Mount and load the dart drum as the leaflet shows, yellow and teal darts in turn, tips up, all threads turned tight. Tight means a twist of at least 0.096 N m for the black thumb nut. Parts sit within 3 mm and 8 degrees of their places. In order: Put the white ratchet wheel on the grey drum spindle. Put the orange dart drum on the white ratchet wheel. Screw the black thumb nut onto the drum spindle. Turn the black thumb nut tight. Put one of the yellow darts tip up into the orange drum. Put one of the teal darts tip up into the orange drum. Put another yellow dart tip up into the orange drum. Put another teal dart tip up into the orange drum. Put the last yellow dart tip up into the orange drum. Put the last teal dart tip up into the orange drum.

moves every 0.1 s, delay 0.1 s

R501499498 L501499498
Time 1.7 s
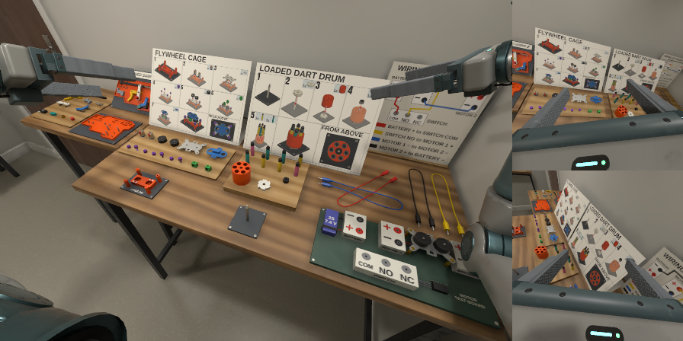C544 R576554378450551570580497560128e612598298 L424551371550542576585460466128e356596295

B498503500
B492510500
B484521500
R496497497 B477531500
B471539500
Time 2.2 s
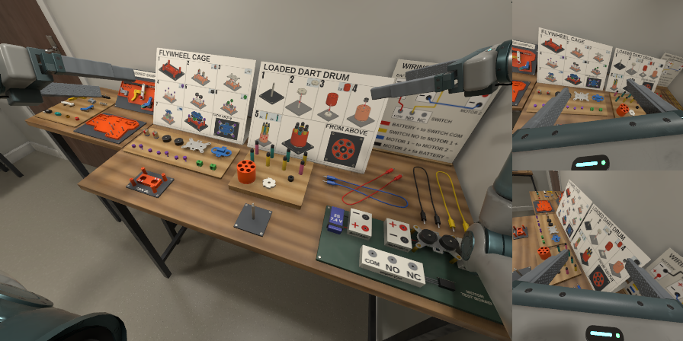C544 R576555378449550570580498560128e612598298 L424551370550542576585460467128e356596295

B466545500
B463549500
B462551500
B463550500
B465547500
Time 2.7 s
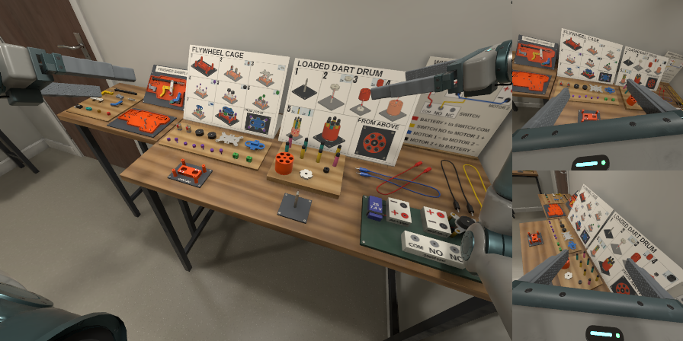C544 R576554378450551570580497560128e616598299 L424551370550542576585459466128e360596296

B469542501
B474535501
B480526500
B488516500
hold
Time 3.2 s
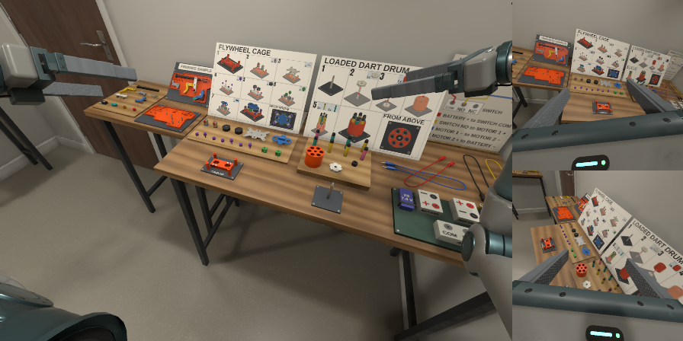C544 R577554379450551570580497560128e615598299 L425551371550542576585459466128e358596296

hold
hold
hold
hold
hold
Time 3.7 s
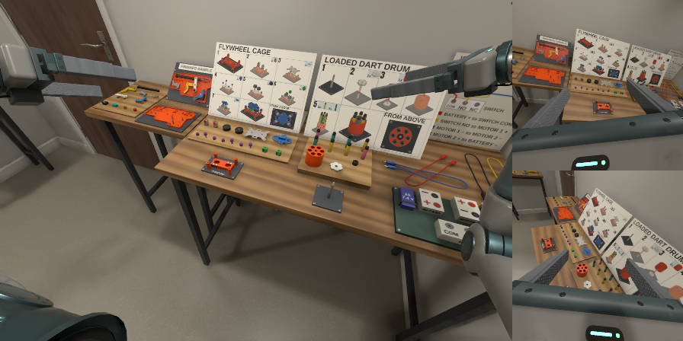C544 R576554378450551570580497560128e612598298 L424551370550542576585459466128e356596295

hold
hold
L501498499
hold
hold
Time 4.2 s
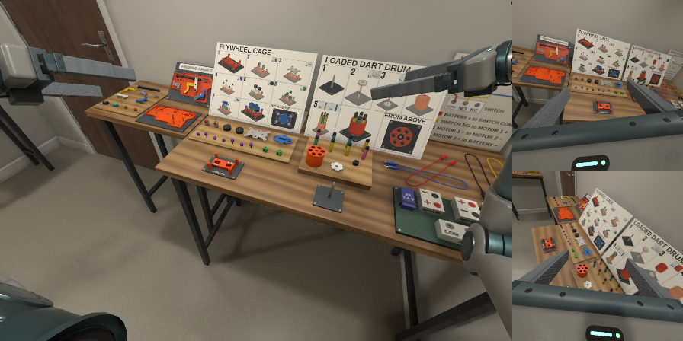C544 R577554378450551570580497560128e612598298 L424551371550542576585459466128e356596295

hold
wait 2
R502499500501500499500
R504498503503501497500
R507496506506502495500
R510494509509503493500
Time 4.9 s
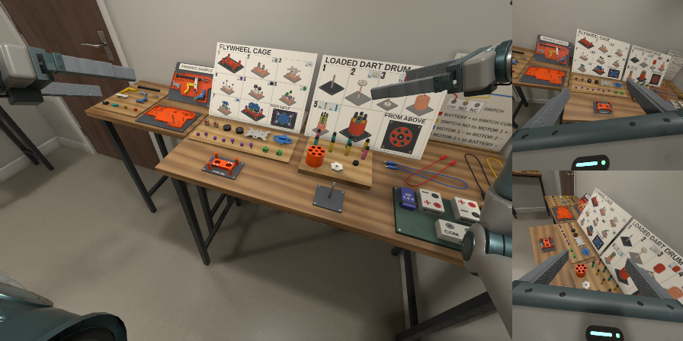C544 R578554380452550572581493559128e613598298 L424551371550542576585459466128e356596295

R513493511512504491500
R515491513514504488500
R518489515516505485500
R521485516518506482500
R523482516521506478500
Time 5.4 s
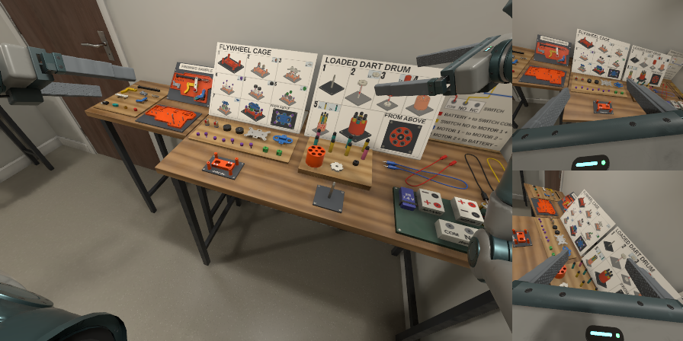C544 R583551386464543583580469551128e615599296 L424551371550542576585459466128e356596295

R524477514523507474500
R525473512525507470500
R524468509526508467500
R522465505527508463500
R518460499528508458500
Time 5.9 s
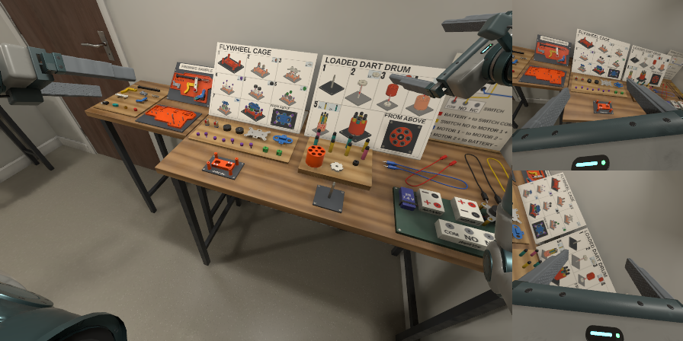C544 R593540392488520597561424523128e620601291 L424551371550542576585459466128e356596295

R512456492529509454500
R504453485529510451500
R496451481529511450500
R491448480529512450500
R487447481529513452500
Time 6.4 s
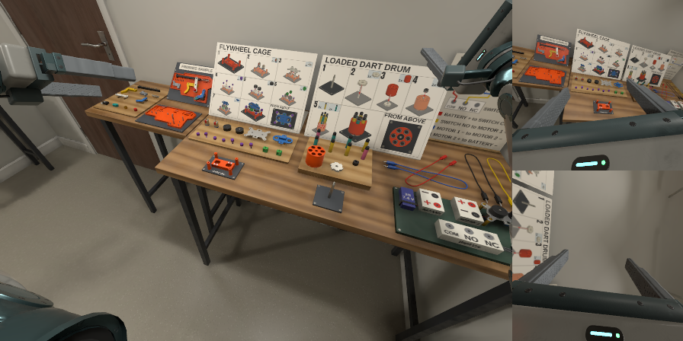C544 R596520388502479598493402479128e627602283 L424551371550542576585459466128e356596295

R482448481529514453500e509494494
R475453480528515453500e509492496
R465460477528515451500e508491497
R455470476528515449500e508492497
R446481475527515447500
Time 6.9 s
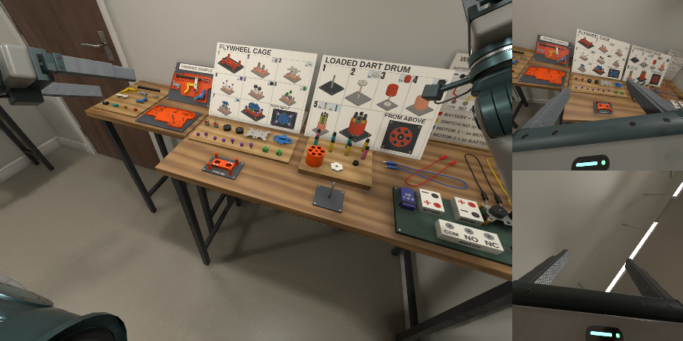C544 R583499379488438577422458454128e633599280 L424551371550542576585459466128e356596295

R439495476527515446500
R434511478526515445500
R432527482526514444500
R433541486525513443500
R437553490525512443500
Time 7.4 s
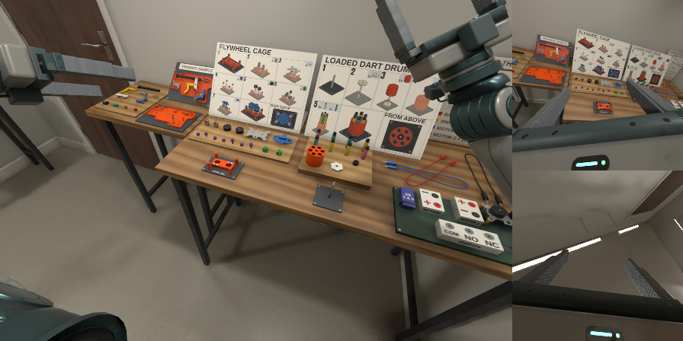C544 R558502371452435559412540473128e635596279 L424551371550542576585459466128e356596295

R442561494524510444500e505490500
R449566498524509445500e501492504
R458570503523508446500e499492506
R469574507522507447500e500490506
R480576511520506448500e500490506
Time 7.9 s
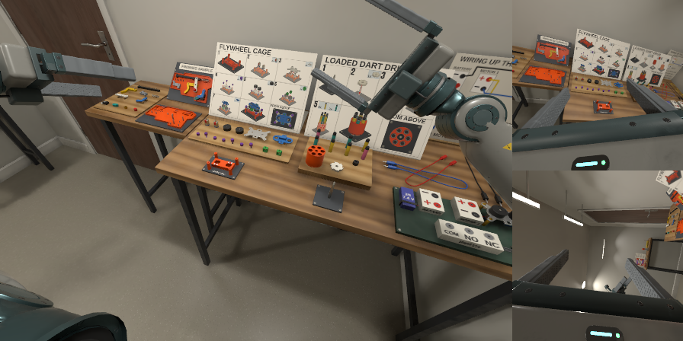C544 R534531370419471551473596511128e638591279 L424551371550542576585459466128e356596295

R492577513519506450500e499491506
R503576516517505451500e500491505
R513573518515505453500e500490505
R522567519513504455500e500488506
R528561519511504458500e500491505
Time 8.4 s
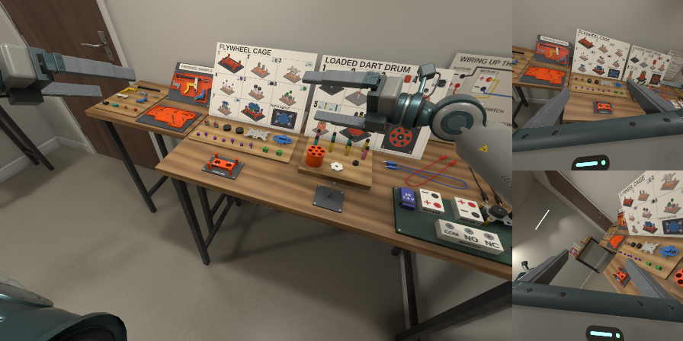C544 R532564377420519557545581537128e638588281 L424551371550542576585459466128e356596295

R534554519509504461500e500493504
R537547517507504463500e499492505
R539540515506503466500e500492504
R539533513505503469500e499494504
R538527511504503473500e500494503
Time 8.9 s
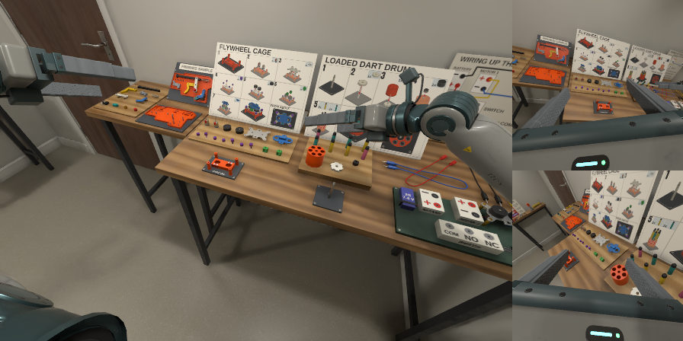C544 R547587385443551565582538542128e638584282 L424551371550542576585459466128e356596295

R535521510503503476500e499496503
R531517508502503480500e499495503
R527513506501503483500e499496503
R522509504501502487500e499496503
R517506502501501490500e499498502
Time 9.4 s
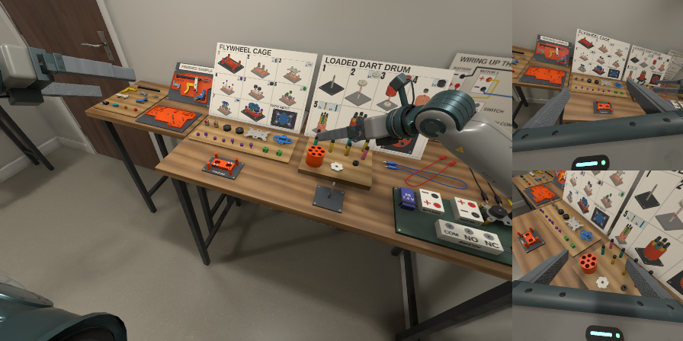C544 R561596390465563569592507540128e638582283 L424551371550542576585459466128e356596295

R511503500501501494500
R506501499
hold
R501499499500500499500
hold
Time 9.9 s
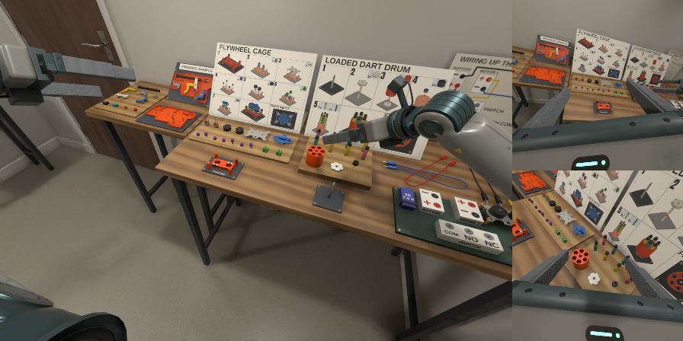C544 R565597390470565570592500539128e638582283 L424551371550542576585459466128e356596295

hold
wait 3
R501498497
hold
hold
hold
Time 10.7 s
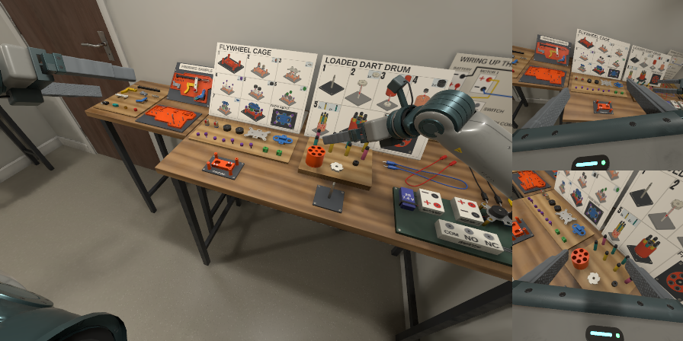C544 R565597390471565570592500539128e638582283 L424551371550542576585459466128e356596295

R500499499500500500460
R500499499500500500460
R500499499500500500460
R501499499500500500460
hold
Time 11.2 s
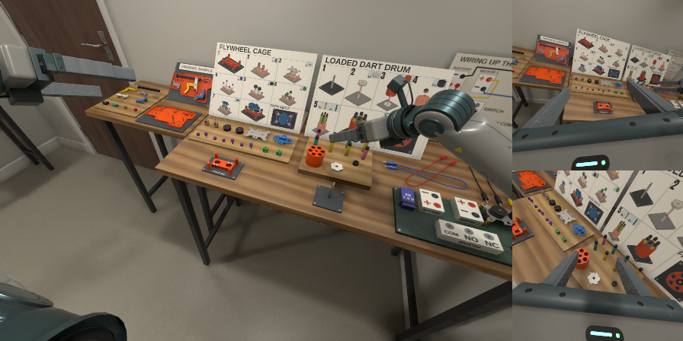C544 R565597390471565570592500539070e638582283 L424551371550542576585459466128e356596295

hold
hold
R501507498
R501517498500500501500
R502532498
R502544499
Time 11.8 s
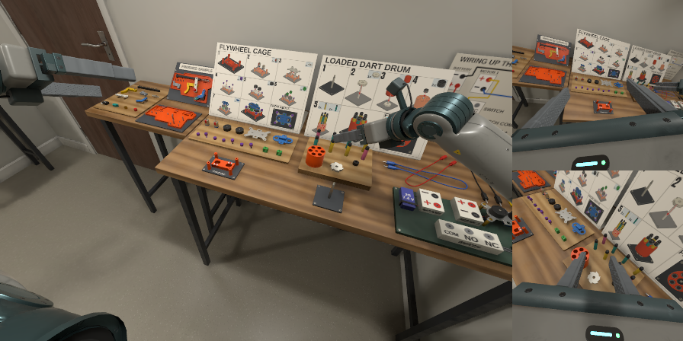C544 R565600390471565570592500539053e638583282 L424551371550542576585459466128e356596295

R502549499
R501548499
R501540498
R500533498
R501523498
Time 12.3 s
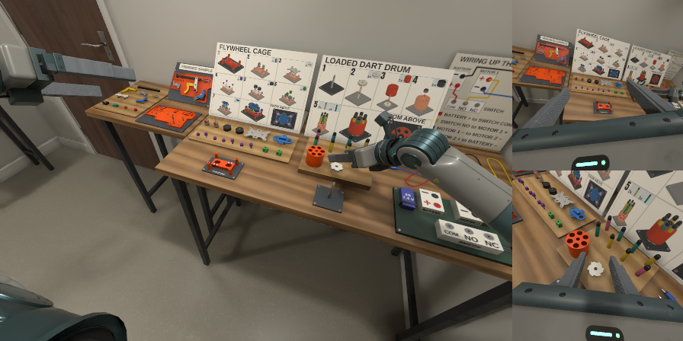C544 R566621390470565570592501539053e637596277 L424551371550542576585459466128e356596295

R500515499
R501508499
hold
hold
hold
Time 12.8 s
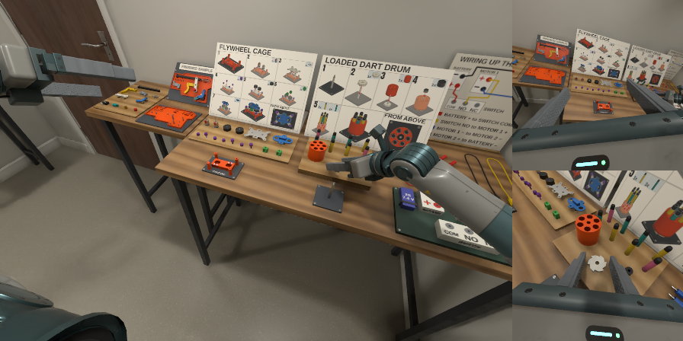C544 R566627390470565570592500539053e636598276 L424551371550542576585459466128e356596295

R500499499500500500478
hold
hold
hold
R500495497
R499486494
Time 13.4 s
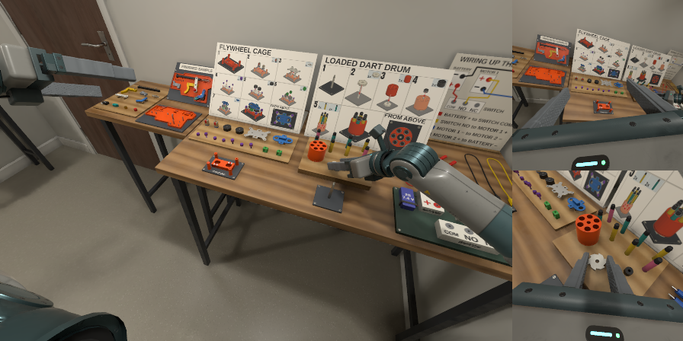C544 R566627390470565570592500539039e636598276 L424551371550542576585459466128e356596295

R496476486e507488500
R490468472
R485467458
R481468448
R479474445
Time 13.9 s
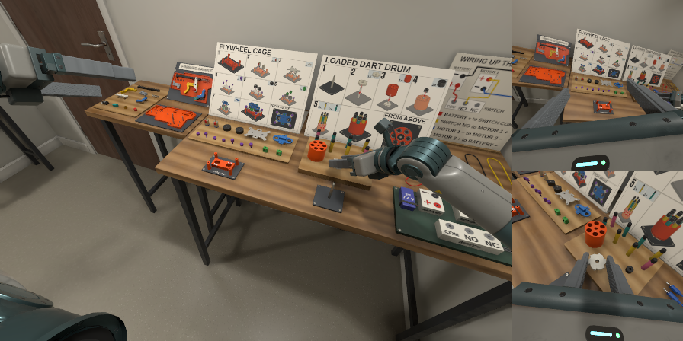C544 R563617382471565570592500539039e639594275 L424551371550542576585459466128e356596295

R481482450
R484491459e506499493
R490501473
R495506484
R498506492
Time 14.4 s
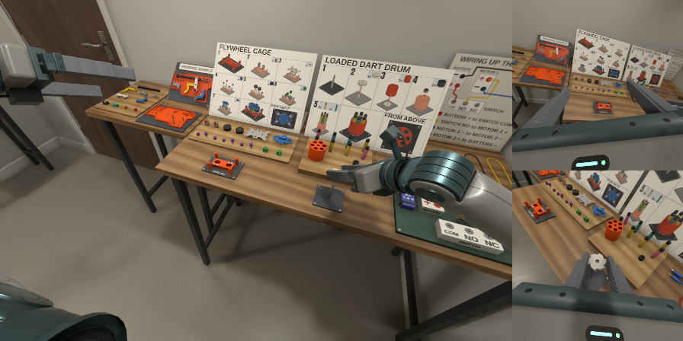C544 R555610363471565570592500539039e642593271 L424551371550542576585459466128e356596295

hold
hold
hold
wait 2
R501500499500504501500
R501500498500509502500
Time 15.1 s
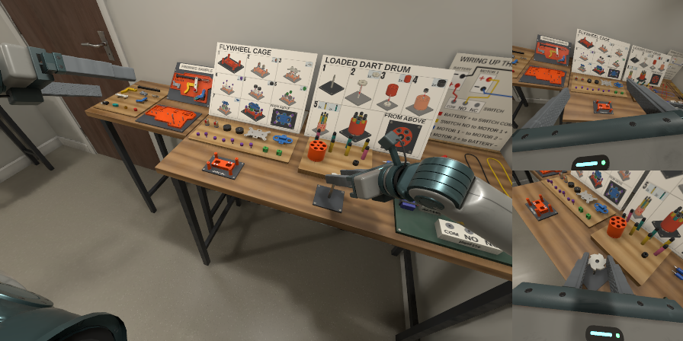C544 R554612361470565570592500539039e642594271 L424551371550542576585459466128e356596295

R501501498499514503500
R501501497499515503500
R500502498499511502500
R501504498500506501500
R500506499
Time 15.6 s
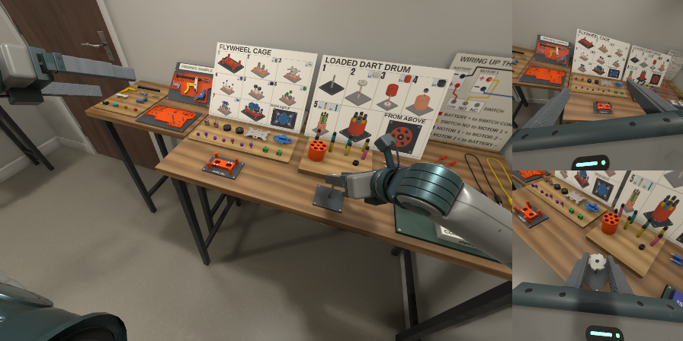C544 R555612361480565573597504523039e638598274 L424551371550542576585459466128e356596295

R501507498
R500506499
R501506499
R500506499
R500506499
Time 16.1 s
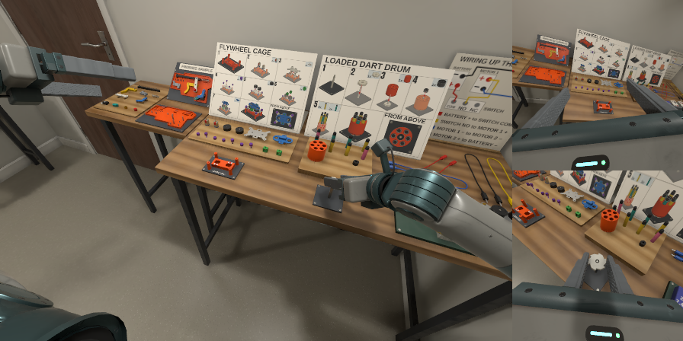C544 R555615361481565573598504521039e637601273 L424551371550542576585459466128e356596295

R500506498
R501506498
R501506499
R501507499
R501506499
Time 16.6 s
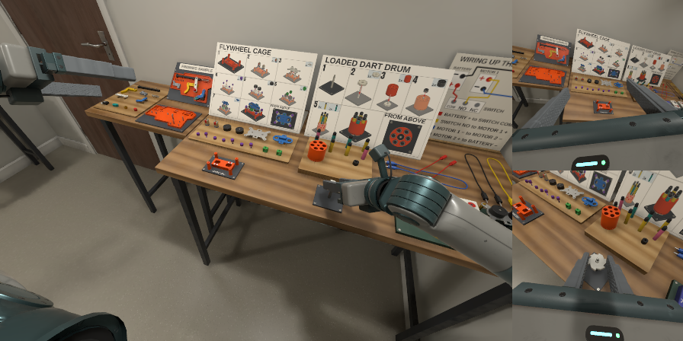C544 R555618360481565573598504521039e637603271 L424551371550542576585459466128e356596295

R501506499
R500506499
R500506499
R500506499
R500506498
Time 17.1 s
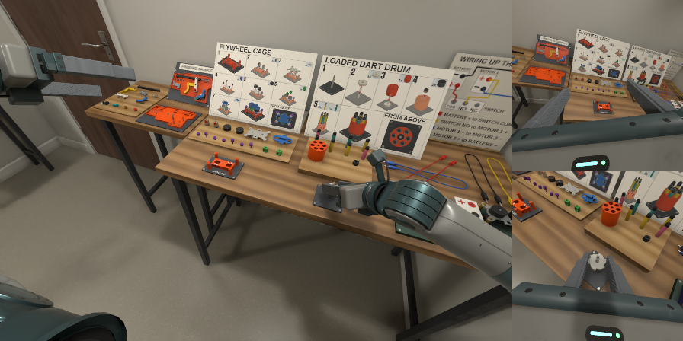C544 R555622361481565573598504521039e637605270 L424551371550542576585459466128e356596295

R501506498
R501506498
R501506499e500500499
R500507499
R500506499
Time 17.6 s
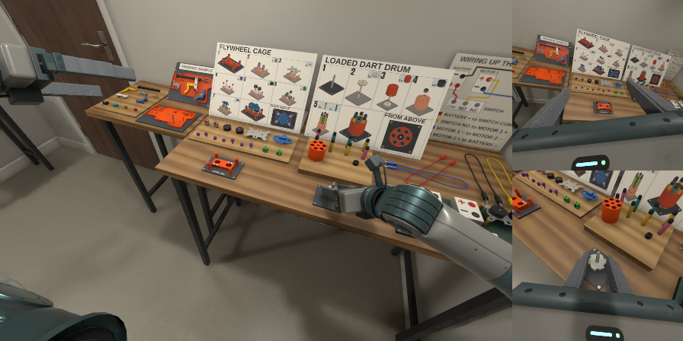C544 R555625361481565573598504521039e637606269 L424551371550542576585459466128e356596295

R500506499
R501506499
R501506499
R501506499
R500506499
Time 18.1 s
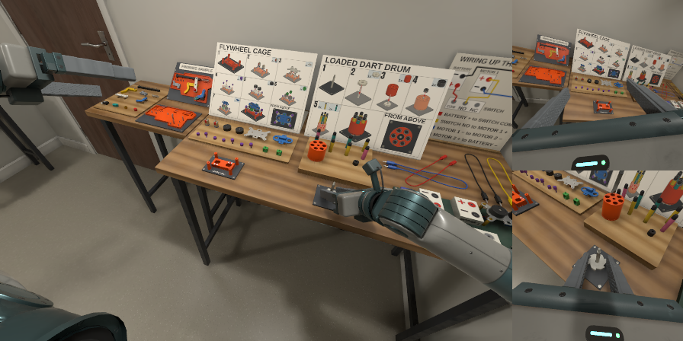C544 R555628361481565573598504521039e636608267 L424551371550542576585459466128e356596295

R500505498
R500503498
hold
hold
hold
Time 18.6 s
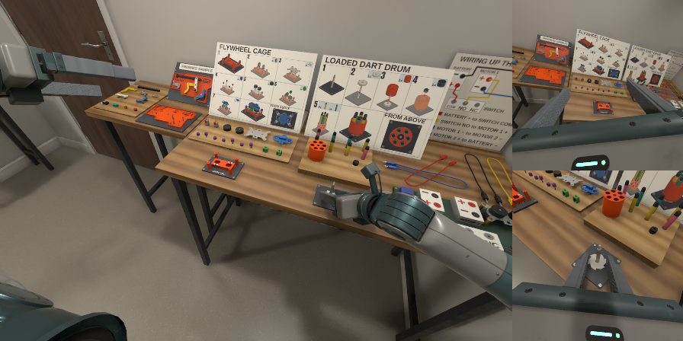C544 R555630361481565574598504521039e636609267 L424551371550542576585459466128e356596295

R501500499500500500529
hold
hold
R502500500
R502496502
R501487505500499500500
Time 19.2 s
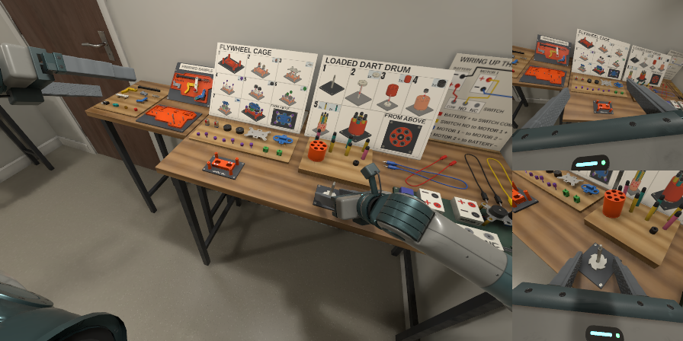C544 R554630360481565574598504521068e636609267 L424551371550542576585459466128e356596295

R499477516500496500500
R496471530500493499500
R495470544501490499500e497471530
R495473553501487499500e494469532
R495475557501486499500e492469532
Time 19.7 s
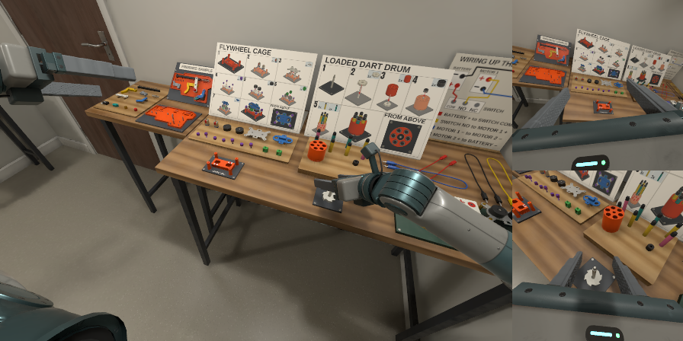C544 R553622370477565572596503528068e635602274 L424551371550542576585459466128e356596295

R495477558501485499500e488471533
R495480557502486499500e484474533
R495484555502487499500e481478531
R496490547502490500500e480484527
R498498536501493500500
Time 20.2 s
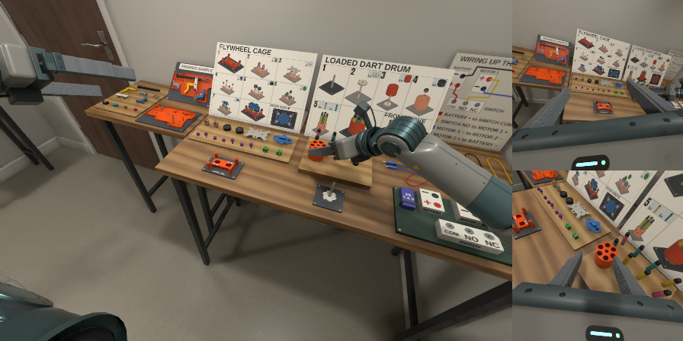C544 R551613395463565566588501548068e630589288 L424551371550542576585459467128e356596295

R499503522501496500500
R500503510
hold
R500500499
hold
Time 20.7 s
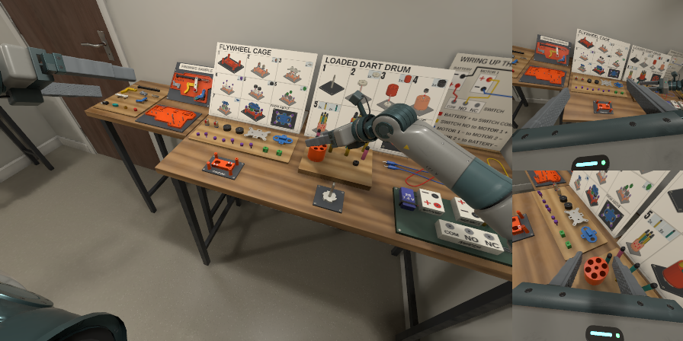C544 R550613406459565564584501554068e625587294 L424551370550542576585459466128e356596295

hold
hold
R501509498
R502518498
R503525498
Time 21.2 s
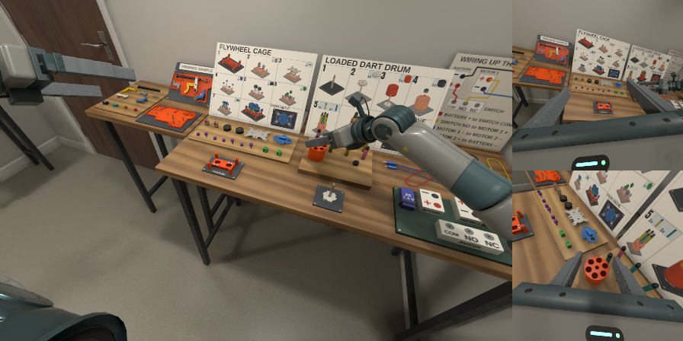C544 R550615405459565564584501554068e625587294 L424551371550542576585459466128e356596295

R502524499
R501520498
R500513498
R501507498
hold
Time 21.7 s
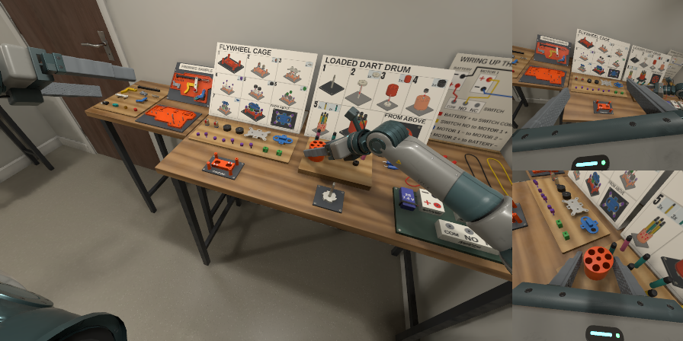C544 R550624405459564564584501554068e624593292 L424551370550542576585459466128e356596295

hold
hold
R500499499500500500480
hold
hold
hold
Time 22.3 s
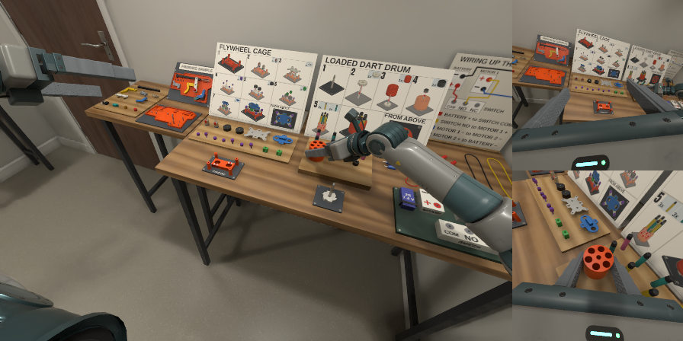C544 R550625405459565564584501554057e624593291 L424551371550542576585459466128e356596295

R501497498
R501489495500501500500
R502480488501502500500
R503473473501504500500
R503471457500507500500
R505473445500509500500
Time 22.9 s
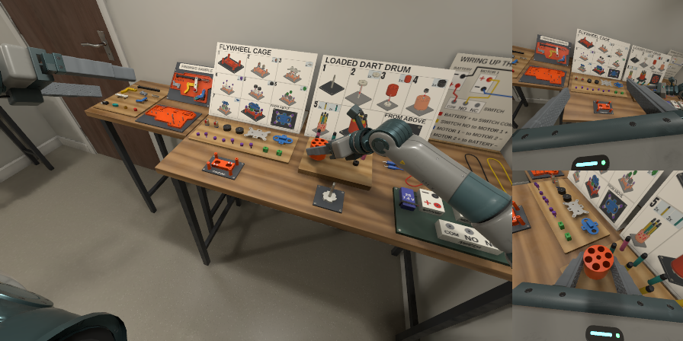C544 R551618400461564566586500551057e629592288 L424551370550542576585459466128e356596295

R505476439499510500500
R505479437499511500500e522499477
R505482437499510500500e518498480
R504489443500509500500e515500482
R504495452500507500500e511503484
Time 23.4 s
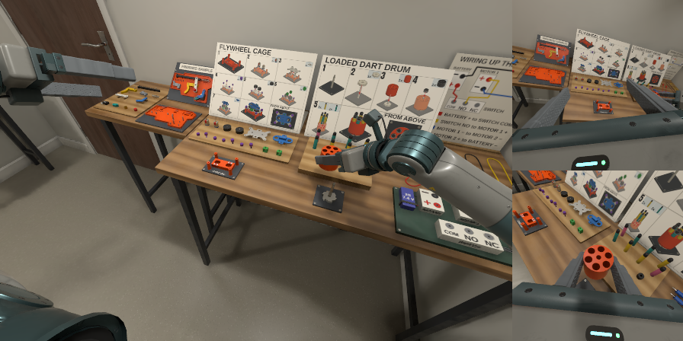C544 R553608374472564572593500536057e638592278 L424551371550542576585459466128e356596295

R503502467
R502507480499502500500
R501507490
hold
hold
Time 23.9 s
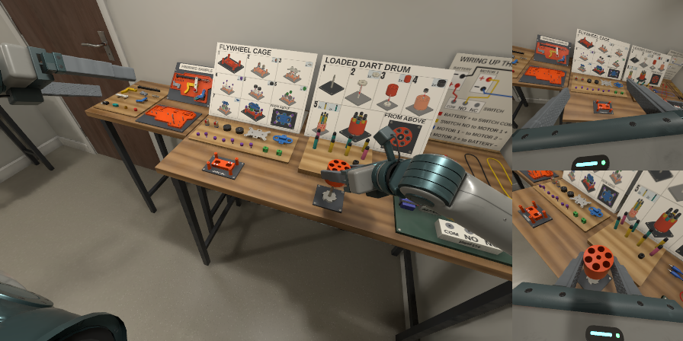C544 R554609363476564573595500532057e640593274 L424551371550542576585459466128e356596295

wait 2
R501500499
R501502499500501500500
R501504499
R501505498
R501506498
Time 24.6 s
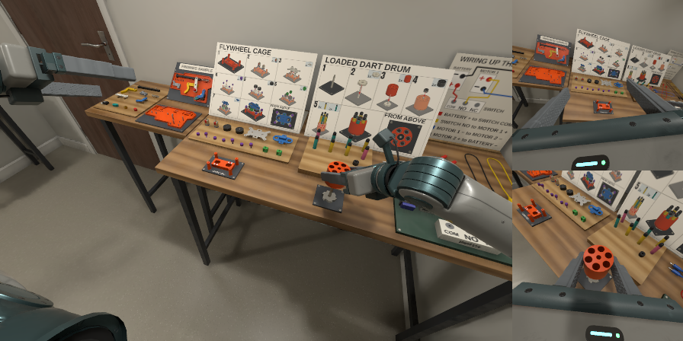C544 R554611363476565573595500531057e640594274 L424551371550542576585459466128e356596295

R501506498
R500506499
R500506499
R500506499
R501506499
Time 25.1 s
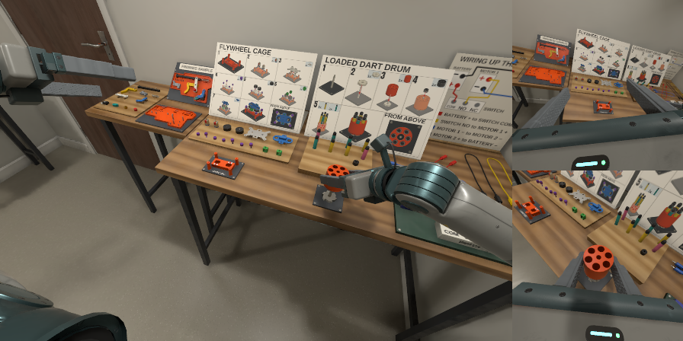C544 R554614363477565572595500531057e639596273 L424551371550542576585459466128e356596295

R501506499
R501506499
R500506498
R501506498
R501506499
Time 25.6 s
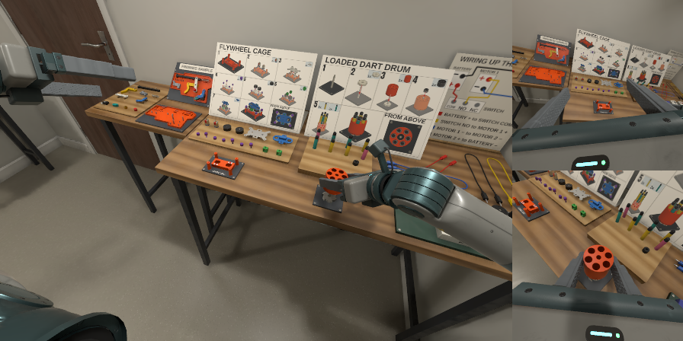C544 R554617363476565573595500531057e639598272 L424551371550542576585459466128e356596295

R501506499
R500506499
R500506499
R500506499
R500506499
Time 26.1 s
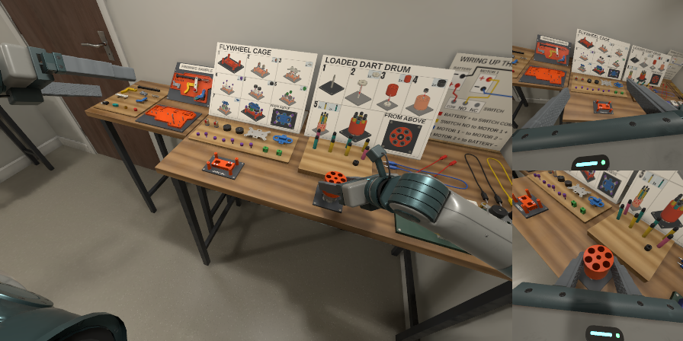C544 R554620363477565573595500531057e639600271 L424551371550542576585459466128e356596295

R501506498
R501506498
R501506498
R500506499
R500506499
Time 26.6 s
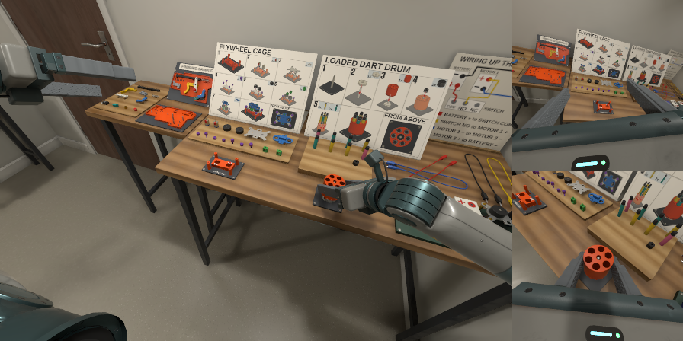C544 R554623363477565573595500531057e639602269 L424551371550542576585459466128e356596295

R500506499
R501506499
R501504499
hold
hold
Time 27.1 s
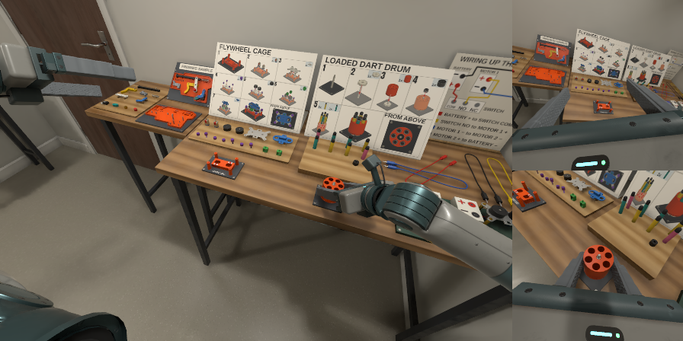C544 R554626363477565573595500531057e638604268 L424551371550542576585459466128e356596295

hold
hold
R500500499500500500511
hold
hold
hold
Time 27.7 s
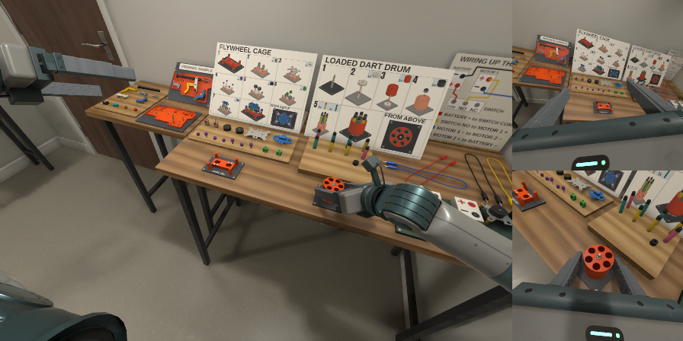C544 R554626363476565573595500531068e638604268 L424551371550542576585459466128e356596295

R501493498
R501483498e503488506
R502469499498500499500
R503457501493502499500
R507452504488503498500
R512453510483505497500
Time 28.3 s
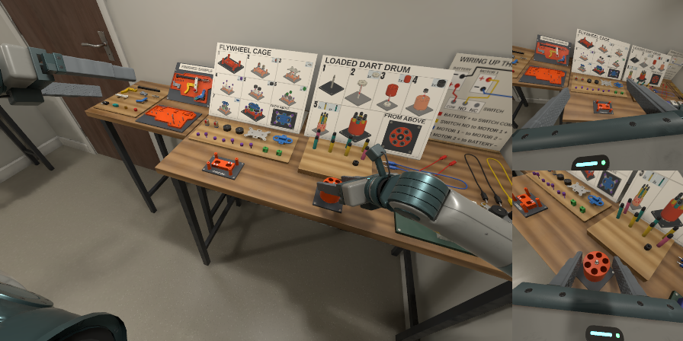C544 R554618363477567571595500530068e639598273 L424551371550542576585459466128e356596295

R518461515481505496500
R523471521479505496500
R527483524479505496500
R528492526479506496500
R529500526480506496500
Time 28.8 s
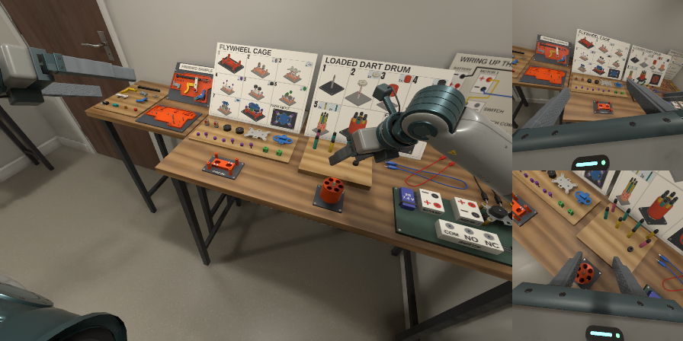C544 R562603370486585551597503523068e634578289 L424551371550542576585459466128e356596295

R528506527480506496500
R529511527480505496500
R529514528480505496500
R529518527481505495500
R528522526483505495500
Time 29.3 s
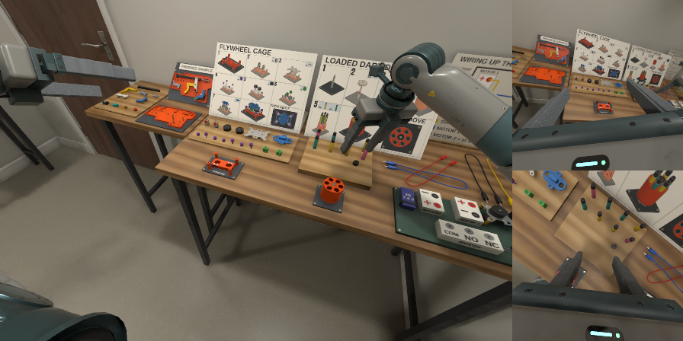C544 R574606383494597522599503514068e623567301 L424551371550542576585460467128e356596295

R524522522486505496500
R518521515490504497500
R512516509494502498500
hold
hold
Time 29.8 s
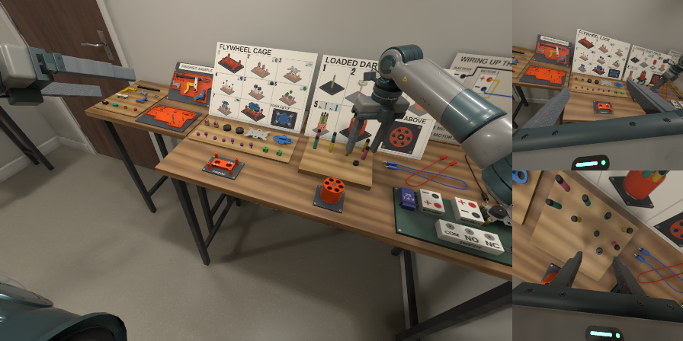C544 R583615392499600500600501507068e608562311 L424551370550542576585459467128e356596294

R501500499
hold
hold
hold
R500510499500500500465
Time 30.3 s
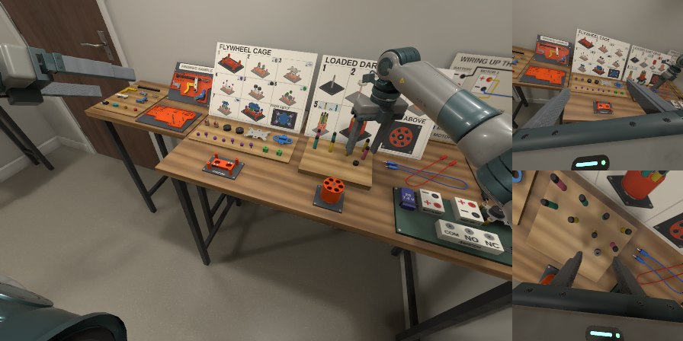C544 R584616392500600500600500507068e607563311 L424551370550542576585459466128e356596295

R500520499
R500528499
R500527499
R500521498
R500515498
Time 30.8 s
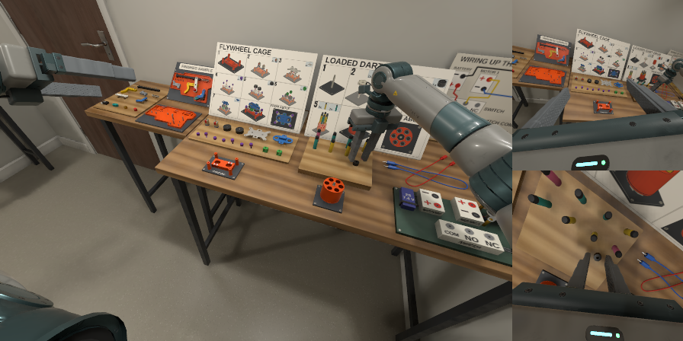C544 R584625393500600499600500507033e607567311 L424551370550542576585459466128e356596295

R501508498
hold
hold
hold
R500499499501501500477
hold
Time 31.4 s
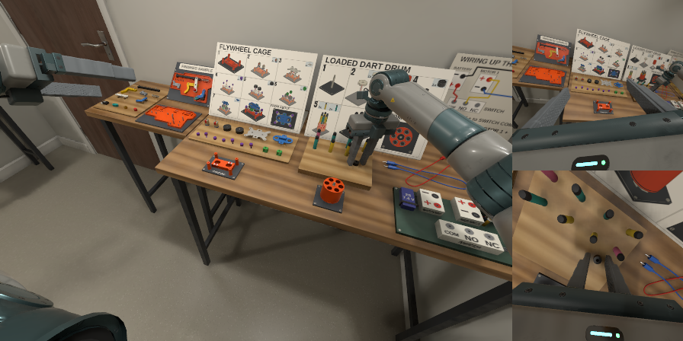C544 R584628393500600500600500507033e607569311 L424551370550542576585459466128e356596295

hold
R501499498500500500500
R501497498
R501488498
R500478498500497500500
R495470493500484500500
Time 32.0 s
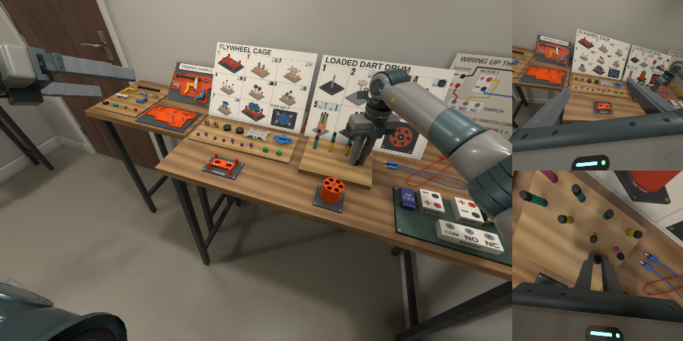C544 R584627392500600500600500507018e607569311 L424551370550542576585459466128e356596295

R491469488500469500500
R486475482500454500500
R484482479499446500500
R483488478499441500500
R484491479499440500500
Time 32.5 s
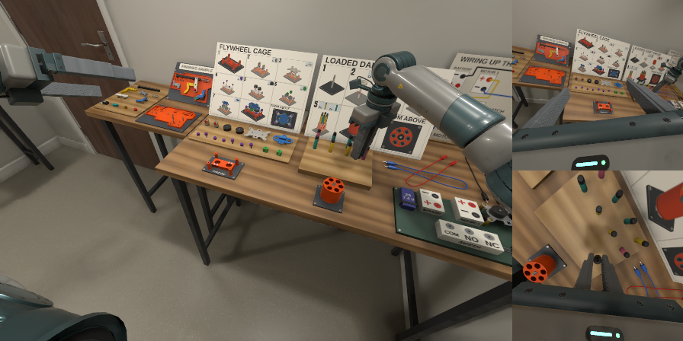C544 R579616388501600501585499553018e611563309 L424551370550542576585459466128e356596295

R484493480499440500500
R484493481499440500500
R485493481499440501500e507489496
R486494481499440501500e507489496
R486495481499440501500e506490497
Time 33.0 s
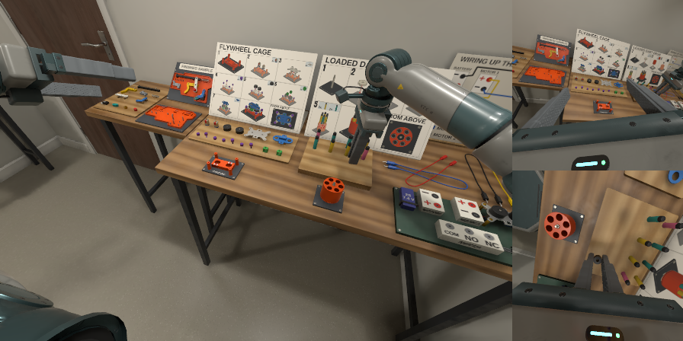C544 R572613379501600500509500600018e615561307 L424551370550542576585459466128e356596295

R485496481500440500500e504495498
R485495481500440500500e503498498
R485495481499440500500
R484497480499440500500
R484498479499440500500
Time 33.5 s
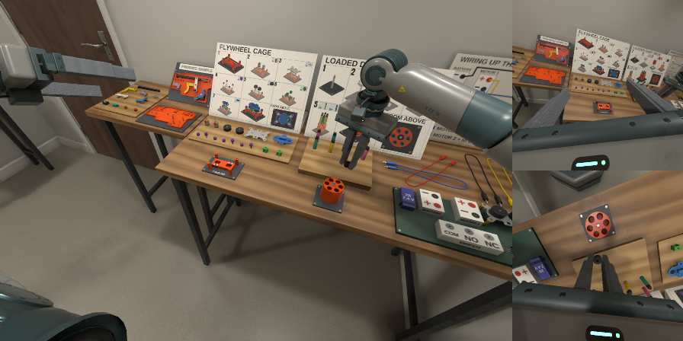C544 R566612372500600501426500568018e618558306 L424551370550542576585459466128e356596295

R483498478500440500500
R482499478500441500500
R483501479499448500500
R485503481499457500500
R490506486499470500500
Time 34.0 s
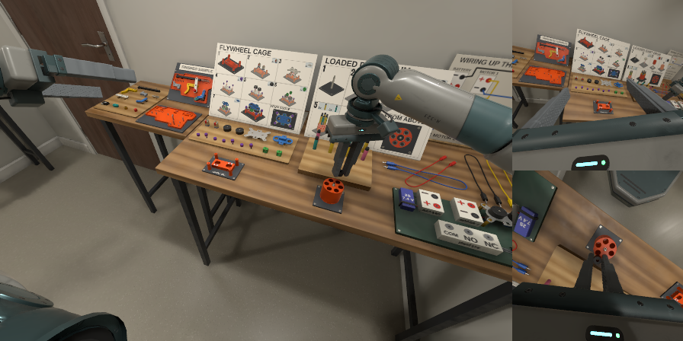C544 R558612363501600501401501485018e619558305 L424552370550542576585459466128e357597295

R494508491500480501500
R498506496500490501500
hold
R500500499500499500500
R500499498
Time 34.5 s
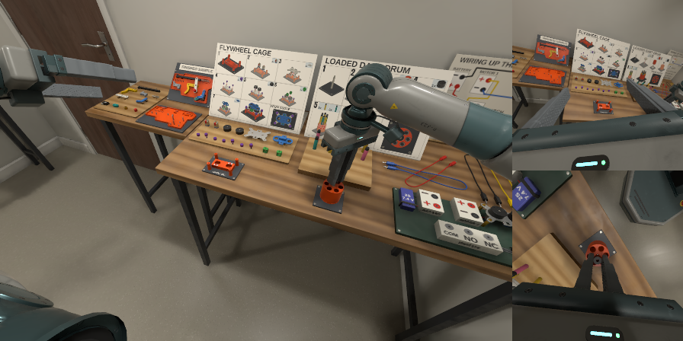C544 R555615359500600500410500456018e619560305 L424552370550542576585459466128e357597295

hold
hold
R501500498
R501502498
R501503498
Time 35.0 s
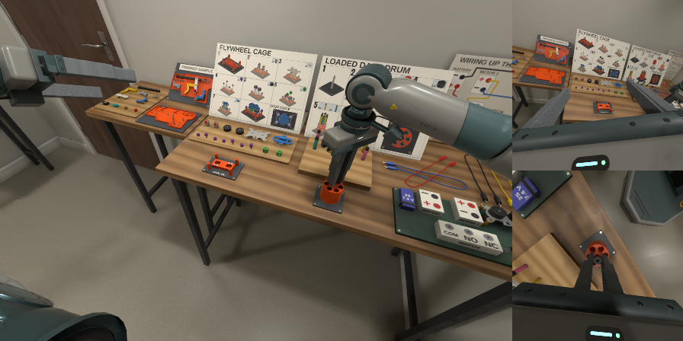C544 R555615359500600500410500455018e619560305 L424552370550542576585459466128e357597295

R501504498
R501505498
R501505499
R501503499
R500501499
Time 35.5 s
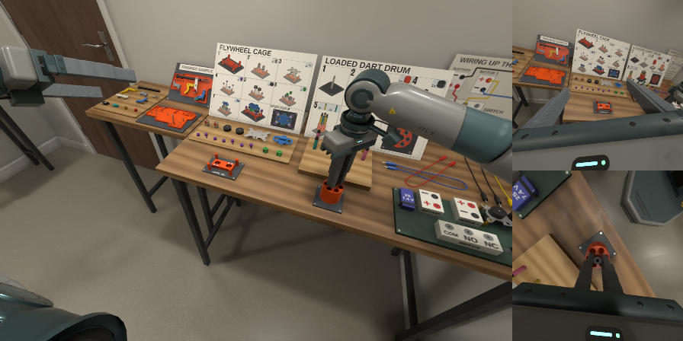C544 R555617359500600500410500456018e619561305 L424552370550542576585459466128e357597295

hold
hold
R500500499500523500500
R500500499500546500500
R500500499500563500500
R500500499501567500500
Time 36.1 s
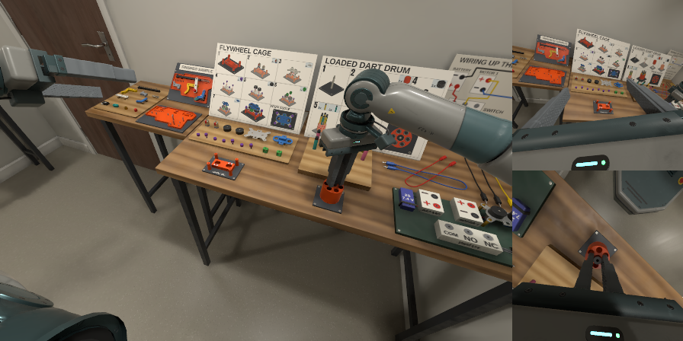C544 R555617359500600500400500497018e619561305 L424552371550542576585459466128e357597295

R500500499501568500500
R500500499501568500500
R500500499500568501500
R500500499500567501500
R500500499500568500500
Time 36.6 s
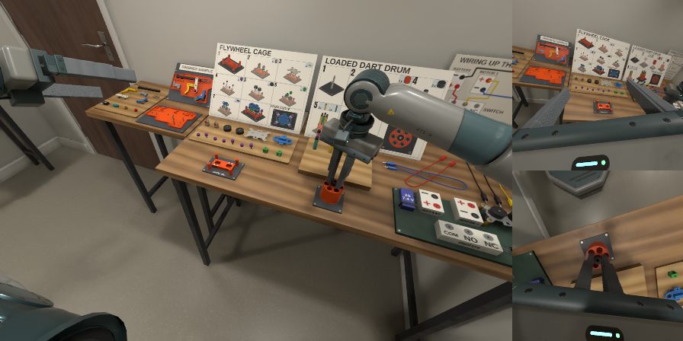C544 R555617359500600500438500579018e619563305 L424552371550542576585459466128e357597295

R500500499500569500500
R500500499501571500500
R501500499501571500500
R501500499501571500500
R501500499500571500500
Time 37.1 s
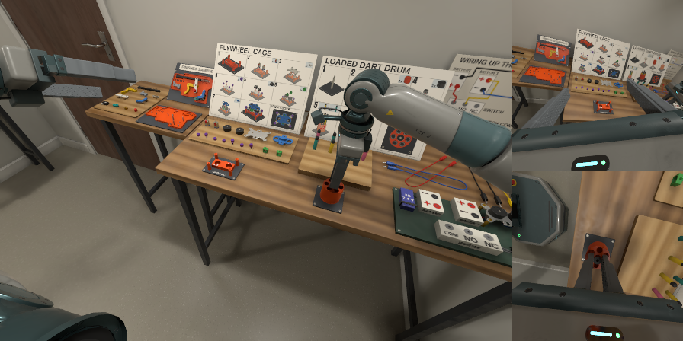C544 R555617359500600500539500592018e618565305 L424552370550542576585459466128e357597295

R501500499500571500500
R501500499500571500500
R501500499501571500500
R501500499501571500500
R501500499500571500500e496512501
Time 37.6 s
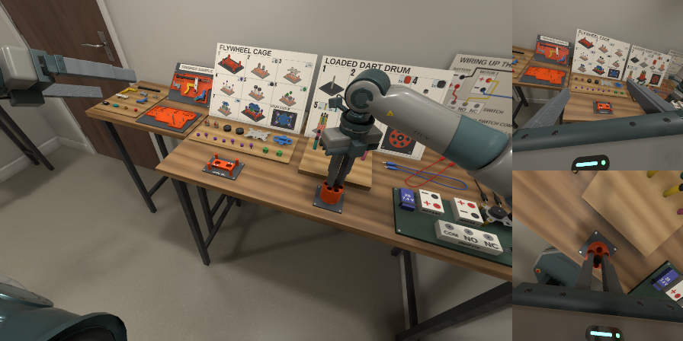C544 R555617359500600500600500498018e618568305 L424552370550542576585459466128e357597295

R501500498500571500500
R501500498500571500500
R501500498500571500500
R501500498500571500500
R501500498500571500500
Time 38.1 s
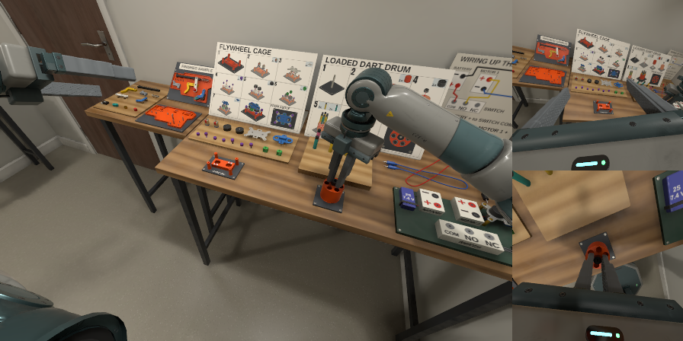C544 R555616359500600500555500416018e617571305 L424551370550542576585459466128e356596295

R500500498500556500500
R500500498500533500500
hold
hold
hold
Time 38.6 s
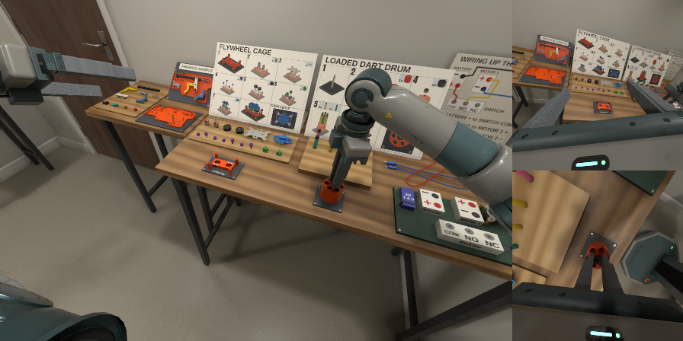C544 R555616359500600501496501400018e616574305 L424551370550542576585459466128e356596295

R500500499500499500510
R500500499500499500509
hold
R500499499500485500500e504483501
R500498499500462500500e512455500
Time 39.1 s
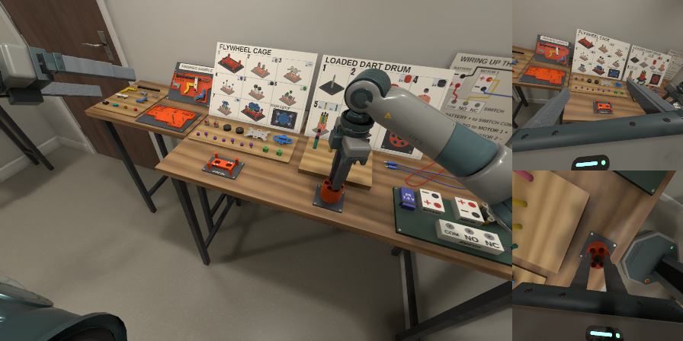C544 R555617359500600500497500400027e616574305 L424551370550542576585459466128e356596295

R501498499500442500500e512443500
R502498498500433500500
R501498498499430501500
R501499499499429501500
R501499499500429500500
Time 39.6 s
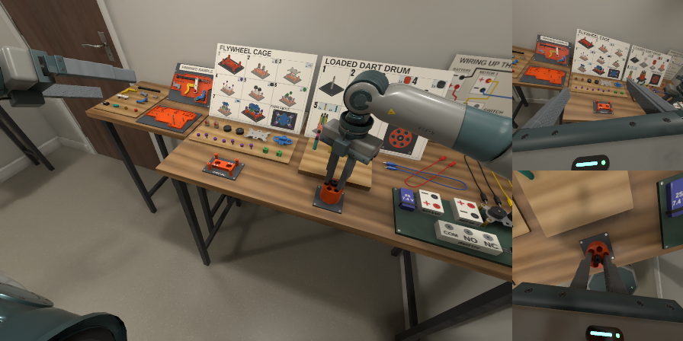C544 R555617359500600500583500444027e620559305 L424552371550542576585459466128e357597295

R501499499500429500500
R500499498500430500500
R500499499500430500500
R500499499500429500500
R501499499500429500500
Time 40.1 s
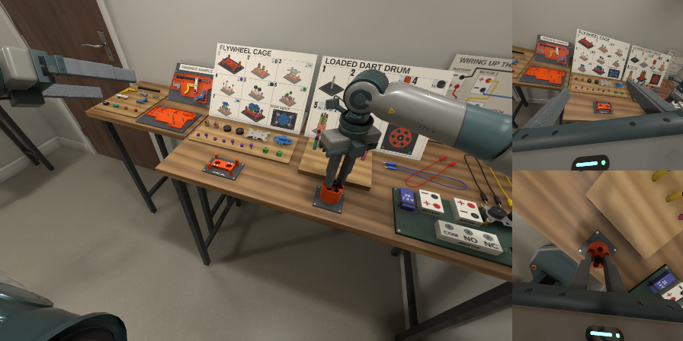C544 R555617359501600500593499536027e620558305 L424552370550542576585459466128e357597295

R501499499500429500500
R501499499500430501500
R501499499500430500500
R501499499500429500500
R500499498500429500500
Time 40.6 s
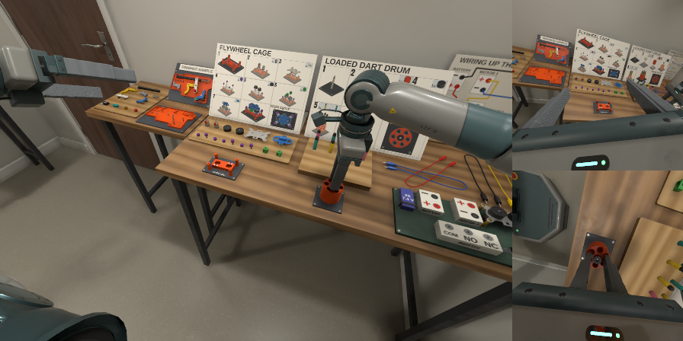C544 R555617359500600500501500600027e620557304 L424552370550542576585459466128e357597295

R500499498499429500500
R501499498500430500500
R501499499500429500500
R501499499500429500500
R500499499500429500500
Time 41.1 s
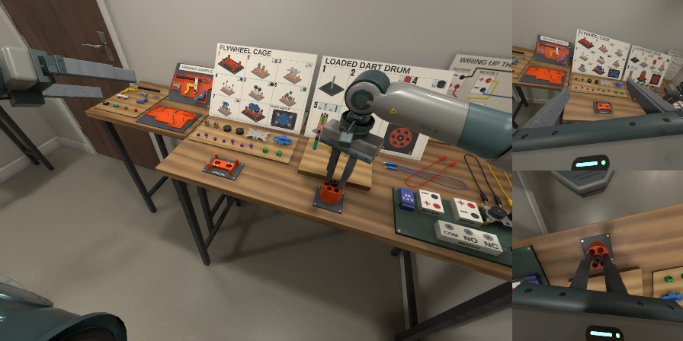C544 R555617359500600500412500548027e620557304 L424552370550542576585459466128e357597295

R500499499500430500500
R500499499500430500500
R501499499500444500500
R501499498500467500500
hold
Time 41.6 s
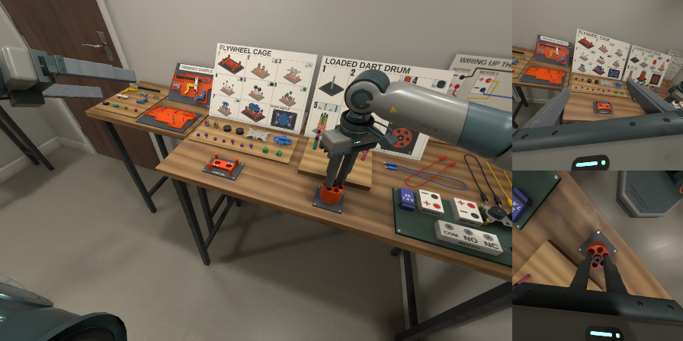C544 R555617359500600500407500463027e620556304 L424552370550542576585459466128e357597295

hold
hold
R500499499500500500484
hold
hold
hold
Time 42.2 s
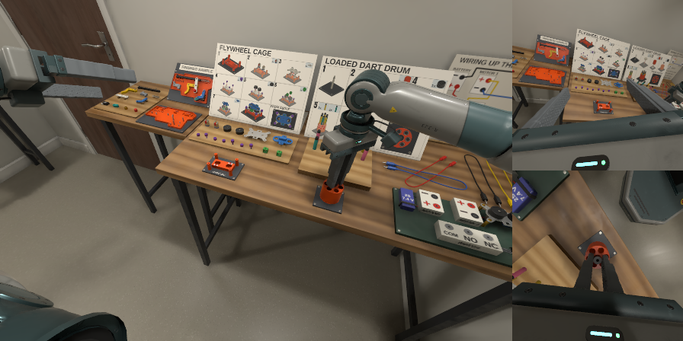C544 R555617359500600500409500458018e620556304 L424552370550542576585459466128e357597295

R500499499501501500500
R500499499501515500500
R500499499500537500500
R500499499500555500500
R500499499500564500500
R500499499501567500500e499498501
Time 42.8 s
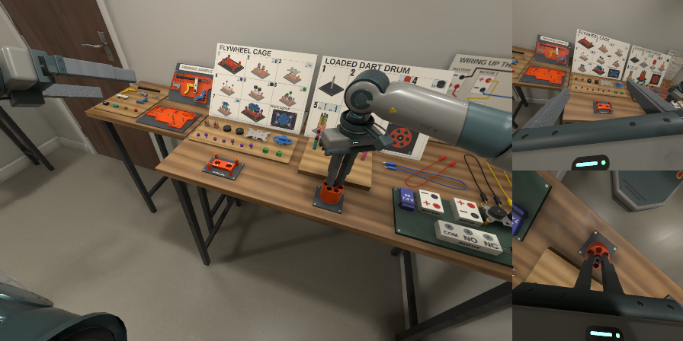C544 R555617359500600500400500492018e620556305 L424552370550542576585459466128e357597295

R501499499500568500500
R501499499500568500500
R501499499500567500500
R501499499501567500500
R501499499501567500500
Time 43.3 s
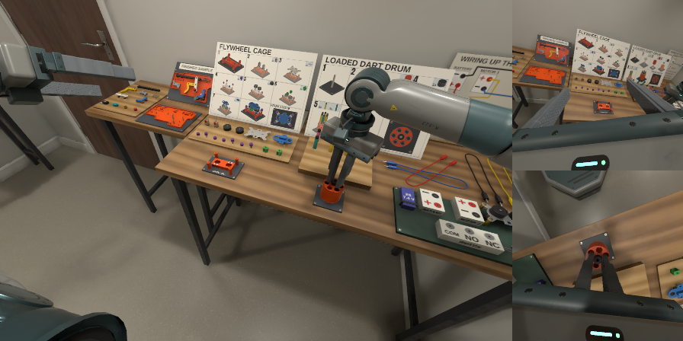C544 R555616359500600500442500581018e620555305 L424551371550542576585459466128e356596295

R501499499500568500500
R501499499500568500500
R500499499500568500500
R500499499501567500500
R500499499501567500500
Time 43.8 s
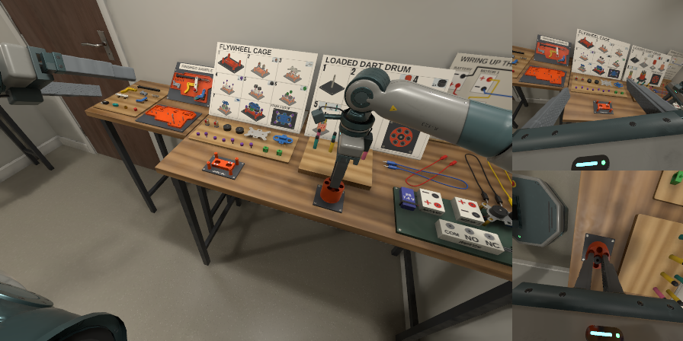C544 R555616359500600500540500592018e620556305 L424551370550542576585459466128e356596295

R500499499500567500500
R501499499500568500500
R501499499501568500500
R500499499501568500500
R500499499501567500500
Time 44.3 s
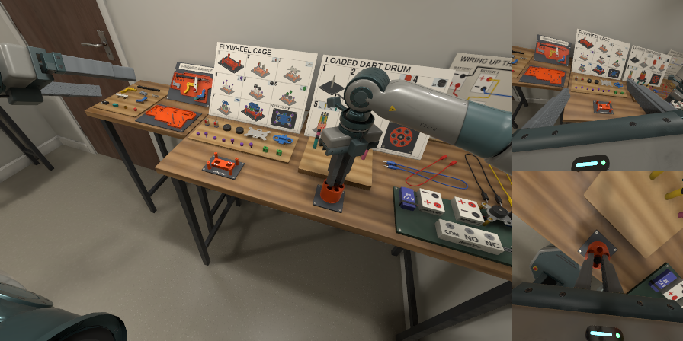C544 R555616359501600500599499513018e620557305 L424551370550542576585459466128e356596295

R500499499500567501500
R500499499501567500500e501500499
R500499499501568500500
R500499499501568500500
R500499499500568501500
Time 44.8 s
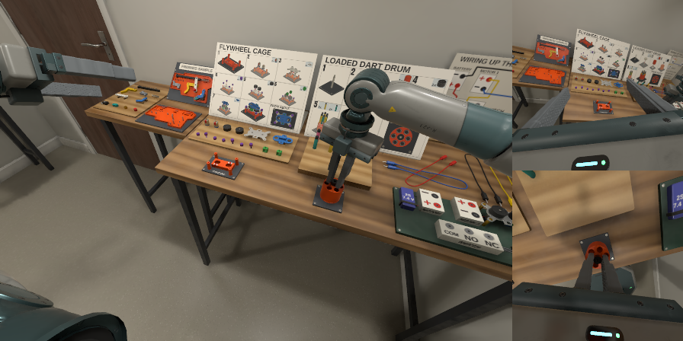C544 R555617359501600500563500422018e620558305 L424551370550542576585459466128e356596295

R500499499500557501500
R500499499500536500500
hold
hold
hold
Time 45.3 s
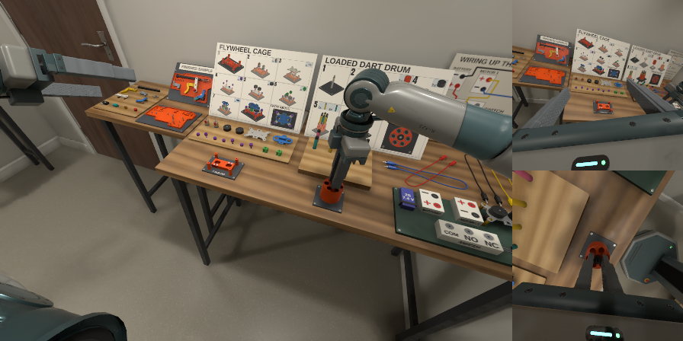C544 R555617359501600500494500400018e619559305 L424551371550542576585459466128e356596295

hold
R500499499501499500510
R500499499501499500509
hold
hold
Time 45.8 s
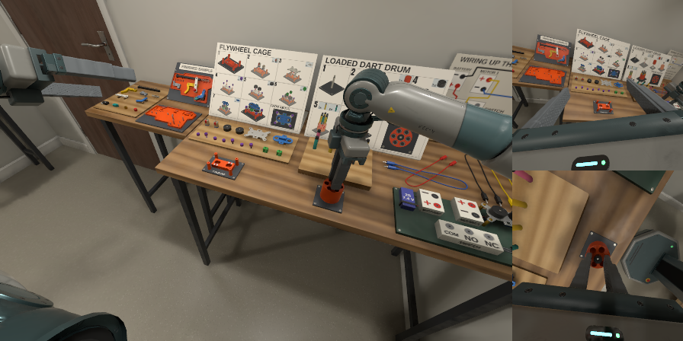C544 R555617359501600500495500400027e619559305 L424551371550542576585459466128e356596295

R501500498500490501500
R501500498500468500500
R501499499500448500500
R501499499500436500500
R500499499500433500500
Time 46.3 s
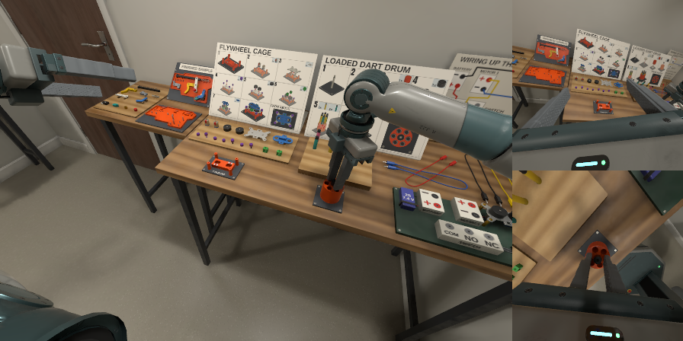C544 R555617359500600500535500406027e620558305 L424551370550542576585459466128e356596295

R501499499500432500500
R501499499500432500500
R501499499500432500500
R500499499500433500500
R500499499500433500500
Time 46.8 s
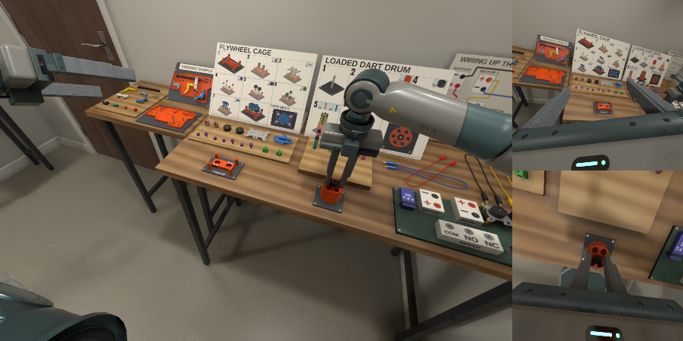C544 R555617359500600500600500493027e620557305 L424551370550542576585459466128e356596295

R500499498500432500500
R501499498500432500500
R501499499500432500500
R501499499500432500500
R501499499500432500500
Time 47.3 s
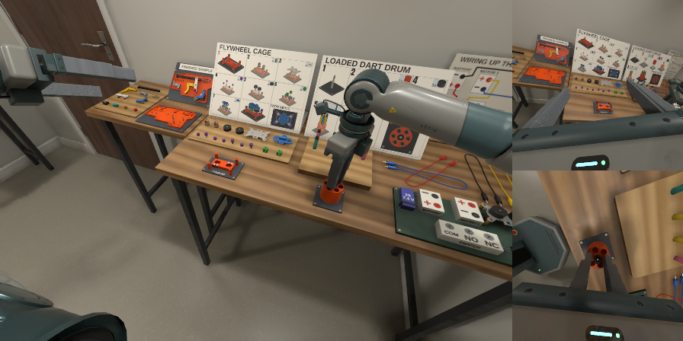C544 R555617359500600500565500576027e620557305 L424551370550542576585459466128e356596295

R500499499500432500500
R500499499500433500500
R500499499500433500500
R501499498500432500500
R501499498500432500500
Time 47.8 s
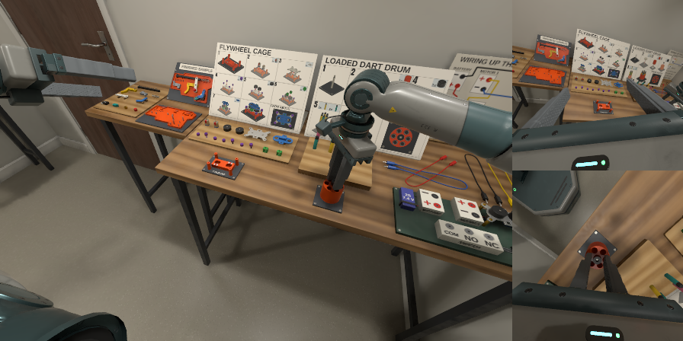C544 R555617359500600501468500595027e620556305 L424551370550542576585459466128e356596295

R501499498500432500500
R501499499500432500500
R500499499500432499500
R500499499500432499500
R500499499500432499500
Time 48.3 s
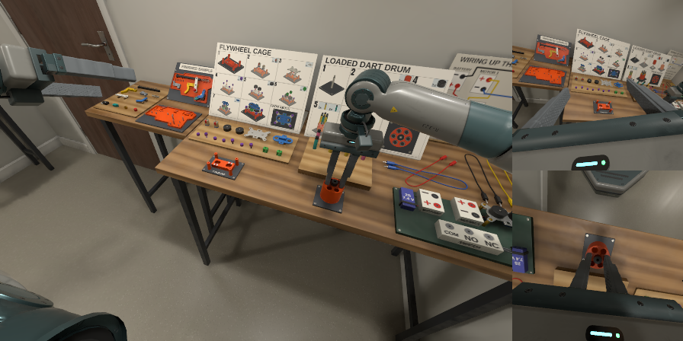C544 R555617359500600500402500521027e620556304 L424551370550542576585459466128e356596295

R501499499500439500500
R501499499500460500500
hold
R501499498500495500500
hold
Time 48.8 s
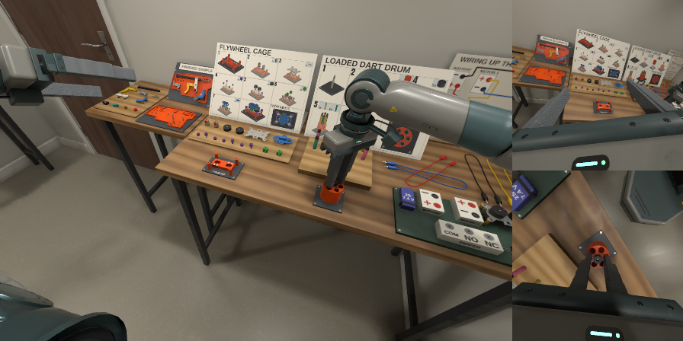C544 R555617359500600500410500456027e620556304 L424551370550542576585459466128e356596295

hold
R500500499500500500484
hold
hold
hold
R500500499500507500500
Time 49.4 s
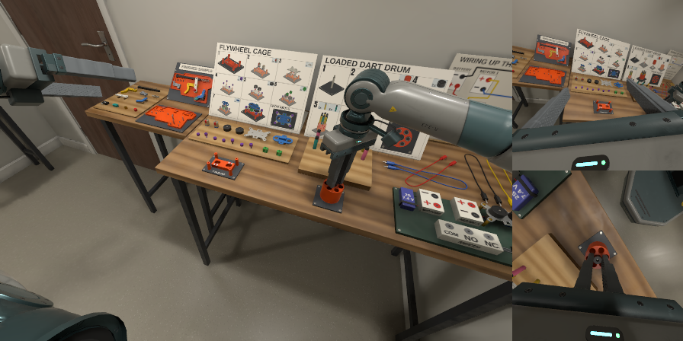C544 R555617359500600500410500456018e620556305 L424551371550542576585459466128e356596295

R500500499500529500500
R500500499500551500500
R500500499500564500500
R500500499500567500500e500498500
R500500499500568500500
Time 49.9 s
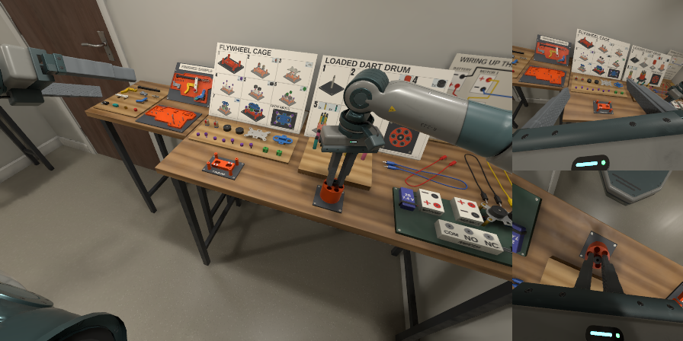C544 R555617359501600500401501513018e620556305 L424551371550542576585459466128e356596295

R500500499501568500500
R500500499501568500500
R500500499501567501500
R500500499500567501500
R500500499500567501500
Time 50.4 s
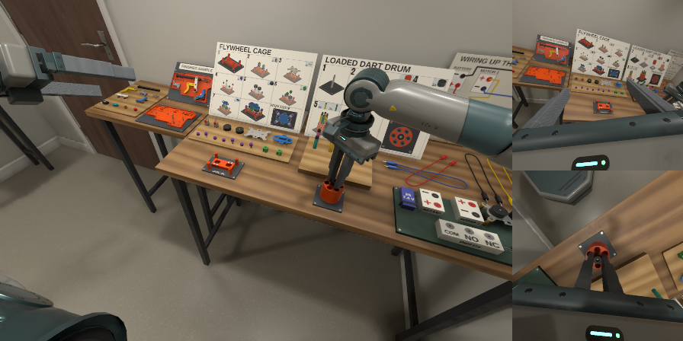C544 R555616359500600500461500592018e620555305 L424551371550542576585459466128e356596295

R500500499500568500500
R500500499501568500500
R500500499501568500500
R500500499501567500500
R500500499500567500500
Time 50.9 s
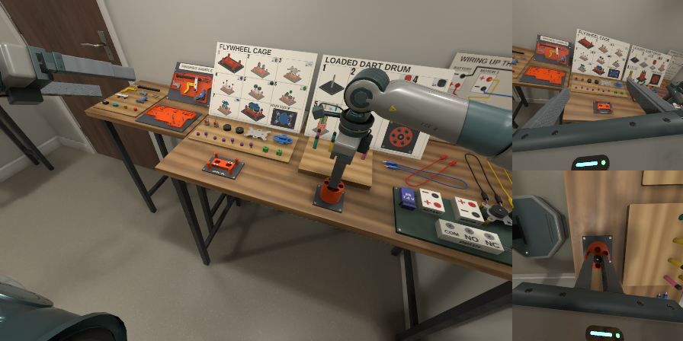C544 R555617359501600500559500581018e620556305 L424551371550542576585459466128e356596295

R500500499500567500500
R500500499501568500500
R500500499501568500500
R500500499501568500500
R500500499500567500500
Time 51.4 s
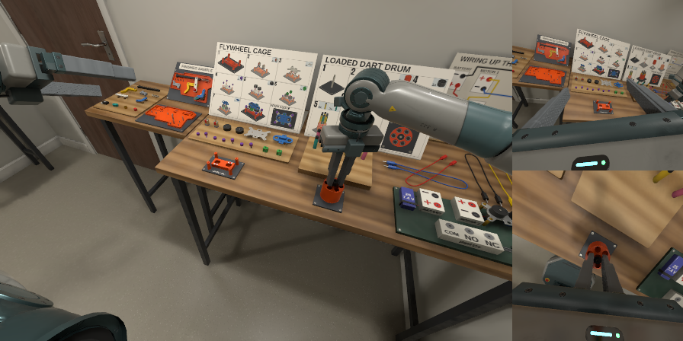C544 R555617359500600500600499491018e620557305 L424551371550542576585459466128e356596295

R500500499500567500500
R500500499500567500500
R500500499501568500500
R500500499501568500500
R500500499500562500500e500499500
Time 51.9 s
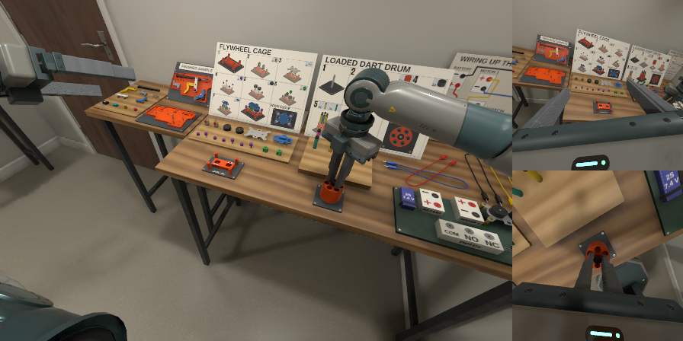C544 R555617359500600500544500410018e619558305 L424551371550542576585459466128e356596295

R500500499500542500500
R500500499500521500500
hold
hold
hold
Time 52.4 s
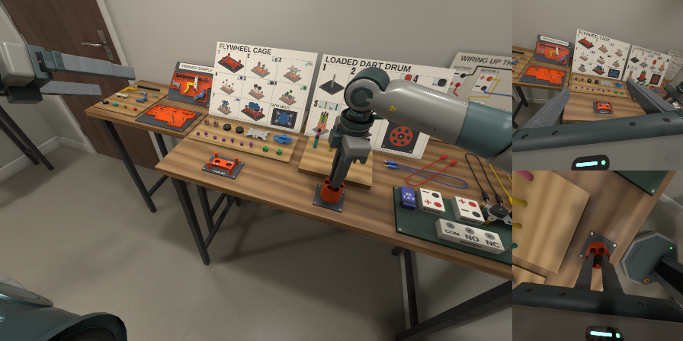C544 R555616359501600500497500400018e620557305 L424550371550542576585459466128e356595295

R500500499500499500510
R500500499500499500509
hold
hold
R501498498500495501500
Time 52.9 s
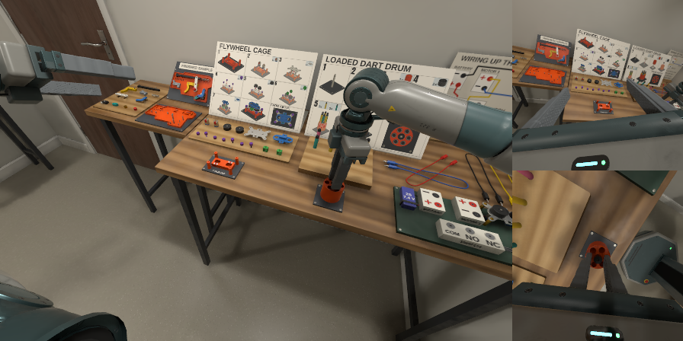C544 R555617359501600500497500400027e619557305 L424550371550542576585459466128e356595295

R501498498500475501500
R501499499500454500500
R501499499500439500500
R501499499500434500500
R501499499500432500500
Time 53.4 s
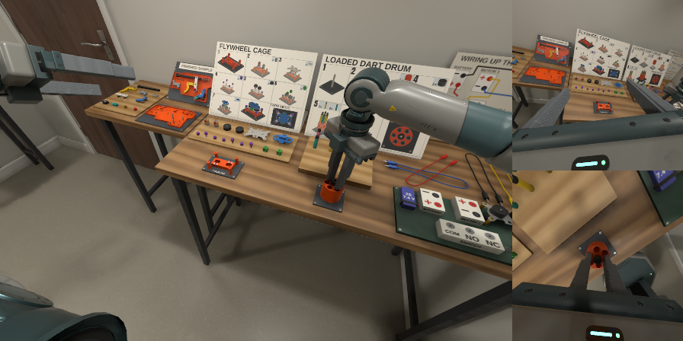C544 R555616359500600500550499413027e620557305 L424550370550542576585459466128e356595295

R501499499500432500500
R500499499500432501500
R500499499500433501500
R500499499500433501500
R501499498500433500500
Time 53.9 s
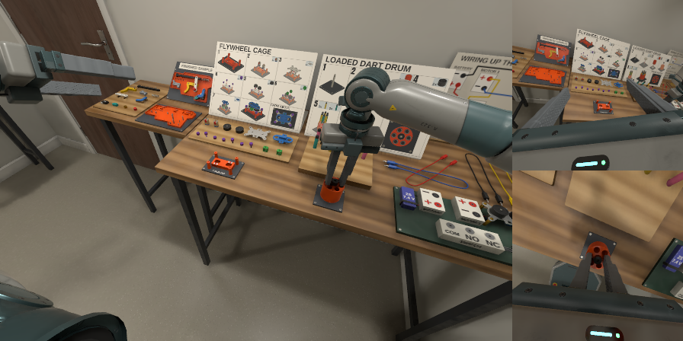C544 R555616359500600500600500499027e620556305 L424550370550542576585459466128e356595295

R501499498500432500500
R501499498500432500500
R500499499500433501500
R500499499500433501500
R501499499500433500500
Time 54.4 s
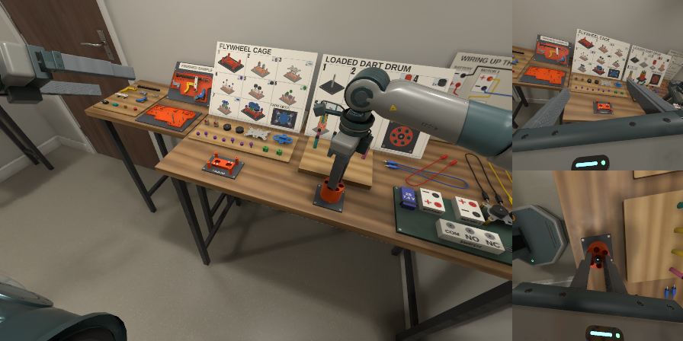C544 R555616359500600500553500585027e620556305 L424550370550542576585459466128e356595295

R501500499500432500500
R501499499500432500500
R500499499500433500500e500496500
R500499499500433500500
R501499498500433500500
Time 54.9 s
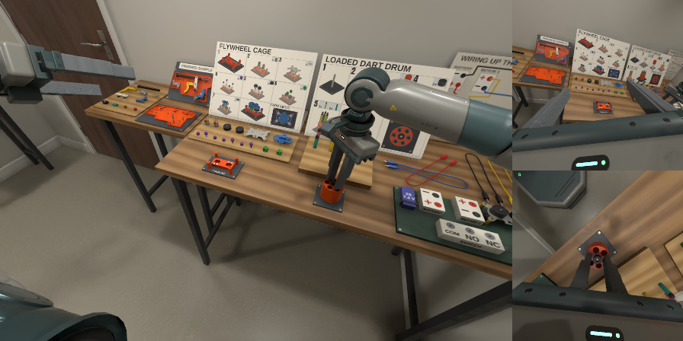C544 R555616359500600500454500589027e620555305 L424550370550542576585459466128e356595295

R501500498500432500500
R501499499500432500500
R500499499500432500500
R500499499500433500500
R500499499500435500500
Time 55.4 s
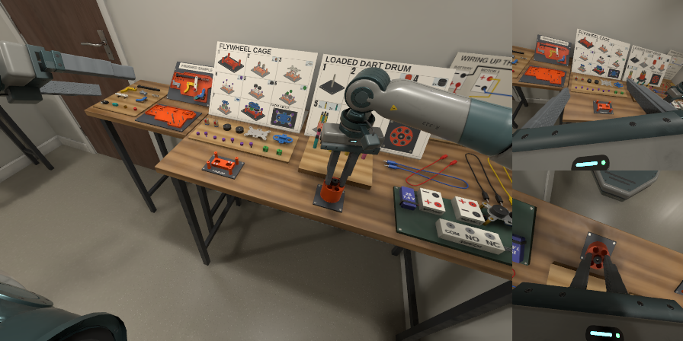C544 R555616359500600500400500506027e620555305 L424550370550542576585459466128e356595295

R501499499500453500500
hold
R501499499500492500500
hold
hold
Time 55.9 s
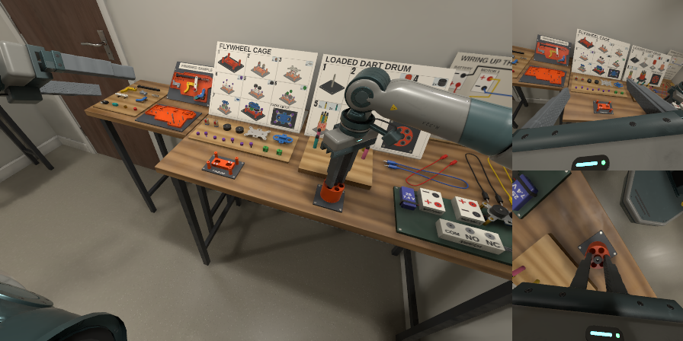C544 R555616359500600500410500455027e620555305 L424550370550542576585459466128e356595295

R500499498500500500484
hold
hold
hold
R501499499500503500500
R500499499500521500500
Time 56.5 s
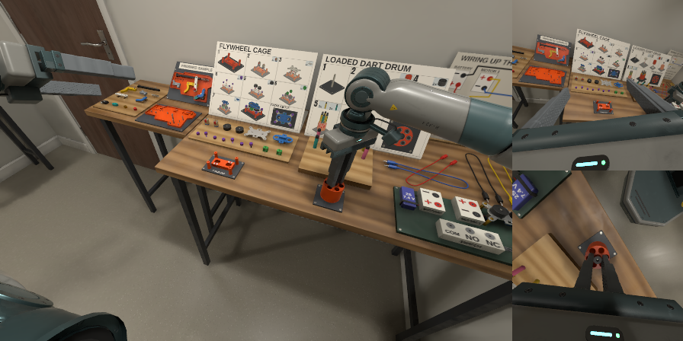C544 R555616359500600500411500455018e620554305 L424550370550542576585459466128e356595295

R500499498500543500500
R500499498500559500500
R500499498500566500500
R500499498500567500500
R500499498500568500500
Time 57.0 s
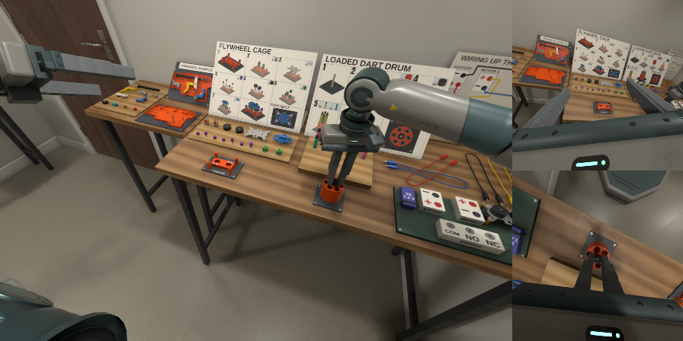C544 R555616359500600500401500515018e620555305 L424550370550542576585459466128e356595295

R500499498500567500500
R500499498500567500500
R500499498500567500500
R500499498500568500500e501499499
R500499499501568500500
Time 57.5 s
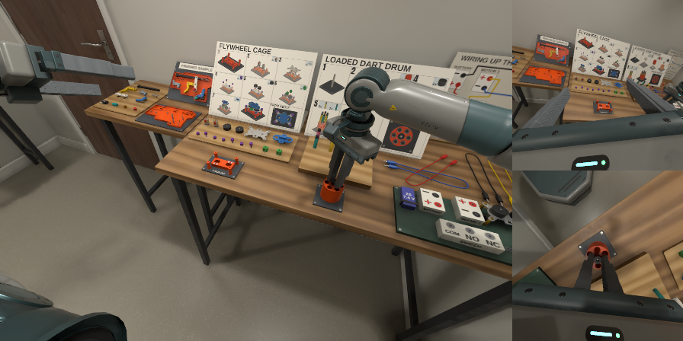C544 R555616359500600500462500593018e620555305 L424550370550542576585459466128e356595295

R500499499500568500500
R500499499500567500500
R500499499500567500500
R500499499501567500500
R500499499501568500500
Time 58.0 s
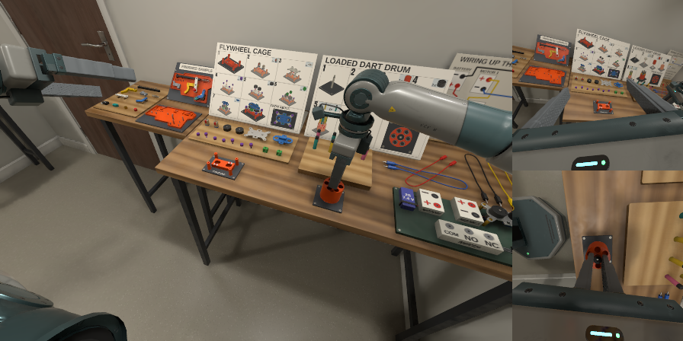C544 R555617359500600499560500580018e620556305 L424551370550542576585459466128e356596295

R500499499501568500500
R500499499500568500500
R500499499500567500500
R500499499501567500500
R500499499501567500500
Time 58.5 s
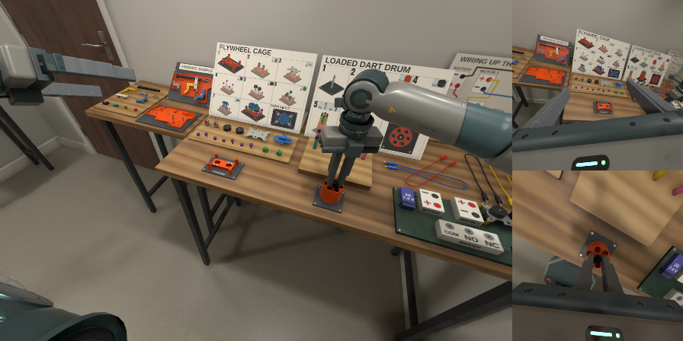C544 R555617359500600499599500489018e620557305 L424551371550542576585459466128e356596295

R500500499501568500500
R500500499500568500500
R501500499500568500500e500500500
R501500499500567500500
R501500499500551500500
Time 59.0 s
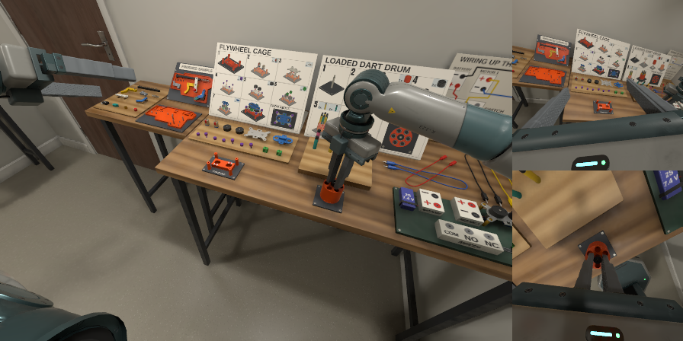C544 R555617359500600500542500409018e620558305 L424551371550542576585459466128e356596295

R501500499500529500500
hold
hold
hold
R500499499500500500510
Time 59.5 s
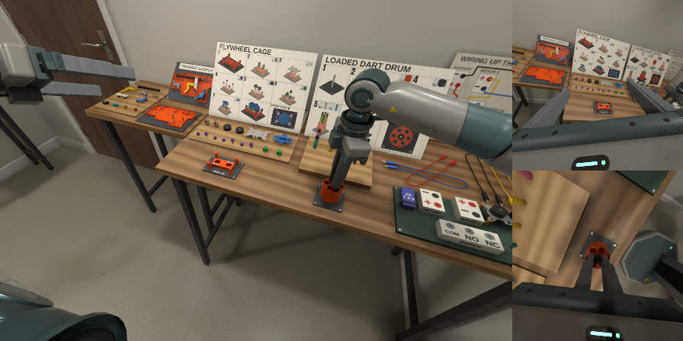C544 R555617359500600500497500400018e620558305 L424551371550542576585459466128e356595295

R501499499500500500509
R500499499500499500500
R501499498500483500500
R500499498500461500500
R501499498500443500500
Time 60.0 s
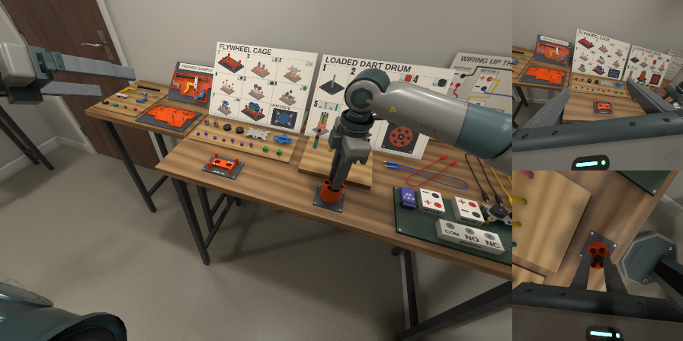C544 R555617359500600500502500400027e620558305 L424551370550542576585459466128e356595295

R500499499500436500500
R501499499500433500500
R500499499500433500500
R501499499500433501500
R500499499500433501500
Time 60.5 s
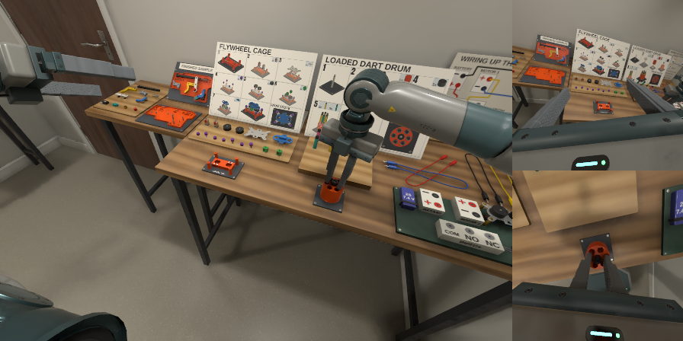C544 R555617359501600499582499442027e620557305 L424551370550542576585459466128e356595295

R501499499500432501500
R501499499501432500500
R501499498501433500500
R500499498500433500500
R500499499500433500500
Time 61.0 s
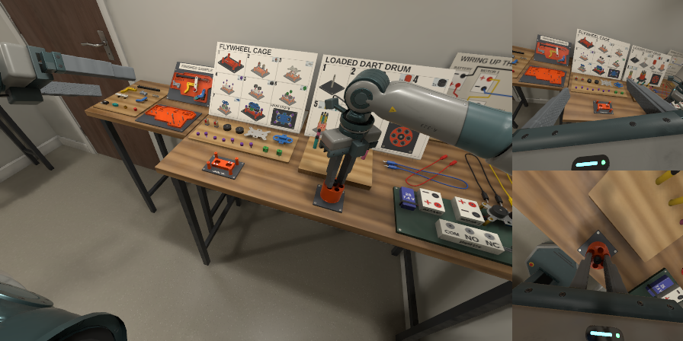C544 R555617359500600500587500550027e620557305 L424551370550542576585459466128e356595295

R500499499500432500500
R501499499500432500500
R501499499500433500500
R501499499500433500500
R501499498499433500500
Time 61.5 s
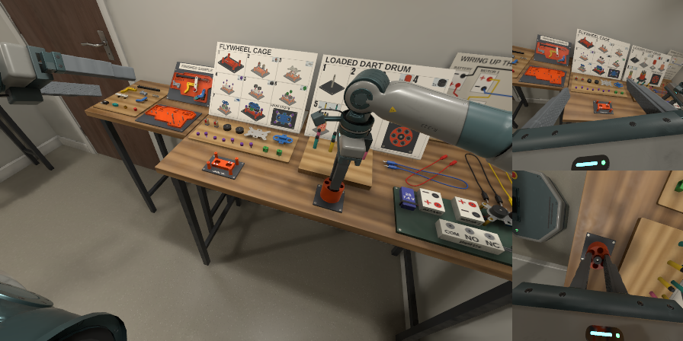C544 R555617359500600500502500600027e620556305 L424551370550542576585459466128e356595295

R501499498499432500500
R500499499500433500500
R500499499500433500500
R501499499500433500500
R501499498500432500500
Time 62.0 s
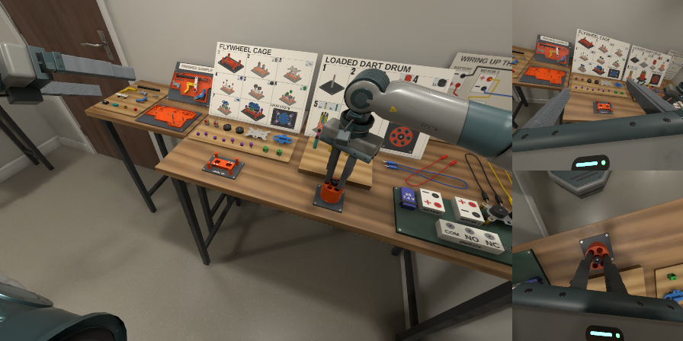C544 R555617359500600500421500562027e620556305 L424551370550542576585459466128e356595295

R501499499500432500500
R500499499500433500500e500496500
R500499499500445500500
R500499499500467500500
hold
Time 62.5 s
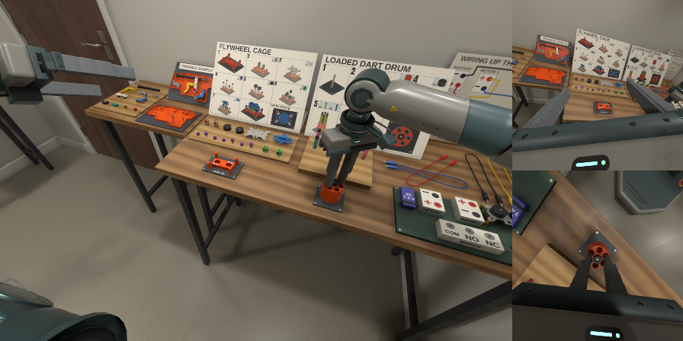C544 R555617359500600500407500462027e620554305 L424551370550542576585459466128e356595295

R501499499
hold
R501499498500500500500
hold
R500499499500500500483
hold
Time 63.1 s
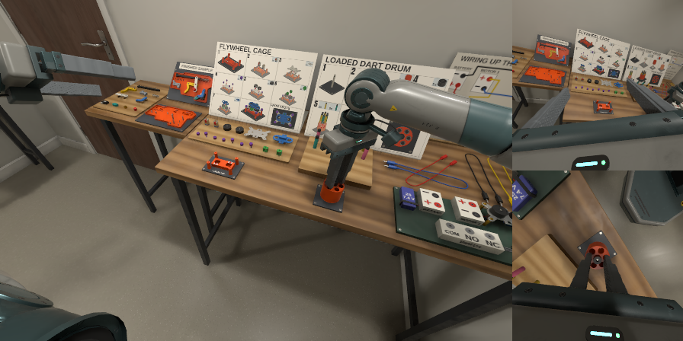C544 R555617359500600500410500456027e620554305 L424550370550542576585459466128e356595295

hold
hold
R500499499500513500500
R500499499500535500500
R500499499501555500500
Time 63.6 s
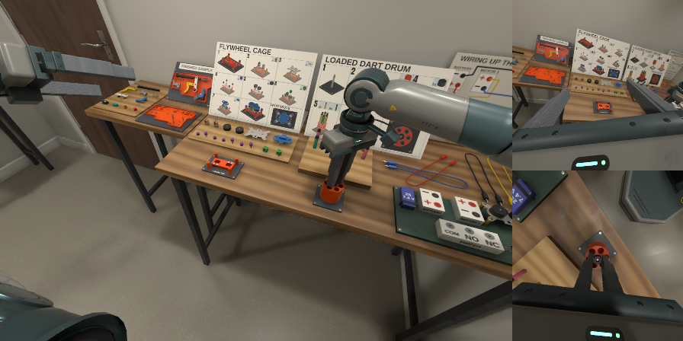C544 R555617359500600499407500464018e620554305 L424550371550542576585459466128e356595295

R500499499501565500500
R501499499501568500500
R501499499500569501500
R501499499500569500500
R501499499500569500500
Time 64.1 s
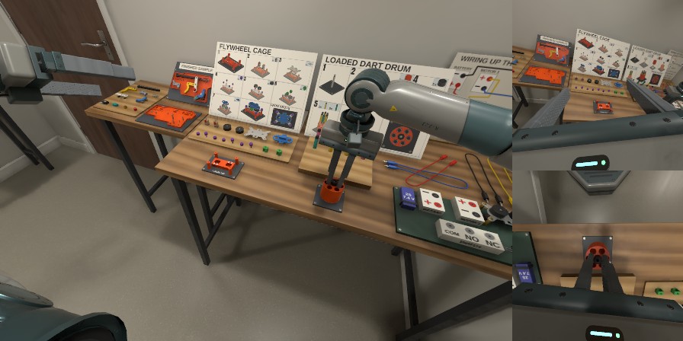C544 R555617359500600500419500558018e620555305 L424551371550542576585459466128e356595295

R501499499500569500500
R500499499500569500500
R501499499500569500500
R501499499500569500500
R501499499500569500500
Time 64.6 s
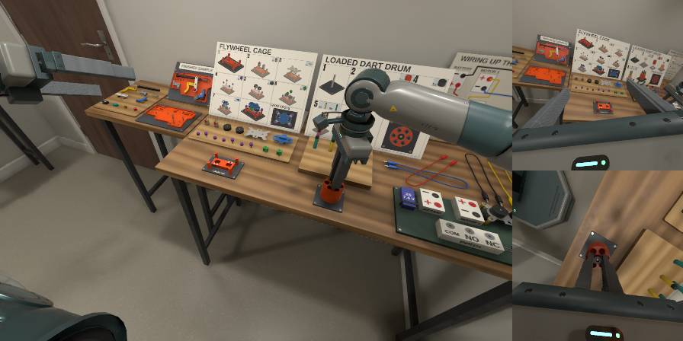C544 R555617359500600500510500599018e620556305 L424551371550542576585459466128e356595295

R501499499500569500500
R501499498500569500500
R500499498500570500500
R500499498500570500500
R500499498500569500500e497500502
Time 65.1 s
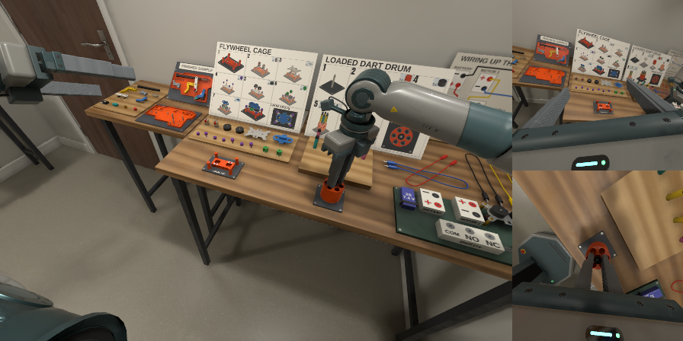C544 R555617359500600500592500540018e620557304 L424551370550542576585459466128e356595295

R500500498500569500500
R500500498500569500500
R500500498500569500500
R500499498500569500500
R500499499500564500500
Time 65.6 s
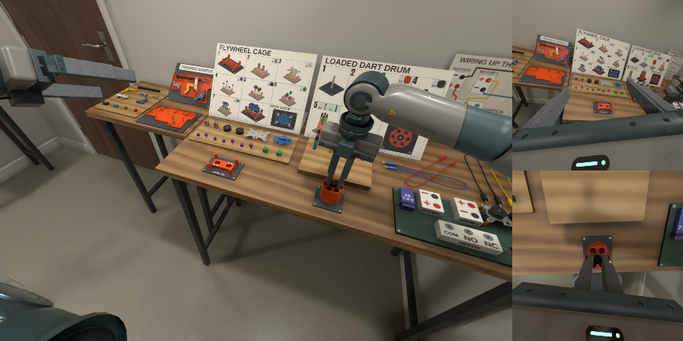C544 R555618359500600500580500440019e620558304 L424552370550542576585459466128e357597295

R501499499500555500500e500500500
R501499499500545500500
R501499499500538500500
R501499499500531500500
R501499499500525500500
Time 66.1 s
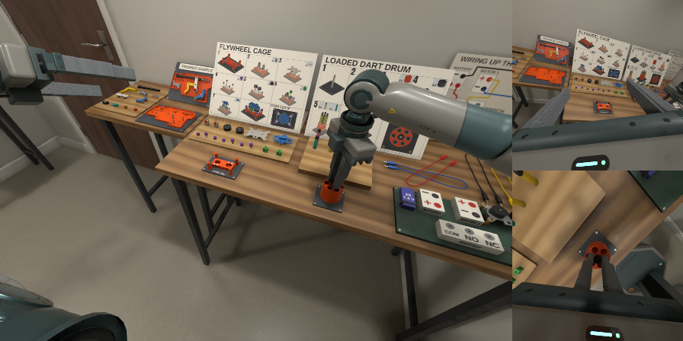C544 R555617359500600500513500401018e620558305 L424551370550542576585459466128e356596295

R501499499500518500500
hold
hold
hold
hold
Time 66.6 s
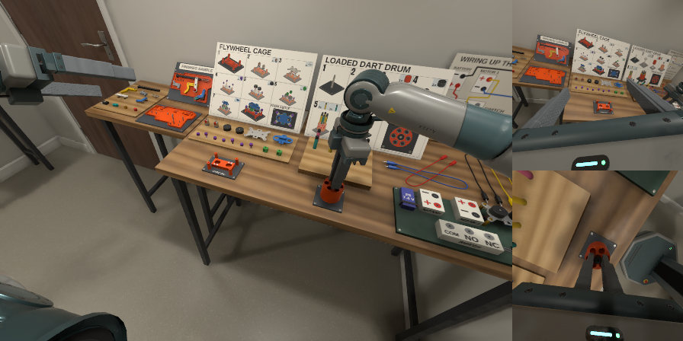C544 R555617359500600500498500400018e620558305 L424551370550542576585459466128e356596295

R500499499500501501510
R500499499500501500506
hold
hold
R501493499501498500500
R502483500501495498500
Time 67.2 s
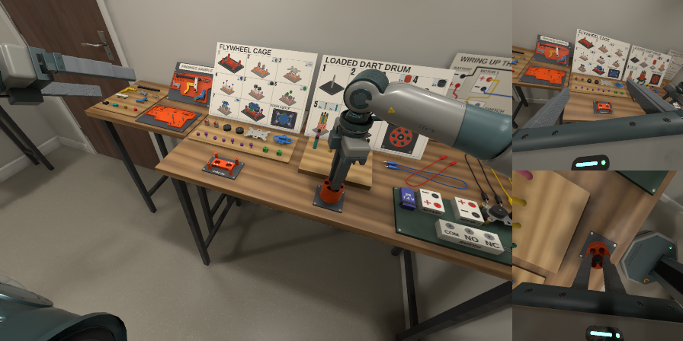C544 R555617359500600500497500400024e619558305 L424551370550542576585459466128e356596295

R507475511501484493500
R513474528502468485500
R518479544506454479500
R520487552510446476500
R519493554515443477500
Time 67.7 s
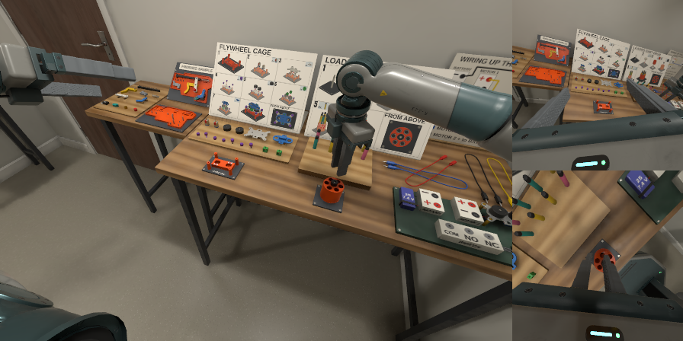C544 R558609368514599505530501404024e613550309 L424551371550542576585460466128e356596295

R517497554519442479500
R514498554523441482500e526498484
R511500555525441486500e539508475
R507503554526442491500e544518470
R505506551526446496500e545528468
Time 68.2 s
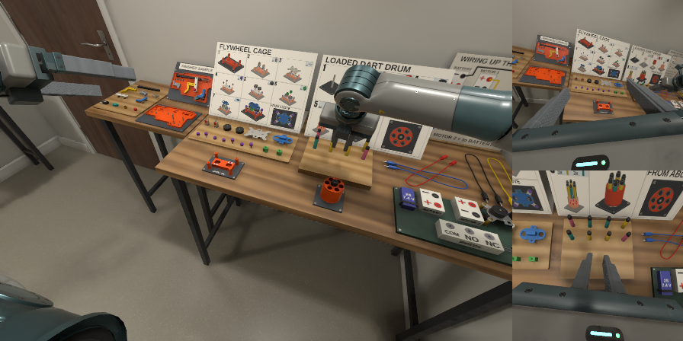C544 R565608392519585549593501462024e618546305 L424551370550542576585459466128e356595295

R503510543523453500500
R503512532518464502500
R502515520513476502500
R501515510
R500512503504495501500
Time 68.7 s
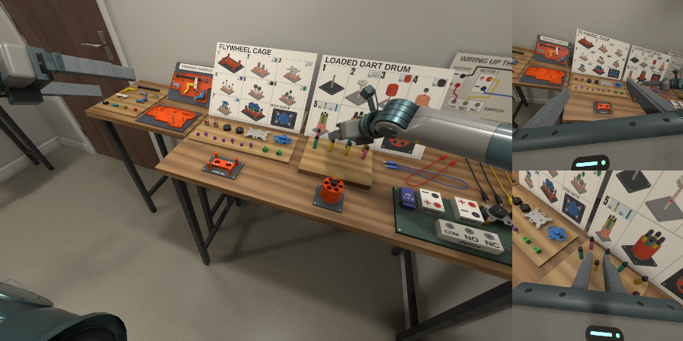C544 R566612410481566572597500526024e632557295 L424551370550542576585459466128e356596295

R500507499
hold
hold
R501499499
hold
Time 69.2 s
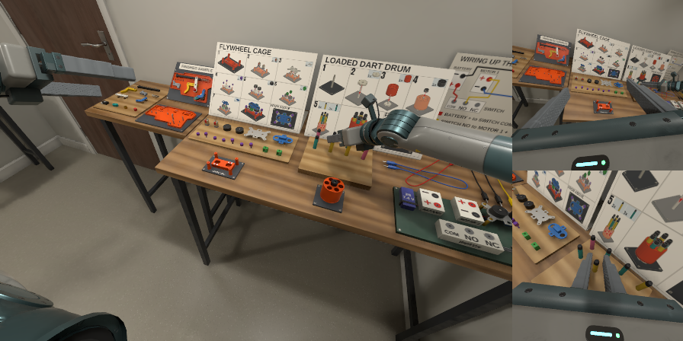C544 R566616411477564574595500530024e633560294 L424551370550542576585459466128e356596295

R501499499500500500497
hold
R500499499500500500497
hold
R500499499500500500497
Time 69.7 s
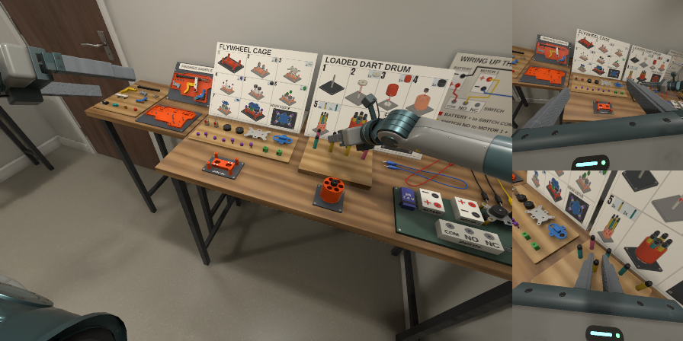C544 R566616411477564574595500530018e633560294 L424551370550542576585459466128e356596295

hold
R501499498500500500497
hold
R501499498500500501497
hold
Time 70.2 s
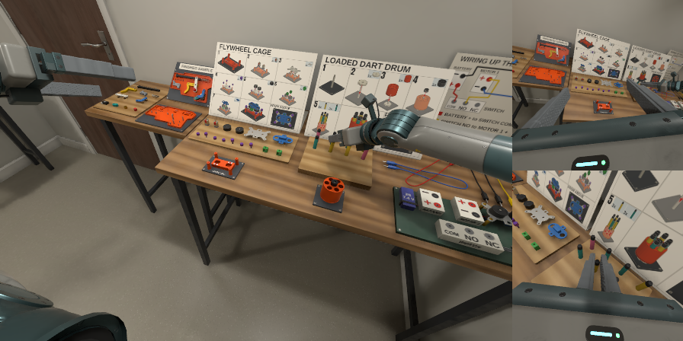C544 R566616411477564573595500530012e633560294 L424551370550542576585459466128e356596295

R501493499
R500483499
R499472491e505482496
R497467475e513479488
R495466458e519481482
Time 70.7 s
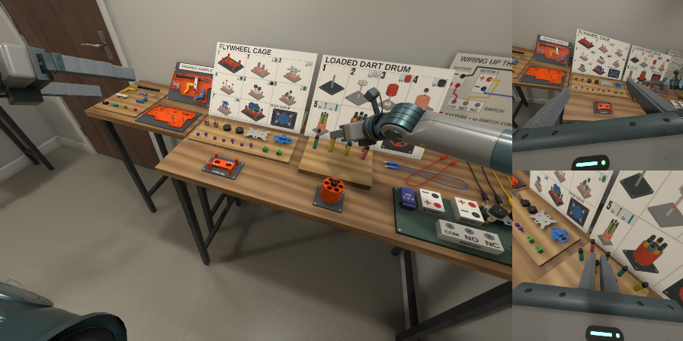C544 R566610410476564573595501530010e633558293 L424551370550542576585459466128e356596295

R493472445500500500497e523488476
R492477438e524491473
R491482434e524492471
R490485433e522493472
R490488432499499500500e520495473
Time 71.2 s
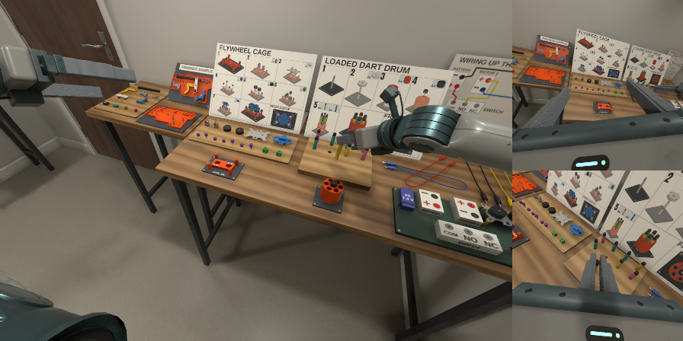C544 R563600386477563574596500530009e643552283 L424551371550542576585459466128e356596295

R491491436e515496477
R493496444
R495502457
R496506473
R498508485
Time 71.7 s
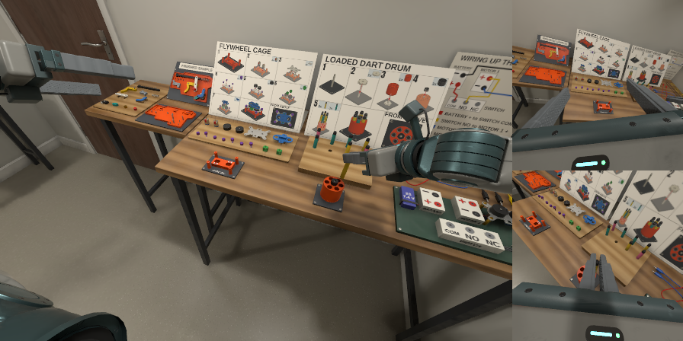C544 R559596362476563574595500530009e650550273 L424550371550542576585460466128e356595295

R499506493
hold
R500500498
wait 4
R501500499
R501502499
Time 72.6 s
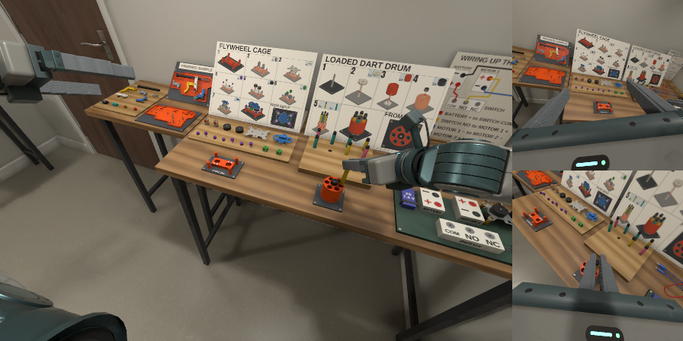C544 R559598359476564573595501530009e651552272 L424550371550542576585459466128e356595295

R501504499
R501506499
R501506499
R500506498
R500506498
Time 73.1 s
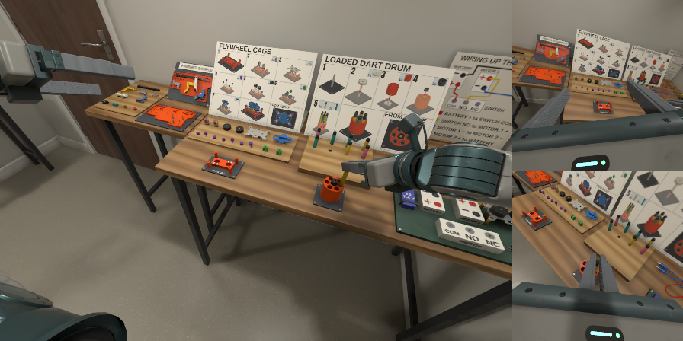C544 R559600360476564573595501530009e651554272 L424550371550542576585459466128e356595295

R500506498
R500506499e498502502
R500506499
R501506499
R501507498
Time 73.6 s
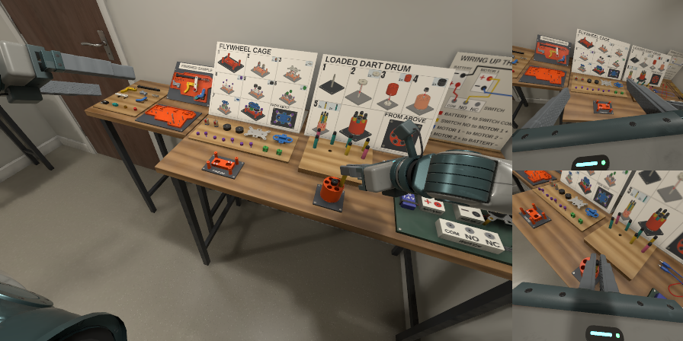C544 R559603359476564573595501530009e651555272 L424550371550542576585459466128e356595295

R501507498
R500506499
R500506499
R500506499
R500506498
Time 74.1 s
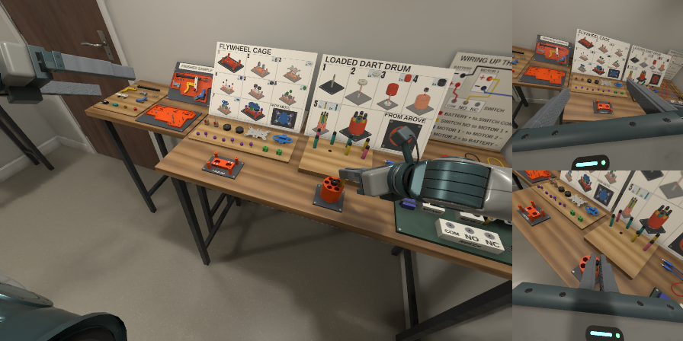C544 R559607359476564573595501530009e651558272 L424550371550542576585459466128e356595295

R501506498
R501506499
R501506499
R500506499
R500506498
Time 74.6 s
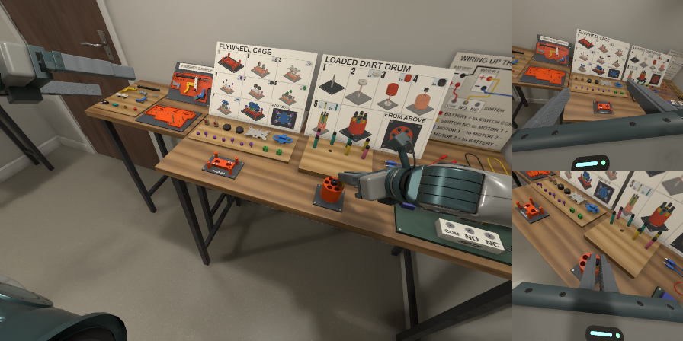C544 R559610359476564573595501530009e651560272 L424550371550542576585459466128e356595295

R500504499
R501502499
hold
hold
hold
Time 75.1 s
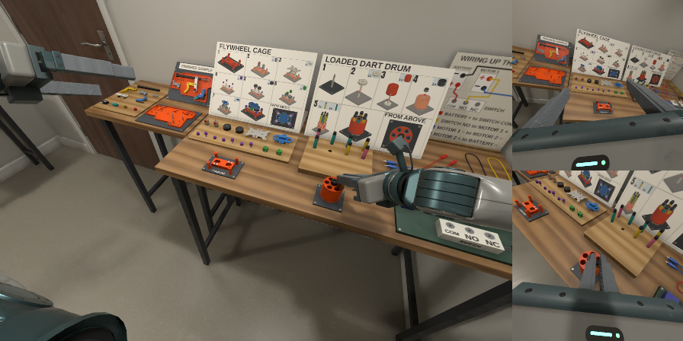C544 R559612359476564573595501530009e651562272 L424550371550542576585459466128e356595295

hold
R500499499500500500516
hold
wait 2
R500495499
R500486502e499488503
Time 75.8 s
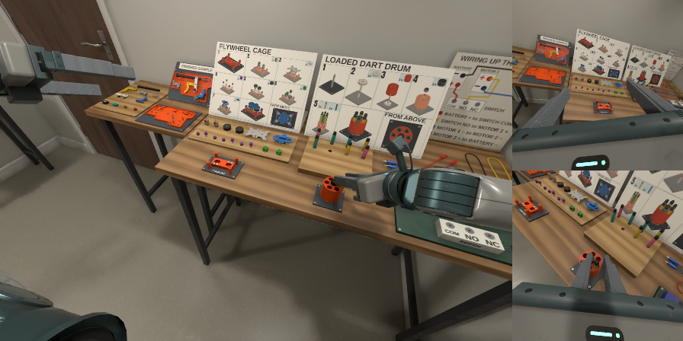C544 R559612359476564573595501530025e650562272 L424550371550542576585459466128e356595295

R499480512500501500500e495483510
R498481530500502500500e489485519
R496487547e482488528
R495492557500503500500e476492534
R495496561501503500500e473498535
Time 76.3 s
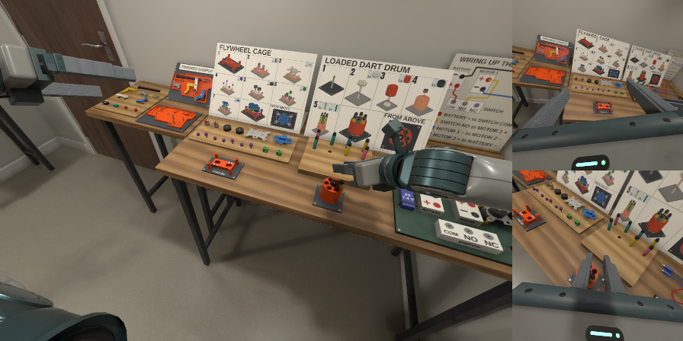C544 R558606369477564573596501529025e647557278 L424551371550542576585459466128e356596295

R494499561501504500500e470499536
R494502561501504500500e469501535
R494504561501504500500e467503534
R495506560501504500500e464505534
R495507557501503500500
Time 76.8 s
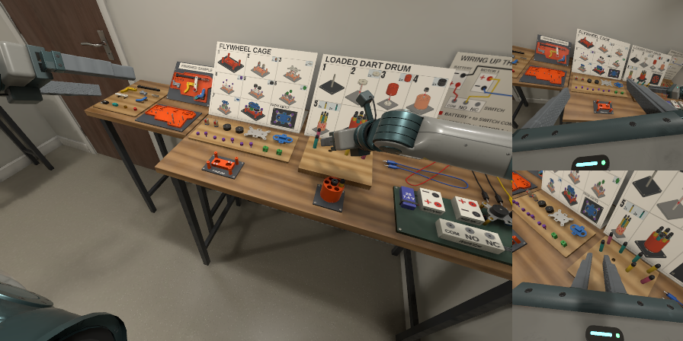C544 R555606396481564574597501524025e634555293 L424550371550542576585460467128e356595295

R496512548501503500500
R498515534
R499516520
R501515509
R501512502
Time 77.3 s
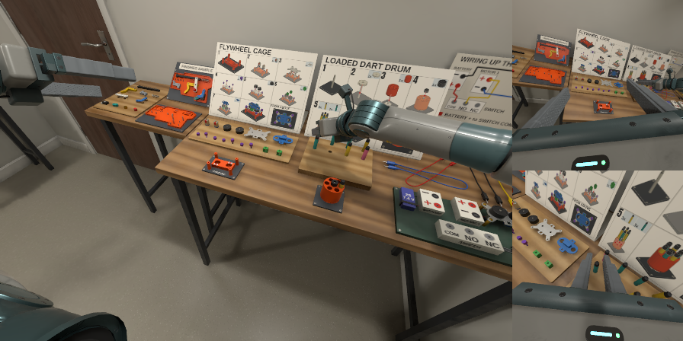C544 R553612415484564575598501521025e622560303 L424551370550542576585459467128e356596295

hold
R500502499
hold
hold
hold
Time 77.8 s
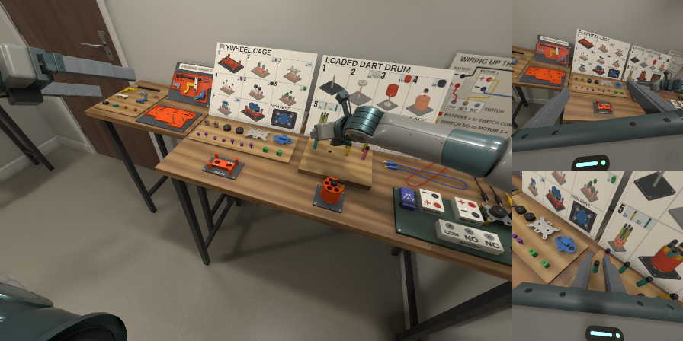C544 R553616416484564576598500521025e621562303 L424551370550542576585459466128e356596295

R501499498500500500497
hold
R501499498500500500497
hold
R500499499500500500497
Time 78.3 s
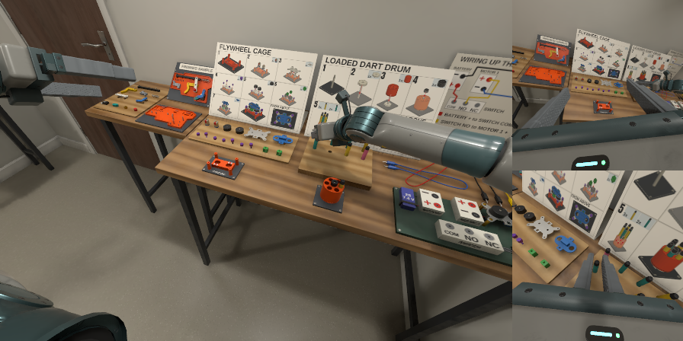C544 R553616416484564575598500521019e621562303 L424551370550542576585459466128e356596295

hold
R500499499500500500497
hold
R501498499500500500497
hold
R501494499
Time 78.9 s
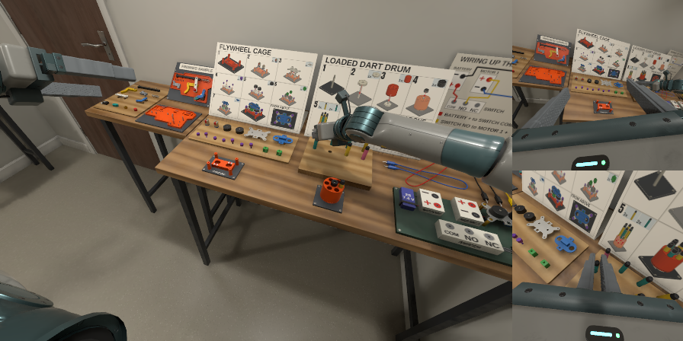C544 R553616416484564575598500521012e621562303 L424551370550542576585459466128e356596295

R500484498e499488502
R501472492500501500497
R501462480500502500500
R502458466500504500500
R503459454500505500500e518477486
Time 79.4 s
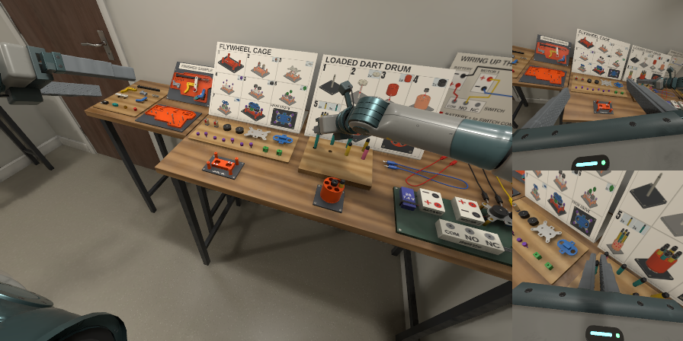C544 R553608414485564575598500519010e623557302 L424551370550542576585459466128e356596295

R503463447500506500500e519477484
R503466444500507500500e518479484
R503469442500508500500e517480484
R503473440499508500500e512482487
R503477438499508500500e510483488
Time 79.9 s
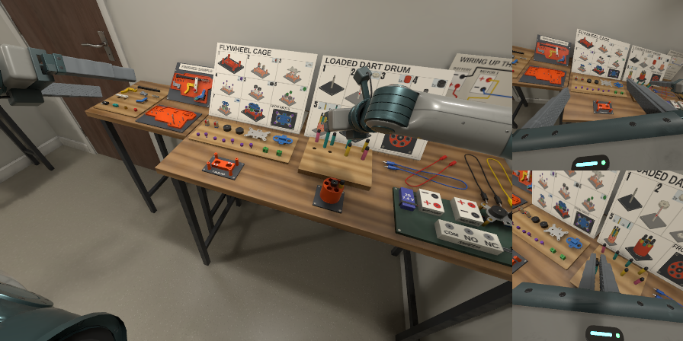C544 R554592392492563577599500510009e632548295 L424551371550542576585459466128e356596295

R503482436499508500500e511486488
R503491436500508500500e507489491
R504505438500507499500e505498494
R503519448499506499500e504507498
R502530465499505500500e499518503
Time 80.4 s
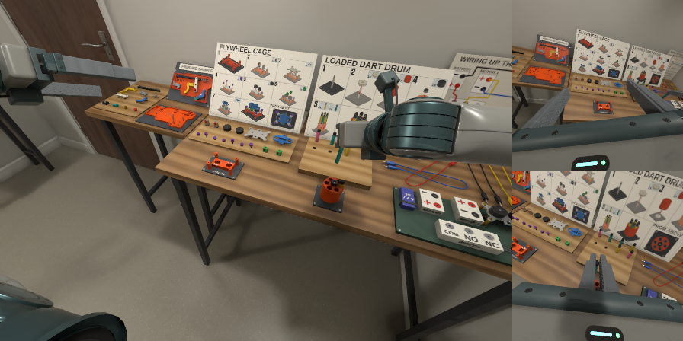C544 R555586365501563578600500499009e636542290 L424551371550542576585459466128e356596295

R502533482
R501529492
R501520497
hold
R500503498
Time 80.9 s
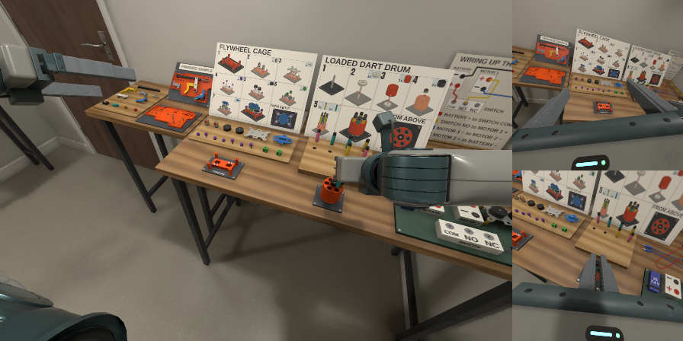C544 R556598357504564577600500494009e636550291 L424551371550542576585459466128e356596295

hold
hold
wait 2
R501501498
R500503498
R500505498
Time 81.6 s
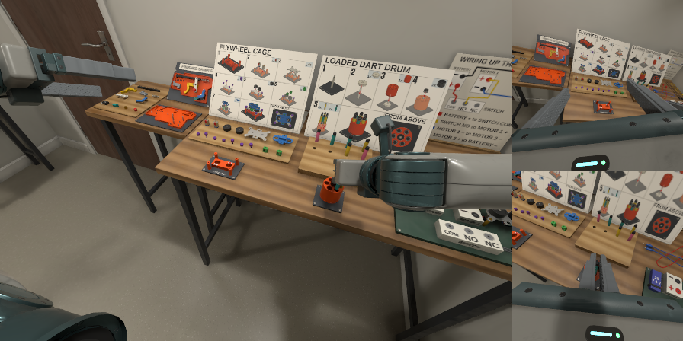C544 R556599356504564577600500494009e636551291 L424551371550542576585459466128e356596295

R500505498
R501506499
R501506499
R501506499
R501506499
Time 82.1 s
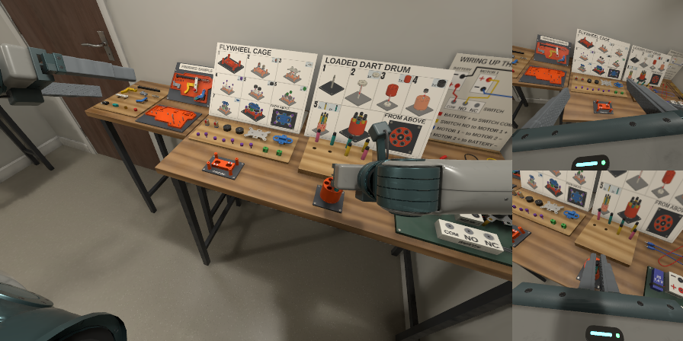C544 R556602356504564577600500494009e636553291 L424551371550542576585459466128e356596295

R501506499
R501506499
R500506499e499502501
R500506499
R500506499
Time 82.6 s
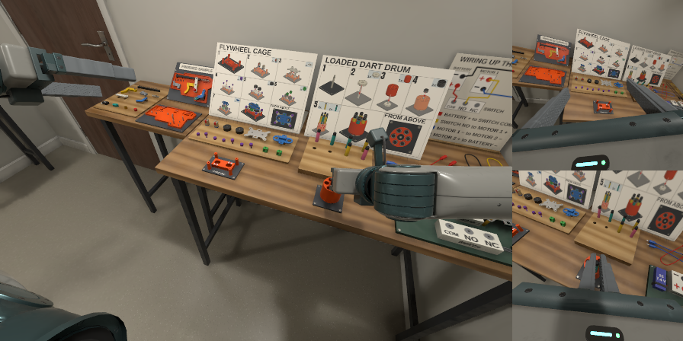C544 R556605357504564577600500494009e636555291 L424551371550542576585459466128e356596295

R501506499
R501506498
R501506498
R501506499
R501507499
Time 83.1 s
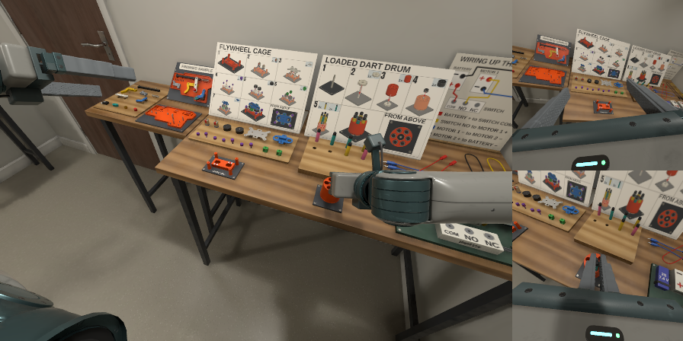C544 R556608356504564577600500494009e636557291 L424551371550542576585459466128e356596295

R501507499
R500506499
R500506499
R500505499
hold
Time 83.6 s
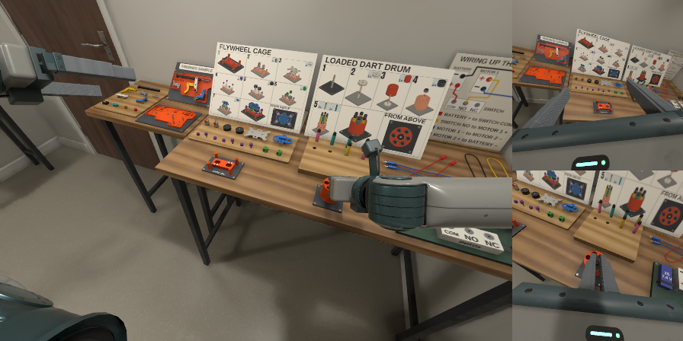C544 R556611357504564577600500494009e636560291 L424551371550542576585459466128e356596295

hold
hold
R501499499500500500515
hold
hold
hold
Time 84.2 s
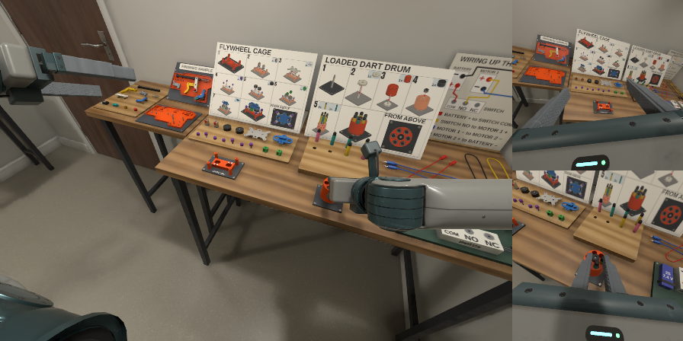C544 R556612357504564577600500494024e636561291 L424551371550542576585459466128e356596295

hold
R501491500
R503482504e503484499
R510480518500498500500e506481494
R517484534500496500500e512484488
R523491546500495500500e512490487
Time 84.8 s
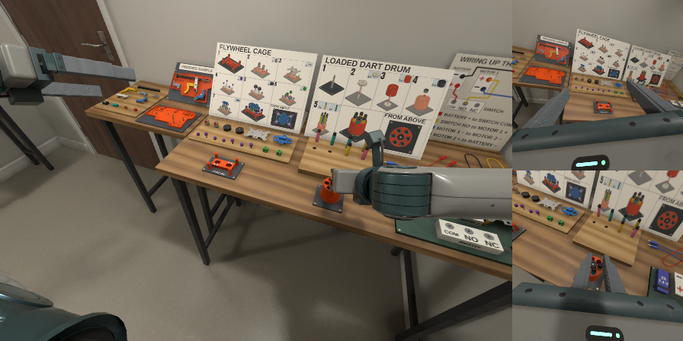C544 R558607361504564577600500495024e637557290 L424551371550542576585459466128e356596295

R527494552501494500500e513493486
R527498554501493500500e509496490
R527501554501492500500e506498494
R527504553501492500500e502500498
R527506553501492500500e499501502
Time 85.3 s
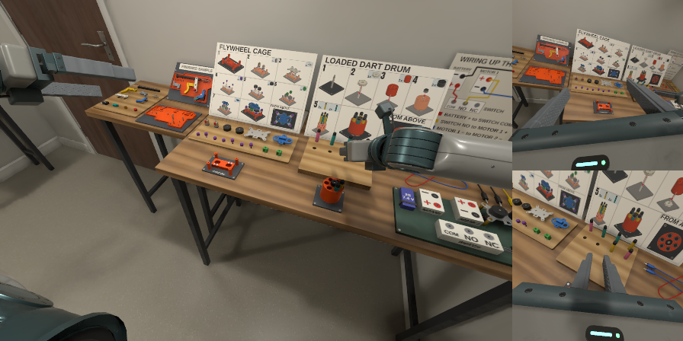C544 R569606386495564577600500506024e641553285 L424551371550542576585459466128e356596295

R526508551500493501500e495501507
R524510547500494501500e492502510
R518513536501496500500
R513516524501497500500
R507517511
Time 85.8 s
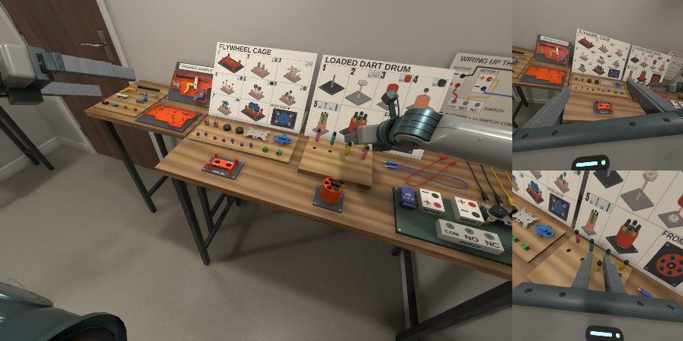C544 R578611404489564576599500514024e639553288 L424551371550542576585459466128e356596295

R503515504
R501509500
R500504499
hold
hold
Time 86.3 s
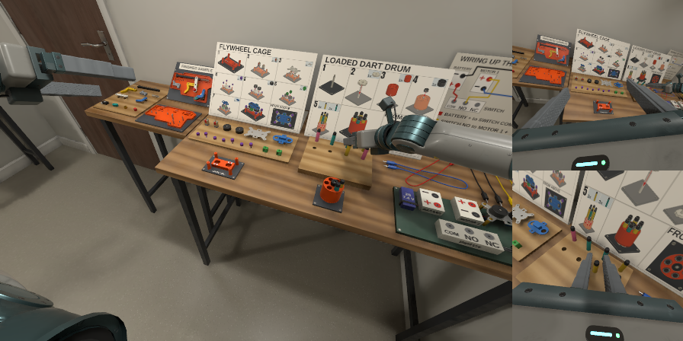C544 R579616407488564576599500515024e638557289 L424551371550542576585459466128e356596295

hold
R501499498500500500497
hold
R501499499500500500497
hold
R501499499501500500497
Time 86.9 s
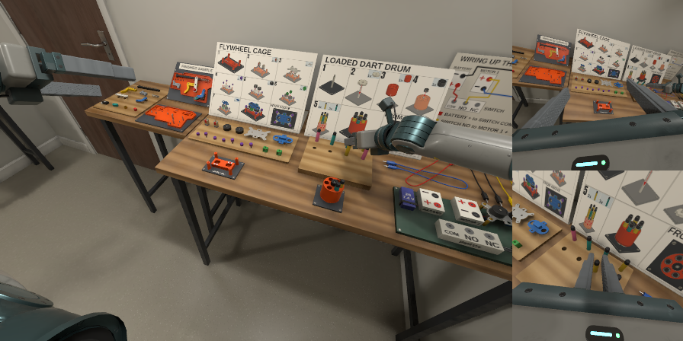C544 R579616407488564576599500515018e638557289 L424551371550542576585459466128e356596295

hold
R501499498500500500497
hold
R500499499500500500497
R500499499
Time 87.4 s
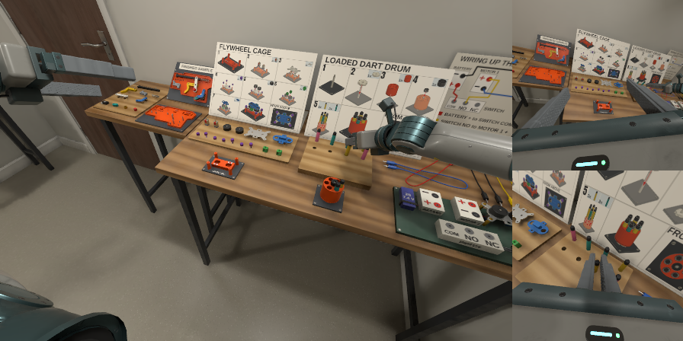C544 R579616407488564576599500515013e638557289 L424551371550542576585459466128e356596295

R500498499
R500489499
R500478497e500484501
R493467487500499500497
R485463473500498500500
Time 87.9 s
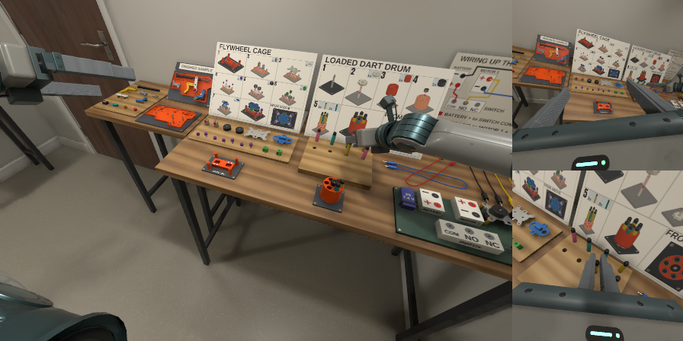C544 R579613407488564576599500515011e638555288 L424551371550542576585459466128e356596295

R475466459500497500500
R471470451500496500500e510484487
R467475447500496500500e509485488
R466478445500495500500e508487489
R465483444499495500500e505489492
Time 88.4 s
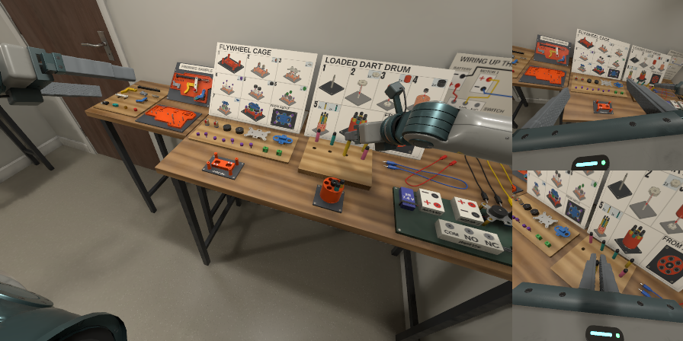C544 R569599390485563576598500519009e643547283 L424551371550542576585459466128e356596295

R466486445499496500500e502492496
R471495452499497500500e502497498
R477503462500498501500e501504500
R487511477
R494515488500499500500
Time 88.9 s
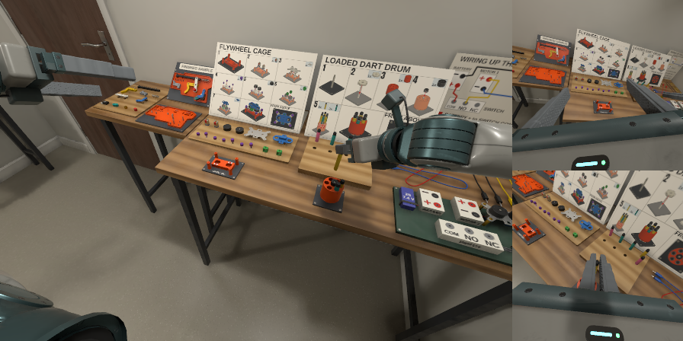C544 R555595369481564575597500525009e644545281 L424551371550542576585459466128e356596295

R498512496
hold
hold
hold
hold
R501500498
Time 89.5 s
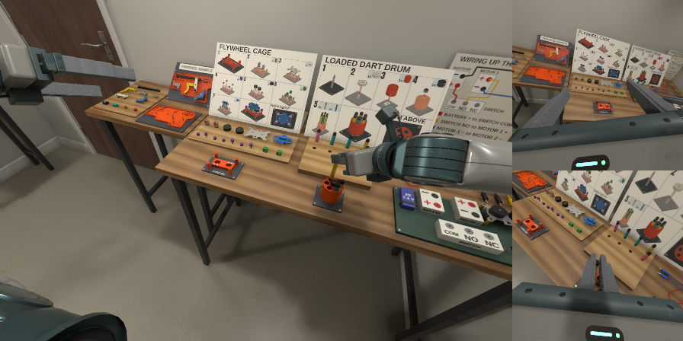C544 R554599366481564575597499525009e644548282 L424551371550542576585459466128e356596295

R501502498
R501504498
R500505499
R500506499
R500506499
R501506499
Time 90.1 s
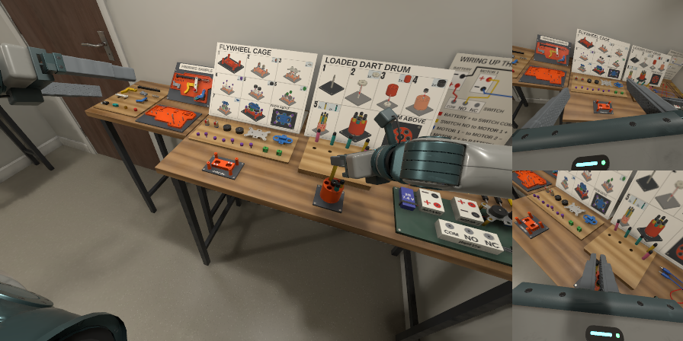C544 R554601366481564575597500525009e644550282 L424551371550542576585459466128e356596295

R501506499
R501506499
R501506498
R501506498
R500506499
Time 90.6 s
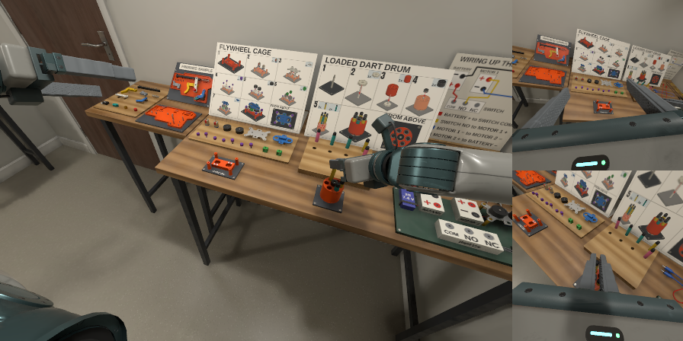C544 R554604366481564575597500525009e644552282 L424551371550542576585459466128e356596295

R500506499e498503502
R500507499e498502502
R501507498
R501506499
R501506499
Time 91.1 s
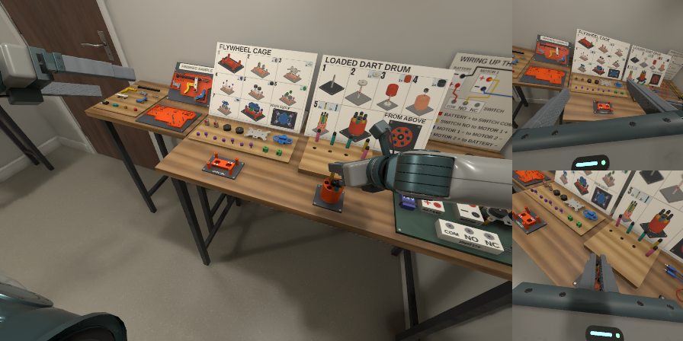C544 R554607366481564575597499525009e644554282 L424551371550542576585459466128e356596295

R501506499
R500506498
R500506499
R501506499
R501506499
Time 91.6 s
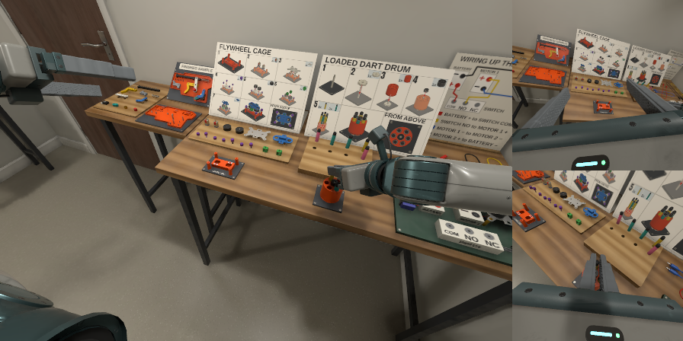C544 R554610366481564575597500525009e644556282 L424551371550542576585459466128e356596295

hold
hold
hold
hold
R500499499500500500516
hold
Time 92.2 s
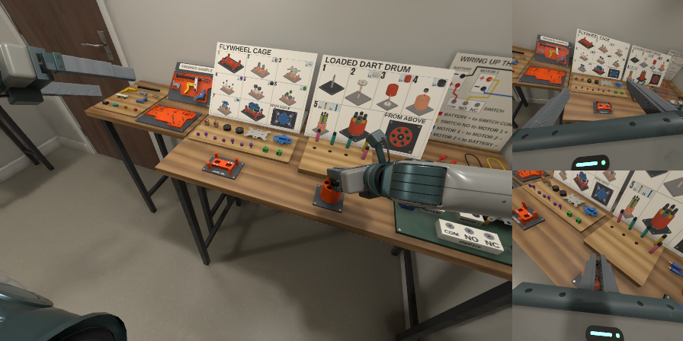C544 R554612366481564575597500525009e644558282 L424551371550542576585459466128e356596295

hold
R501499498
R501494500
R502485502
R505479514e499482503
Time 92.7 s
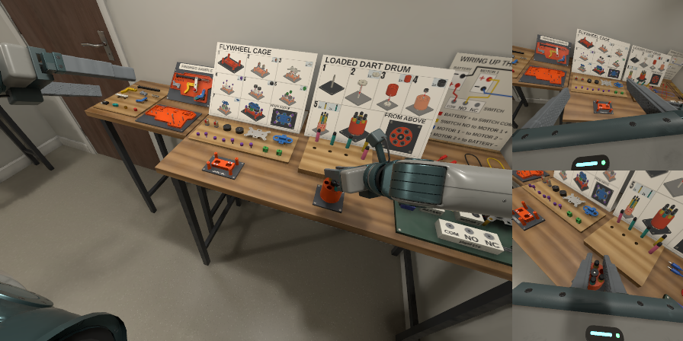C544 R554611366481564575597499525025e644557282 L424551371550542576585459466128e356596295

R510481531e496483505
R515488547500499500500e493485509 Le500500500
R517494556e489490513
R519497559e487494515
R519499560501499501500e485494517
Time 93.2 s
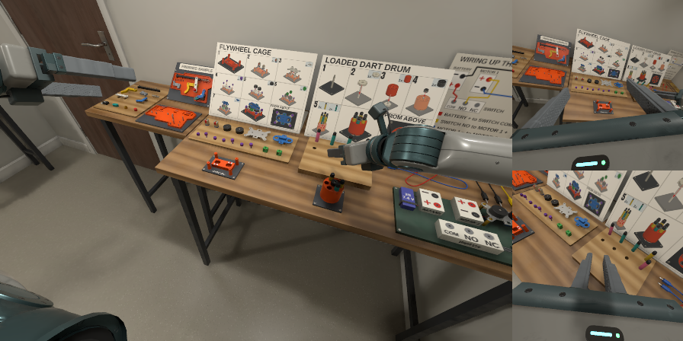C544 R559605386480564574596500526025e641550286 L424551371550542576585460466128e356595295

R519502560501498501500
R519503560
R518507558
R517510554501499500500e474502525
R515513545e476505522
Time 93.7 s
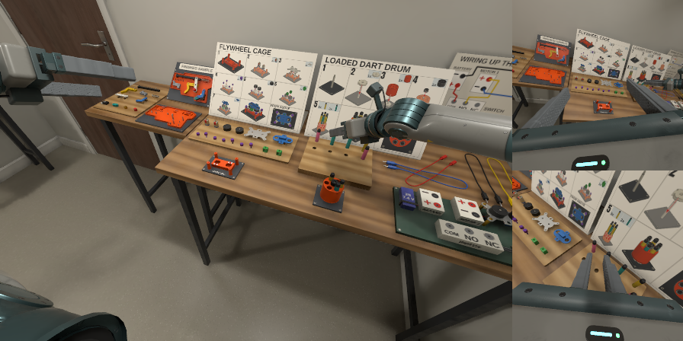C544 R566608410478564574596501528025e634550293 L424551371550542576585459466128e356596295

R512515533
R507516519
R503515508
R502511501500500500500
R500506499
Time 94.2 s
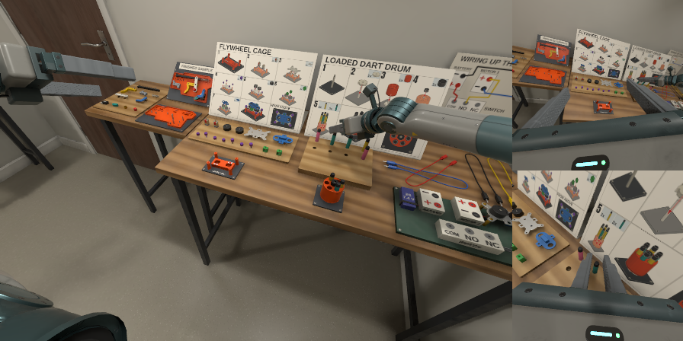C544 R570615422477564574596500529025e627552299 L424551370550542576585459466128e356596295

hold
hold
hold
hold
R501499498500500500497
hold
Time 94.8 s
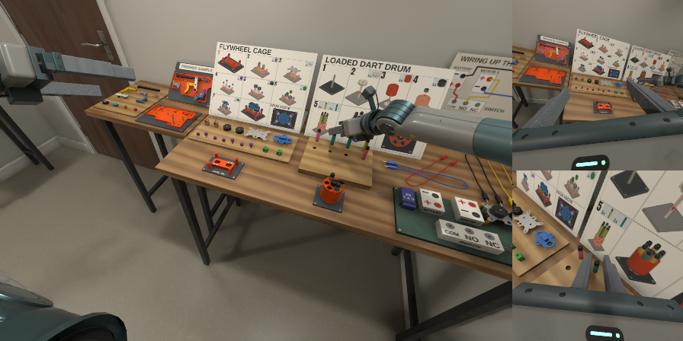C544 R570616422477564574596500529025e626554300 L424551370550542576585459466128e356596295

R501499498500500500497
hold
R500499499500500500497
hold
R500499499501500500497
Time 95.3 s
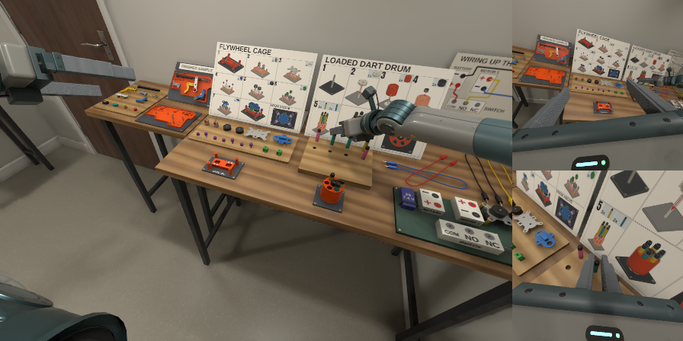C544 R570616422477564573596500529016e626553300 L424551370550542576585459466128e356596295

hold
R501499498500500500497
hold
R500493498
R500482499
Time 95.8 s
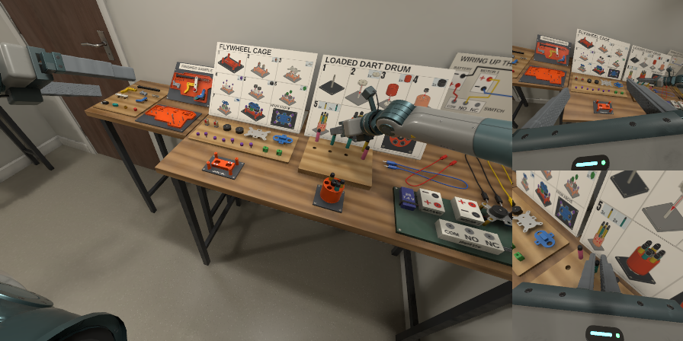C544 R570616422477564574596500529011e626554300 L424551370550542576585459466128e356596295

R499472491
R496466475500499500497e514478487
R492468458500498500500e523479478
R490471447500497500500e527481473
R489477440500496500500e528488471
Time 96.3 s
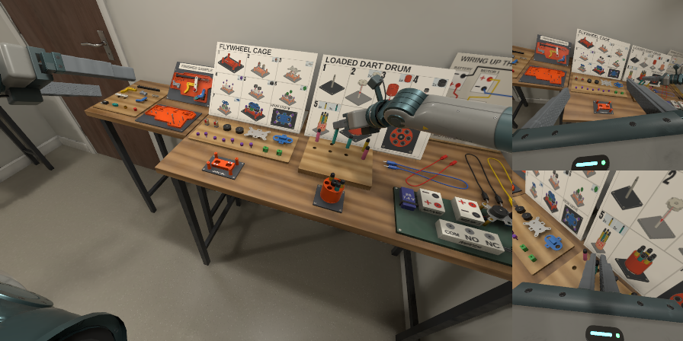C544 R568605415477564574595500530009e631547295 L424551370550542576585459466128e356596295

R488480437500496500500e527490470
R487483436500495500500e525491470
R487484436500495500500e523491470
R487487435499495500500e521493471
R487489434499496500500e519494472
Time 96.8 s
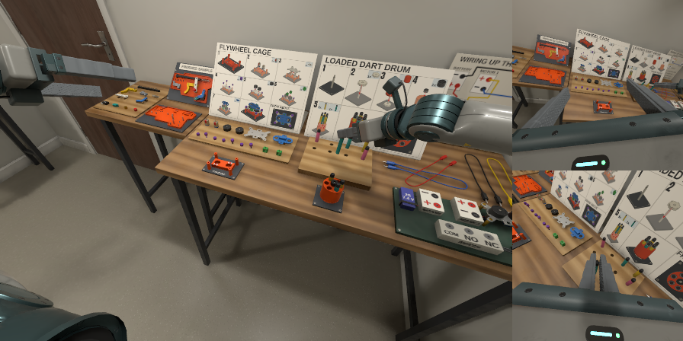C544 R563596389473563573593499536009e643542282 L424551371550542576585459466128e356596295

R488495440499496500500e516499476
R490503451e514505481
R494511467e507510490
R497516483e504511496
R499514493
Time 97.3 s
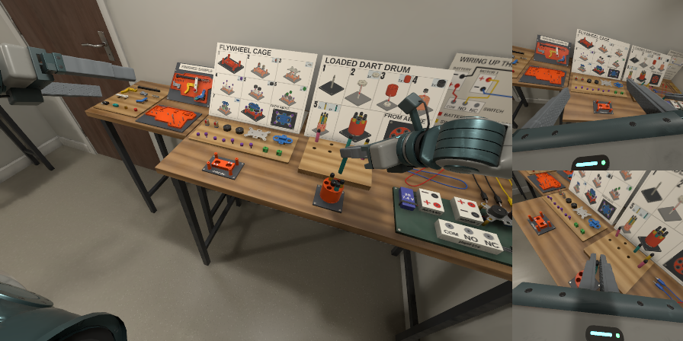C544 R558595366470563571592500540009e650543273 L424551371550542576585459466128e356596295

hold
R500503498
hold
hold
hold
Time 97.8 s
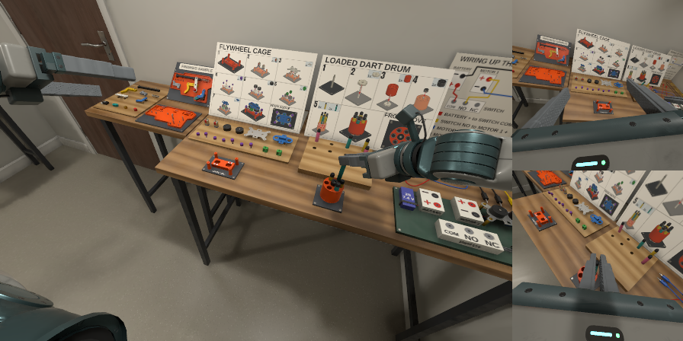C544 R558599364469564571592500540009e650545272 L424551371550542576585459466128e356596295

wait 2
R500500499
R500502499
R500504499
R500505499
R500506498
R500506498
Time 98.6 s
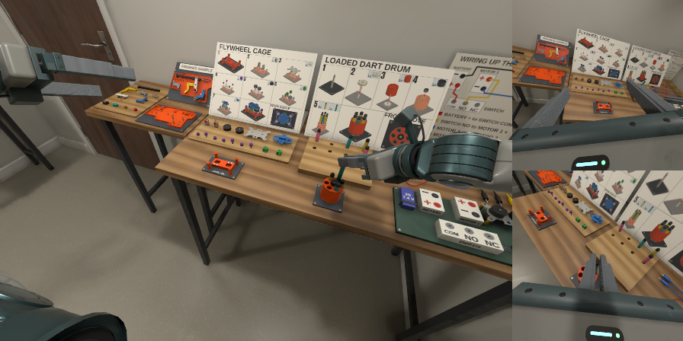C544 R558600364469564571592500540009e650546273 L424551371550542576585459466128e356596295

R501506498
R501506499
R501506499
R501506499
R501506499
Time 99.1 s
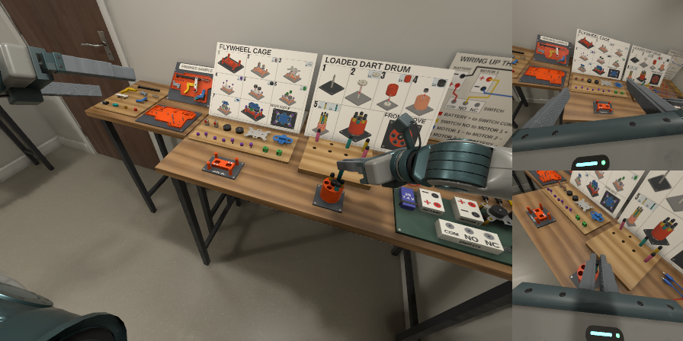C544 R558603364469564571592500540009e650549273 L424551371550542576585459466128e356596295

R501506499
R500507499
R500506499
R500506498
R501506498e499502501
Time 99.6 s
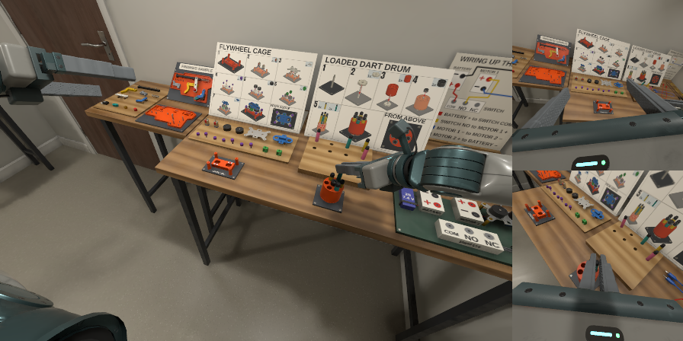C544 R558607364469564571592500540009e650551273 L424551371550542576585459466128e356596295

R501507498
R501506499
R501506499
R501506499
R501507499
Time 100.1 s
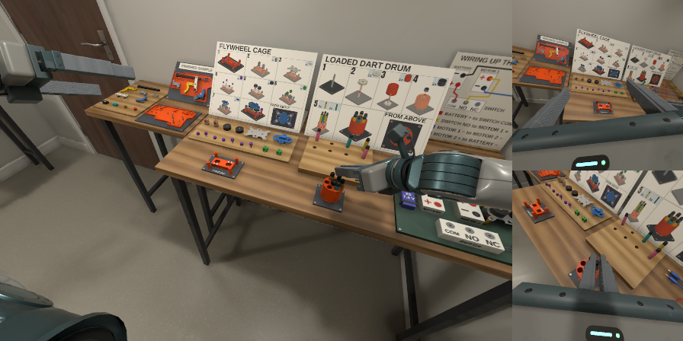C544 R558609364469564571592500540009e650552273 L424550371550542576585459466128e356595295

R501506499
hold
hold
R500499498
hold
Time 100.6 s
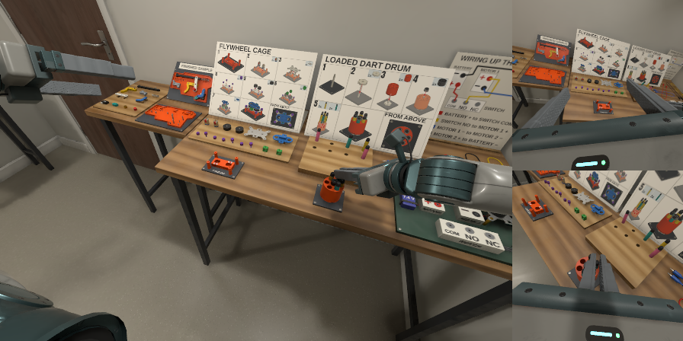C544 R558611364469564571592500540009e650554273 L424550371550542576585459466128e356595295

hold
R501499499500500500515
hold
hold
hold
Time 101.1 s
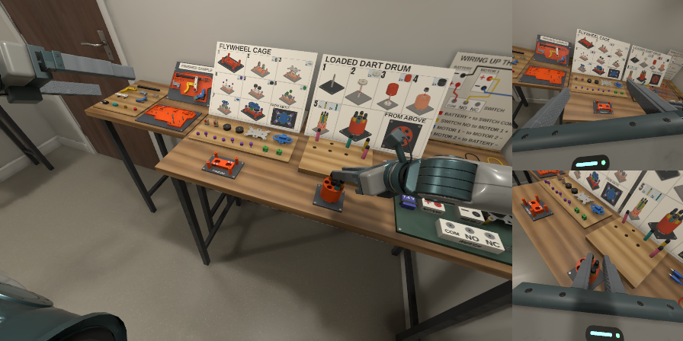C544 R558611364469564571592500540024e650554273 L424550371550542576585459466128e356595295

R501497499
R502488501
R507480508
R519480522500501500500e499480500
R530485536e499481501
R538492546500502500500e497485504
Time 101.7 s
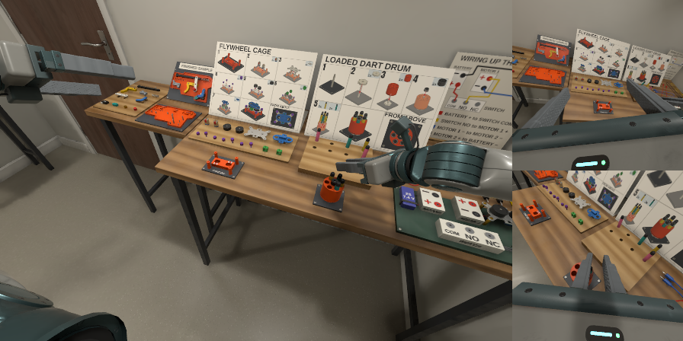C544 R562606369470564571592500539024e651550273 L424550371550542576585459466128e356595295

R542496550501502501500e494488508
R543500551501503501500e492491511
R543501551501503500500e490492514
R542503551500503500500e487494518
R542505550500503500500e485498521
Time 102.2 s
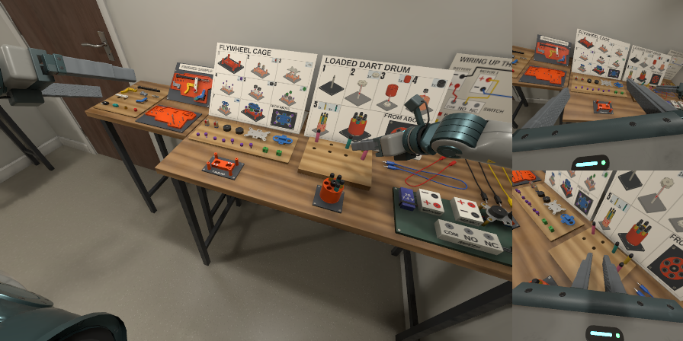C544 R579607392471564571593500537024e648545276 L424551371550542576585459466128e356596295

R540508547501503500500e484504523
R535510542e485507520
R526514531501502500500e487513518
R518517520
R509517509
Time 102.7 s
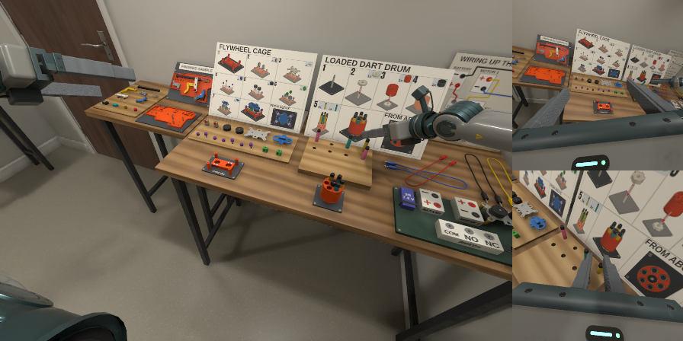C544 R594611411473564572594501534024e642546284 L424551371550542576585459466128e356596295

R504514502
hold
hold
hold
hold
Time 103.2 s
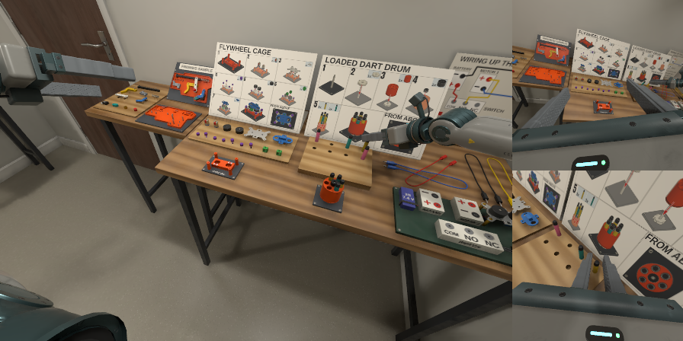C544 R596615412474563573594501533024e641549286 L424551370550542576585459466128e356596295

hold
hold
R499500499
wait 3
R501498498
R502498497
R502497498500501499500
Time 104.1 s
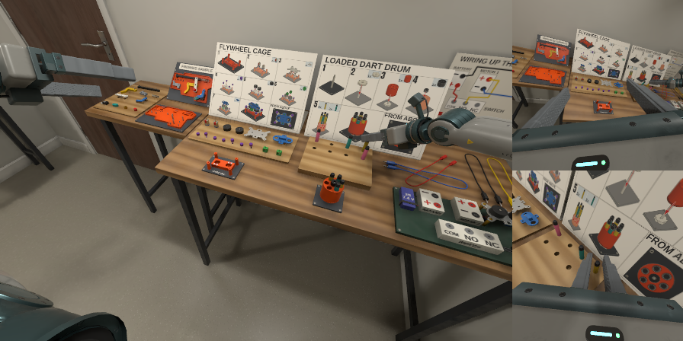C544 R595616412474564573594501533024e641550286 L424551371550542576585459466128e356596295

R501498498
hold
hold
hold
R500499498500500500497
hold
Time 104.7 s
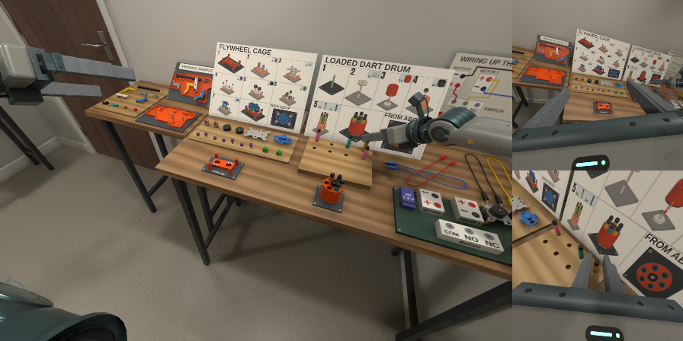C544 R596615412475564573595500532024e641549286 L424551371550542576585459466128e356596295

hold
R500499499500500500497
hold
R500499499500500501497
hold
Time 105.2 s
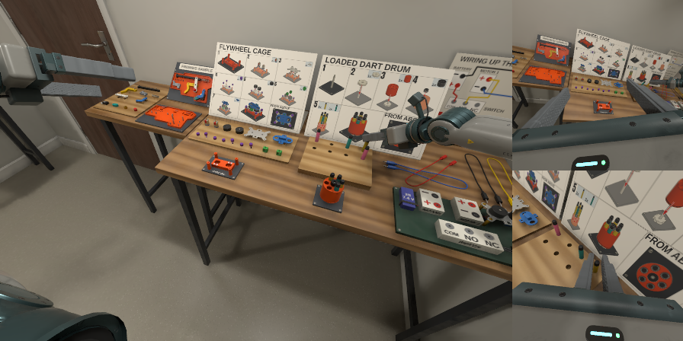C544 R596615412475564573595500532018e641549286 L424551371550542576585459466128e356596295

R501499498501500500497
hold
R501499498500500500497
hold
R500499499
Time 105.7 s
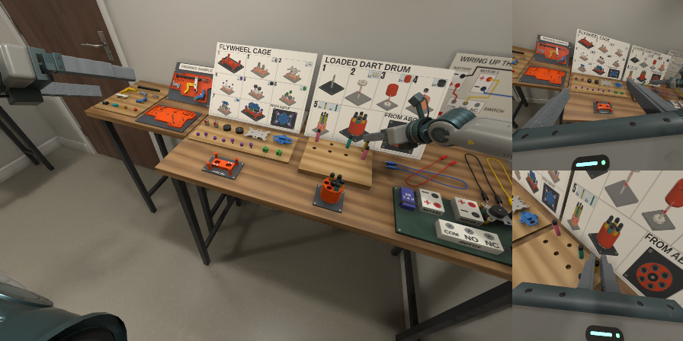C544 R596615412475564573595500533012e641549285 L424551371550542576585459466128e356596295

R500493499
R500482499
R498466497501499500500
R495452493500498500500
R489445485500497500500e505471489
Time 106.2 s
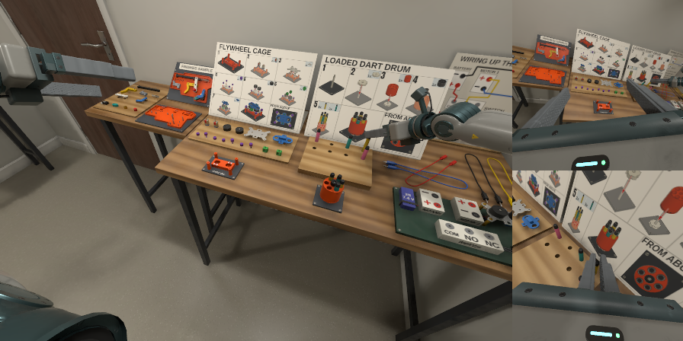C544 R596610412475564573594500533010e641547285 L424551370550542576585459466128e356596295

R482444476500496500500e507469485
R473451466500495500500e508471483
R466459458500494500500e509475481
R462469453500494500500e509478480
R459477450500493500500e508483482
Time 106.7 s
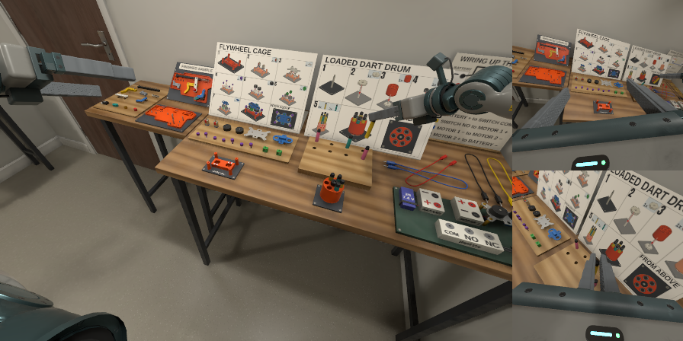C544 R587588402471564571592500538010e645534278 L424551371550542576585459466128e356596295

R457486448499493500500e508487483
R456492447499493501500e506490486
R456499446499494501500
R456504446500494501500
R456511447500494500500
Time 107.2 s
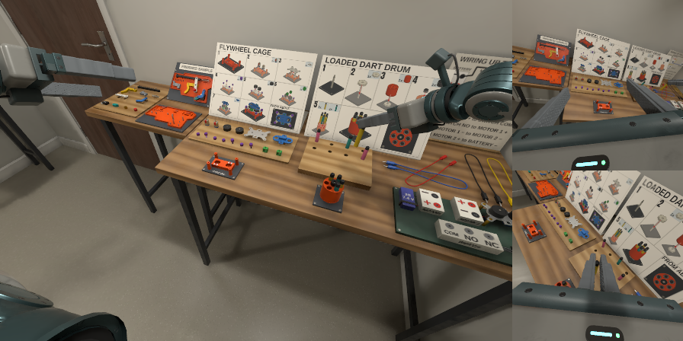C544 R568582380464564568588500547010e649528270 L424551371550542576585459466128e356596295

R458520449500494500500e503513501
R465527457499495500500e502517505
R475532469499496501500e501522507
R486531482e502524506
R494527491500498501500e500521505
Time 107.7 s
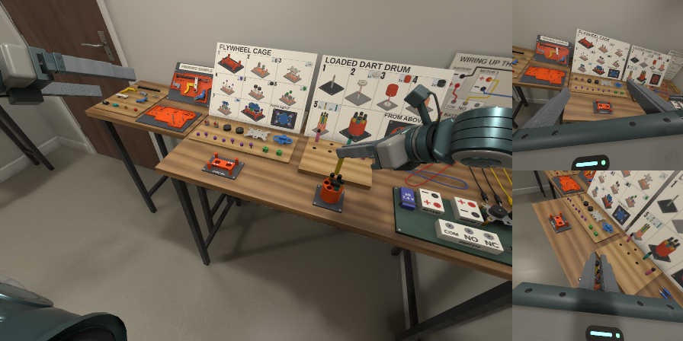C544 R552591360459564566585500553010e650534270 L424551371550542576585459466128e356596295

R498518496
hold
hold
hold
R501500499
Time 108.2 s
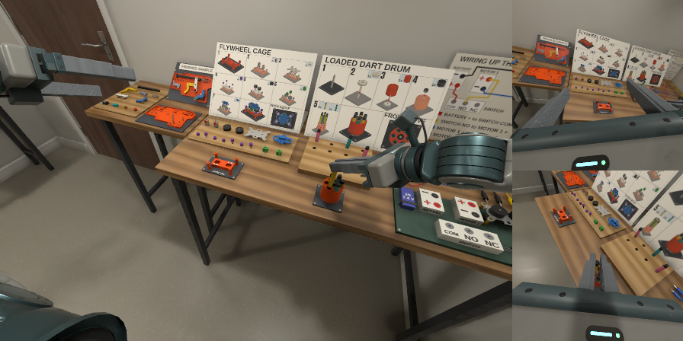C544 R550598358458563565584500554010e650540271 L424551371550542576585459466128e356596295

R501501499
R501502499
R500503499
R500505499
R500506499
R501506499
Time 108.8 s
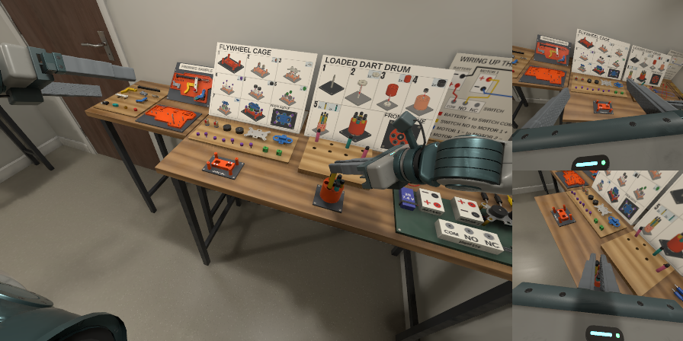C544 R550600358458563565584501554010e650541272 L424551371550542576585459466128e356596295

R501506499
R500506498
R500506498
R500506499
R501506499
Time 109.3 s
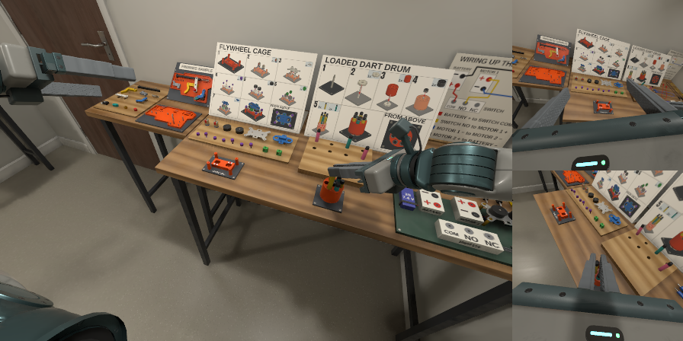C544 R550603358458563565584500554010e651544272 L424551371550542576585459466128e356596295

R501507499
R501507499
R501506499
R500506499
R500506498
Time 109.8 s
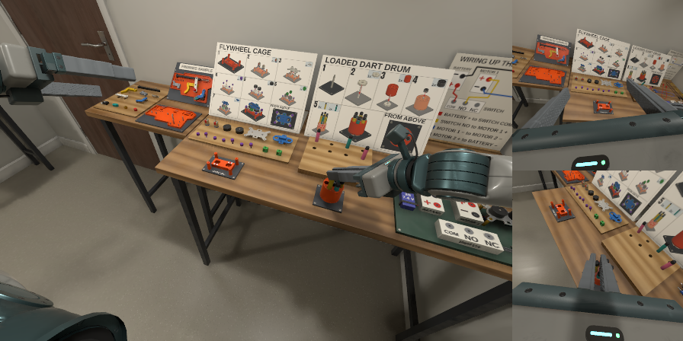C544 R550606358458563565584500554010e651546272 L424551371550542576585459466128e356596295

R500506498e499501502
R501506499e500502501
R501506499
R500507499
R500506499
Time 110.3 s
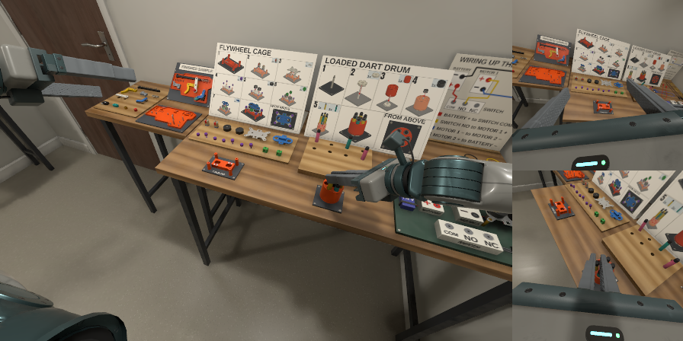C544 R550610358458563565584501554010e651549273 L424551371550542576585459466128e356596295

R500506499
hold
hold
hold
R501499498500500500514
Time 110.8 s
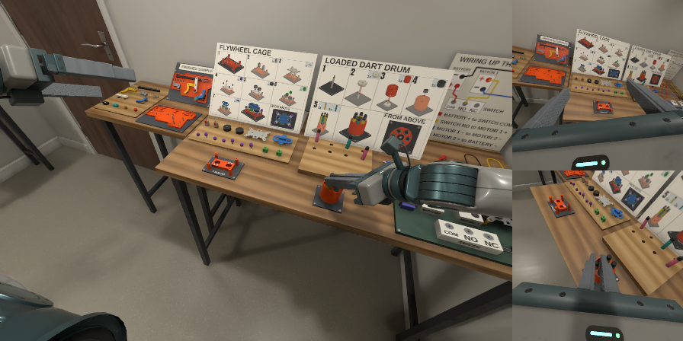C544 R550612358458563565584501554010e650551273 L424551371550542576585459466128e356596295

hold
hold
hold
hold
R501492501
R503483504500501500500
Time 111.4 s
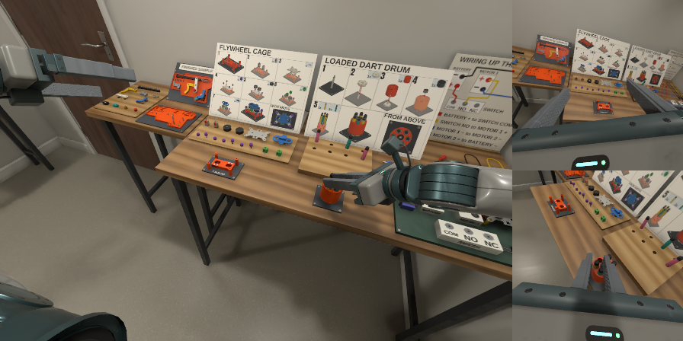C544 R550612358458564565584501554024e651550273 L424551371550542576585459466128e356596295

R510480517500503500500e496481504
R518484531500505500500e494482507
R526490545500507500500e493487510
R530494551500508500500e492491512
R532498553500509500500e489496516
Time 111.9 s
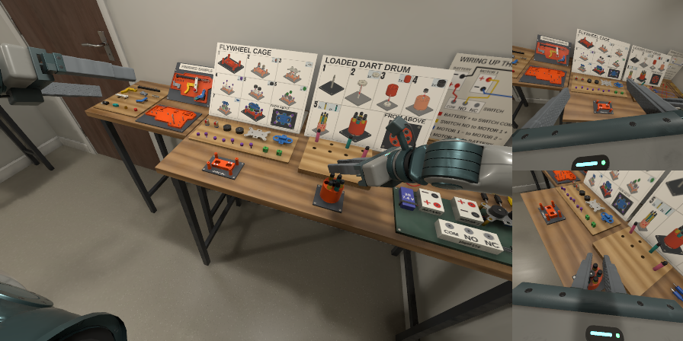C544 R555606368461564567587501550024e649544274 L424551371550542576585459466128e356596295

R532500553501510500500e487498518
R532501553501511499500e485499520
R532502553501511499500e483500522
R531503553501511499500
R532505553500510500500
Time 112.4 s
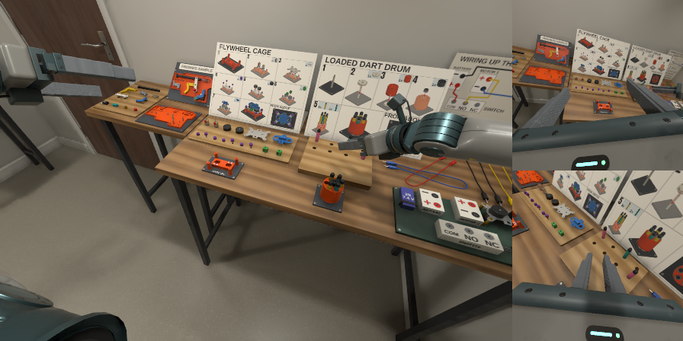C544 R569606392471564571593500537024e643542282 L424551371550542576585460466128e356596295

R530508550500509500500e479506525
R528509547501508500500e479507524
R522513536501507499500
R516516525
R509517512
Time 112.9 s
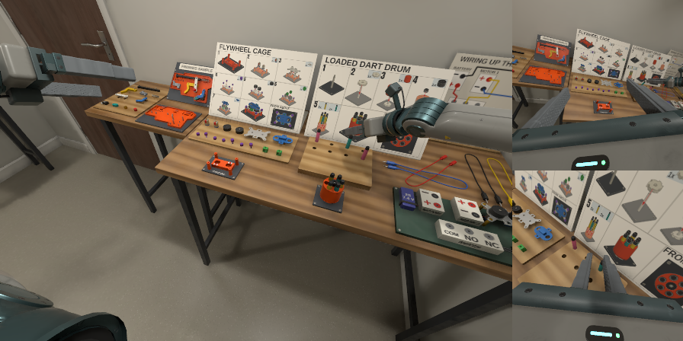C544 R581610413480564574597501525024e635545292 L424551371550542576585459466128e356596295

R504514504501501500500
R502509500
hold
hold
hold
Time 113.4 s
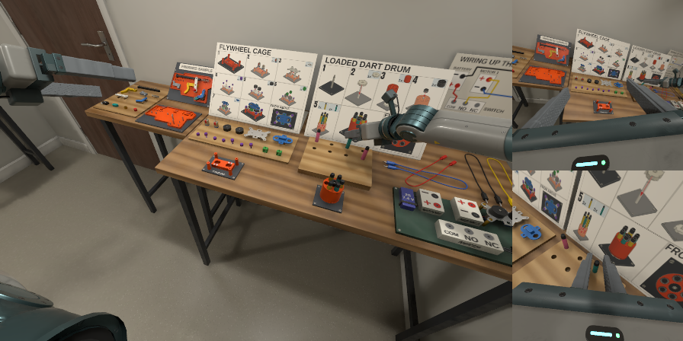C544 R583616417482564575597500523024e633549294 L424551370550542576585459466128e356596295

R500499498500500500497
hold
R500499498500500500497
hold
R501499499500500500497
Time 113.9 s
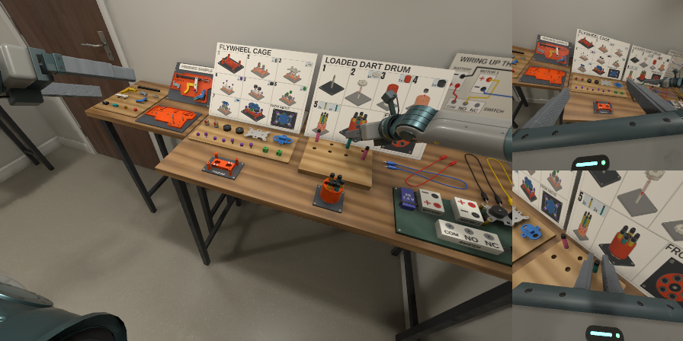C544 R583616417482564575597500523019e633549294 L424551370550542576585459466128e356596295

hold
R500499499500500500497
hold
R500499498500500500497
hold
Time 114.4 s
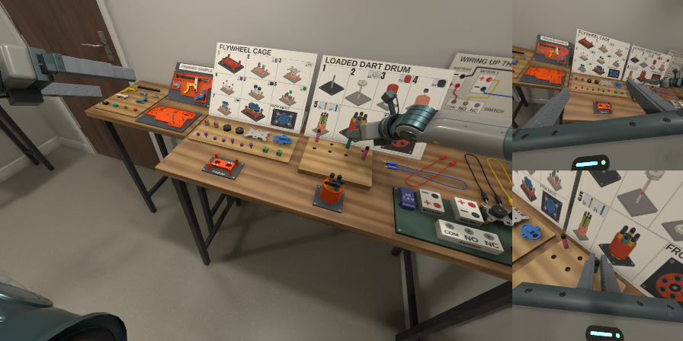C544 R583616417482564575597500523012e633549294 L424551370550542576585459466128e356596295

R501498499
R501490499
R500478498
R494466489500502500497e503480495
R487459476500503500500e507475490
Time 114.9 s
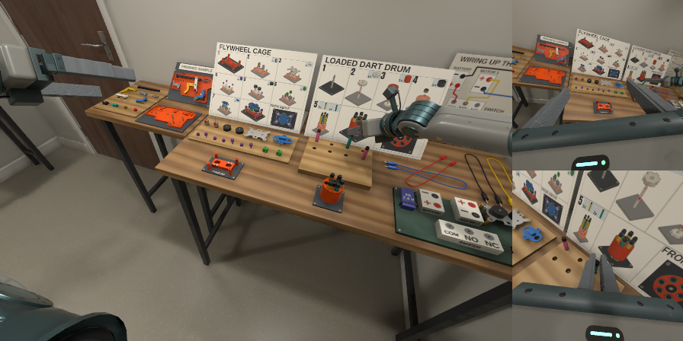C544 R583612417482564575597500523010e633547293 L424551370550542576585459466128e356596295

R479459463500505500500e509475487
R474461455500506500500e509479487
R471465451500507500500e507482489
R469468449500508500500e503483493
R469472447500509500500e500483496
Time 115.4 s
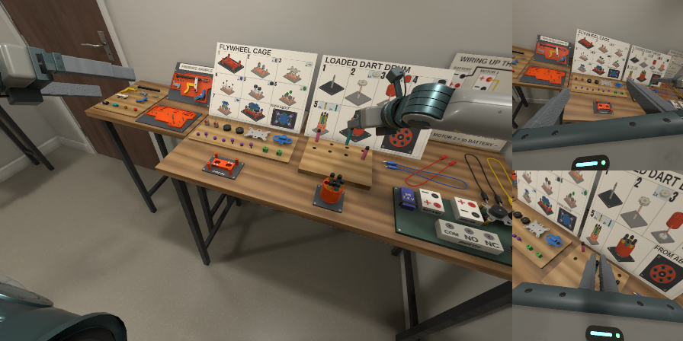C544 R573595400489564576599500515009e637537288 L424551371550542576585459466128e356596295

R468474446500509500500e495480500
R467479445499508500500e491480504
R467484444499508500500e486482509
R467497444499508500500e484488514
R469509446499507500500e479499520
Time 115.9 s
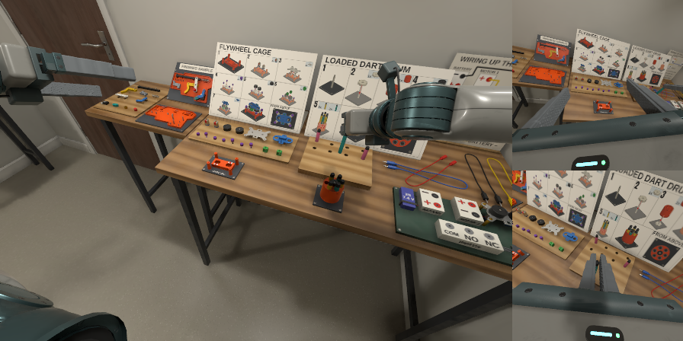C544 R559585377499563577600500502009e636529288 L424551371550542576585459466128e356596295

R476523459499506500500e480509522
R485532474499505500500e486519520
R494532488e492520514
R498527494e496519509
R500516497e498513505
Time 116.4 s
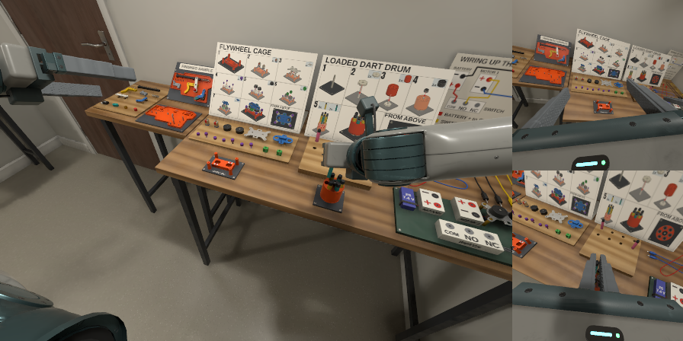C544 R551596363504564577600500494009e629533295 L424551371550542576585459466128e356596295

Re500505502
hold
hold
hold
R501500499
R501501499
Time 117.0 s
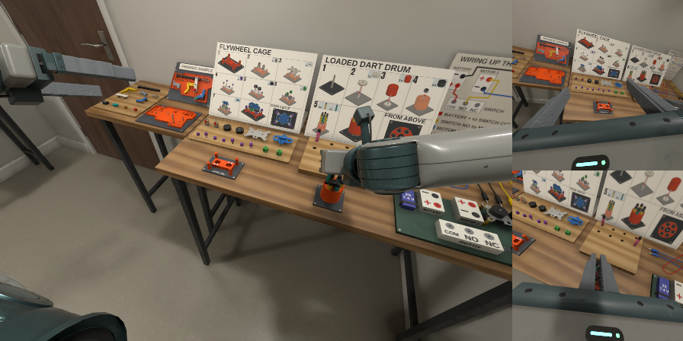C544 R551599363505564577600500494009e629535296 L424551371550542576585459466128e356596295

R500503499
R500504499
R500506499
R501506498
R501506498
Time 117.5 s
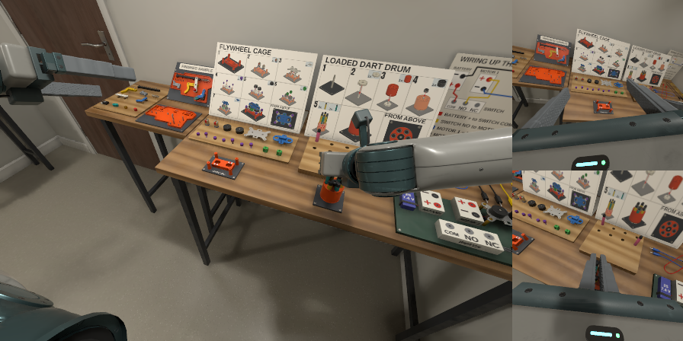C544 R550601363505564577600500494009e628537297 L424551371550542576585459466128e356596295

R501506498
R501506499
R501506499
R500506499
R500506498
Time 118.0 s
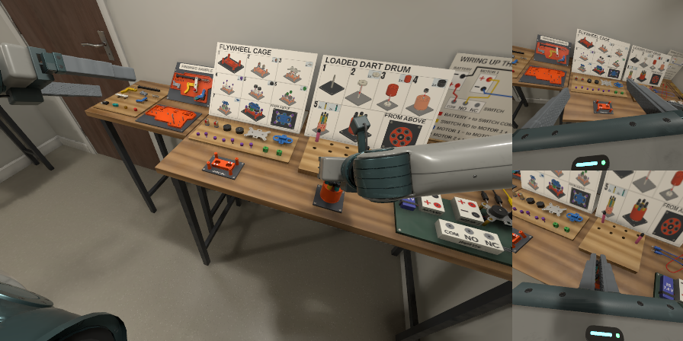C544 R551604363505564577600500494009e629539297 L424551371550542576585459466128e356596295

R500506499
R501506499
R501506499
R501506498e499503501
R501507498e500503501
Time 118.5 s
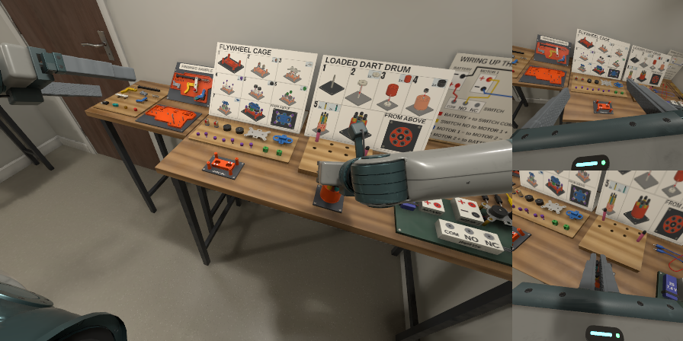C544 R551607363505564577600500494009e628542298 L424551371550542576585459466128e356596295

R500506499
R500506499
R501506499
R501507498
R501506499
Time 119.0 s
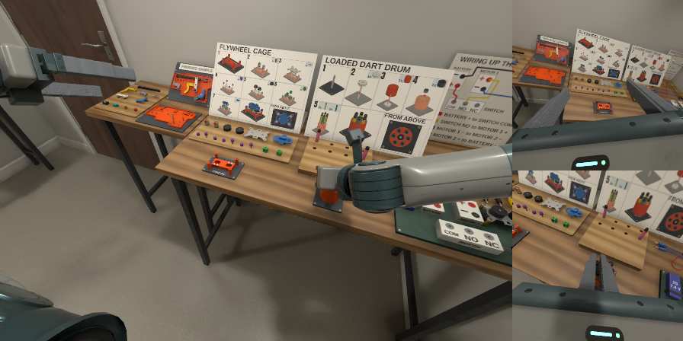C544 R550610363505564577600500494009e628544298 L424551371550542576585459466128e356596295

R501505499
hold
hold
hold
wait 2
R500500498500500500519
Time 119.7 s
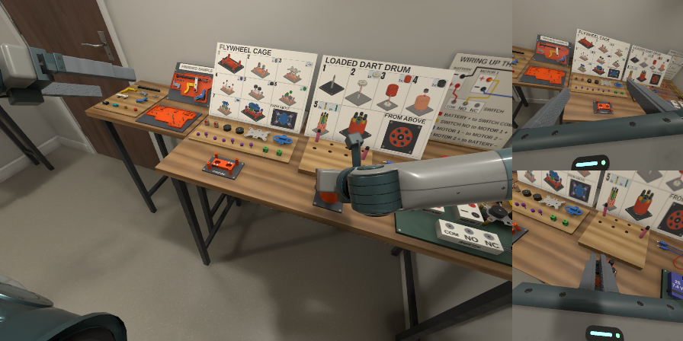C544 R551612363505564577600500494009e628546298 L424551371550542576585459466128e356596295

hold
hold
R501499499
R501496499
R501488499
R500478497e500484498
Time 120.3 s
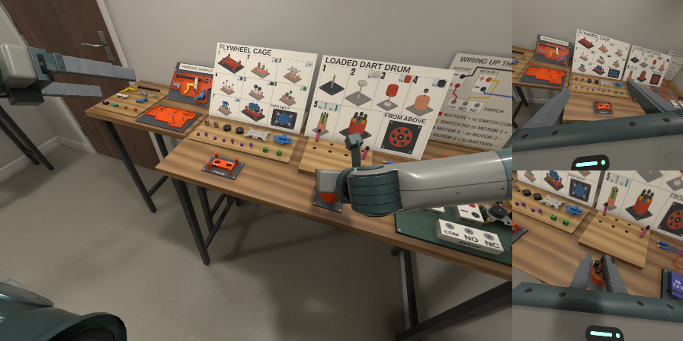C544 R551612363505564576600500494028e628546298 L424551371550542576585459466128e356596295

R500467492e502474495
R500461484e502470493
R499460476e503470492
R499464473e502473492
R499472475e500478494
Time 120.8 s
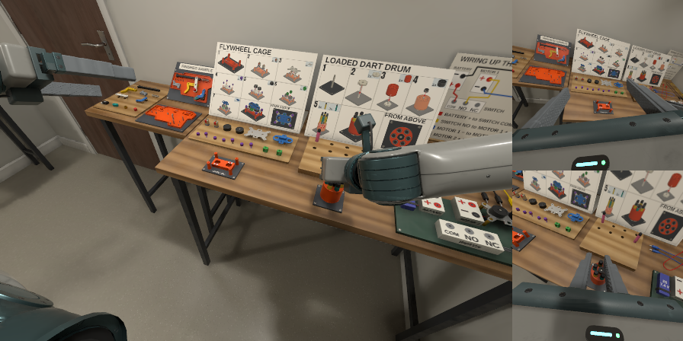C544 R550599359504564577600500494028e629536296 L424551371550542576585459466128e356596295

R500480482e500484495
R500489490
hold
hold
hold
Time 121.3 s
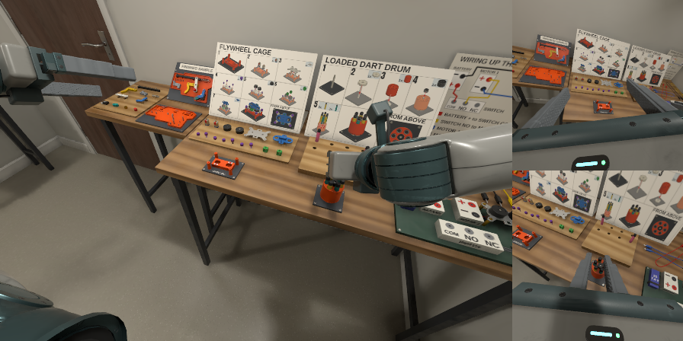C544 R550591352505564577600500494028e629529294 L424551371550542576585459466128e356596295

hold
hold
hold
hold
hold
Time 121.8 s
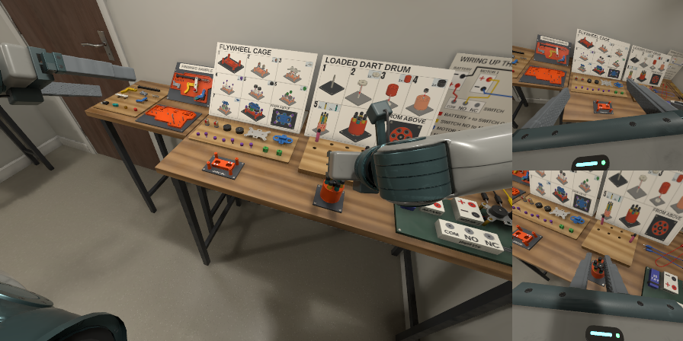C544 R550591352505564577600500494028e629529294 L424551371550542576585459466128e356596295

hold
R501499498
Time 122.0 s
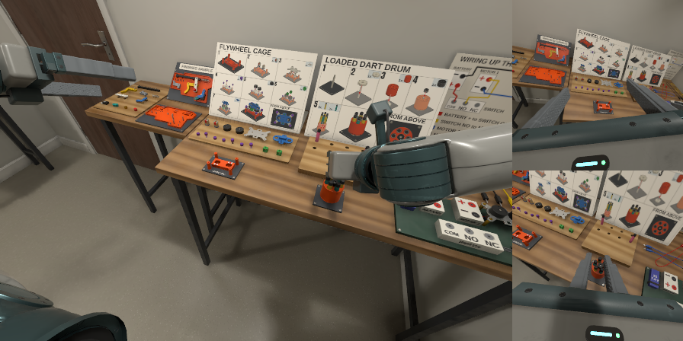C544 R550591352505564577600500494028e629529294 L424551371550542576585459466128e356596295

done
